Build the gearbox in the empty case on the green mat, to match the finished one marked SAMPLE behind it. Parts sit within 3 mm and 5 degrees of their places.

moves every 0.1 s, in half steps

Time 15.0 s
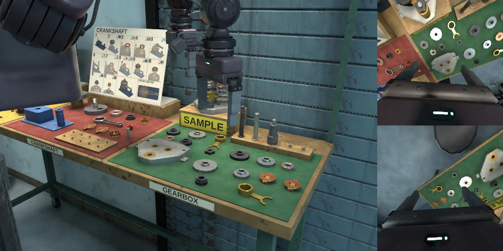C521 R515556412500600500454500589110e497454345 L495549493500600500546500411110e431466529

R497498500 L497498500
R498498499
R503498497
R507496492500500497500
R510492488501502496500
R517490483
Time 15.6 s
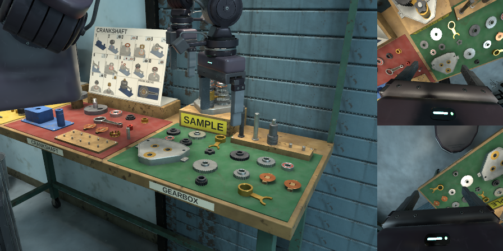C521 R516556411501600500454500589110e496455344 L495549494500600500546500411110e431466529

R522488477501502496500e488494490
R528486474502502494500e483492486
R530484468502502494500e483496480 L497500500
R533482462502502494500e481500476
R534480458502502494500e478502473
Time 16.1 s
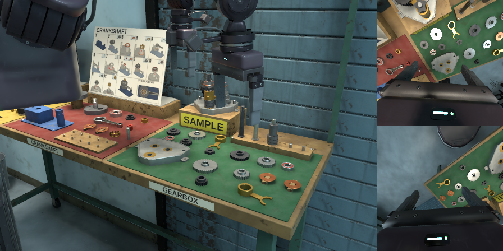C521 R525552402506600502456500590110e491454337 L495549493500600500546500411110e431466529

R535480453504502493500e476506469
R535482451504502493500e475506468
R533482447504502493500e475508468
R530484444505502494500e473512467
R528488443505500494500e473516464
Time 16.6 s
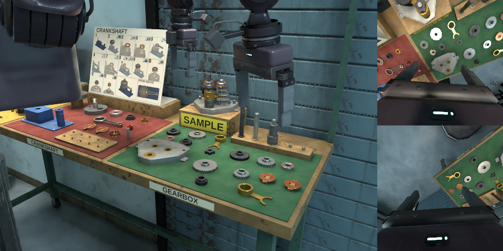C521 R535548388511599507458499591110e483457326 L495549493500600500546500411110e431466529

R524492442507500495500e473522464
R520496443507498495500e476528463
R516500445508496497500
R512506449508494497500
R507514456508492499500e485540468
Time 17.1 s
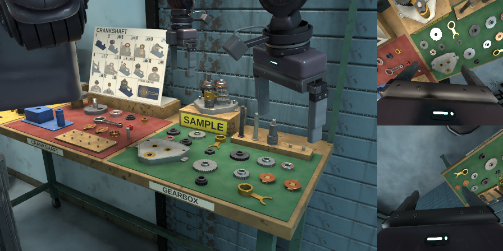C521 R541547374514598514455493589110e474465314 L495549493500600500546500411110e431466529

R503520463508488499500e489550470
R499528473511486499500e492554472
R497532482511484499500e497556476
R495534490510480498500e503558481
R494538500508476499500e510560485
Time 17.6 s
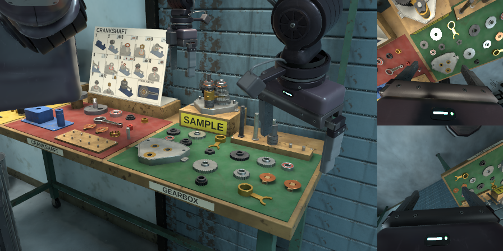C521 R542556366512595527442484580110e471480307 L495549493500600500546500411110e431466529

R494540510510472501500e518558492
R494542519510470498500e521560497
R492540528508468497500e524558500
R493536533508466497500e532552509
R493534536505462497500e538546511
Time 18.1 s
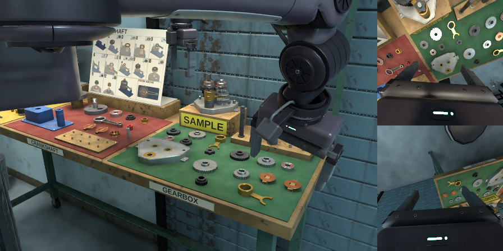C521 R541567371503592538421479558110e476494306 L495549493500600500546500411110e431466529

R493532539504460495500e540538518
R496528541504460493500e541530520
R494524540502460491500e541528522
R497518537498458490500e542526525
R498516533496458489500e543512529 Le504498498
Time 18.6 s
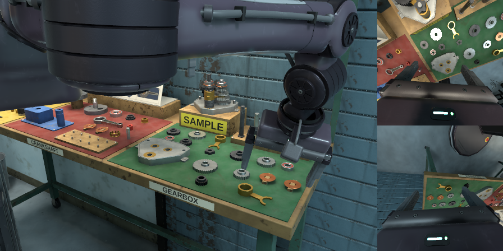C521 R541575382493592539404484522110e486502311 L495549493500600500546500411110e431466529

R502512528496458489500e542500528 Le503500497
R506508526495454488500e545494531
R510504519491454487500e544490535
R512500510489462488500e536484531
R510498504489464488500e529480530
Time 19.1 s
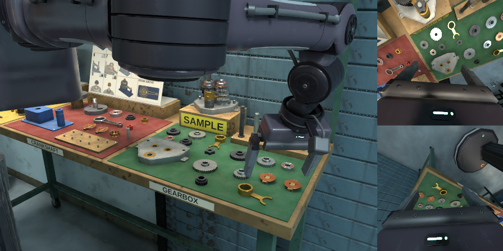C521 R543578387489595530401494484110e496500318 L495549493500600500546500411110e431466529

R514492499489466488500e527478526
R517490493488470490500e526476528
R516488490488472490500e522470527
R519486487488474490500e519470524
R519484484487476491500e517474523
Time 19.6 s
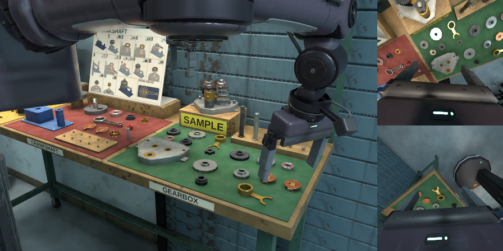C521 R549575385492598517410500457110e501493324 L495549493500600500546500411110e431466529

R516484482488478492500e514470523
R516482482488482492500e511472520
R516482482488484492500e510474519
R513484482490486494500e507478514
R512484484492488493500e505480512
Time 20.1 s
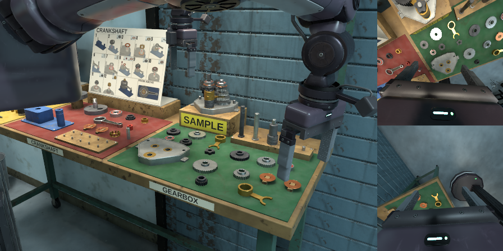C521 R554571380497600505419500441110e503487328 L495549493500600500546500411110e431466529

R510486485494492495500e505484512
R508488488494494498500e505486512
R504490493496494499500
R501492496497496497500
R498496499
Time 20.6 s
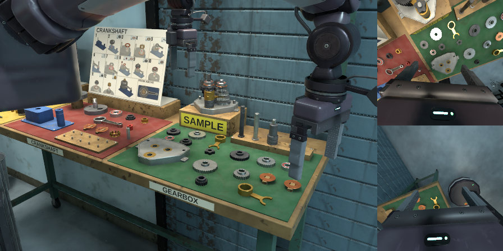C521 R556569377499600500423500436110e503484329 L495549493500600500546500411110e431466529

hold
hold
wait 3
R493496502
hold
hold
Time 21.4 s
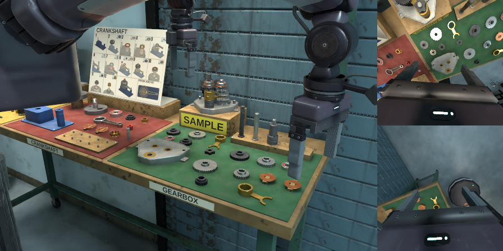C521 R556568377500600500423500436110e503484328 L495549493500600500546500411110e431466529

hold
B500500502
B500500509
B500499522
B500499536
B499499549
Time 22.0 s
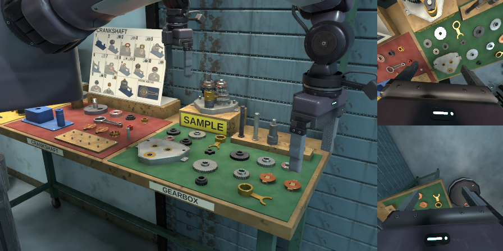C521 R558569386500600500427500432110e508484335 L490549498500600500551500414110e424466530

B499498558
B499498566
B499498571
B499498573
B500497572
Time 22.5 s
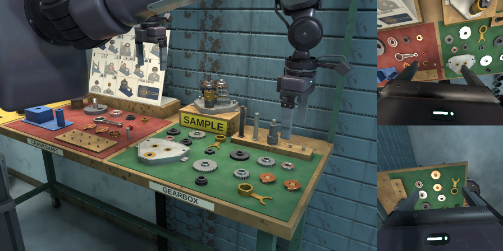C521 R561568425500600500447500415110e525484362 L466549517500600500572500430110e394466530

B500498568
B499498562
B499499554
B500499543
B500499530
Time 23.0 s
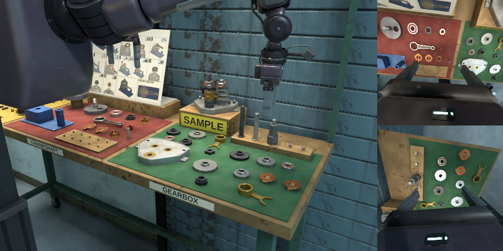C521 R555568459500600500467500406110e534484390 L442549527500600500585500448110e369466524

B499499517
hold
hold
hold
hold
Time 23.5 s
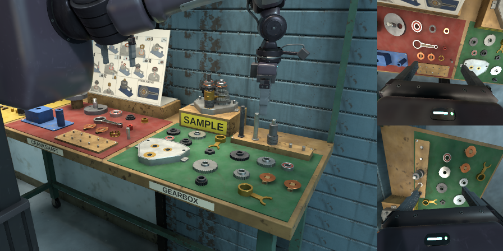C521 R554569463500600500470500405110e535484393 L440549528500600500587500450110e366466523

hold
R513504506
R532512512500500500460
R548532521500500500460
R560552525500500500460
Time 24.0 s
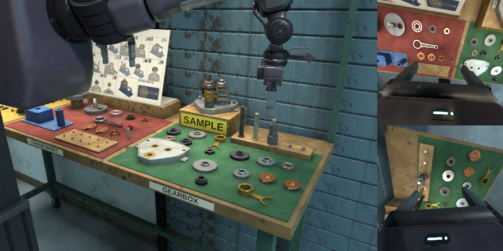C521 R560572466500600500470500405110e535484399 L439549528500600500587500450110e366466523

R563564525
R560568525501500498460e502542568
R551570523501500498460e500556564
R542568518501500498460
R529558512501500498461
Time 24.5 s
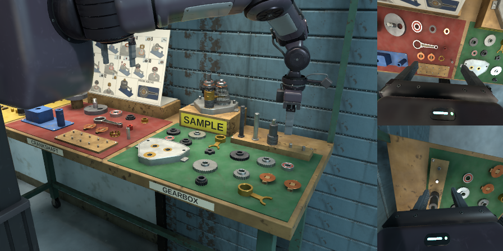C521 R577592473499600500470499405048e536494416 L439549528500600500587500450110e366466523

R513542506e495540533
R502522501
hold
L497498497
hold
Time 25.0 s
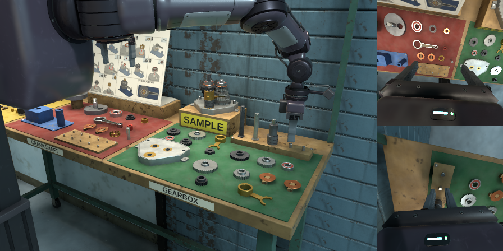C521 R579598474500600500470500405024e535499419 L439549528500600500587500450110e366466523

hold
hold
R498514499
R497528497
R497526497
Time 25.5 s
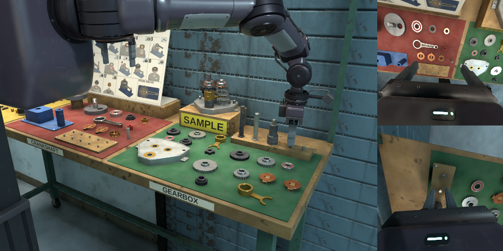C521 R579601474500600500470500405024e535501420 L439549528500600500587500450110e366466523

R497516500
R496506499
hold
hold
R497498497500500500476
hold
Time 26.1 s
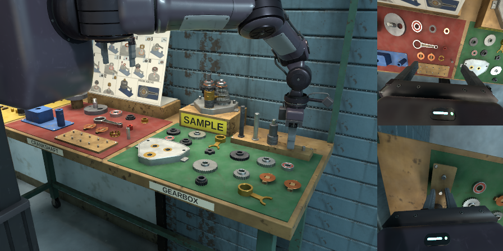C521 R579604474500600500470500405024e535503421 L439549528500600500587500450110e366466523

hold
R496496499
hold
hold
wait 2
R496474499
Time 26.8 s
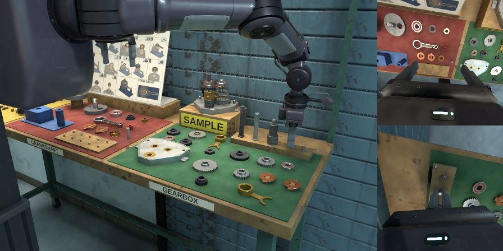C521 R579604474500600500470500405008e535503421 L440549528500600500587500450110e366466523

R491450498
R469434487
R443430474
R421444469
R404466470
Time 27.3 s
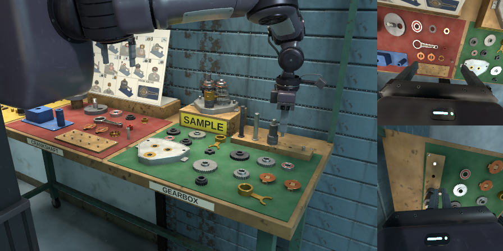C521 R568589470500600500470500405008e537495406 L439549528500600500587500450110e366466523

R394486479
R390496490
R389500500e499496492
R390502505
R392502512500500500500
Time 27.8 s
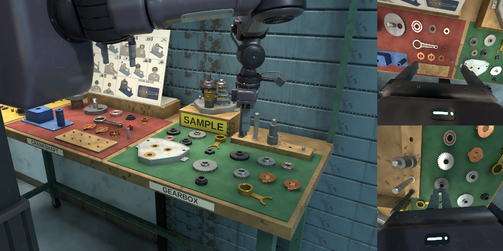C521 R539587468500600500470500405008e537494397 L439549528500600500587500450110e366466523

R391504519
R394504525
R394504530e495494567
R395506533
R396506535
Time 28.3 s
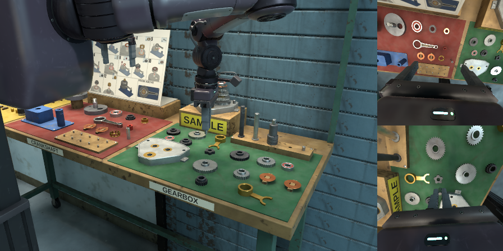C521 R510589475500600500470500405008e536494411 L439549528500600500587500450110e366466523

R397506533
R397508533
R396512532e467504590
R397514530
R403516524
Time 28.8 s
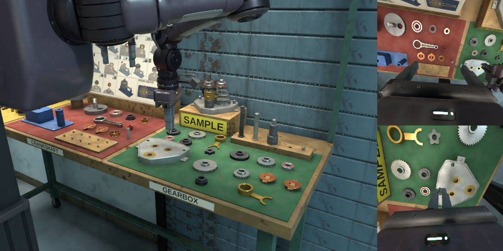C521 R482592484500600500470500405008e529496435 L439550528500600500587500450110e366467523

R409520519
R431524512
R457524507
R480516501
R494504498
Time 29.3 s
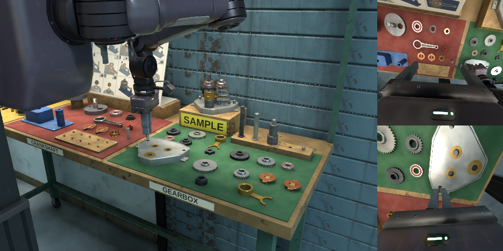C521 R466598488500600500470500405008e521501448 L439549528500600500587500450110e366467523

hold
hold
hold
hold
R501500498
R504500498
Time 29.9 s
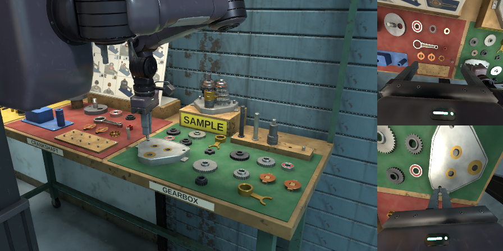C521 R466598488500600500470500405008e521501448 L439549528500600500587500450110e366467523

hold
hold
hold
R500502497
R500506497
R500510497
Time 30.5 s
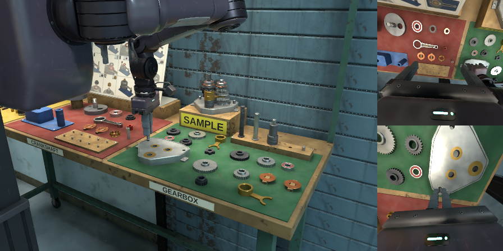C521 R467599488500600500470500405008e521501447 L439549528500600500587500450110e366467523

R500512497
R498516499
R501518498
R501516498
R500510497
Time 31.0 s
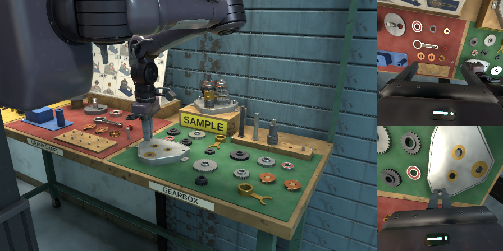C521 R467603488500600500470500405008e521504448 L439549528500600500587500450110e366467523

hold
hold
R500500497500500500516
hold
hold
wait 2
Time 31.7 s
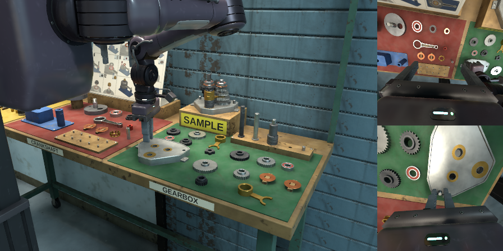C521 R467604488500600500470500405017e521504448 L439549528500600500587500450110e366467523

hold
R501496498
R511482496
R528468492
R556468485
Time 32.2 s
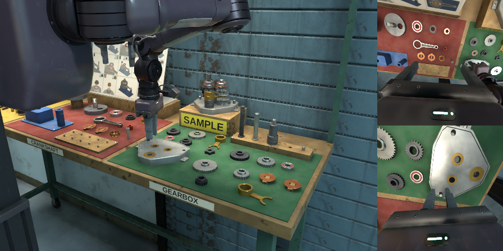C521 R470600487500600500470500405024e523502445 L439549528500600500587500450110e366467523

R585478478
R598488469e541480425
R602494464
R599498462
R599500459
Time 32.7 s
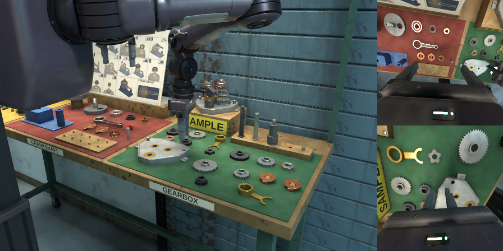C521 R499597478500600500470500405024e534498423 L439549528500600500587500450110e366467523

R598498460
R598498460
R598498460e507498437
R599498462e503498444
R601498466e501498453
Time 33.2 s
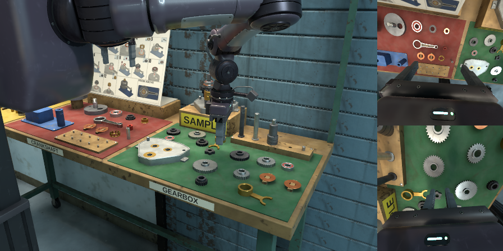C521 R524597468500600500470500405024e537498402 L439549528500600500587500450110e366467523

R601498468
R602498474
R601498478
R602498485
R604498492
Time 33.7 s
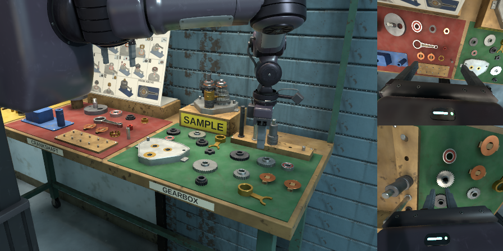C521 R556597462499600500470500405024e537498396 L440549528500600500587500450110e366467523

R604498502e501494548
R601498511
R596498520
R588500523
R570498523
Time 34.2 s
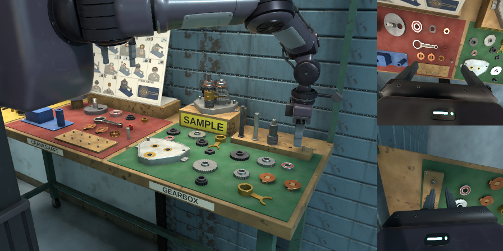C521 R583598466499600500470500405024e537499412 L440549528500600500587500450110e366467523

R548496518
R522496508
R504496501
R497498497
hold
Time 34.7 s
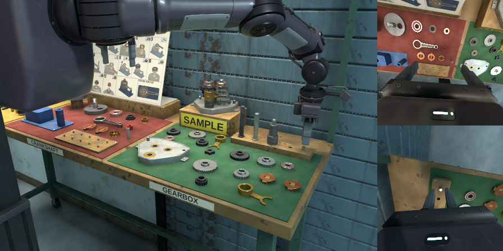C521 R588598468500600500470500405024e535501421 L439549528500600500587500450110e366467523

hold
hold
R493496499
R491496498
hold
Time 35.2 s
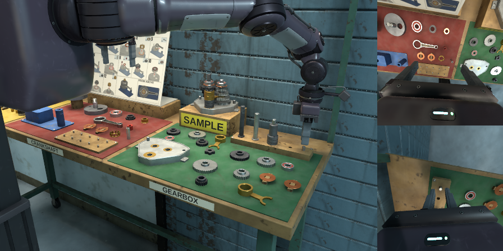C521 R587598468500600500470500405024e535501420 L439549528500600500587500450110e366467523

hold
hold
R496514499
R494528498
R494526498
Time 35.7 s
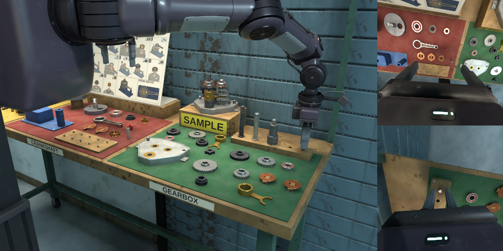C521 R587602468500600500470500405024e535503421 L439549528500600500587500450110e366467523

R496516499
hold
hold
R497496497500500500476
R497498497
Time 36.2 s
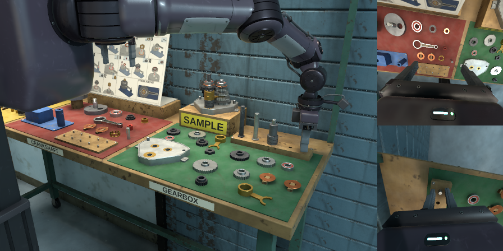C521 R587604468500600500470500405024e534505422 L439549528500600500587500450110e366467523

hold
hold
hold
hold
hold
hold
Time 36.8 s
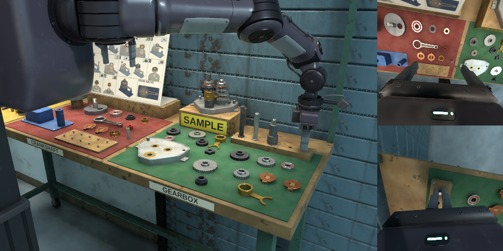C521 R587604468500600500470500405008e534505422 L439549528500600500587500450110e366467523

R494474498
R489452498
R463442500
R432446499
R410464497
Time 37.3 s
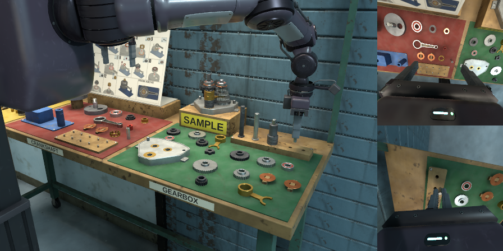C521 R580593468500600500470500405008e536498412 L440549528500600500587500450110e366467523

R399484497
R394496501
R394500501
R394502501
R394502501e500498494
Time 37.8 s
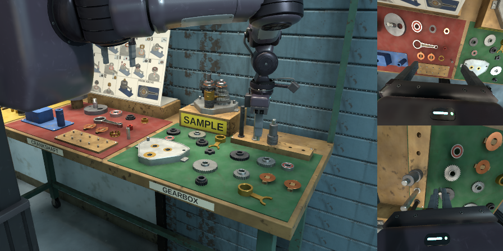C521 R549592469500600500470500405008e537497400 L440549528500600500587500450110e366467523

R395502499
R395502499
R395504499
R395504499
R395506499
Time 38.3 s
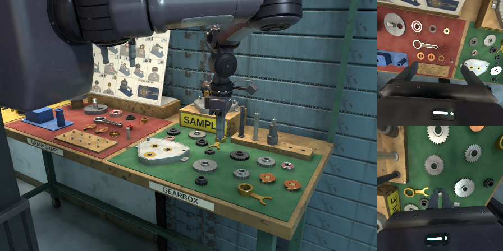C521 R521593469500600500470500405008e537498401 L439549528500600500587500450110e366467523

R397508501e499498541
R401510502
R409512501
R429516500
R450516499
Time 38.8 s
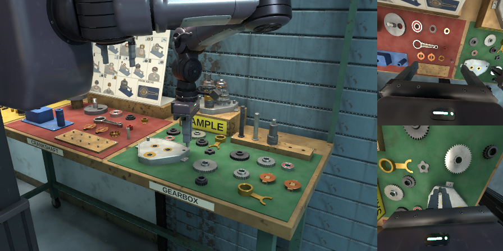C521 R498597469500600500470500405008e536499413 L439549528500600500587500450110e366467523

R474510499
R491502498
hold
hold
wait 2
R500498500
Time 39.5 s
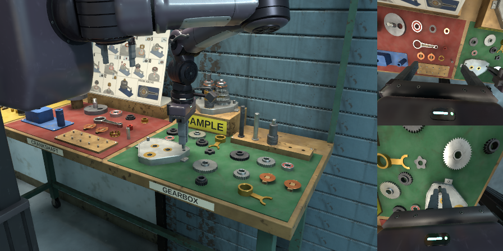C521 R496598469500600500470500405008e536500415 L439549528500600500587500450110e366467523

R503498500
hold
hold
hold
R498502499
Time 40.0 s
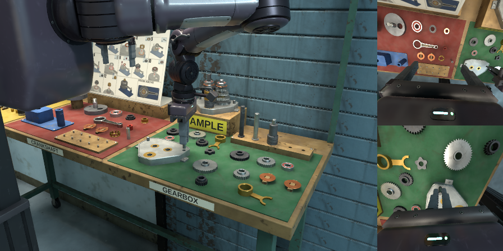C521 R496598469500600500470500405008e536500414 L439549528500600500587500450110e366467523

R498506499
R498510499
R498514499
R497516497
R498518499
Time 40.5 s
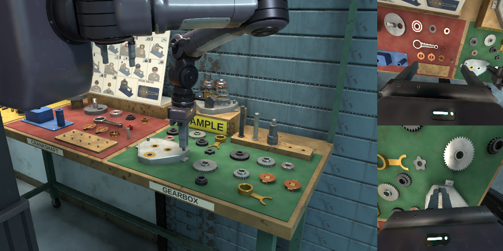C521 R496601469500600500470500405008e536501415 L439549528500600500587500450110e366467523

R501518498
R500510500
R498504499
hold
hold
hold
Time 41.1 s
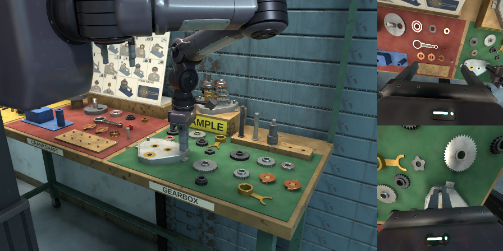C521 R496604469500600500470500405008e536503416 L439549528500600500587500450110e366467523

R500502497498500499516
hold
hold
hold
R498498499
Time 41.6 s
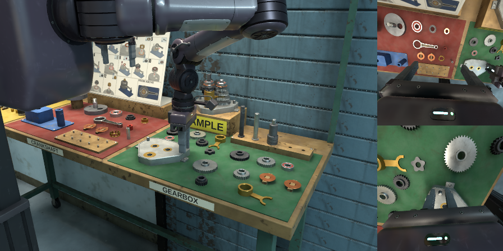C521 R496604469500600499470499405024e536503416 L439549528500600500587500450110e366467523

hold
R499484502
R503464503e501480496 Le504504501
R516446509e502472489
R536432520e503468484
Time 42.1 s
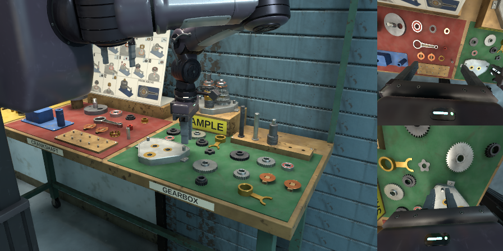C521 R499595471500600500470500405024e536499414 L439550528500600500587500450110e366467523

R553428530500500500507e500466487
R568434538e496456499
R575446541e493456508
R580450545e489456519
R581458546e489468525
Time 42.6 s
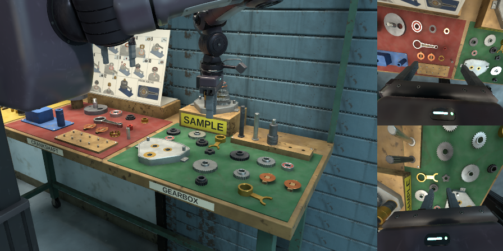C521 R520579482500600500470500405031e535488413 L439550528500600500587500450110e366467523

R584462549e489480531
R584468546e487484539
R581474544
R568486538
R550498528
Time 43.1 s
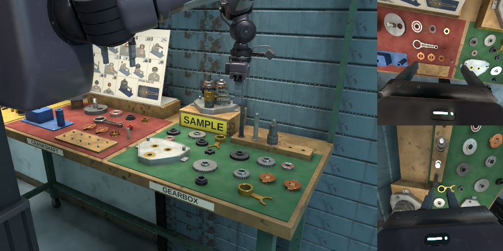C521 R541573494500600499470499405031e532484422 L439549528500600500587500450110e366467523

R530504518
R510502506
R498500499501500498500
hold
hold
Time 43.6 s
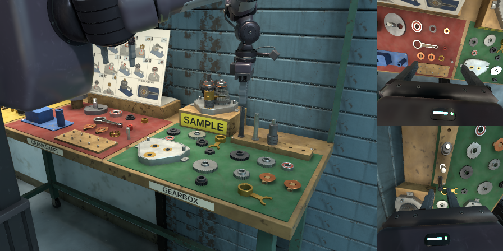C521 R544574496500600500470500405031e531485425 L439549528500600500587500450110e366467523

hold
hold
R497498497
hold
hold
hold
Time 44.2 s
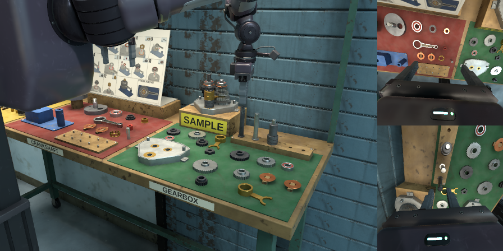C521 R544574496500600500470500405031e531485425 L439549528500600500587500450110e366467523

R497516497
R497532497
R497534497
R497528500
R497518497
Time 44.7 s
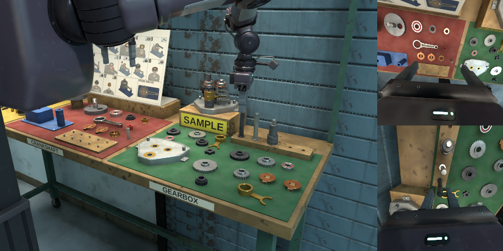C521 R544582496500600500470500405031e532488426 L440549528500600500587500450110e366467523

R497510497
hold
hold
R498498499500500500469
hold
R496498499
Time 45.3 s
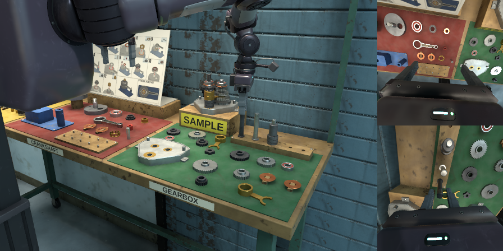C521 R544583495500600500470500405031e532489426 L439549528500600500587500450110e366467523

hold
hold
hold
hold
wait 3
R497476497
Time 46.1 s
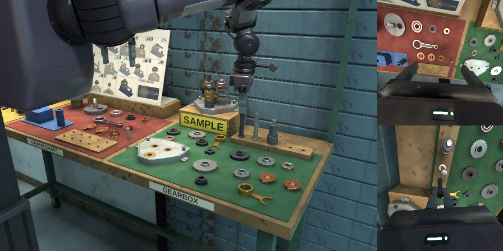C521 R544583496500600500470500405014e532489426 L439549528500600500587500450110e366467523

R493456496
R465446491
R438448483e499474483
R419460478e499474483
R407474476e495472490
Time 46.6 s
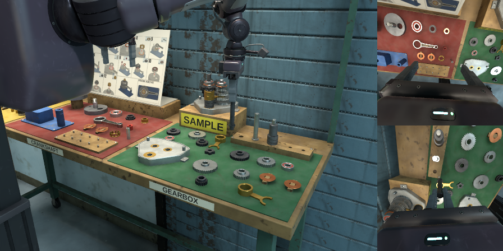C521 R533571492500600500470500405014e532483420 L439549528500600500587500450110e366467523

R405484476e494478498
R405490476e497490500
R405494476e497494503
R406496474e491488513
R403498475e487482521
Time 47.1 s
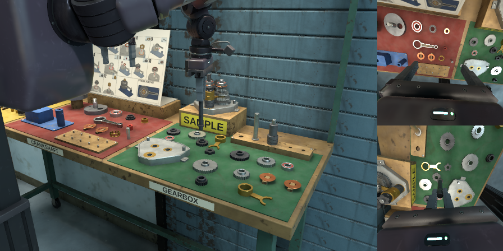C521 R509569487500600500470500405014e531478419 L439550528500600500587500450110e366467523

R403502475e488482524
R405506476
R407510476
R412516477
R420520479
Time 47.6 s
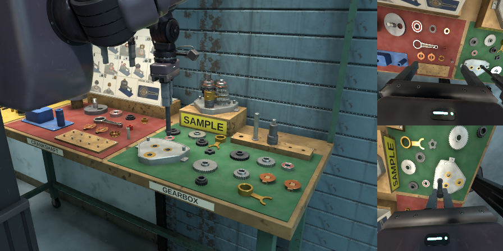C521 R482572480500600500470500405014e527476428 L439549528500600500587500450110e366467523

R441524483
R464526487
R482514493
hold
hold
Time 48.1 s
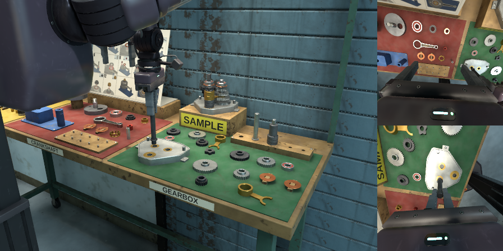C521 R472577477500600500470500405014e525479435 L439549528500600500587500450110e366467523

R500498500
hold
R500502500
R501506498
R500510497e499500504
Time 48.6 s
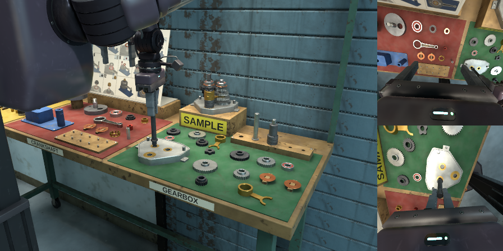C521 R473578477500600500470500405014e525480435 L439549528500600500587500450110e366467523

R500512497
R498514499
R498516499
R500512497
R498506496
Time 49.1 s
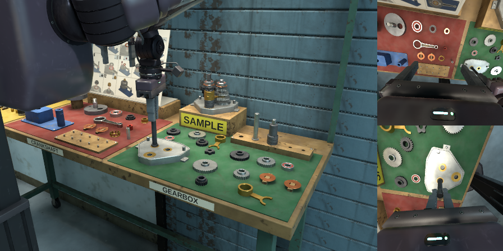C521 R473582477500600500470500405014e525481436 L439549528500600500587500450110e366467523

hold
hold
R498500499500500500517
hold
hold
hold
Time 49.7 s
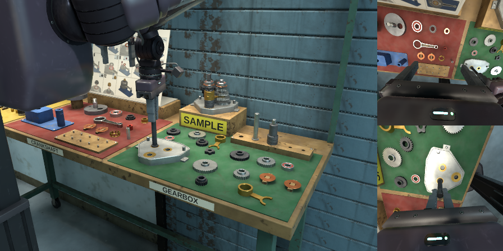C521 R473583477500600500470500405019e525481437 L439549528500600500587500450110e366467523

hold
hold
R497488497
R497466497
R506448487500502497500
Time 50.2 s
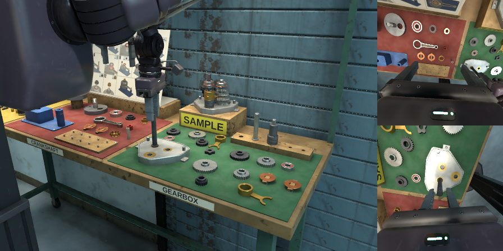C521 R473580477500600500470500405031e525480436 L439549528500600500587500450110e366467523

R519440472498502493500
R535460451496504489513e501458459
R549496431495506485500e503466460
R556526419493506483500e510494467
R558540421492508482500e514512478
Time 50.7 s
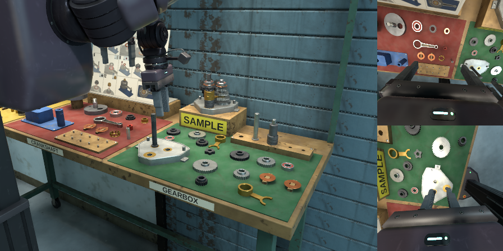C521 R482573465510599497467500406032e527472425 L439549528500600500587500450110e366467523

R555546424493508481500e513522488
R553550427493506481500e514526493
R551552428493506481500e513530498
R551554428493506481500e511534502
R547556430492506482500e512538505
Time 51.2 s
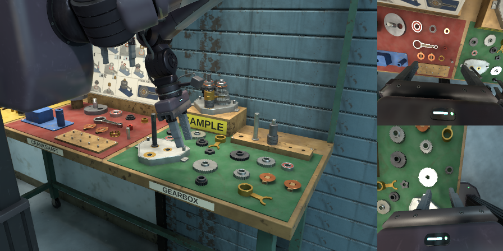C521 R499589443528595488460500408044e531480422 L439549528500600500587500450110e366467523

R545554436493506483500e510540506
R539546446493506486500e511544499
R527536460494504489500
R515524473497502492500
hold
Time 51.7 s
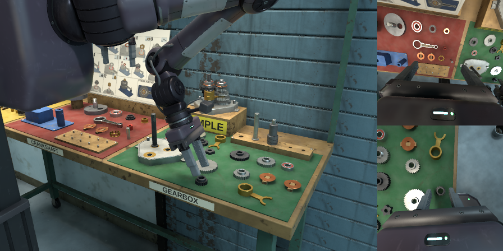C521 R508601430538591481456500410044e533490423 L440549528500600500587500450110e366467523

R498500499
hold
hold
R497512500
R497524500
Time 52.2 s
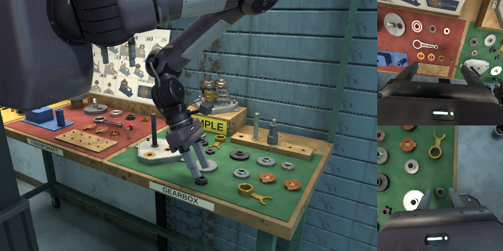C521 R508602430538591481456500410044e533491424 L439549528500600500587500450110e366467523

R497526500
R497524500
R497516500
R498508499
hold
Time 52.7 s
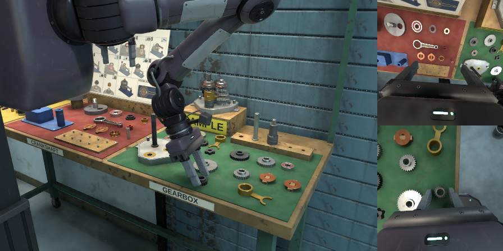C521 R508607430538590481456500410044e533495426 L439549528500600500587500450110e366467523

hold
R497498500500502500460
R497498500500502500460
R498500499500500500460
R498500499500500500460
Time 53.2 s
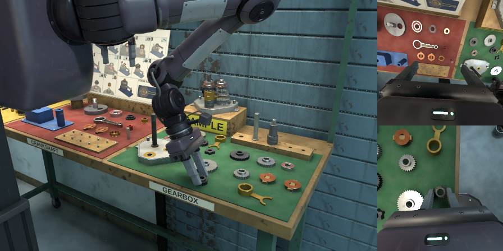C521 R508608430538591481455500410027e533495426 L439549528500600500587500450110e366467523

hold
hold
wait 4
R492480506
R484462515500498500500
R473448532500496500500
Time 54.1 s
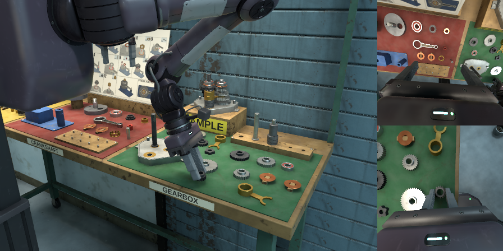C521 R507604432538591481456500410027e532493427 L440549528500600500587500450110e366467523

R461440548500494500500e474456546
R455438559500494500500e450434568
R452440562500494500500e436420569
R451440563500494500500e436428553
R451442563500494500500e436432540
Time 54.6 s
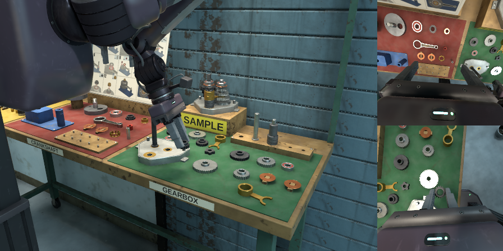C521 R496589446539591483461500408027e519475442 L439549528500600500587500450110e366467523

R451444563500494500500e430432535
R449448565500494500500e431438528
R448452566500494500500e438454523
R448456566500494500500e433456519
R450464568500494500500e434468522
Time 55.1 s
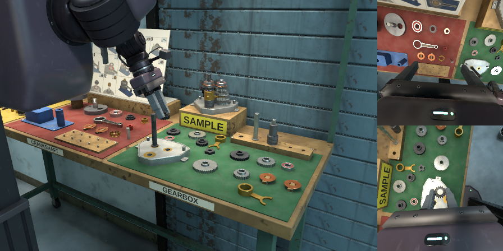C521 R481573466540590486466500406027e500459450 L439549528500600500587500450110e366467523

R452478564502494501500e447488525
R465502544502496501500
R482520524
R493518508500498500500
hold
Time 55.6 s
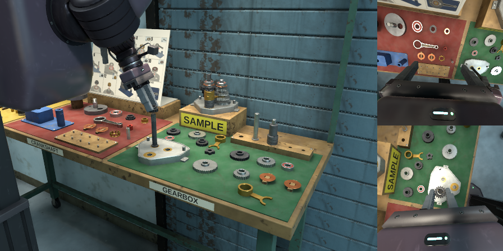C521 R473574477540591487470500405027e490460456 L439549528500600500587500450110e366467523

hold
R500498497
hold
R500502497
R500506497
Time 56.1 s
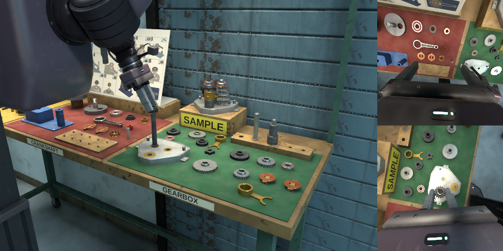C521 R473574477540591487470500405027e490460456 L439549528500600500587500450110e366467523

R500510497
R500512497
R500516497
R500518497
R500524497
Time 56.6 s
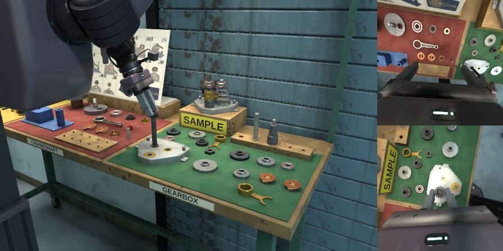C521 R473578477540591487470500405027e490463458 L439549528500600500587500450110e366467523

R500528497
R500530497
R501532498
R500548497
R500562497e488542526
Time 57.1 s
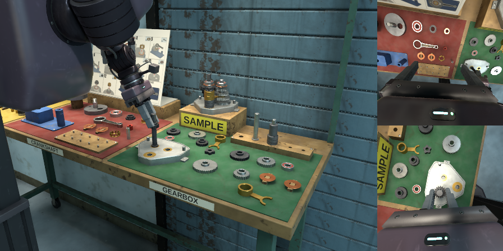C521 R473588477540591487470500405027e489470463 L439549528500600500587500450110e366467523

R498562499e486542525
R498552499
R500538497
R500524497e506528508
R500510497e507520504
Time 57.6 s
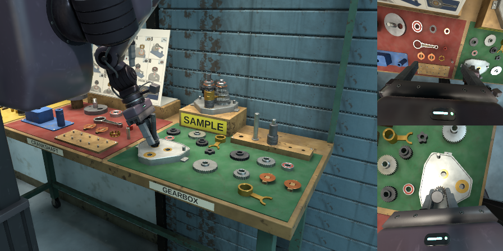C521 R473601477540591487470500405027e487480468 L439549528500600500587500450110e366467523

hold
hold
R500500497500500500517
hold
hold
hold
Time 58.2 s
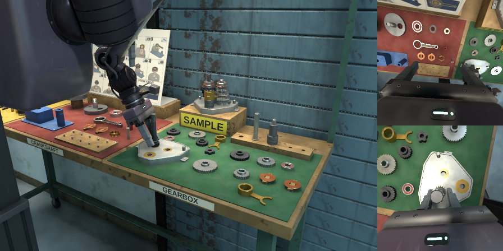C521 R473602477540591487470500405042e487481468 L439549528500600500587500450110e366467523

hold
hold
R501496498
R505478497502500501500
R511458494503500503500
R532446485502500507500
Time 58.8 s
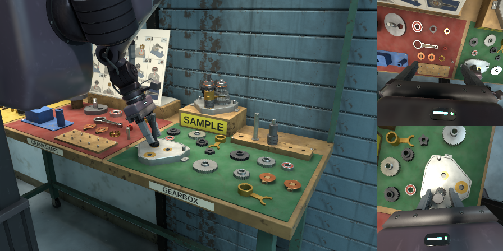C521 R474597477540591488470500405044e490477466 L439549528500600500587500450110e366467523

R554442478504500511487
R573448476505500512500e592456418
R584456480502500513500e598476408
R587464491502500513500e596496401
R589470501505500512500e588512399
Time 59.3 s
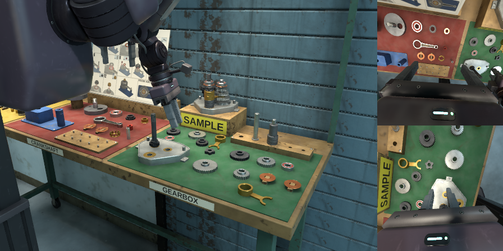C521 R494584473529595491470500405031e514468443 L439549528500600500587500450110e366467523

R590474506504500511500e575524404
R590478515504502511500e555524418
R590482522504500511500e541526435
R588484526504500511500e532530451
R589488529504500511500e520524467
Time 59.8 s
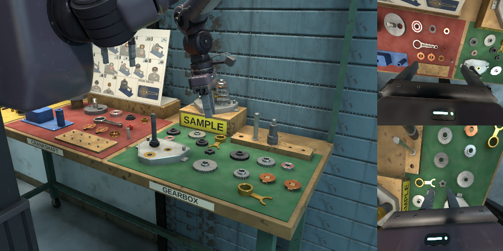C521 R519579478517598494470500405031e529475420 L439549528500600500587500450110e366467523

R587492530505500512500e514524481
R588494533505500512500e511528496
R587496530504500511500
R584498528504500511500e504524514
R578498523505500510500e503528521
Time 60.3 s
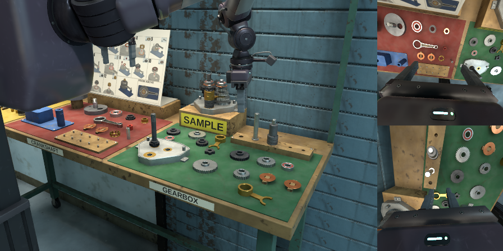C521 R542578485506600498470499405031e532481418 L439549528500600500587500450110e366467523

R562500514503500508500
R543500508503500505500
R520498504
hold
hold
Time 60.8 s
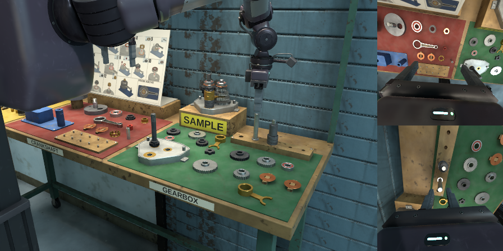C521 R555578489500600500469500405031e532484421 L440549528500600500587500450110e366467523

hold
R498516499
R497532500
R496536499e504532511
R497528500e503530508
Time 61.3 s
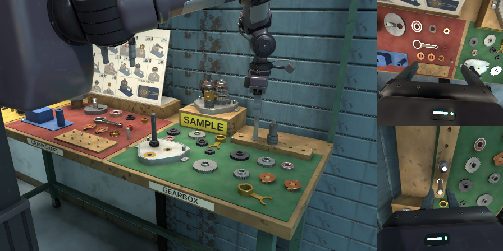C521 R555584489500600500470500405031e533487422 L439549528500600500587500450110e366467523

R498520496
R497508497
R496502499
hold
hold
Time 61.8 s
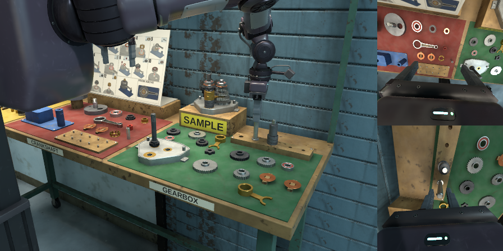C521 R555587489500600500469500405031e533490422 L439549528500600500587500450110e366467523

R497498497500500500469
hold
hold
hold
hold
hold
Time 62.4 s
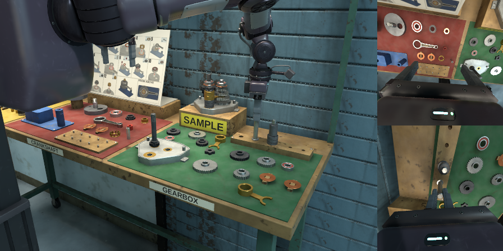C521 R555587489500600500469500405014e533490422 L439549528500600500587500450110e366467523

hold
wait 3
R496478499
R491456498
R465446491
R438446483
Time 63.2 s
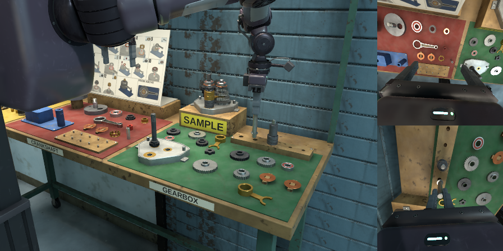C521 R552580488500600500469500405014e533487419 L440549528500600500587500450110e366467523

R419458478
R409470477
R406482474
R406488474e500492487
R405492476e498492496
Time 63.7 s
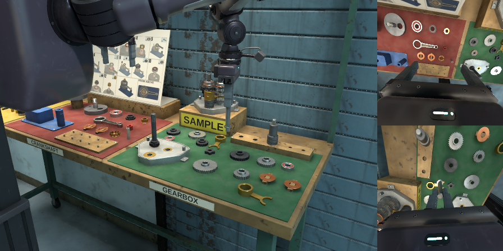C521 R528573482500600500469500405014e535484411 L439549528500600500587500450110e366467523

R403494475e499496502
R403498475e496486507
R405502476e493480518
R406508474e492488525
R406512474e493496533
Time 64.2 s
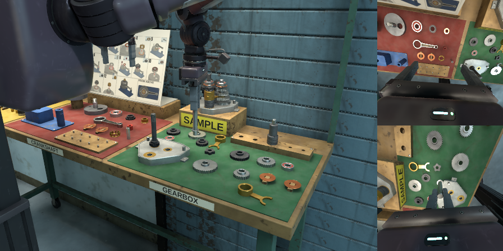C521 R502574475500600500469500405014e533481413 L439549528500600500587500450110e366467523

R410518478e493502539
R420524479e492506543
R442528484e493510539
R464526490e495510530
R484516494
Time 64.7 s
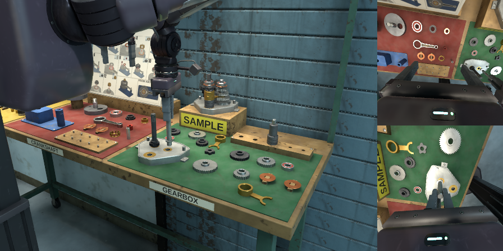C521 R484580471500600500469500405014e531482422 L439549528500600500587500450110e366467523

R495504496
hold
hold
hold
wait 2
R500498500
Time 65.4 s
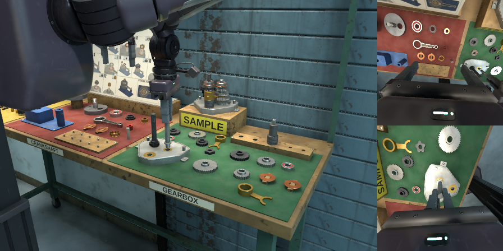C521 R484581470500600500469500405014e532483423 L439549528500600500587500450110e366467523

hold
hold
hold
R497502497
R497506497
R497508497
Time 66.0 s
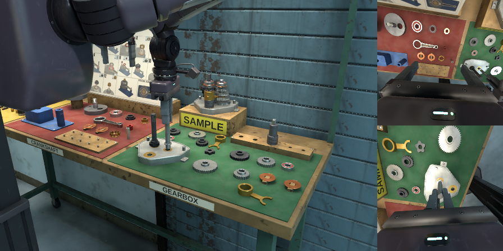C521 R484582470500600500469500405014e532483423 L439549528500600500587500450110e366467523

R497512497
R498516499
R498516499
R498512499
R498506499
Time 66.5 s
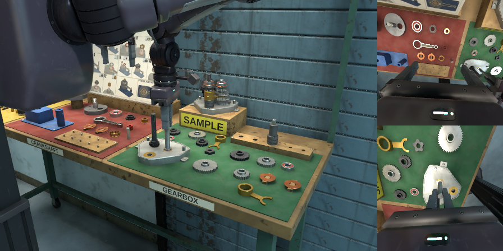C521 R484586470500600500469500405014e532485424 L439549528500600500587500450110e366467523

hold
hold
R498500499500498500517
hold
R498500499500500500500
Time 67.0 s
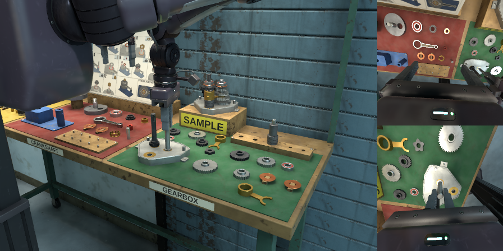C521 R484587470500600500470500405023e532485424 L439549528500600500587500450110e366467523

hold
hold
hold
R504492498
R517480496
R537486487500500503507
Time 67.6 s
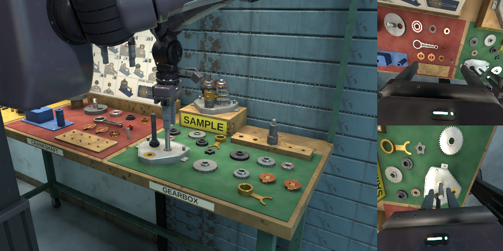C521 R487584470500600500470500405031e532485422 L439549528500600500587500450110e366467523

R560510473503498505500
R573530458503498508500
R570542444502498507500
R562546437502496507500e508554399
R555548439503496505500e499558404
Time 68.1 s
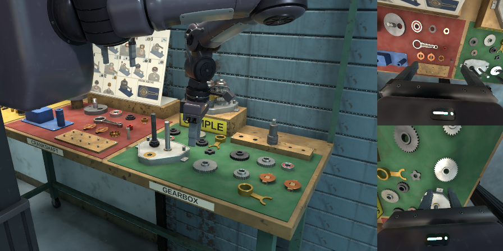C521 R505595457492600502473500404038e537495396 L440549528500600500587500450110e366467523

R546544450502498504500e495540427
R533534465500498503500e495526456
R520522483e499514480
R508510494500500500500
hold
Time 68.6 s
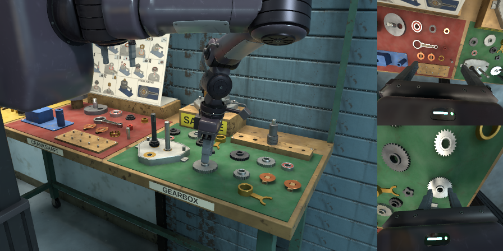C521 R512602450490599503474500404038e536502383 L439549528500600500587500450110e366467523

hold
hold
hold
R496510499
R494522500
R496520502
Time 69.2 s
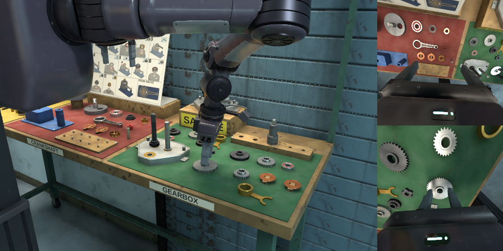C521 R512604450490599503474500404038e536502385 L439549528500600500587500450110e366467523

R497512500
hold
R497500497
R497498497500500500462
hold
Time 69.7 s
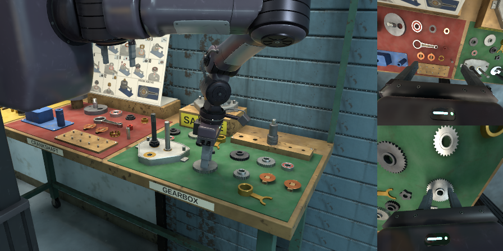C521 R512606450490599503474500404038e536502385 L439549528500600500587500450110e366467523

hold
hold
hold
hold
hold
hold
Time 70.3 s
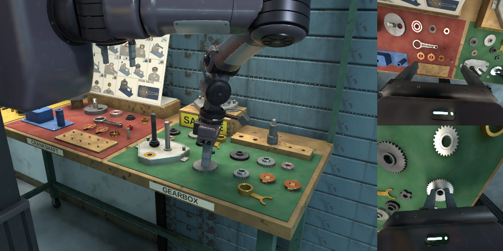C521 R512606450490599503474500404023e536502385 L439549528500600500587500450110e366467523

R497476500
R496450502
R489424506
R480408511500502500500
R465404522
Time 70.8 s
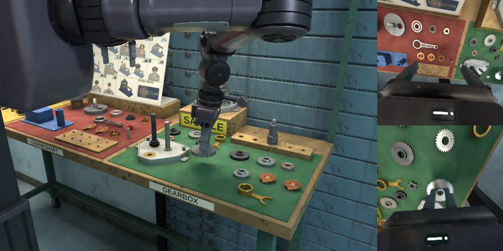C521 R510591452490599503473500404023e535500382 L440549528500600500587500450110e366467523

R451412532500502500500e507468541
R438428544500502500500e508460567
R427444551500502500500e506450582
R423464552500502500500e500450592
R424484551500502500500
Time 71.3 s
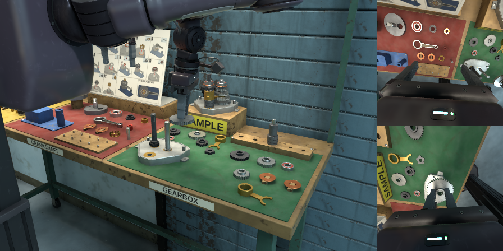C521 R493574464490600503471500404023e536489400 L439549528500600500587500450110e366467523

R440504538
R461514524502502501500
R481510510
R494502500
hold
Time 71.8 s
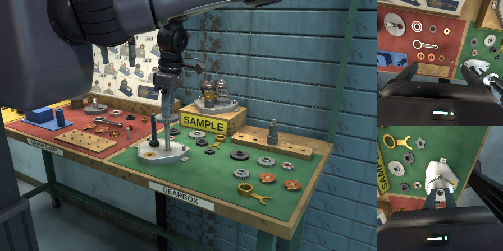C521 R484576470490599503470500405023e535488412 L439549528500600500587500450110e366467523

hold
R498500499
R499504502
R498508499
R498510499
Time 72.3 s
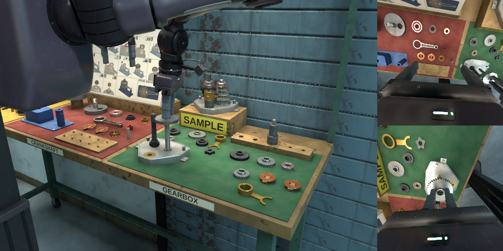C521 R484578470490599503470500405023e535488413 L439549528500600500587500450110e366467523

R498514499
R498518499
R497522497
R498526499
R498528499
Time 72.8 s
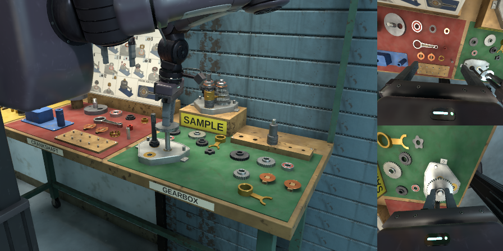C521 R484584470490599503470500405023e535491414 L439549528500600500587500450110e366467523

R498530499e497508516
R497546497
R498558499
R498550499
R498532499
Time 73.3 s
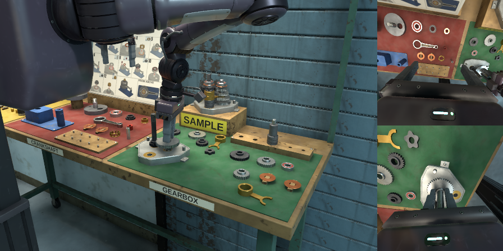C521 R484596470490599503470500405023e535497418 L439549528500600500587500450110e366467523

R497516497
R497508497
R498502499
hold
hold
R498500499500500500515
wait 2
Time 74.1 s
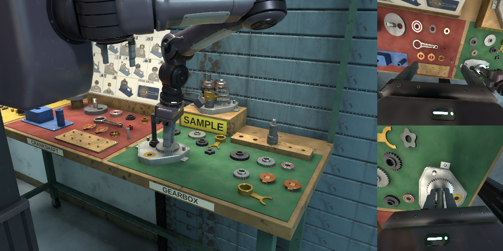C521 R484600470490599503470500405023e535498418 L439549528500600500587500450110e366467523

hold
hold
hold
R504490495
R513474491
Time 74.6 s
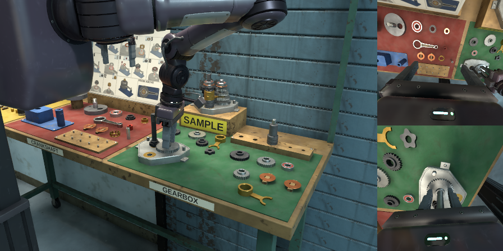C521 R485599470490599503470500405038e535498418 L439549528500600500587500450110e366467523

R537464485498500499504
R565464477
R586468477500500497500e506484429
R597472483500500494500e503486439
R597474494e498492459
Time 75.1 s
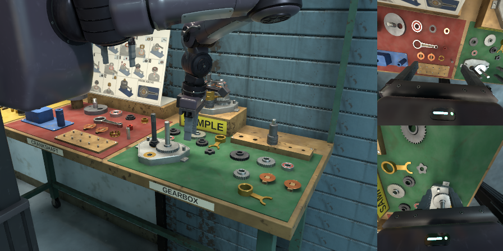C521 R504591465492600503470501405042e537494401 L439549528500600500587500450110e366467523

R598476506498500496500
R598478518498500496500
R597480525498500496500
R596480527498500496500
R593480530500500494500
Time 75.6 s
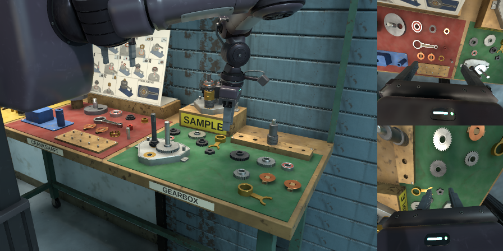C521 R531585470495600501470500405042e537492399 L440549528500600500587500450110e366467523

R593480533500500494500
R593482533498500496500e494482559
R592486532498500496500
R589486529500500494500
R577490518500500494500
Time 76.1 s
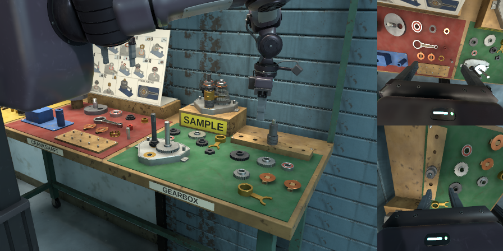C521 R558581479498600500470500405042e535489412 L439549528500600500587500450110e366467523

R559494511
R536496504
R513498500
hold
hold
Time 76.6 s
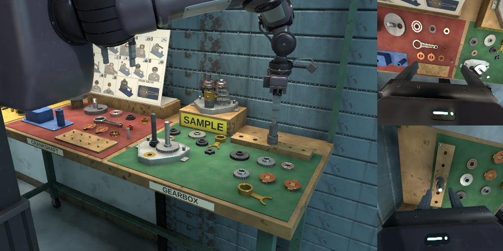C521 R567581481499600500470500405042e535489417 L439549528500600500587500450110e366467523

hold
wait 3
R494496498
hold
hold
hold
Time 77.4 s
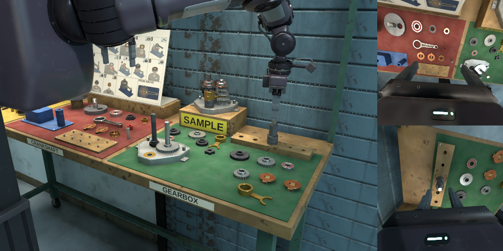C521 R567580481499600500470500405042e535489417 L439549528500600500587500450110e366467523

R496522499
R496544499
R497546497
R497538500
R496526499
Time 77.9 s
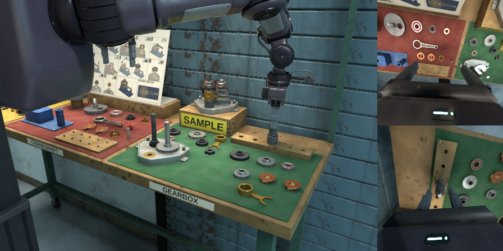C521 R567590481499600500470500405042e535494418 L440549528500600500587500450110e366467523

R496514499
R496504499
hold
hold
R498498499498500499460
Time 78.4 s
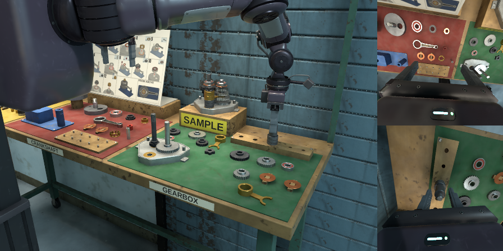C521 R566592481499600500470500405042e535495419 L439549528500600500587500450110e366467523

R498498499498500499460
R496498499500500500460
hold
R497496497501500498460
hold
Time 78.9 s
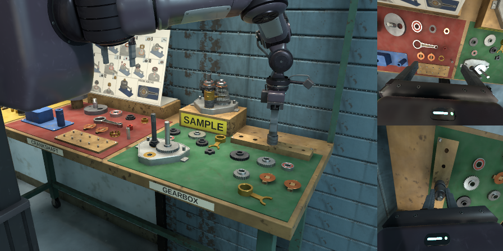C521 R566592481500600500470500405025e535495419 L439549528500600500587500450110e366467523

hold
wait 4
R497496497500500500500
R496494499
R496474499
R491452498
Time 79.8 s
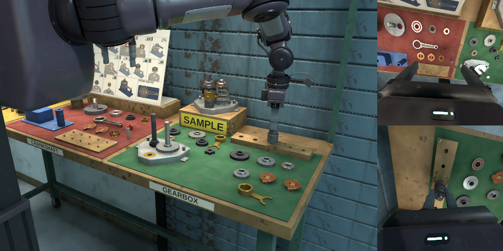C521 R567589481500600500470500405025e535494418 L440549528500600500587500450110e366467523

R465442491
R435442481e503472463
R413458472e504480456
R404480465e504494456
R402494460e503500460
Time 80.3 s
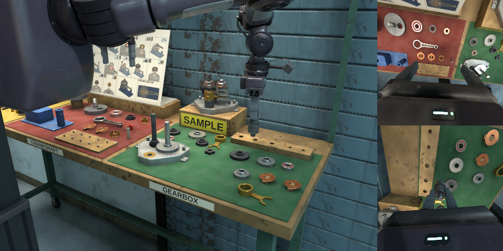C521 R547580474501600500470500405025e536489405 L439549528500600500587500450110e366467523

R404496462e503506460
R403496459e501506469
R403496459
R403496459
R402496460
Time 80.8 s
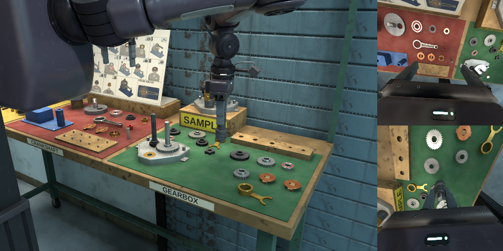C521 R521580463500600500470501405025e536491395 L439549528500600500587500450110e366467523

R400496466
R399498471
R399498479
R397496485e498482554
R396496495e492478580
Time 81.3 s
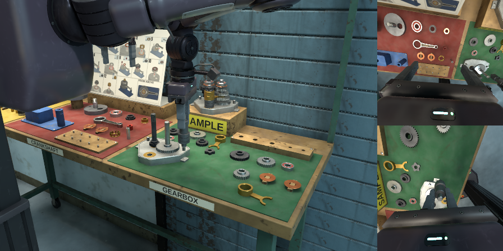C521 R493580457500600500470500405025e536490401 L440549528500600500587500450110e366467523

R395500505e489484599
R403510514e482492606
R413518518e472494606
R439524516
R464526511
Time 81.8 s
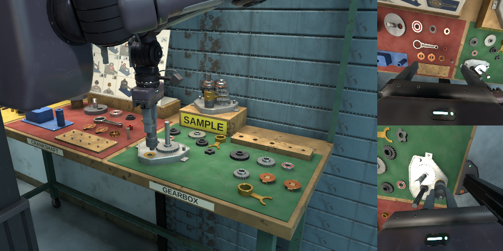C521 R472585461500600500470500405025e531487427 L439549528500600500587500450110e366467523

R483516504
hold
hold
hold
hold
hold
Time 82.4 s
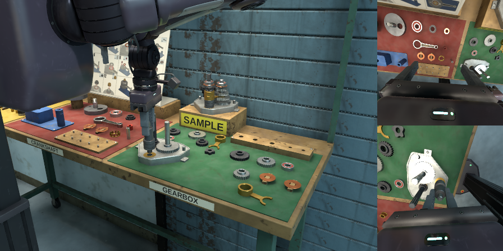C521 R471587462500600500470500405025e530489430 L439549528500600500587500450110e366467523

hold
R501498498
hold
hold
hold
R496500499
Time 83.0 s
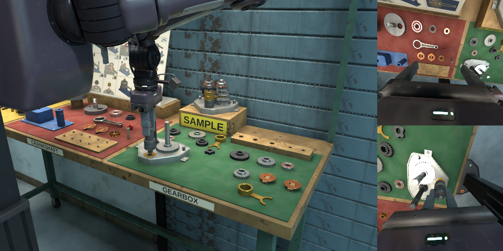C521 R471587462500600500470500405025e530489430 L439549528500600500587500450110e366467523

R496504499
R497508500
R498512499
R498514499
R498514499
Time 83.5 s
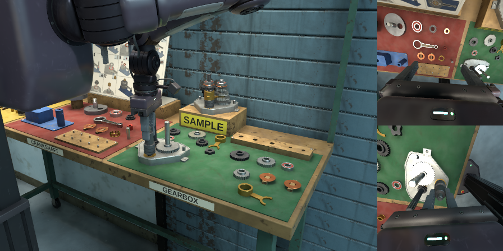C521 R471591462500600500470500405025e530491431 L439549528500600500587500450110e366467523

R498512499
R498506499
hold
hold
R498496499
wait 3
R498498499500500500517
hold
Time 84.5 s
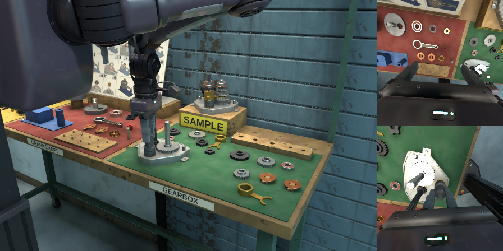C521 R471592462500600500470500405025e530493432 L439549528500600500587500450110e366467523

hold
hold
hold
hold
R500492497
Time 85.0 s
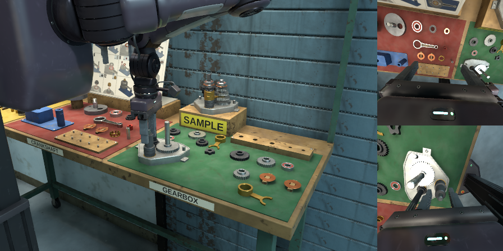C521 R471592462500600500470500405042e530492432 L439549528500600500587500450110e366467523

R500474497
R507452498
R521432503
R542430507500500500496e509452444
R564446518500498500500e507454440
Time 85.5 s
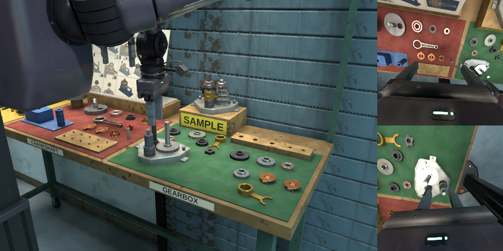C521 R478577463500600500470500404042e532484423 L439549528500600500587500450110e366467523

R578472533e504466453
R579500547e500488482
R574520558
R564534563
R557544562501498498500
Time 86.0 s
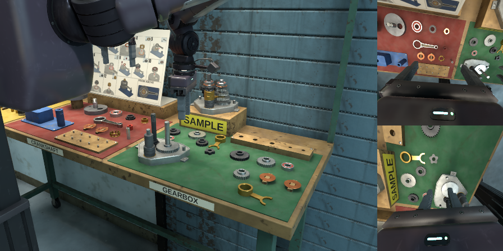C521 R498581478499600500471499404038e533482418 L439549528500600500587500450110e366467523

R553554559
R549560550501498498500
R544566541
R534566532
R520556517
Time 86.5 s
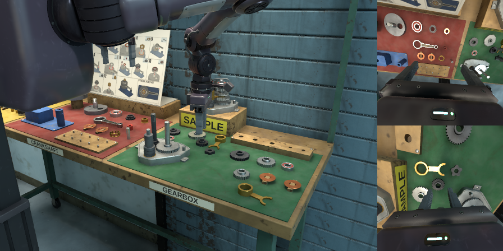C521 R510598490499600500473499404038e531490428 L439549528500600500587500450110e366467523

R508538507
R500516500
hold
hold
hold
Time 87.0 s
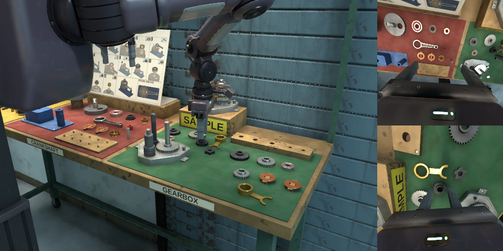C521 R511602491500600500473500404038e531493430 L439549528500600500587500450110e366467523

R497510500
R497522500
R498522499
R498512499
R497504497
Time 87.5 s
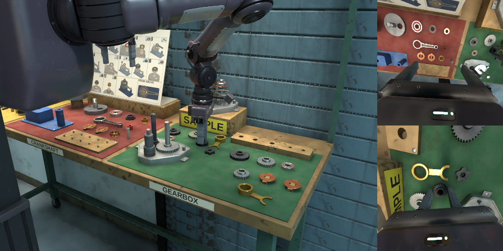C521 R511606491500600500473500404038e531496431 L439549528500600500587500450110e366467523

hold
hold
R498498499500500500462
hold
hold
hold
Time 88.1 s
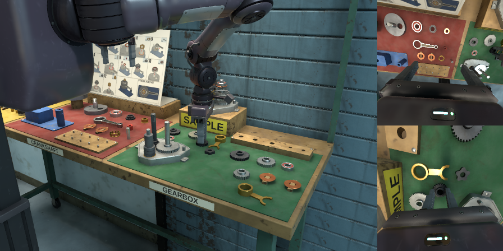C521 R511606491500600500473500404023e531496431 L439549528500600500587500450110e366467523

hold
hold
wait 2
R495480496
R488456495
R474436491
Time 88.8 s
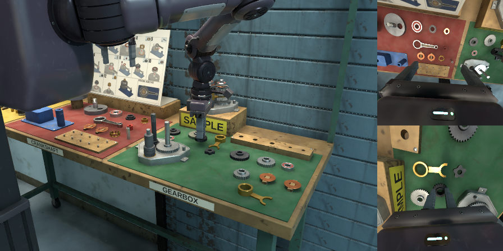C521 R510602490500600500472500404022e531494430 L439549528500600500587500450110e366467523

R461426484e498462490
R449424480498502499500
R442426479
R437430478
R433434477500502500500
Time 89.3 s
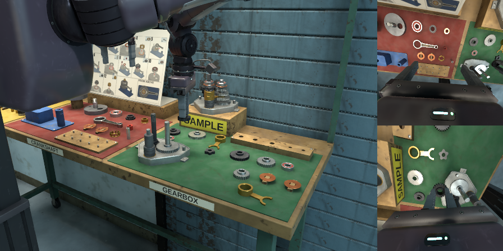C521 R495580485500600500471500404022e531484426 L439549528500600500587500450110e366467523

R430438474e486464507
R427444474e478450513
R424456472e476458519
R426474473499502502500e480476523
R448500481
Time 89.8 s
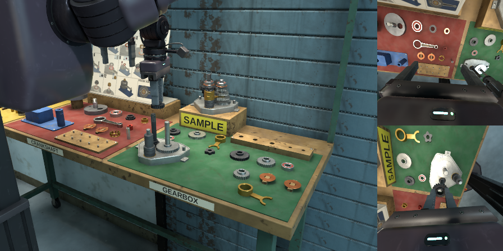C521 R475569478500600500470500405022e526474430 L439549528500600500587500450110e366467523

R474520491
R490520494
hold
hold
hold
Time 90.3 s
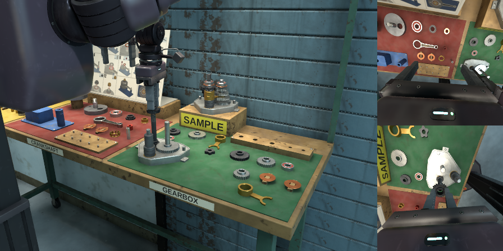C521 R473573477500600500470500405022e525476432 L439549528500600500587500450110e366467523

hold
hold
R500502500
R498506499
R498510499
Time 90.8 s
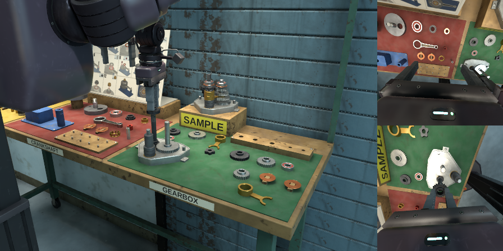C521 R473574477500600500470500405022e525476433 L439549528500600500587500450110e366467523

R498512499
R497514497
R497518497
R498524499
R500528497
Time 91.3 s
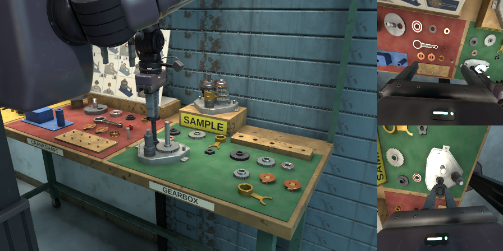C521 R473579477500600500470500405022e525479435 L439549528500600500587500450110e366467523

R498530499
R498532499
R500546497
R498560499e496530523
R498550499
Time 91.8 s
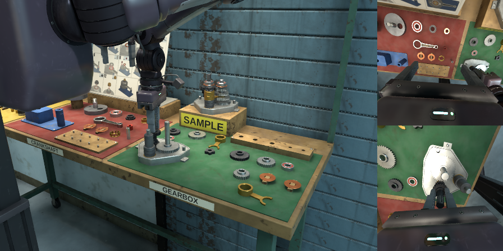C521 R473592477500600500470499405022e525486439 L439549528500600500587500450110e366467523

R498532499
R500518497
R500510497
R498504499
hold
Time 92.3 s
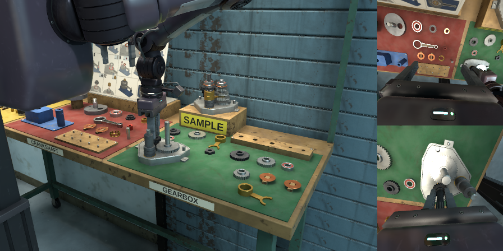C521 R473596477500600500470500405022e525489441 L439549528500600500587500450110e366467523

hold
R498500499500500500515
hold
hold
hold
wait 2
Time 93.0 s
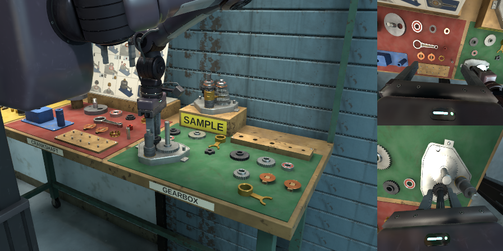C521 R473596477500600500470500405037e524489441 L439549528500600500587500450110e366467523

R500496497
R500478497
R501454498
R505430497501496498500
R517416496500492497500e503448466
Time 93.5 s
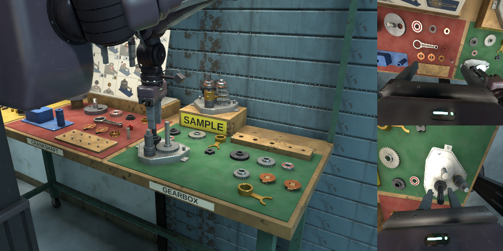C521 R474585477500600500472500404037e525484437 L439549528500600500587500450110e366467523

R544426498500490497500
R571448503500488497500
R581482522497486497500
R578512544497486497500
R563534562500486497500
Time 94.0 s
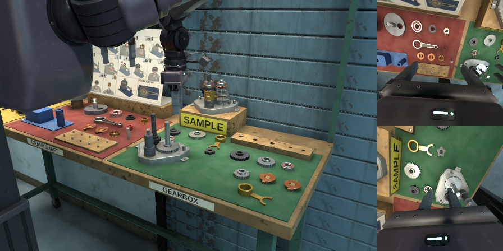C521 R493578484502600499484500401037e528478427 L440549528500600500587500450110e366467523

R548546573501486496500e481516552
R537554574500486494500
R531558571501486496500
R530562563501488496500
R532562554501488496500
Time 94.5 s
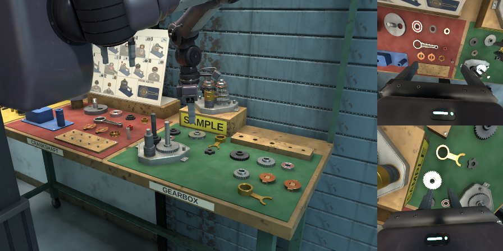C521 R503592502506600499495499400037e522485442 L439549528500600500587500450110e366467523

R525554538503490497500
R516540522501494498500
R506520508501496498500
R500506500
hold
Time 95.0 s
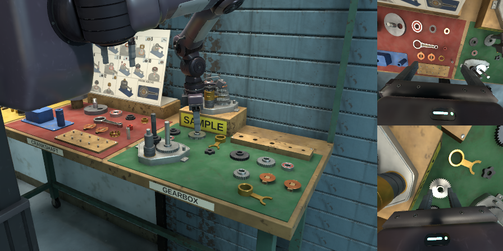C521 R508602508507600500501500400037e520491448 L439549528500600500587500450110e366467523

hold
R498510499
R498522499
R497520497
R497512497
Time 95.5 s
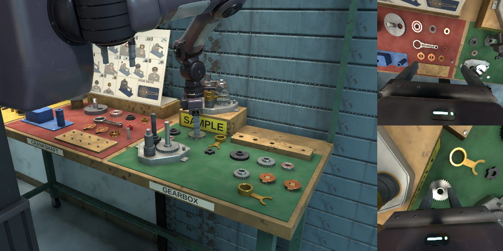C521 R507606508507600500501500400037e519493449 L439549528500600500587500450110e366467523

hold
R500500497
R500498497500500500462
hold
hold
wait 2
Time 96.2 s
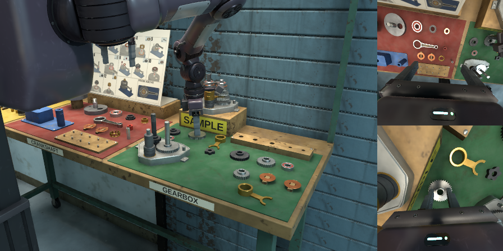C521 R507606508507600500501500400025e519494449 L439549528500600500587500450110e366467523

hold
hold
hold
R497480495
R492458488
R483436474
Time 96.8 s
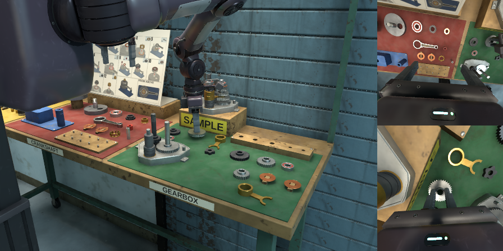C521 R507602507507600500501500400023e520491447 L439549528500600500587500450110e366467523

R473426458
R466424447500498500500
R463430439
R460436436
R458440435500498500500e510466461
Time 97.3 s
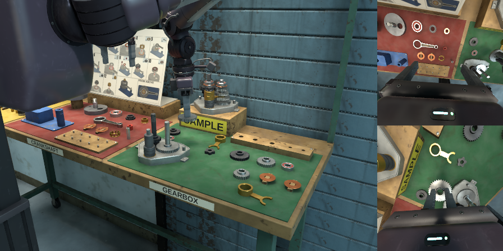C521 R498583493507600501502500400023e526481435 L439549528500600500587500450110e366467523

R457444431e507468461
R452452427e507476464
R452468427499498502500e506488471
R455484430e504494480
R468506451
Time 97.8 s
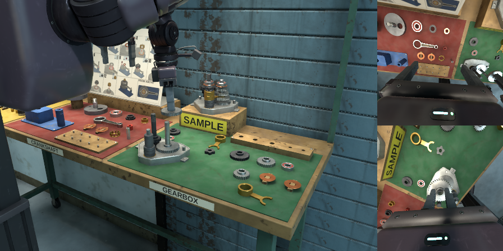C521 R486573474507600501504501400023e528475425 L439549528500600500587500450110e366467523

R483522474
R494520489
hold
R497498497
hold
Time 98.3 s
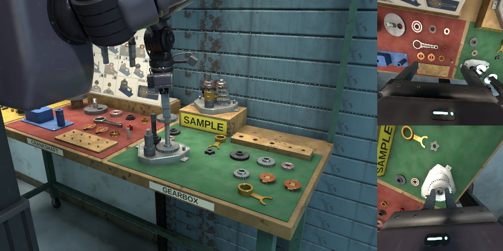C521 R484576471507600500504500400023e529477425 L439550528500600500587500450110e366467523

hold
hold
R498502499
R498504499
R498508499
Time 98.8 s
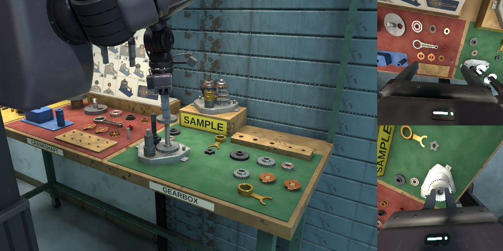C521 R484577470507600500504500400023e529477425 L439549528500600500587500450110e366467523

R498512499
R498514499
R498516499
R497522497
R498528499
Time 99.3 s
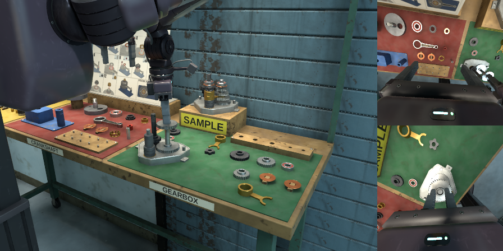C521 R484582470507600500504500400023e529480427 L439549528500600500587500450110e366467523

R498530499
R498530499
R498538499
R498544499e495520522
R498536499
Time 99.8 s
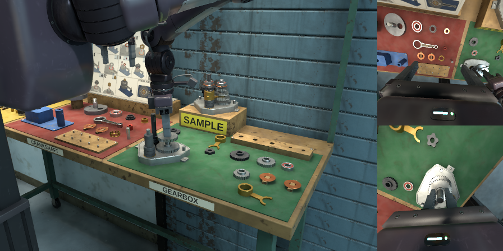C521 R484593471507600500504500400023e529485432 L439549528500600500587500450110e366467523

R498522499
R497510497
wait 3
R498498499
hold
hold
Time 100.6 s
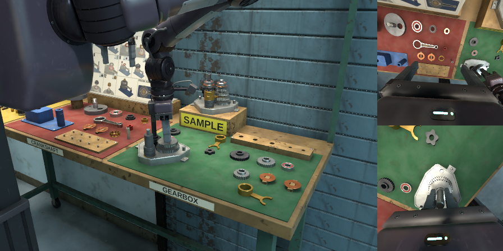C521 R484596471507600500504500400023e528487433 L439549528500600500587500450110e366467523

hold
R498498499500500500515
hold
hold
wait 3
R504496498
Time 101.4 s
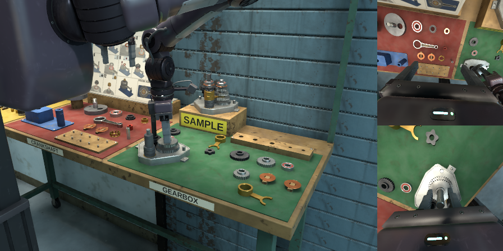C521 R484596471507600500504500400038e528487433 L439549528500600500587500450110e366467523

R514484499
R534478498500500500513
R562482498e528510437
R584490491
R592498476500500503500
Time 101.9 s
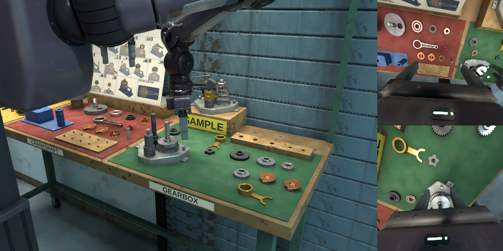C521 R499592470506600500504500400051e533488420 L439549528500600500587500450110e366467523

R585502463500498503500e523528406
R574506445
R563508430499500502500
R552510421
R543510416502500501500e487540386
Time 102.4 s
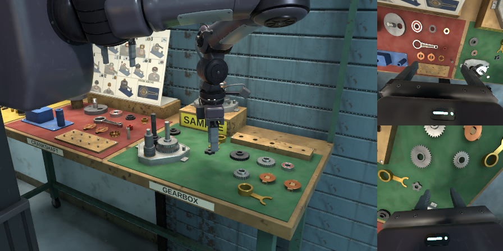C521 R517594455503600500505500400051e537495391 L439549528500600500587500450110e366467523

R536512412
R533514410499500502500
R532514411
R533514412499500502500e455524411
R537514418e455510427
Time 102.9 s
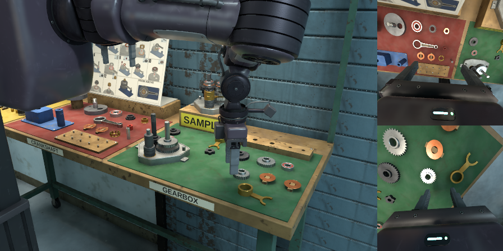C521 R528599428501600500505500400051e526506360 L439549528500600500587500450110e366467523

R537514429499498502500e465498449
R530514450
R522510469
R509504487
R500500497
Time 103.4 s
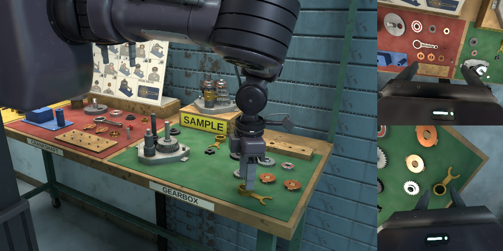C521 R535602418500600500506500400051e519505351 L440549528500600500587500450110e366467523

hold
hold
hold
R497514500
R496528502
R497526500
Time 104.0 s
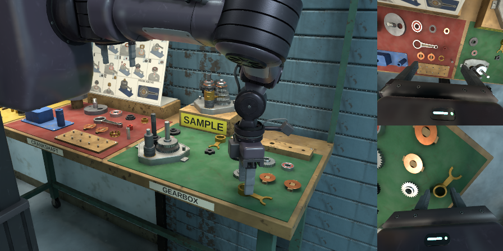C521 R535606418500600500506500400051e520505353 L439549528500600500587500450110e366467523

R498516499
R497506500
R496500499
hold
R498498499500500500460
R498498499500500500460
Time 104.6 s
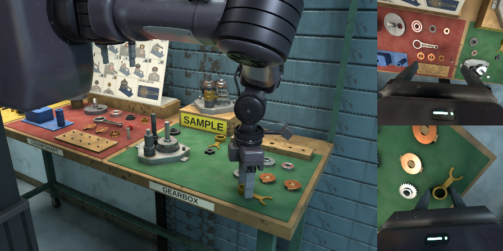C521 R535608418500600500506500400051e521505354 L439549528500600500587500450110e366467523

R497498500500500500460
hold
R497498500500500500460
hold
hold
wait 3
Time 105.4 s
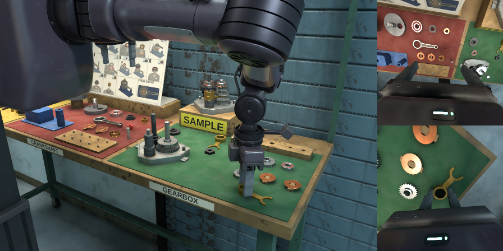C521 R535608418500600500506500400035e521505354 L439549528500600500587500450110e366467523

R492478503500496500500
R482458508500490500500
R462446523500476500500
R440442538500462500500
R428446546500456500500
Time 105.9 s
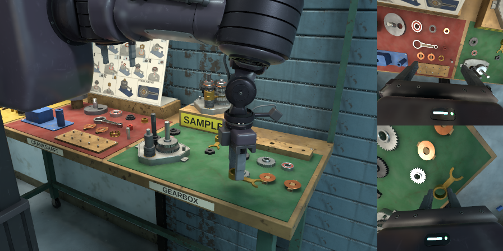C521 R527597423500600500523500403035e521505354 L439549528500600500587500450110e366467523

R426452549500456500500
R423456552500456500500
R420458553500454500500
R419462551500454500500
R419464551499454502500e540478603 Le503500500
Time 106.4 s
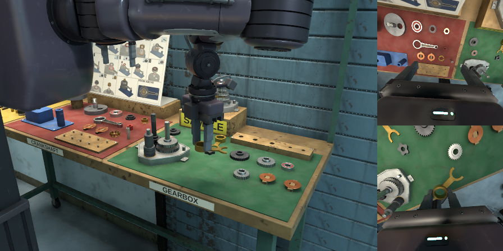C521 R506585438501600500562500422035e532503372 L440549528500600500587500450110e366467523

R419466554499454502500e537466616
R418468556500456500500e525450627
R415472556502456501500e507432633
R416474554502454501500e487420634
R419480551500456500500e474430631
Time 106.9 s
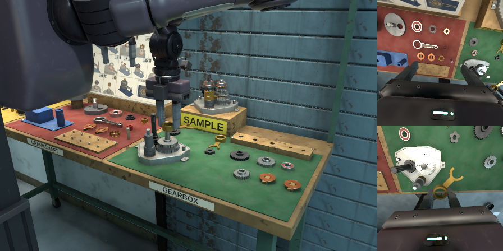C521 R484577453500600500590500456035e536487407 L440549528500600500587500450110e366467523

R424490548500460500500e465452617
R440502538502468501500
R461512524502478501500
R481510510502488501500
hold
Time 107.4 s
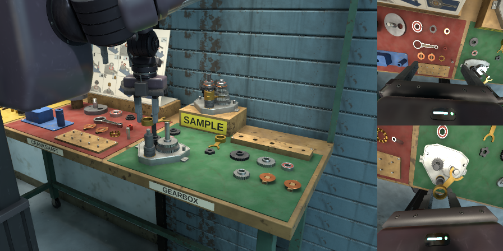C521 R471578462500600500598500481035e529481428 L439549528500600500587500450110e366467523

hold
hold
R498510499
R498520499
R498520499
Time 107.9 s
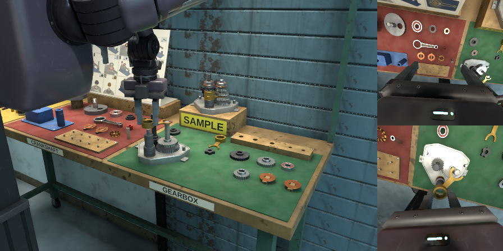C521 R471581462500600500598500481035e529483429 L439549528500600500587500450110e366467523

R498516499
R498516496
R498518496
R498522499
R498526499
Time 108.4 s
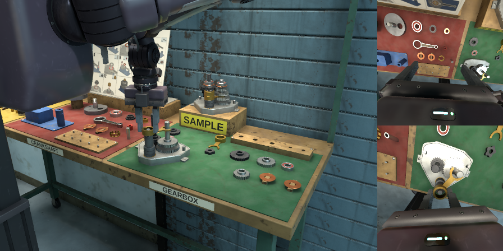C521 R471586462500600500598500481035e529486431 L439549528500600500587500450110e366467523

R498528499
R498526499
R498518499
R498510499
R498504499
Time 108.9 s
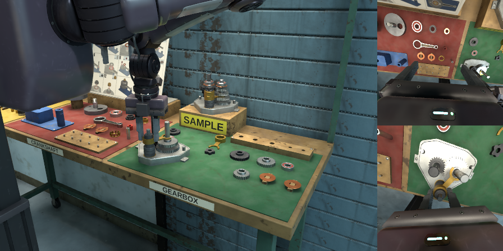C521 R471593462500600500598500481035e529490433 L439549528500600500587500450110e366467523

hold
hold
R498506499
R498512499500498500500
R498512499
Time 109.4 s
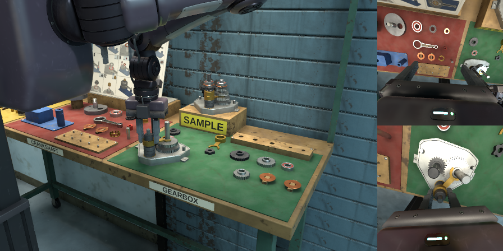C521 R471594462500600500598500481035e529491433 L439549528500600500587500450110e366467523

R498508499e496498507
Re495496506
hold
hold
hold
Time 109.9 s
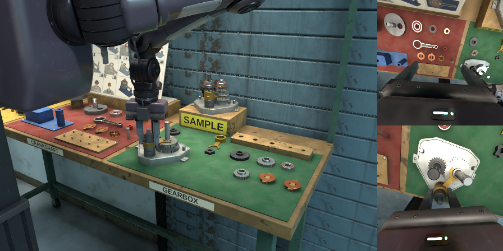C521 R471595462500600500598500482035e529491434 L439549528500600500587500450110e366467523

R498500499500500500516
hold
hold
hold
hold
hold
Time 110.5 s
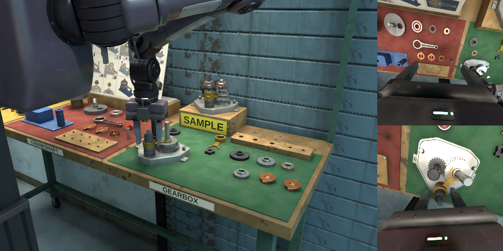C521 R471595462500600500598500482051e529491434 L439549528500600500587500450110e366467523

R498496496
R498478496
R498454499
R499428502
R500414506500504500500
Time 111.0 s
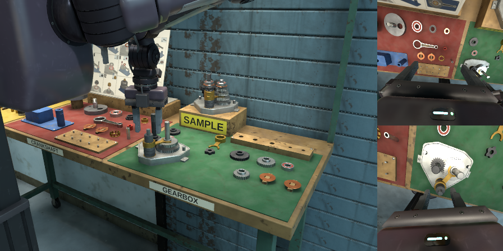C521 R471584462500600500598500481051e529486431 L439549528500600500587500450110e366467523

R506424526500516500500
R514444551500528500487
R519470569498534499500e483468520
R521490579498536499500e473466535
R522504582500536500500e477488539
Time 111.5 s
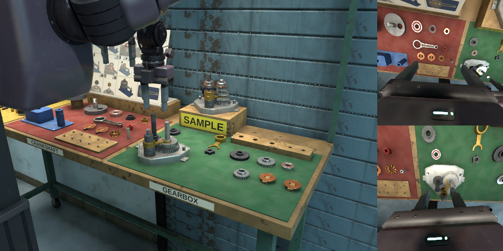C521 R476574479500600499589500454044e526476432 L439549528500600500587500450110e366467523

R521514579502534501500
R524522576501534498500
R523528575501534498500
R519534572503534500500
R519540569503536500500
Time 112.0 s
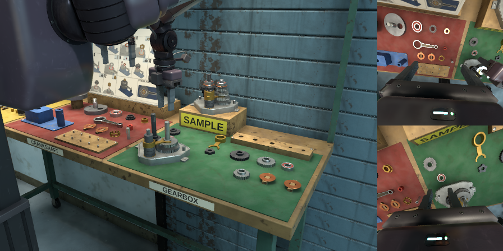C521 R482582501500600500569500428038e521482443 L439549528500600500587500450110e366467523

R519548567501536498500
R517554560500534500500
R513560546500532500500
R510562535501530498500
R504554520503524500500
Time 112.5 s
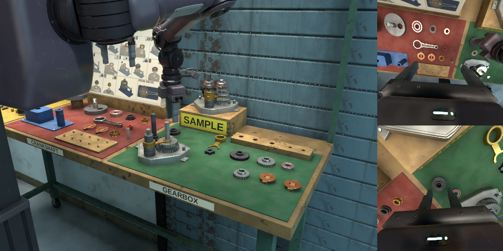C521 R486598515500600499543499410038e514494454 L439549528500600500587500450110e366467523

R502540507503518500500
R503520500
R500504497500502500500
hold
hold
hold
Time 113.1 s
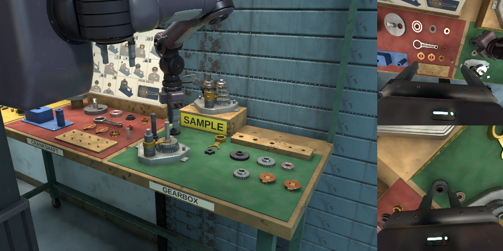C521 R486602515500600500538500407038e514498455 L439549528500600500587500450110e366467523

R498510499
R498522499
R500520497
R500512497
R500506497
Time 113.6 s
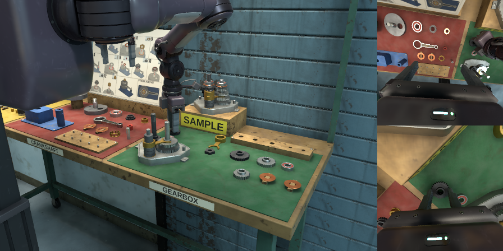C521 R486606515500600500538500408038e513500456 L439549528500600500587500450110e366467523

hold
hold
R498498499500502500462
hold
hold
hold
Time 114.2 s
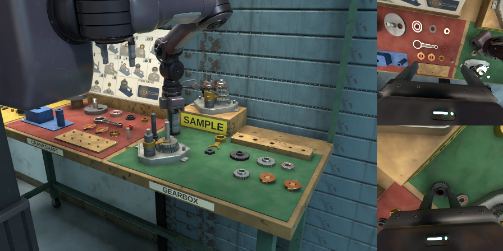C521 R486606516500600500537500407028e513500456 L439549528500600500587500450110e366467523

hold
hold
R500498497
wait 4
R501498496
hold
hold
hold
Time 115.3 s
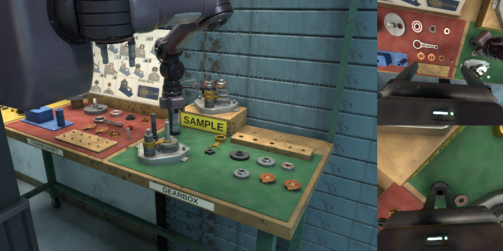C521 R486606515500600500537500407023e513500456 L439549528500600500587500450110e366467523

R498478493
R495456488
R491436474
R486426459
R482422447500498500500
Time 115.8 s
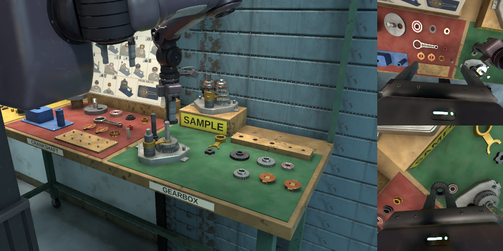C521 R484592509500600500537500407023e517494451 L439549528500600500587500450110e366467523

R480426440
R478430436e516448463
R477434432e511440462
R475438428e511448459
R475444425e507448458
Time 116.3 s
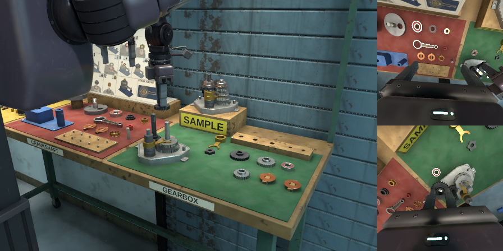C521 R478574491500600500538500408023e523480439 L439549528500600500587500450110e366467523

R474456422e506456460
R475472425
R481500449
R489522472
R495520488
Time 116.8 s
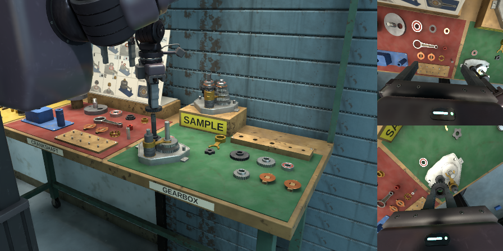C521 R473572477500600500538500408023e525475432 L439549528500600500587500450110e366467523

hold
hold
hold
hold
hold
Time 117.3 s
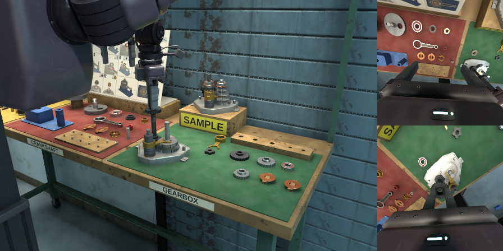C521 R473572477500600500538500408023e525476432 L439549528500600500587500450110e366467523

R499500502
hold
hold
hold
R497500497
R497504497
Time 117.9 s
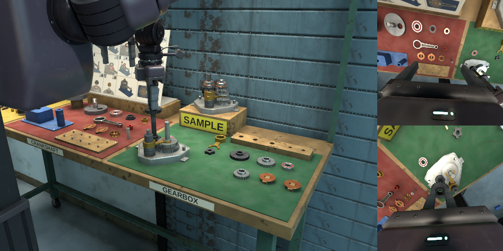C521 R473573477500600500538500408023e525476433 L439549528500600500587500450110e366467523

R498510499
R500514497
R500516497
R498518499
R498522499
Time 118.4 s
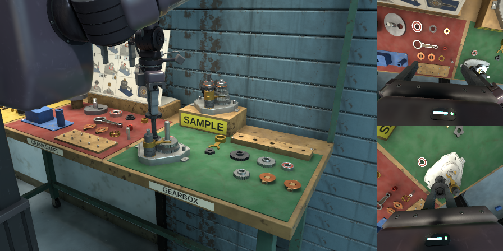C521 R473577477500600500538500408023e525478434 L439549528500600500587500450110e366467523

R500526497
R498528499
R498532499
R500540497
R500546497e496522517
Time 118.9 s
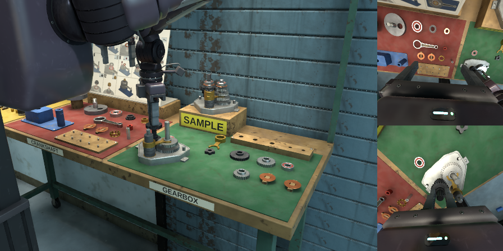C521 R473586477500600500538500408023e525484437 L439549528500600500587500450110e366467523

R498536499
R498522499
R500510497
hold
hold
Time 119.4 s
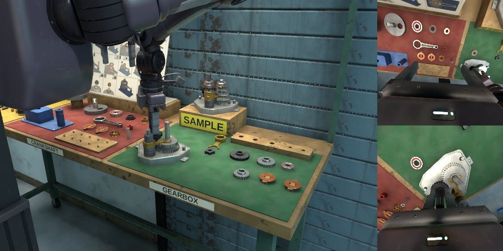C521 R473592477500600500538500408023e525486439 L439549528500600500587500450110e366467523

hold
R498500499500500500515
hold
hold
hold
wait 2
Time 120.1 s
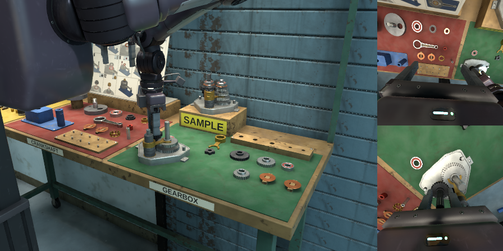C521 R473592477500600500538500408038e525486439 L439549528500600500587500450110e366467523

R500488497
R500466497
R498440499
R500418497
R518416492
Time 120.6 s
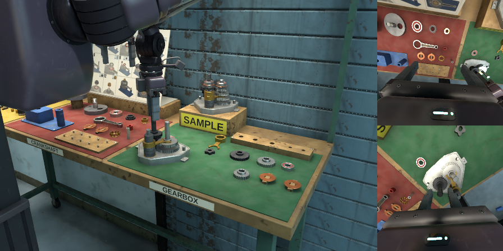C521 R474578477500600500538500408038e525480435 L439549528500600500587500450110e366467523

R550432485e521468433
R578462477500502500500e525486422
R593492475e528504419
R597512473
R596522475498502499500
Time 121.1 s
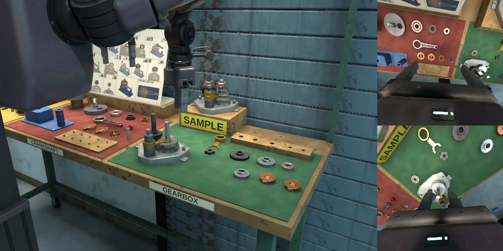C521 R494572472499600500537500407038e532478414 L439549528500600500587500450110e366467523

R593528475
R590532475501502498500
R590534475501502498500
R590538475e504520464
R588540475498502499500e504520474
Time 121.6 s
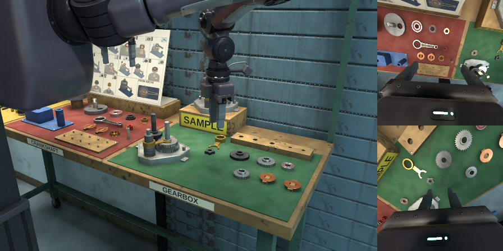C521 R523583464500600500536500407038e536486398 L439549528500600500587500450110e366467523

R588540478e505532476
R586542477501502498500e503532481
R586544477501502498500e503534484
R582544478e503530497
R576542479501502498500e503528500
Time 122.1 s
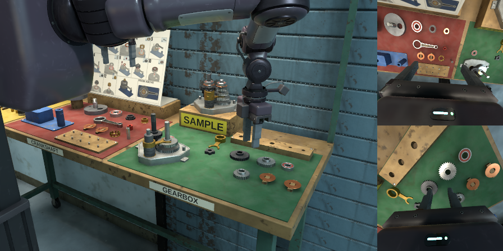C521 R547596458499600500534500406038e537495392 L440549528500600500587500450110e366467523

R565536482
R549530487
R528520492
R508506497
hold
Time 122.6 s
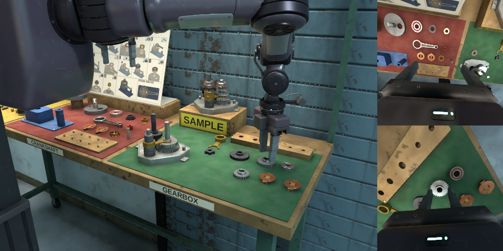C521 R557602456500600500534500406038e537498392 L439549528500600500587500450110e366467523

hold
hold
hold
R496498502
hold
R496496499
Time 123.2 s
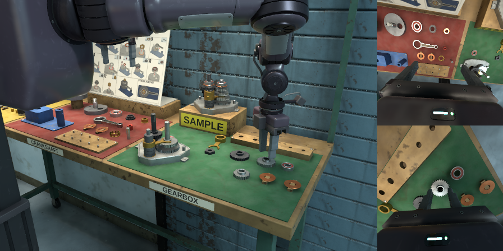C521 R556602456500600500533500406038e537498392 L440549528500600500587500450110e366467523

hold
hold
R496510499
R496522499e501518514
R496520499
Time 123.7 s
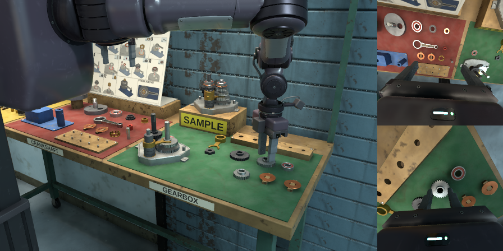C521 R556605456500600500533500406038e537500393 L439549528500600500587500450110e366467523

R497512497
hold
hold
R498498499500502500462
hold
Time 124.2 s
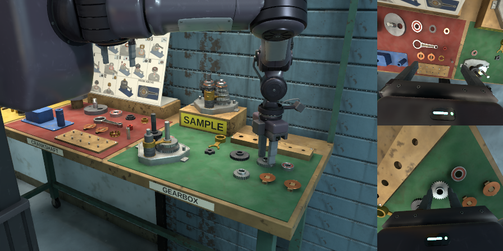C521 R556606456500600500533500405038e537501393 L439549528500600500587500450110e366467523

R497498500
hold
hold
hold
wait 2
R490478499
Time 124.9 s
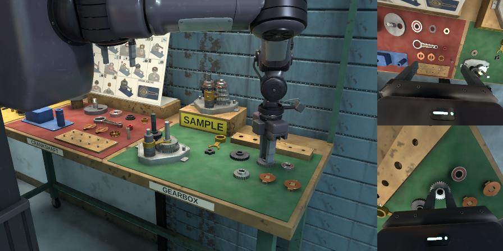C521 R556606456500600500533500405023e537501393 L440549528500600500587500450110e366467523

R480458501
R458446509500502500500
R434442512
R419442514498504499500
R415448516500504500500
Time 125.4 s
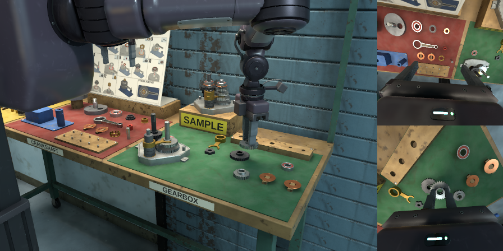C521 R541591459501600500530500405023e537498389 L439549528500600500587500450110e366467523

R412454516499504502500
R409458517499504502500
R409460517500504500500e501480535
R408462518500504500500e500466543
R406466517500504500500e497458553
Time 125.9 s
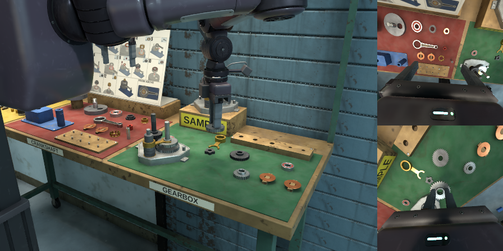C521 R516581464501600500527500404023e537493395 L440549528500600500587500450110e366467523

R406468517500504500500e495458554
R405470518502504501500e490456560
R405474518500504503500e485456569
R409480517499504502500e484464571
R415488516500504500500
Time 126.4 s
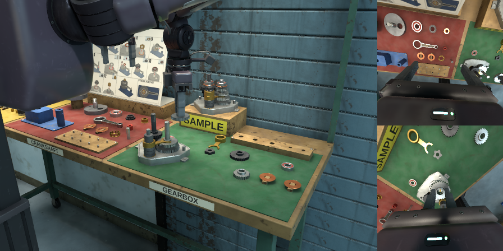C521 R491575469500600500523500403023e534482412 L439549528500600500587500450110e366467523

R433502511500504500500
R455510506
R479508503
hold
hold
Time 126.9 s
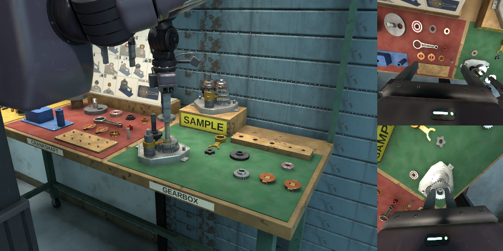C521 R483576471500600500522500402023e531481422 L439549528500600500587500450110e366467523

hold
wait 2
R498500499
R500500497
hold
hold
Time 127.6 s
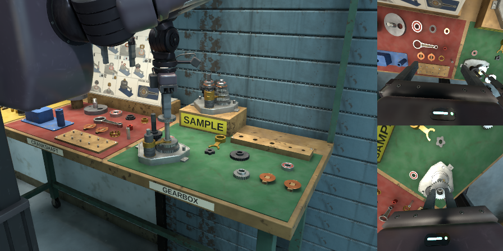C521 R484576471500600500522500402023e532481421 L439549528500600500587500450110e366467523

hold
R498500499
R496504499
R496508499
R498512499
R498516499
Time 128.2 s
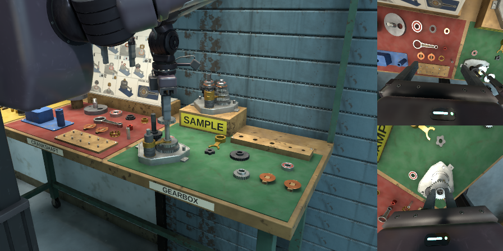C521 R483579471500600500522500402023e532483422 L439549528500600500587500450110e366467523

R498518499
R498522499
R497526497
R497530497
R498530499
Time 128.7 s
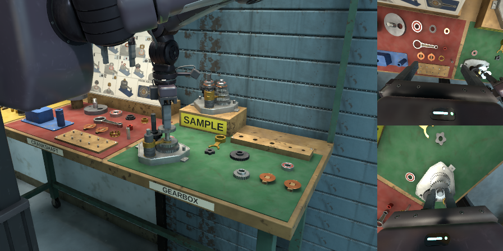C521 R483586471500600500522500402023e532486425 L439549528500600500587500450110e366467523

R498528499e498508511
R498524499
R498516499
R497510497
hold
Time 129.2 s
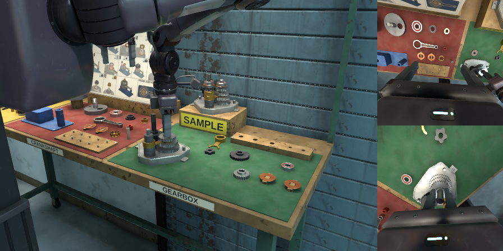C521 R483592471500600500522500402023e532489427 L439549528500600500587500450110e366467523

R498500499
hold
hold
R498500499500500500515
hold
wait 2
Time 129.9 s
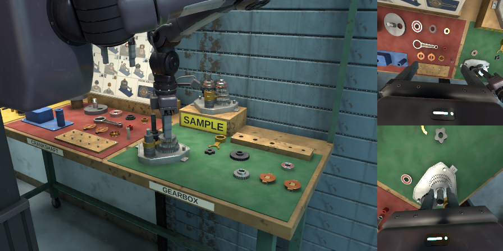C521 R483592471500600500522500402037e532489427 L439549528500600500587500450110e366467523

hold
hold
R501490498500498500500
R506474502501494498500
R516470512501480498500
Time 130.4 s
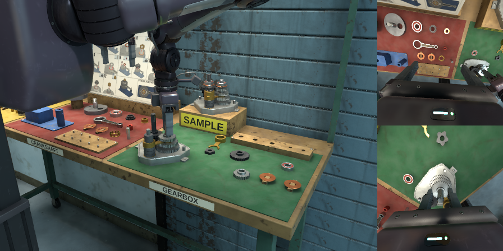C521 R485589471500600500526500403038e532488425 L439549528500600500587500450110e366467523

R534478522500460497500
R547490528501448496513
R552502532504442495500
R553508533504440495500e498492499
R553512530504440495500e497494503
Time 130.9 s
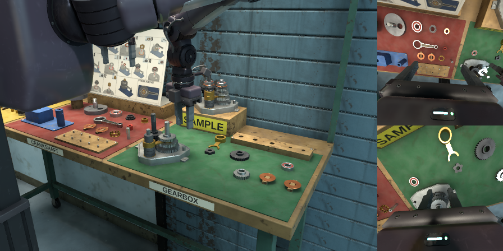C521 R498589480503600503570500429046e532485423 L439549528500600500587500450110e366467523

R550514530504442495500e503510500
R550516530505442497500e508522491
R550518530504440498500e507518492
R550520530504440498500e507526495
R550520530505440497500
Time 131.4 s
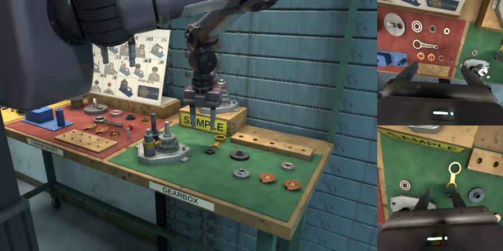C521 R513594489502600509597500477051e534489421 L439549528500600500587500450110e366467523

R549522529507440498500
R546522529506440500500e501522508
R545522528506444500500e500526513
R539520523506452500500
R525516517503462500500
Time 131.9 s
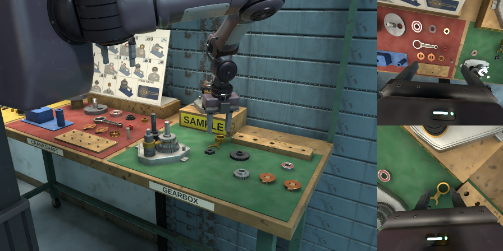C521 R525600496496599513596500528051e534494422 L440549528500600500587500450110e366467523

R513510509503476500500
hold
hold
hold
R498498499
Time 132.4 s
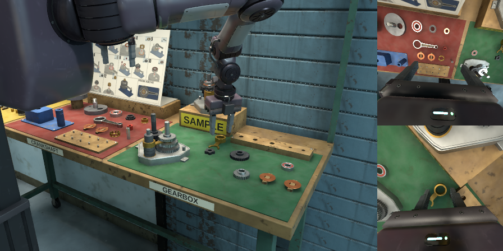C521 R527601497495599514594500534051e534494423 L439549528500600500587500450110e366467523

R498506499
R498522499
R497528497e498524511
R497522497e499526507
R498512499e500518506
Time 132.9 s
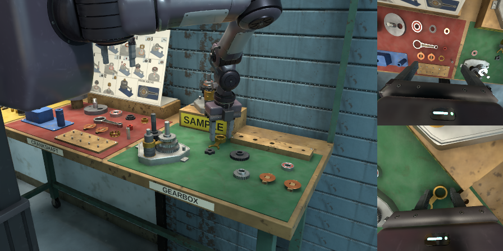C521 R527607497495599513594500534051e534498424 L439549528500600500587500450110e366467523

Re496510507
hold
hold
R497494500500500500460
R497498497498500499460
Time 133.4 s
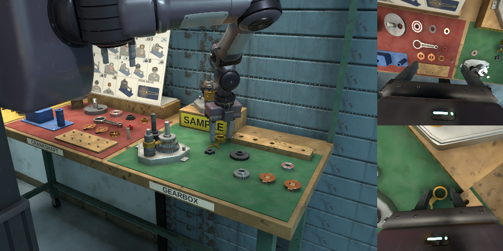C521 R527607497495599513594500534051e534499424 L439549528500600500587500450110e366467522

R497498497500500500460
R498498499500500500460
R498500499500500500465
hold
hold
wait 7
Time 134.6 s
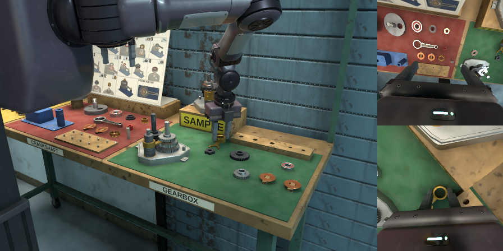C521 R527607497495599513594500534035e534499424 L439549528500600500587500450110e366467523

R497480497500506500500
R493460496500518500500
R487446494500536500500
R479444487500552500500
R472446481500562500500
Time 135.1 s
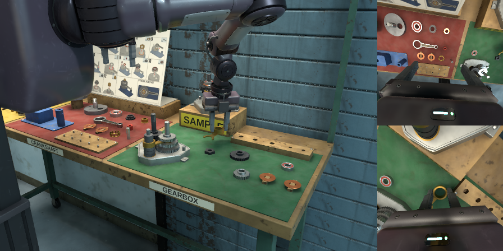C521 R524597496499599514600500509035e535496419 L439549528500600500587500450110e366467523

R466448478500564500500
R463454476500564500500
R458458475500564500500e496484505
R455462472499564502500
R454464471499564502500
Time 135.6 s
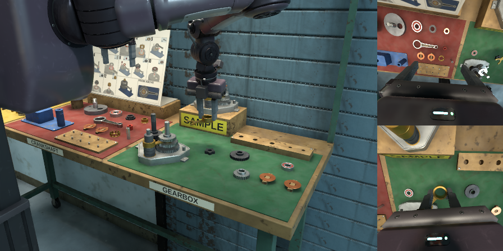C521 R514585489507599513587500450035e535493415 L439549528500600500587500450110e366467523

R452466469500566500500e493482518
R450470470498566499500e486458528
R450472470499566502500e481452531
R450474470499566502500e480450530
R449476467500564500500e475450532
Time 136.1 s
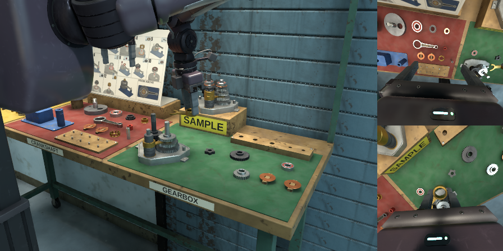C521 R501577481513599506541500409035e532482421 L439549528500600500587500450110e366467522

R449476467500564500500e471448530
R448478466500566500500e472458529
R447482467500566500500e474464527
R447484467499564502500e475470526
R448486466499566502500e482482521
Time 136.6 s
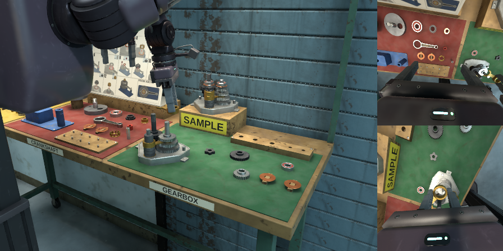C521 R487572472514599497481500402035e525471428 L439549528500600500587500450110e366467523

R448488466500566500500e486492522
R448492466500564500500e480482520
R448498468500562500500e480486523
R452504469500558500500e491502519
R464510477502546501500e498514517
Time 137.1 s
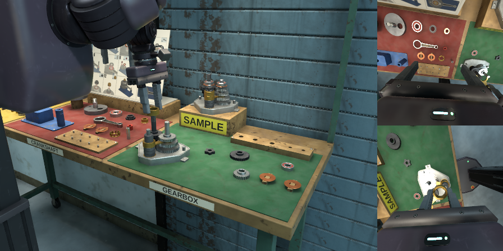C521 R473571463510599490429500429035e520468433 L439549528500600500587500450110e366467523

R481516486502534501500e502516513
R492512493500518500500
R497502497
hold
hold
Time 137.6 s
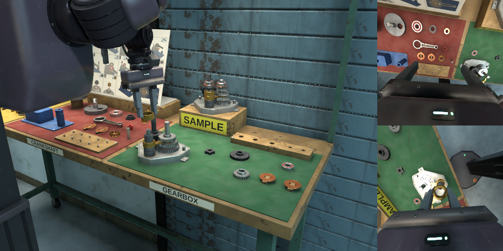C521 R471573462509599489419500441035e520470435 L439549528500600500587500450110e366467523

R500526497500502500500
R500552497
R498544499
R498524499
R498516499
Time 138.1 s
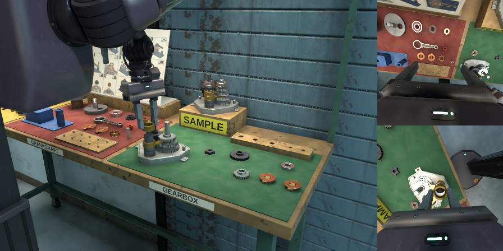C521 R471582462509599488419500442035e520475440 L439549528500600500587500450110e366467523

R498516496
R498520496
R498520499
R498516499
R498510499
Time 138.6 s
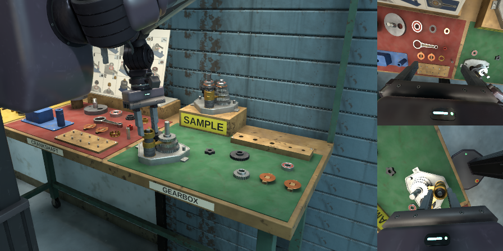C521 R471588462509599489419500442035e520479442 L439549528500600500587500450110e366467523

hold
R498500499
hold
hold
R498504499
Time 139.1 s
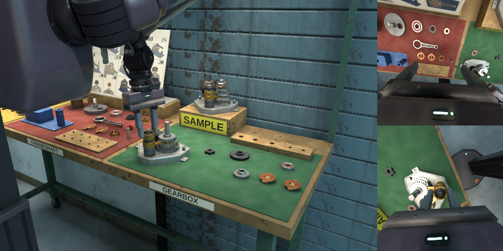C521 R471588462509599489419500442035e520479443 L439549528500600500587500450110e366467523

R498512499502502501500
R498512499e497504503
R498508499
hold
hold
hold
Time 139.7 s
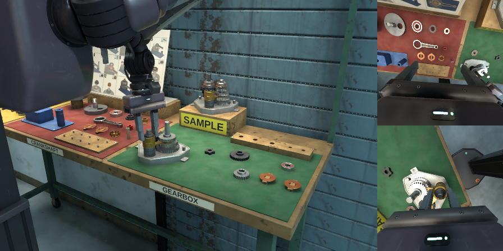C521 R471591462508599489418500442035e520480443 L439549528500600500587500450110e366467523

R497500497500500500516
hold
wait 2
R498500499
hold
R501490496
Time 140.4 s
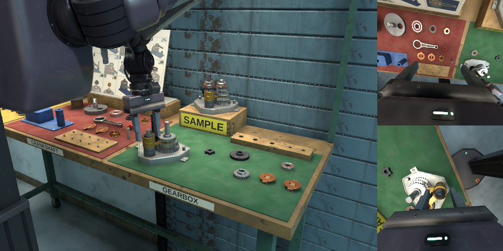C521 R471591462508599489418500442051e520480443 L439549528500600500587500450110e366467523

R506472490
R522462477
R545464460504498501500
R564476450505498504487
R580490453503500503500e548506380
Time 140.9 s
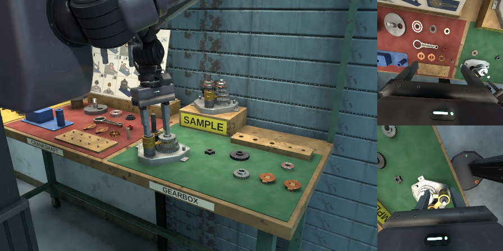C521 R480583454507599491419500442051e528477425 L439549528500600500587500450110e366467523

R588502468503498503500
R590510488503498503500e531542394
R590516509504498501500e521546418
R588520523504498501500e512542447
R586522535e508534478
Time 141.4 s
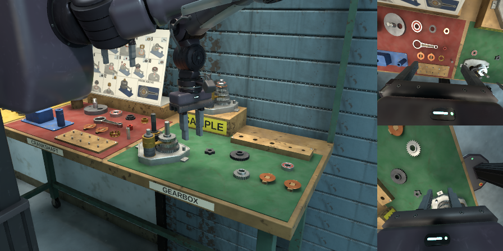C521 R505587453503600495420500440038e536486399 L439549528500600500587500450110e366467523

R582524539504498501500e504522495
R580526542504498501500e506528502
R578528541504498501500e504526517
R575532536504498501500e503520521
R573534531504500501500e503524521
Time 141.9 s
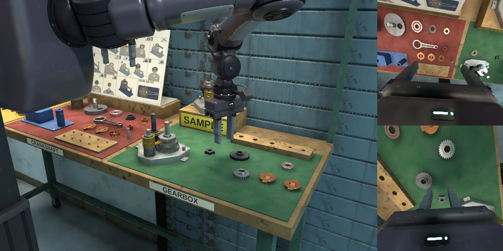C521 R528595464501600498421500439038e537493399 L440549528500600500587500450110e366467523

R561534521504500501500e503522515
R543530511504498501500e502524510
R523518504e502520504
R506506500
R498500499
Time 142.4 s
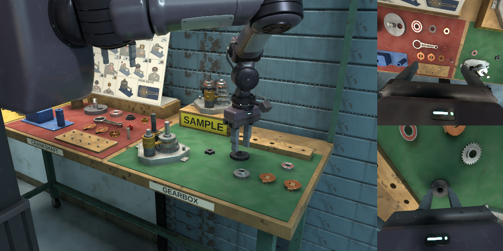C521 R539602467500600500421500438038e537499401 L440549528500600500587500450110e366468522

hold
hold
R497498500
R497500500
R497510500
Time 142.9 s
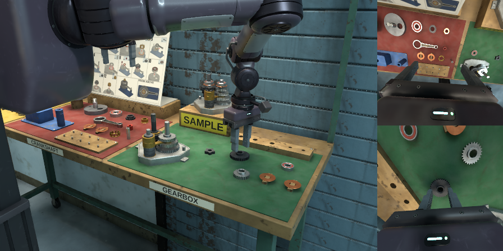C521 R539602467500600500421500439038e537499401 L440549528500600500587500450110e366468522

R496518499
R496518499
R498512499
hold
hold
R497498500500500500462
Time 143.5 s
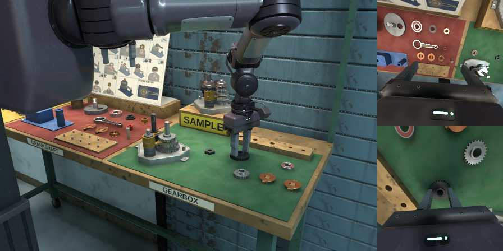C521 R539606467500600500421500439038e537500402 L439549528500600500587500450110e366468522

hold
hold
R497498497
hold
hold
hold
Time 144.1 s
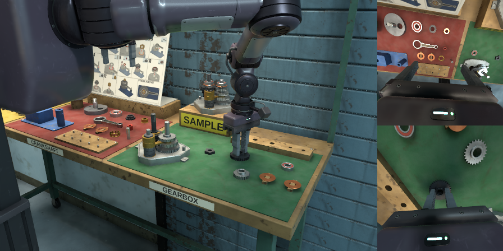C521 R539606467500600500421500439023e537500402 L439549528500600500587500450110e366468522

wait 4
R497498497
hold
hold
R484480500
R469460502
R448444508
R427436511500498500500
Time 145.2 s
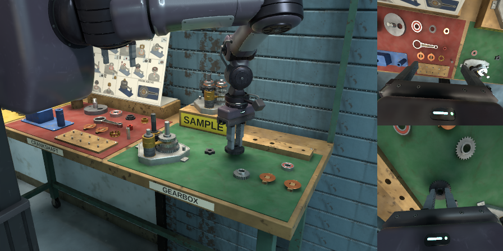C521 R535601467500600500421500439023e537498401 L440549528500600500587500450110e366468522

R414434513500496500500
R412436514500496500500e496474529
R410440515500496500500e496472536
R409442514e492464543
R406444511499496502500e485454554
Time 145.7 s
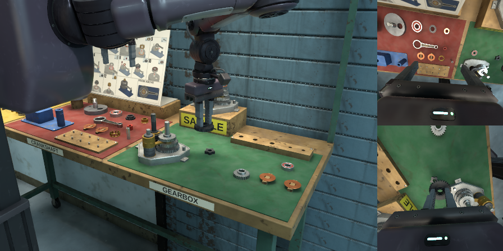C521 R511584471501600500423501436023e536491407 L439549528500600500587500450110e366467522

R405446513e479440558
R403450514500498500500e473442562
R403454514500496500500e466442563
R403464514e464454566
R410478512499498502500e465472565
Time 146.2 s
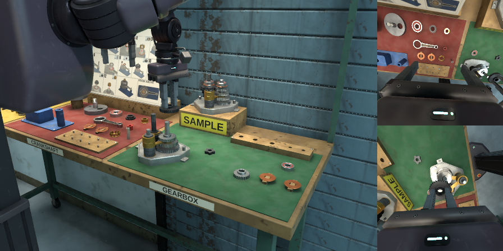C521 R483570476501600500425501434023e528476424 L439549528500600500587500450110e366467523

R433500508500498503500e473492553
R462518504502498501500
R483516501
hold
hold
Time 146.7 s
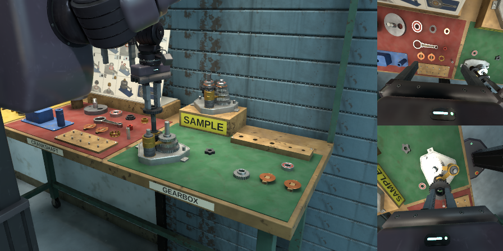C521 R473572477500600500426500433023e525475432 L439549528500600500587500450110e366467523

hold
hold
hold
hold
R500500500
hold
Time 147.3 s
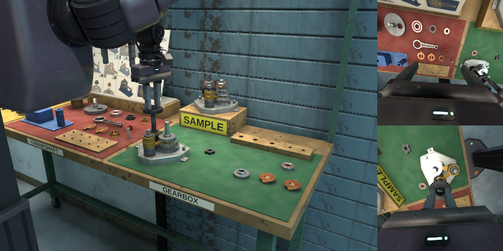C521 R473572477500600500426500433023e525475432 L439549528500600500587500450110e366467523

hold
hold
R498500496
R498504499
R498508499
R498512499
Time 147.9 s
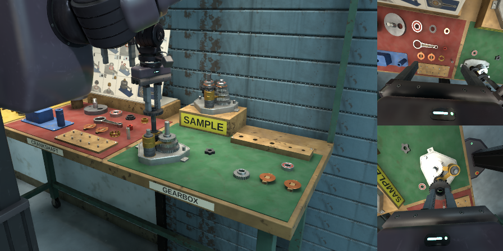C521 R473574477500600500426500433023e525476433 L439549528500600500587500450110e366467523

R498514499
R498518499
R498524499
R498528499
R500528497
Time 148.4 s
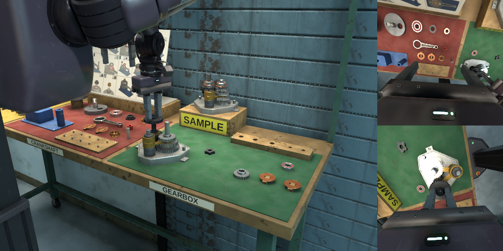C521 R473581477500600500426500433023e525480435 L439549528500600500587500450110e366467523

R500528497
R498526499
R497524497
R498518499
R498512499
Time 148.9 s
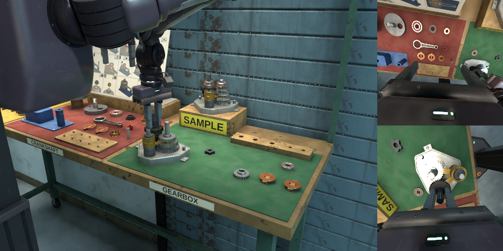C521 R473588477500600500426500433023e525484438 L439549528500600500587500450110e366467523

hold
hold
R500500497500500500515
hold
hold
hold
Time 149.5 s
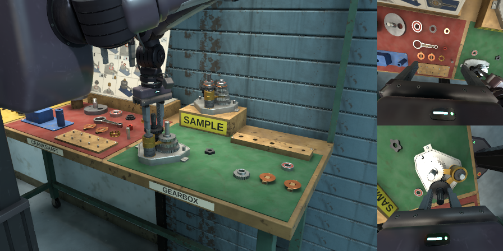C521 R473588477500600500426500433038e525484438 L439549528500600500587500450110e366467523

R498494499
R498476499
R501456496e499472486
R519442484e507462461
R539442473e520472438
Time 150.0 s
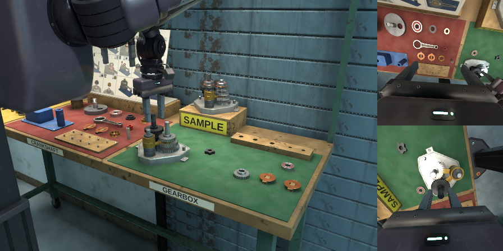C521 R474582477500600500426500433038e526479433 L439549528500600500587500450110e366467523

R562468459
R580498447
R585520444
R585528447
R583532447e515532412
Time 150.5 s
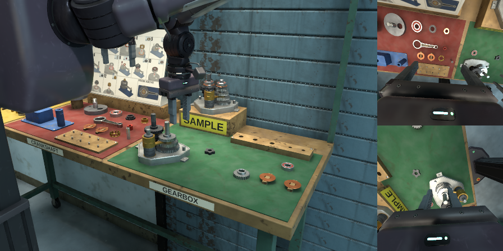C521 R496580463499600500426500433038e535484406 L440549528500600500587500450110e366467523

R580534447
R578536449
R578540449e498556419
R577542450e493560425
R576542449498502499500e490550436
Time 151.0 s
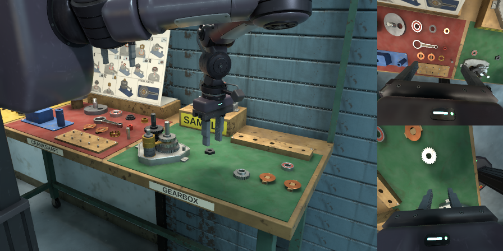C521 R518591449499600500426500433038e535497382 L439549528500600500587500450110e366467523

R573542452
R566540457
R552534468
R535526475
R516512487
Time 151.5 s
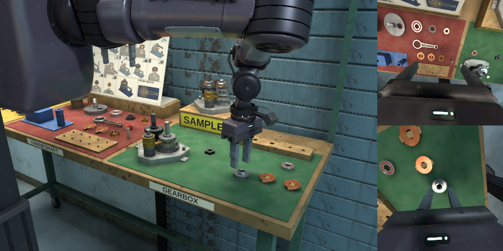C521 R535601439499600500425499433038e532503371 L439549528500600500587500450110e366467523

hold
hold
hold
hold
hold
R497496500
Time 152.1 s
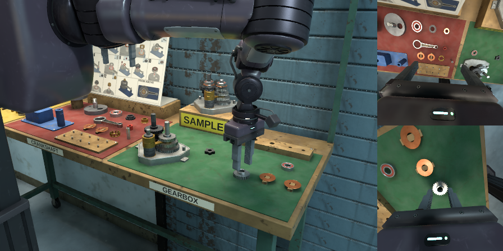C521 R536602438500600500425500433038e531504371 L439549528500600500587500450110e366467523

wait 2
R496498499
hold
R496506499
R497518500
R497520500
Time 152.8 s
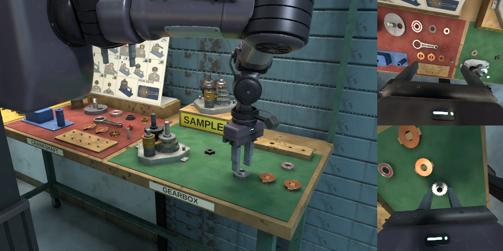C521 R535604439500600500425500433038e532503372 L439549528500600500587500450110e366467523

R498514499
R498508499
hold
hold
R497498500501500498462
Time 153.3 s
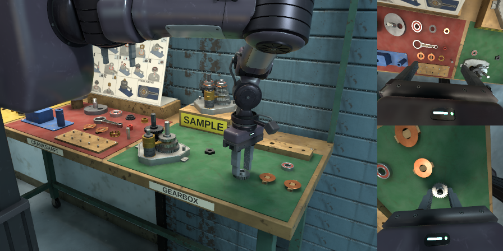C521 R535606439500600500425500433038e532503373 L439549528500600500587500450110e366467523

hold
hold
R497498497
hold
hold
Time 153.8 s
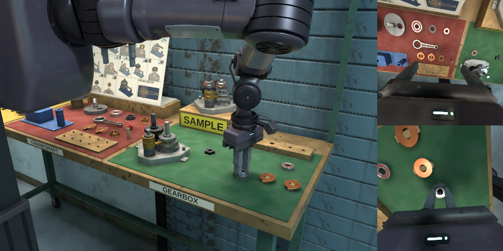C521 R535606439500600500425500433022e532504372 L439549528500600500587500450110e366467523

hold
hold
R488480505
R477462512
R459450523
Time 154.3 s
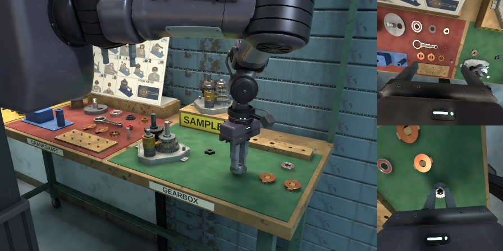C521 R532601441500600500425500433021e532503372 L440549528500600500587500450110e366467523

R442444534
R433440540
R429442542
R427446542
R427448542
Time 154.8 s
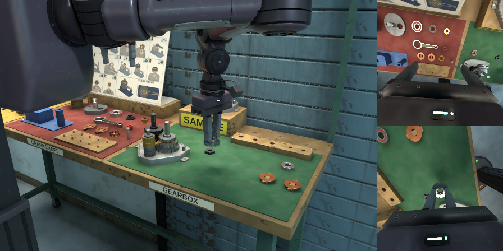C521 R514586452501600500425501433021e535499383 L439549528500600500587500450110e366467523

R424450542
R422452544e503450585
R421456546499498502500e494430593
R423460547e485428590
R424470545e478446590
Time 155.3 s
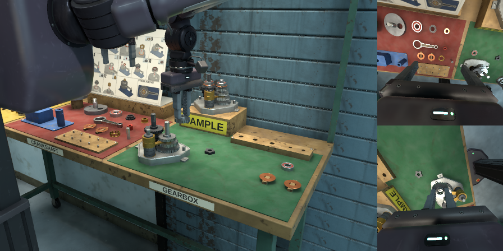C521 R493574465500600499426500433021e535484406 L439549528500600500587500450110e366467523

R428484541
R447504528
R470520516
R486516507
hold
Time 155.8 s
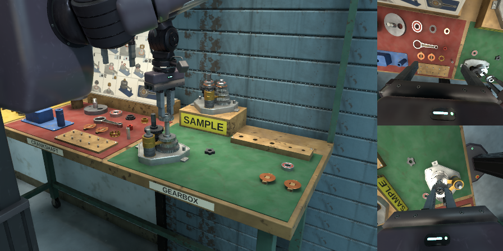C521 R483576471500600499426499433021e531481422 L439549528500600500587500450110e366467522

hold
R500498497
R498500499
R498502499
R498504499
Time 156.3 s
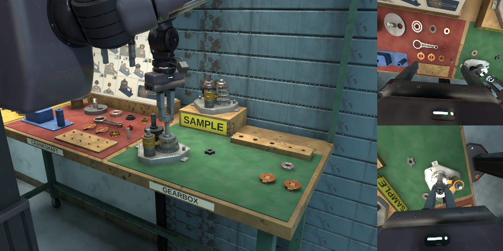C521 R483577471500600500426500433021e531481421 L439549528500600500587500450110e366467522

R498508499
R498512499
R498516499
R498518499
R498524499
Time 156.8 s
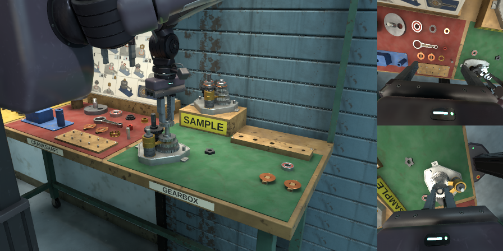C521 R483581471500600499426500433021e531483423 L439549528500600500587500450110e366467522

R498526499
R496526499
R496522499
R498516499
R498510499
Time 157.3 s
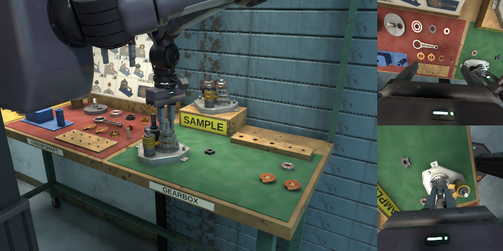C521 R483588471500600499426500433021e532487425 L439549528500600500587500450110e366467522

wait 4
R497500497
hold
hold
R497502497500500500516
hold
hold
hold
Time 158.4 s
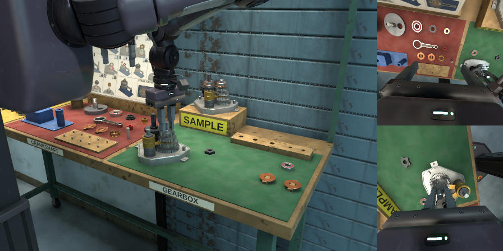C521 R483588471500600500426500433021e532487425 L439549528500600500587500450110e366467523

hold
R498500499
hold
hold
R501490493
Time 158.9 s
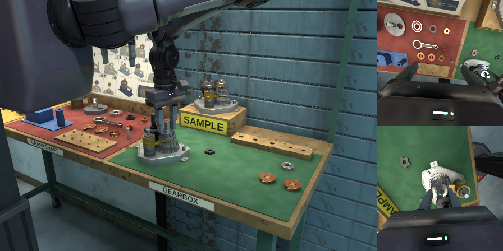C521 R483588471500600500426500433037e532488425 L439549528500600500587500450110e366467522

R506474484500502500500e504486480
R519470466500508500516e511486454
R538482443501516498500e520500419
R556496429500522500500e522518395
R569506430500524500500e517526382
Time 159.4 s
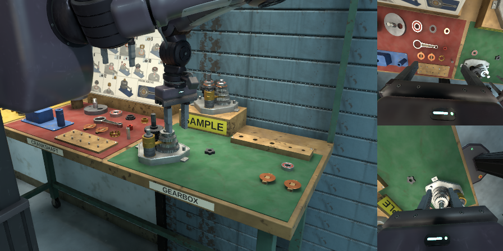C521 R494584458500600500418500443049e536487407 L439549528500600500587500450110e366467523

R578514438500524500500
R581518449500524500500
R585520457498526499500
R588522462498524499500
R587524467498524499500
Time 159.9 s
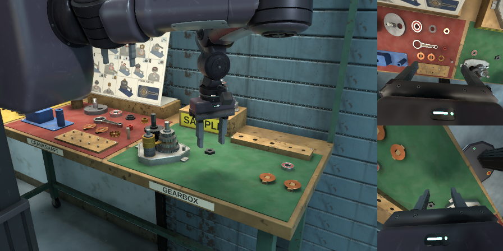C521 R517590445499600500407499464053e534499378 L439549528500600500587500450110e366467523

R587524469500524497500
R589526471500524497500
R589526471500524500500
R586526471500524500500
R581528470500522497500
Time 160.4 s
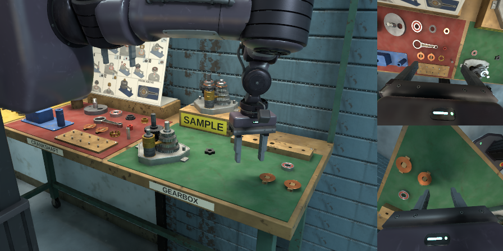C521 R542598437499600500401499486053e531504369 L440549528500600500587500450110e366467523

R566526472500520497500
R547520477501516498500
R527512484501508498500
R509504492
hold
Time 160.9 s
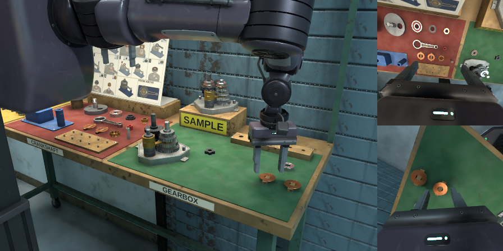C521 R552602432500600500400500495053e530505367 L439549528500600500587500450110e366467523

hold
hold
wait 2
R497496500
hold
hold
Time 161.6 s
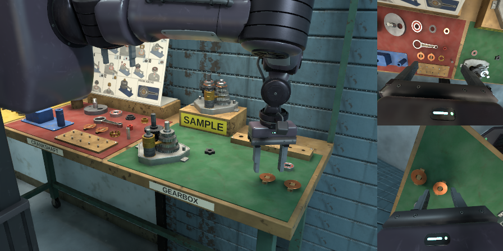C521 R552602433500600500400500495053e530505368 L439549528500600500587500450110e366467523

R497498500
hold
R498506499
R497522497500502500500
R496528499
R497522500
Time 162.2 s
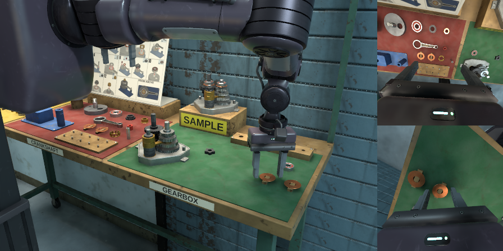C521 R552607433500600500400500496053e531504369 L439549528500600500587500450110e366467523

R497512500
hold
hold
R498496499500500500460
R498496499500500500460
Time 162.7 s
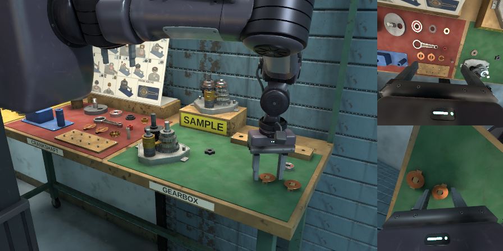C521 R552608433500600500400500496053e531504370 L439549528500600500587500450110e366467523

R498498499500500500460
hold
hold
R496498499500500500460
hold
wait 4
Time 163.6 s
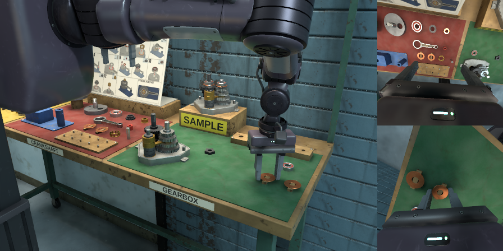C521 R552608433500600500400500496040e531504370 L439549528500600500587500450110e366467523

R489480504
R477460512498498499500
R454450526498496499500
R432446536500496500500
R421446543500494500500
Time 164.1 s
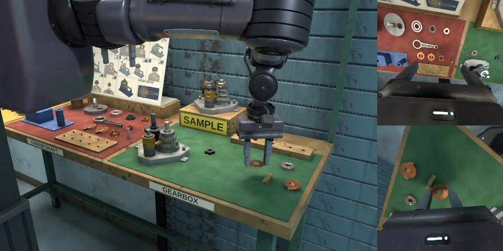C521 R543598438500600500400500494040e531504370 L439549528500600500587500450110e366467523

R417450544500494500500
R415454546500496500500
R415456546499496502500
R415458546500494503500
R413458546502494501500
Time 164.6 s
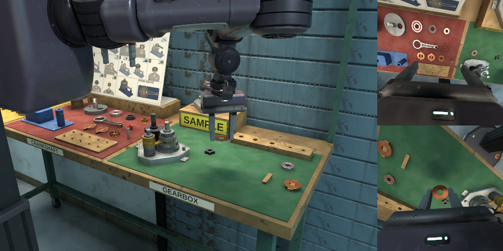C521 R520586451500600500401500489040e535499382 L439549528500600500587500450110e366467523

R411460548500494500500
R411462548500494500500e505446592
R411466548502494501500e494434595
R411466548500496500500e485432600
R411472548499496502500e476444604
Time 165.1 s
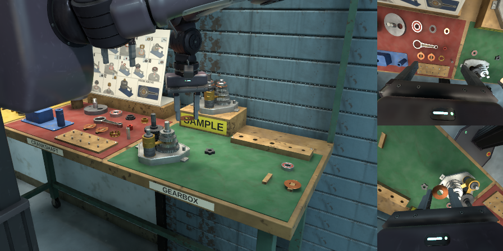C521 R496576464501600500401501484040e535485407 L439549528500600500587500450110e366467523

R410476549502494501500e469460600
R411484548502494501500
R418494543
R441510531500496500500
R466522518
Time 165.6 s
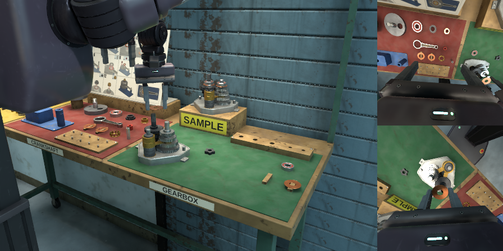C521 R475574476501600499402501479040e526478432 L439549528500600500587500450110e366467522

R485518505502498501500
hold
hold
hold
hold
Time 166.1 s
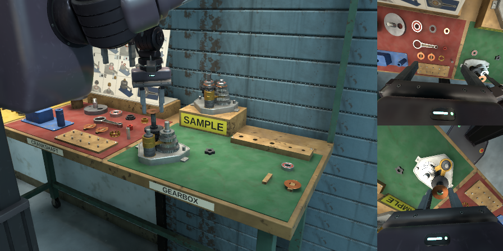C521 R473576477500600500402500478040e526480434 L439549528500600500587500450110e366467523

hold
R500498500
R501500498
hold
hold
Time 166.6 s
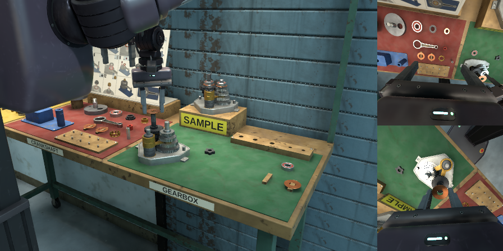C521 R473576477500600500402500478040e526480434 L439549528500600500587500450110e366467522

hold
R498502499
R498506499
R498508499
R498512499
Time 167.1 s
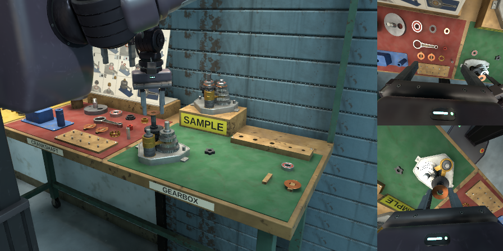C521 R473578478500600500402500478040e526481434 L439549528500600500587500450110e366467523

R498516499
R500520497
R498526499e496506510
R498528499e499510510
R498526499e499516510
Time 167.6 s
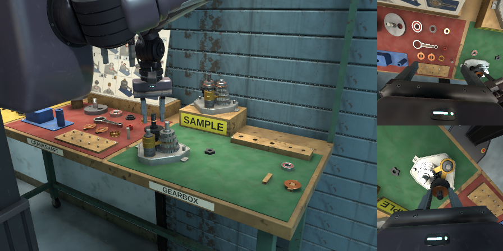C521 R473585477500600500402500478040e525483436 L439549528500600500587500450110e366467523

R498524499e501516508
R498516499e499510507
R498510499
hold
hold
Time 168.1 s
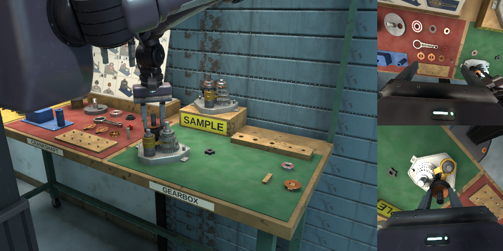C521 R473588477500600500402500478040e525485438 L439549528500600500587500450110e366467523

hold
R498500499500500500513
hold
hold
hold
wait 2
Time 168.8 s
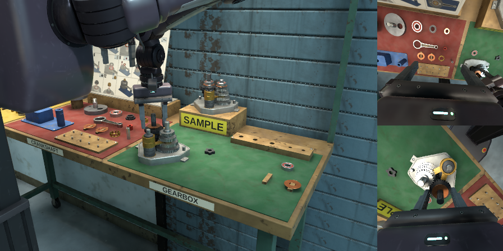C521 R473588478500600500402500478053e525486438 L439549528500600500587500450110e366467523

R500486497
R500464497
R501440496
R509422492
R531432479500502500500e513466445
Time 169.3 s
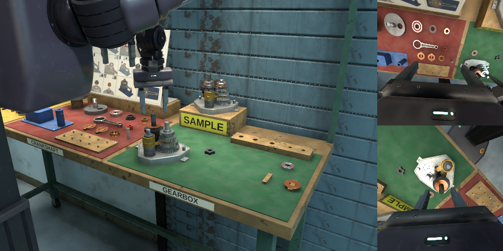C521 R475574477500600501402500478053e526480432 L439549528500600500587500450110e366467523

R562468461500504500500
R584500448500504500500
R591516444500504500500
R592522445498506499500
R587522448498506499500e516532408
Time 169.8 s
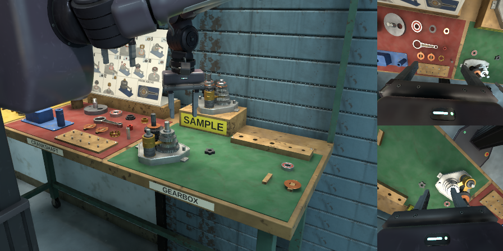C521 R499576463500600500401500483053e535484406 L440549528500600500587500450110e366467523

R584524448500504500500e506536410
R584526448500504500500e502542409
R588528447500506497500e494542421
R587530448500506497500e490538426
R584530448
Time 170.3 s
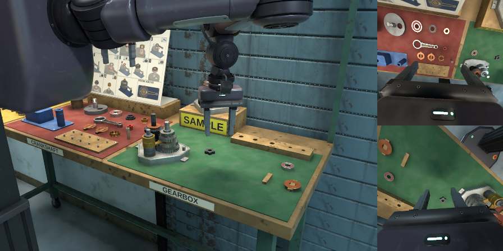C521 R523584449500600500401500488053e534495380 L439549528500600500587500450110e366467523

R583530450498504499500
R583530450498506499500
R586532450
R586532450501504498500
R584532448501506498500
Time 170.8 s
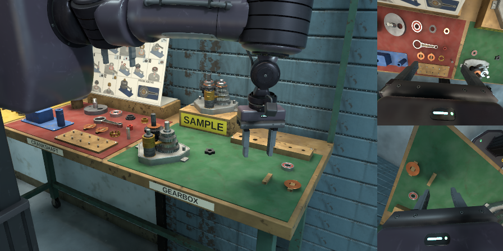C521 R547593435499600500400499492053e530504367 L439549528500600500587500450110e366467523

R580532450
R577532453498504499500
R565528461500504497500
R549524471500504497500
R528514482
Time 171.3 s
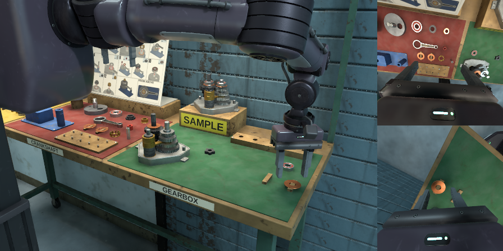C521 R565602424500600500400500496053e529505366 L440549528500600500587500450110e366467523

R509504492
hold
hold
hold
hold
R494496500
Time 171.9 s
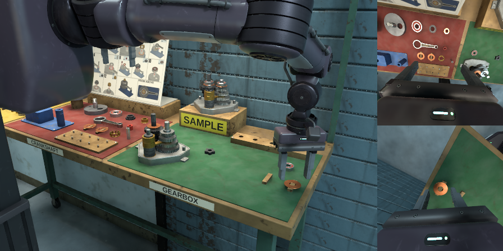C521 R566602424500600500400500496053e529505366 L439549528500600500587500450110e366467523

hold
hold
hold
R498514499
R498528499
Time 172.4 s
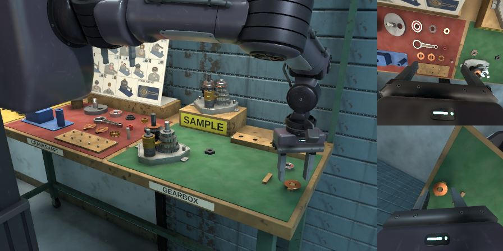C521 R566604424500600500400500496053e529505366 L439549528500600500587500450110e366467523

R497526497
R496516499
R496506499
R497500500
hold
R498498499500500500460
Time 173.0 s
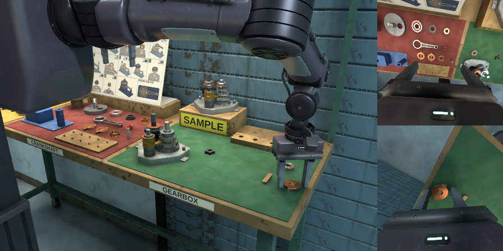C521 R566608424500600500400500496053e530505368 L439549528500600500587500450110e366467523

R498496499500500500460
R497496500500500500460
hold
hold
R497498497500500500460
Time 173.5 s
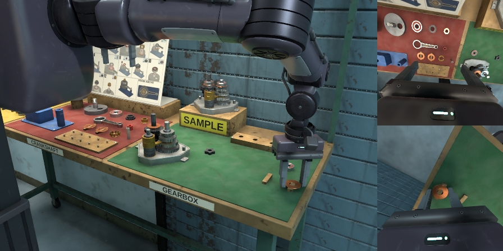C521 R566608424500600500400500496040e530505368 L439549528500600500587500450110e366467523

hold
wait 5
R489478504
R477458512500498500500
R453450523500494500500
R432448536500492500500
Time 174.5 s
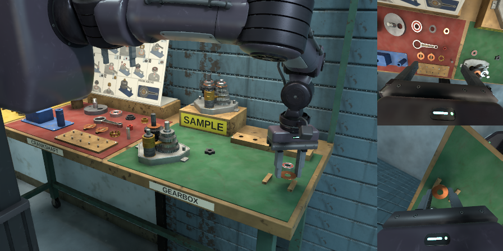C521 R561601427500600500400500494040e529505365 L440549528500600500587500450110e366467523

R420450544500490500500
R413456546500488500500
R411462548500488500500
R411464548499490502500
R410466549500490503500
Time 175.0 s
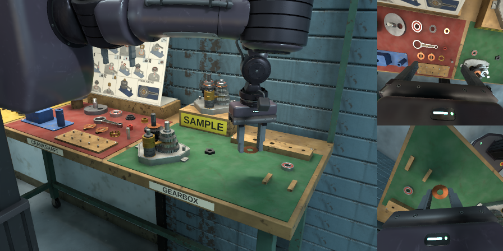C521 R538589440501600500401501484040e531503369 L439549528500600500587500450110e366467523

R409468551502490501500
R409470548500490500500
R410472549500488500500
R409474551502488501500
R406476551500490503500e511456594
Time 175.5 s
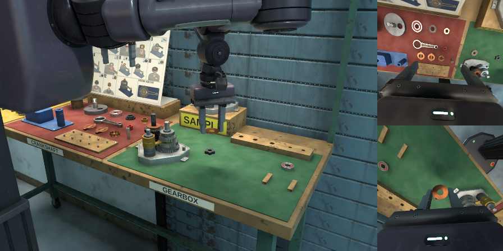C521 R513582454501600500404501473040e536497386 L439549528500600500587500450110e366467523

R406480551499490502500e506448603
R409482551500490500500e495448607
R410486549500490500500
R417492544502490501500e478468599
R434506533502492501500e476472580
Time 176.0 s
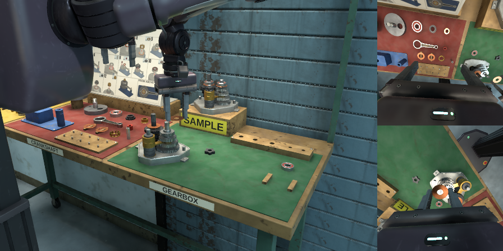C521 R489578468500600500407500464040e534484415 L439549528500600500587500450110e366467523

R458514522502494501500e481484555
R481510510
R494502500
R500498497500500500500
hold
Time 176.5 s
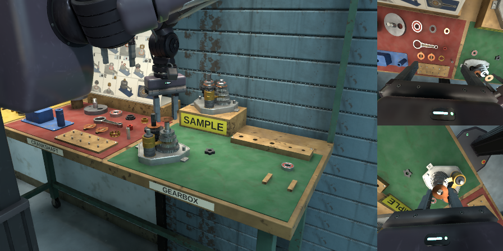C521 R483580471500600500408500462040e531482422 L439549528500600500587500450110e366467523

hold
R497502500
R497506500
R498510499
R500512497
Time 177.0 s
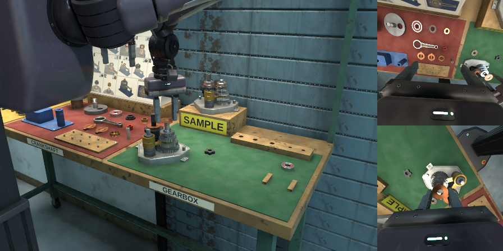C521 R483581471500600500408500462040e531483423 L439549528500600500587500450110e366467523

R500516497
R498518499
R497524500
R498536499
R498532499
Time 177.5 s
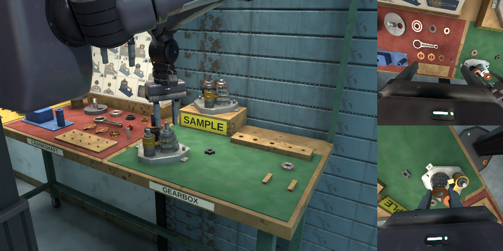C521 R484585471500600500408501461041e531485424 L439549528500600500587500450110e366467523

hold
hold
hold
R498506499
R497498500502500501500
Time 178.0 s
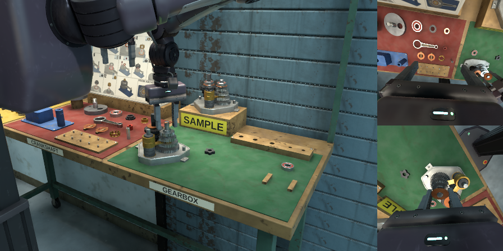C521 R483586471500600500408500462040e531486425 L439549528500600500587500450110e366467523

R496498502512500505500
R497496503522500508500
R497496500528500511500
R496498502531500513500
R496498502529500512500
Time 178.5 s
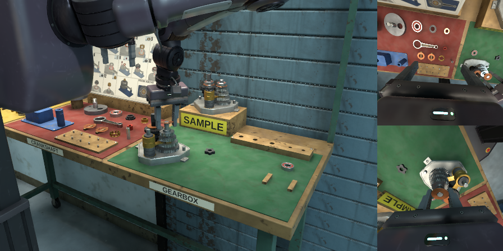C521 R483586472492598520408500461040e536490409 L439549528500600500587500450110e366467523

R497498503525500511500e509542416
R497496503516500506500
hold
hold
R497500500
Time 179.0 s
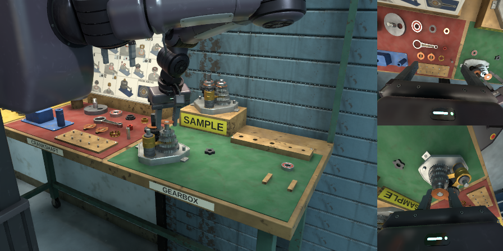C521 R483585472487594532408500462040e537496397 L439549528500600500587500450110e366467522

hold
hold
hold
R497504497
R497508497
R497510500
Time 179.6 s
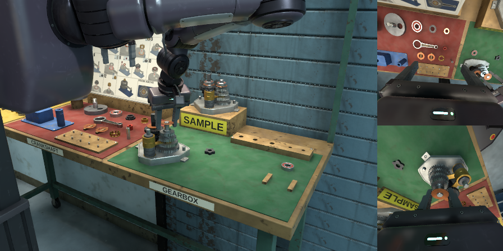C521 R483586472487594531408500462040e537496397 L439549528500600500587500450110e366467523

R497508500
R498504499
hold
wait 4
R498500499
hold
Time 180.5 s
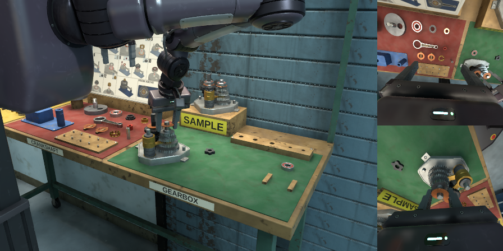C521 R483587472487594531408500461040e537497397 L439549528500600500587500450110e366467523

hold
R498500499500500500510
hold
hold
hold
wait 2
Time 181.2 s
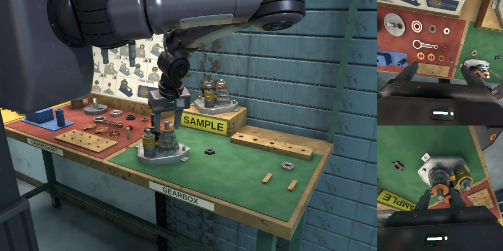C521 R483588472487594531408500462050e537497397 L439549528500600500587500450110e366467523

R498478499500502500500
R502456501498502499500
R515442510493504496500
R529438522487506494500
R532462546484508494500
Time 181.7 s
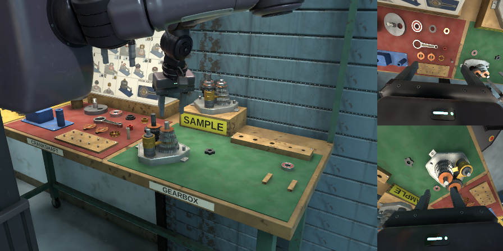C521 R488575476491596526406500465050e537492399 L439549528500600500587500450110e366467522

R523496565484508494500e487466597
R498524572484508494500
R474540567484508494500
R466556555485508495500
R471564546485508495500
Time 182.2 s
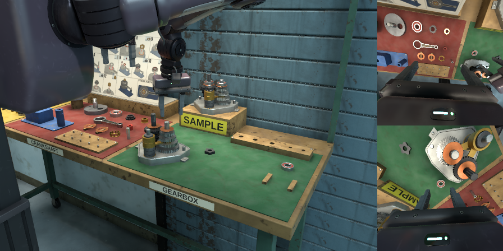C521 R485586494497599511404500473050e530488429 L439549528500600500587500450110e366467522

R481572534485508495500
R492574522487508497500e464534569
R499562510490506496500
R499542504494504498500
R498522499
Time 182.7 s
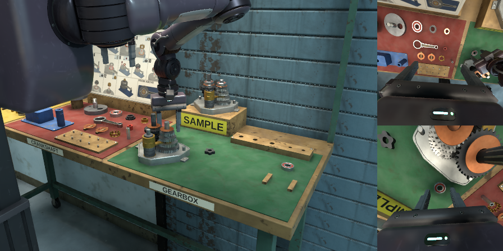C521 R483602499500600500402500478050e522496446 L439549528500600500587500450110e366467522

hold
R500498497500500500500
hold
R501500498
R501516498
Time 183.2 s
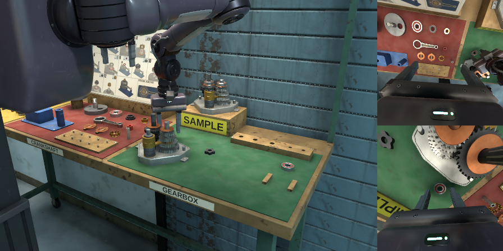C521 R484603499500600500402500478050e522497446 L439549528500600500587500450110e366467522

R500532497
R500530497
R500520497
hold
hold
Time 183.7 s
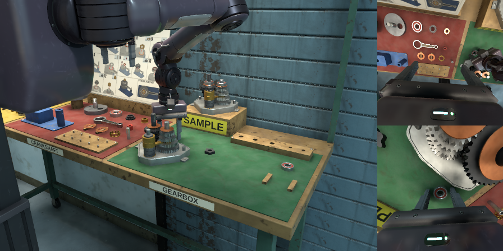C521 R484608499500600500402500478050e521501447 L439549528500600500587500450110e366467522

R498498499500500500460
R498498499500500500460
R498500499500500500460
hold
R500498497500500500460
R500498497500500500466
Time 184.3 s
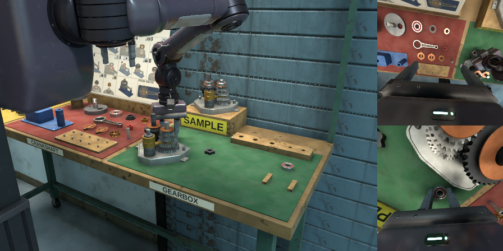C521 R484609499500600500402500478033e521501447 L439549528500600500587500450110e366467522

hold
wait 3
R497478497
R497452497e500472497
R497428495e504458490
R495412490e506454484
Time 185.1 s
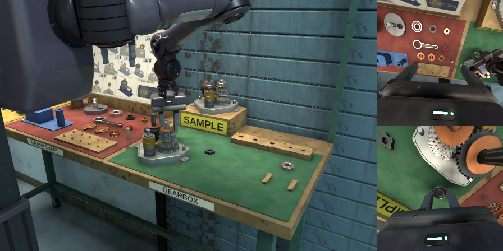C521 R483600498500600500402500478033e522495445 L439549528500600500587500450110e366467522

R493406483e508456478
R488406477e504448477
R482412463e499436473
R475422449e501444469
R468450436e508472470
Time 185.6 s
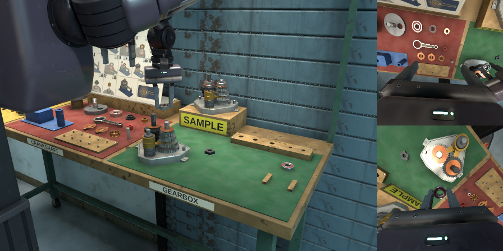C521 R479575490500600500402500478033e524480437 L439549528500600500587500450110e366467522

R465478430e504478477
R470500443e498478487
R480514459e497490497
R489512480
hold
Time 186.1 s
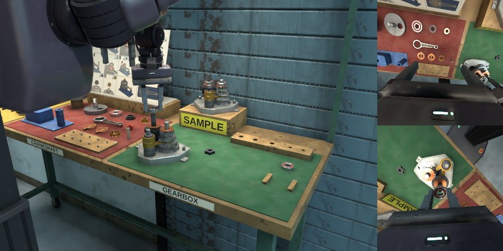C521 R473574477500600500402500478033e524476433 L439549528500600500587500450110e366467523

hold
hold
R498502496
R498506496
R498510499
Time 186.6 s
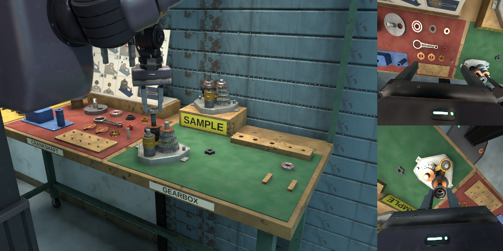C521 R473575477500600500402500478033e525477433 L439549528500600500587500450110e366467523

R500512500
R498516499
R498518499
R498524499
R498528499
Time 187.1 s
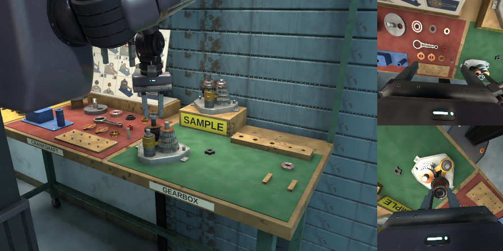C521 R473580477500600500402500478033e525480435 L439549528500600500587500450110e366467523

R500530497
R498526499
R498514499
R500504497
hold
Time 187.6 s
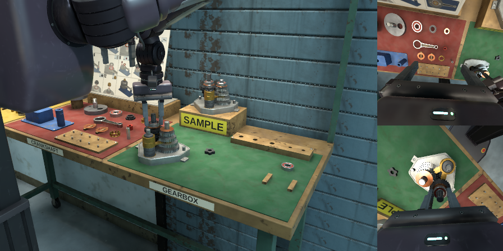C521 R473586477500600500402500478033e525483437 L439549528500600500587500450110e366467523

hold
hold
hold
R498500499500500500516
hold
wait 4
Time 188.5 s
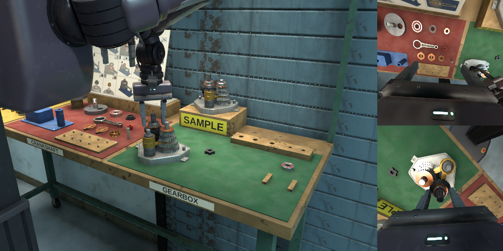C521 R473586477500600500402500478049e525483437 L439549528500600500587500450110e366467523

hold
hold
R500486497
R500466497
R503444497e499468480
R507426495e501460469
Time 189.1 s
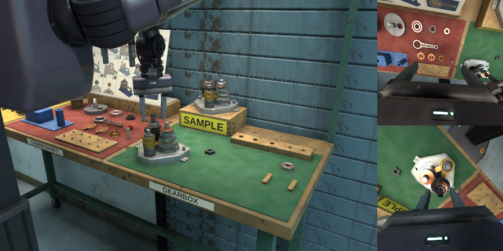C521 R473580477500600500402500478049e525479434 L439549528500600500587500450110e366467523

R529438488e511472454
R564476478500498500500e525494434
R589508471500496500500
R596520469500494500500
R594524470498494499500
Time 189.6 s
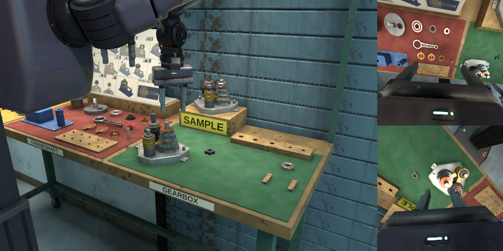C521 R491574472499600500403499476049e532479416 L439549528500600500587500450110e366467523

R591526471500496497500
R591526471501496498500e514524435
R590526469500494500500
R589528471
R590530472500496497500
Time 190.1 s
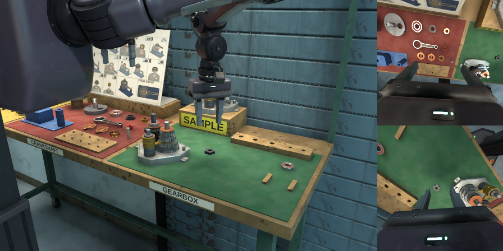C521 R517582464499600500404499472049e536487397 L439549528500600500587500450110e366467523

R590528472500494497500
R589528471500494500500e502532467
R587530472501496498500e502538470
R587530472500496497500
R587530472498494499500
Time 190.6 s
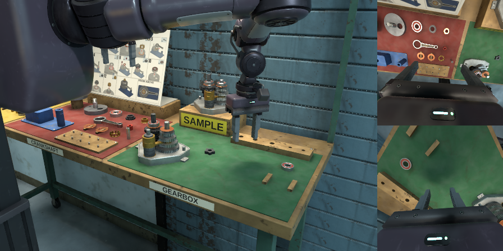C521 R543591456500600500406500467049e536495388 L440549528500600500587500450110e366467523

R587530472501494498500e501520498
R584532473501496498500e502518504
R582530473501496498500e504520511
R571526479500496497500
R550522482
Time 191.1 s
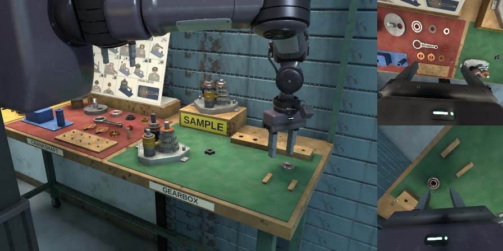C521 R566600449500600500407500463049e536500388 L440549528500600500587500450110e366467523

R528512492501498498500
R510504495
hold
hold
hold
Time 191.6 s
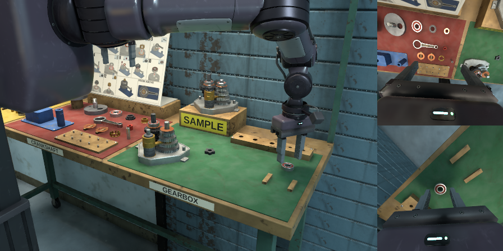C521 R570602448500600500408500462049e537500389 L439549528500600500587500450110e366467523

hold
R497514500
R496530499
R496530499e503518515
R497518500
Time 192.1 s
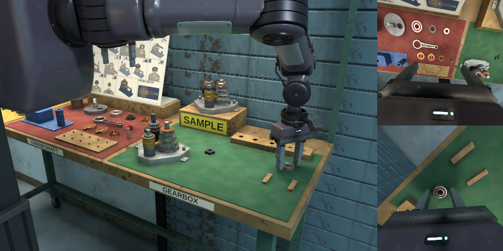C521 R570608448500600500408500462049e537502391 L439550528500600500587500450110e366467523

R498508499500500500500
hold
hold
R496496499500500500460
R496496499500500500460
R497498500500500500460
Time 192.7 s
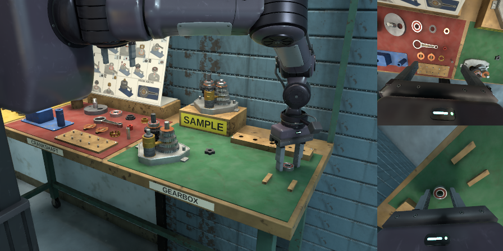C521 R570608448500600500408500462045e537503391 L439549528500600500587500450110e366467522

R498498499
R497498497500500500462
hold
hold
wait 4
R485482503
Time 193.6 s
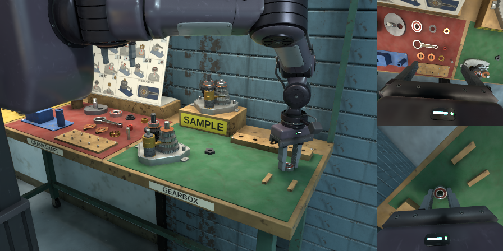C521 R570608448500600500408500462033e537503391 L440549528500600500587500450110e366467522

R469466508
R446458514
R423456518
R414456521
R409458522
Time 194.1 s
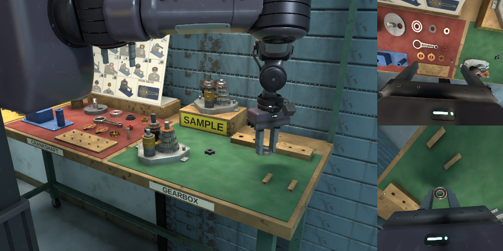C521 R552597453500600500408500462033e536502386 L439549528500600500587500450110e366467522

R409462522
R409462522e501484517
R408462521
R408464521
R407466522
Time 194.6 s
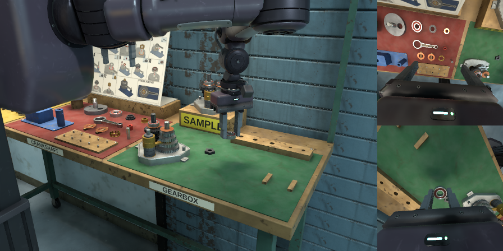C521 R527587459500600500407500462033e536499388 L439549528500600500587500450110e366467523

R405466524e504476548
R405468524e503468555
R405468524e498456564
R404472523e495456567
R405474521e487452573
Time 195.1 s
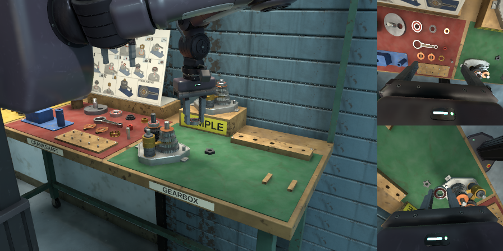C521 R501580466500600500408500462033e536489403 L439549528500600500587500450110e366467523

R408478521e483460578
R416484520e482478577
R433500516e485494564
R454510510e488498545
R479508503
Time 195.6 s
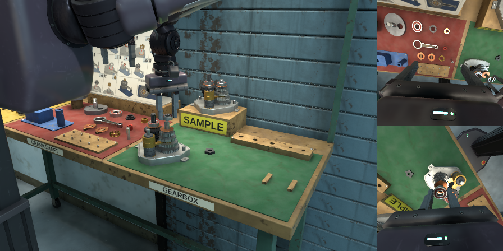C521 R484579470500600500408500462033e532483421 L439550528500600500587500450110e366467523

hold
R498498499
hold
hold
R498502499
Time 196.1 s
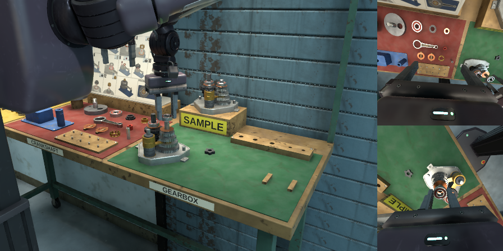C521 R484579470500600500408500462033e532483421 L439549528500600500587500450110e366467522

R498506499
R498510499
R498512499
R498514499
R497518497
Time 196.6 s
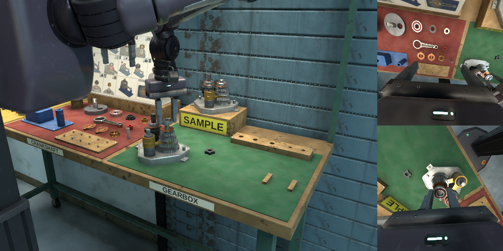C521 R484582470500600500408500462033e532485422 L439549528500600500587500450110e366467522

R498522499
R498522499
R498512499
R498502499
hold
hold
R498500499500500500516
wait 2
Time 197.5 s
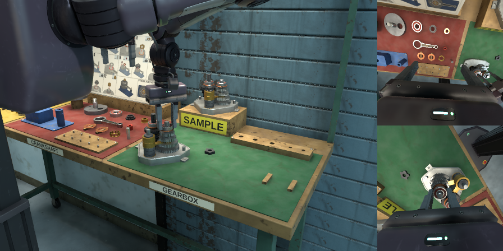C521 R484586470500600500408500462033e532487424 L439549528500600500587500450110e366467522

hold
hold
hold
R498496496
R501478493501498498500
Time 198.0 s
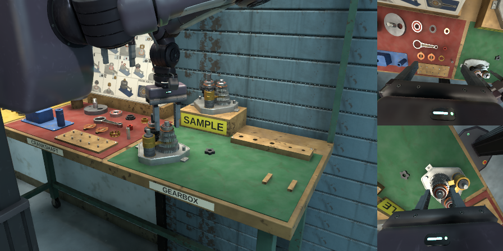C521 R484586470500600500408500462049e532487424 L439549528500600500587500450110e366467522

R509462487501494498500
R529466467500484500500
R552484452500476500497
R569512469500472500500e513512432
R576538497498470499500e509512465
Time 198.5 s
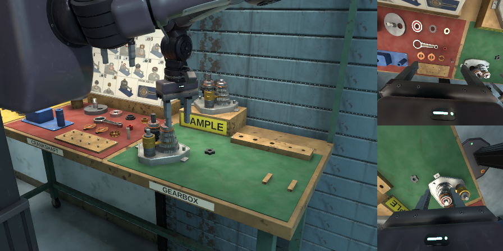C521 R494582463500600501415500447049e535487407 L439549528500600500587500450110e366467523

R573552526498470499500
R564556545500470500500
R557554547501470498500
R550552537501474498500e501532530
R539546523501478498500e503540518
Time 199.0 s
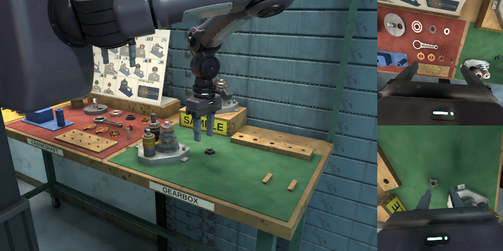C521 R513597473500600500433499426046e536493412 L439550528500600500587500450110e366467523

R528534508501484498500e503536505
R514518502
hold
hold
hold
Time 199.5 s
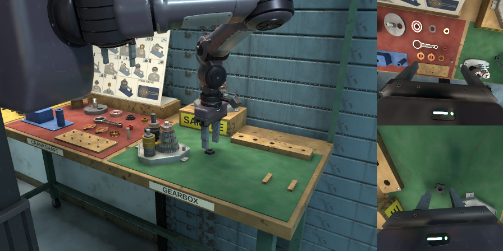C521 R517602474500600500438500421046e536498412 L440549528500600500587500450110e366467523

hold
R497516500
R496532502500502500500
R496530499
R496518499
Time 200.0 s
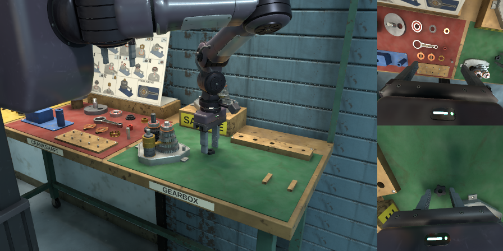C521 R516607475500600500438500422046e536500414 L439549528500600500587500450110e366467523

R498508499
hold
hold
R497498497500500500460
R498498499500500500460
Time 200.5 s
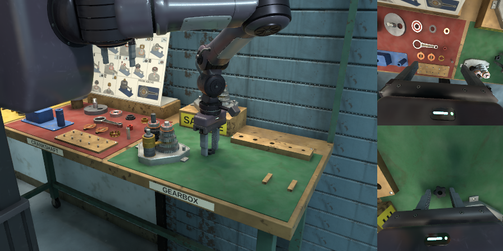C521 R516608474500600500438500422046e536501414 L439549528500600500587500450110e366467523

R497498500500500500460
R497498500500500500460
R498498499500500500469
hold
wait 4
R496476499
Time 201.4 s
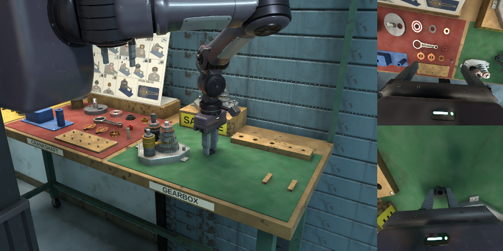C521 R516608475500600500438500422030e536501414 L439549528500600500587500450110e366467523

R493450496500502500500
R483426496500506500500
R470412492500508500500e498466490
R451410487500510500500
R435418481498510499500
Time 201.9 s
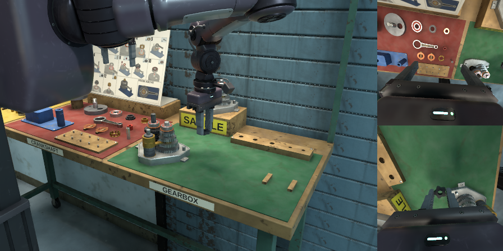C521 R510589473500600501433500426030e536493409 L439549528500600500587500450110e366467523

R422432477498510499500e491458513
R410446475500510500500e485448527
R402462473499508502500e483450535
R399478471499508502500e482468548
R400496472500510500500e483486559
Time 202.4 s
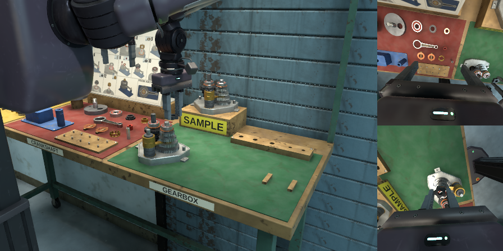C521 R486576466501600500427500432030e533482416 L439549528500600500587500450110e366467523

R409510474500510500500e481498568
R433522482499506502500e486506556
R459528489500504503500e489512538
R481518494
R495506496
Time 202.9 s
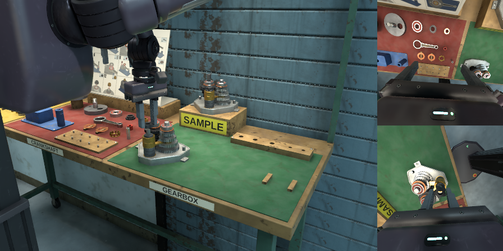C521 R471581462500600500423500436030e529483429 L439550528500600500587500450110e366467522

hold
hold
R498500499500502500500
R497504500500504500500
R497510500
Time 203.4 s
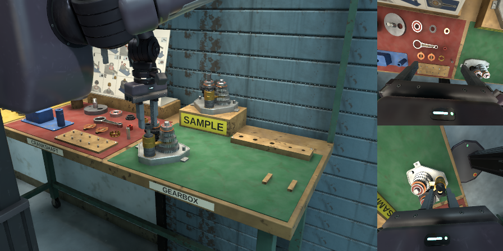C521 R471582462500600500422500437030e529484429 L439549528500600500587500450110e366467522

R498514499
R498516499
R498516499
R500514500
R500512500
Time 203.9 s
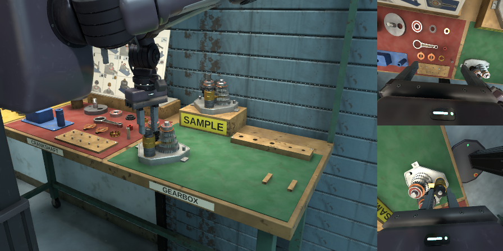C521 R471586462500600500422500437030e529486430 L439549528500600500587500450110e366467522

R498506499
hold
hold
R497500500500500500517
hold
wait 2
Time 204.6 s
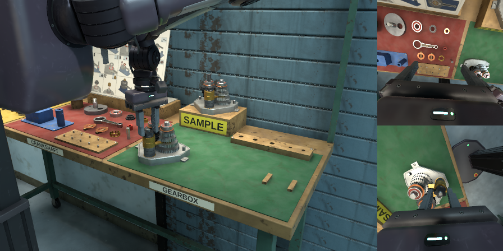C521 R471587462500600500422500437043e529487431 L439549528500600500587500450110e366467522

hold
hold
R501486496
R507466495
R526450491
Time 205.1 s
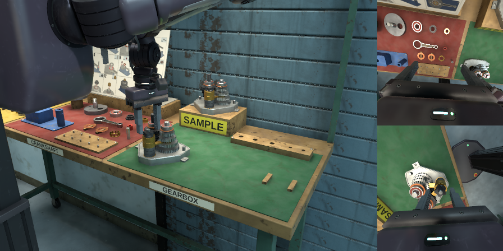C521 R471585462500600500422500437047e530485428 L439549528500600500587500450110e366467522

R556442485
R581448480500500500512e522486392
R596464475
R603482473
R604494474
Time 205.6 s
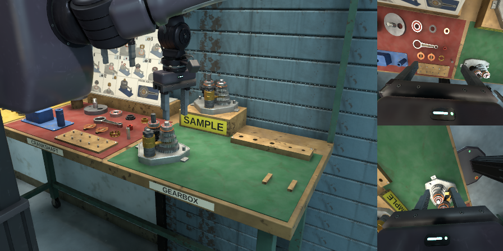C521 R494573456499600500422499438058e535485399 L439549528500600500587500450110e366467523

R602500474
R597504476
R582508478e493520457
R561512484e494506476
R538510490
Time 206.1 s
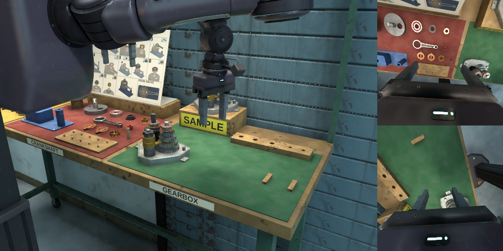C521 R518574451499600500422499437059e534493381 L440549528500600500587500450110e366467523

hold
R500500497
hold
hold
hold
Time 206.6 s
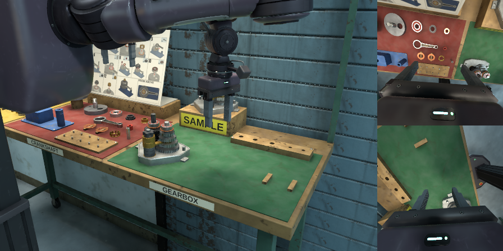C521 R520575450499600500422500437059e534494380 L439549528500600500587500450110e366467523

hold
hold
R497498500
hold
hold
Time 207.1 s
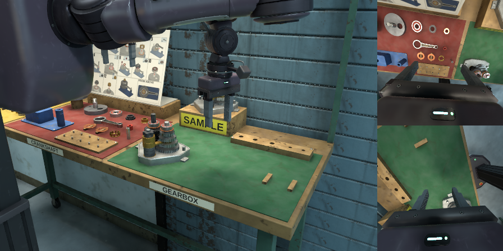C521 R520575450500600500422500438059e534494380 L439549528500600500587500450110e366467523

done
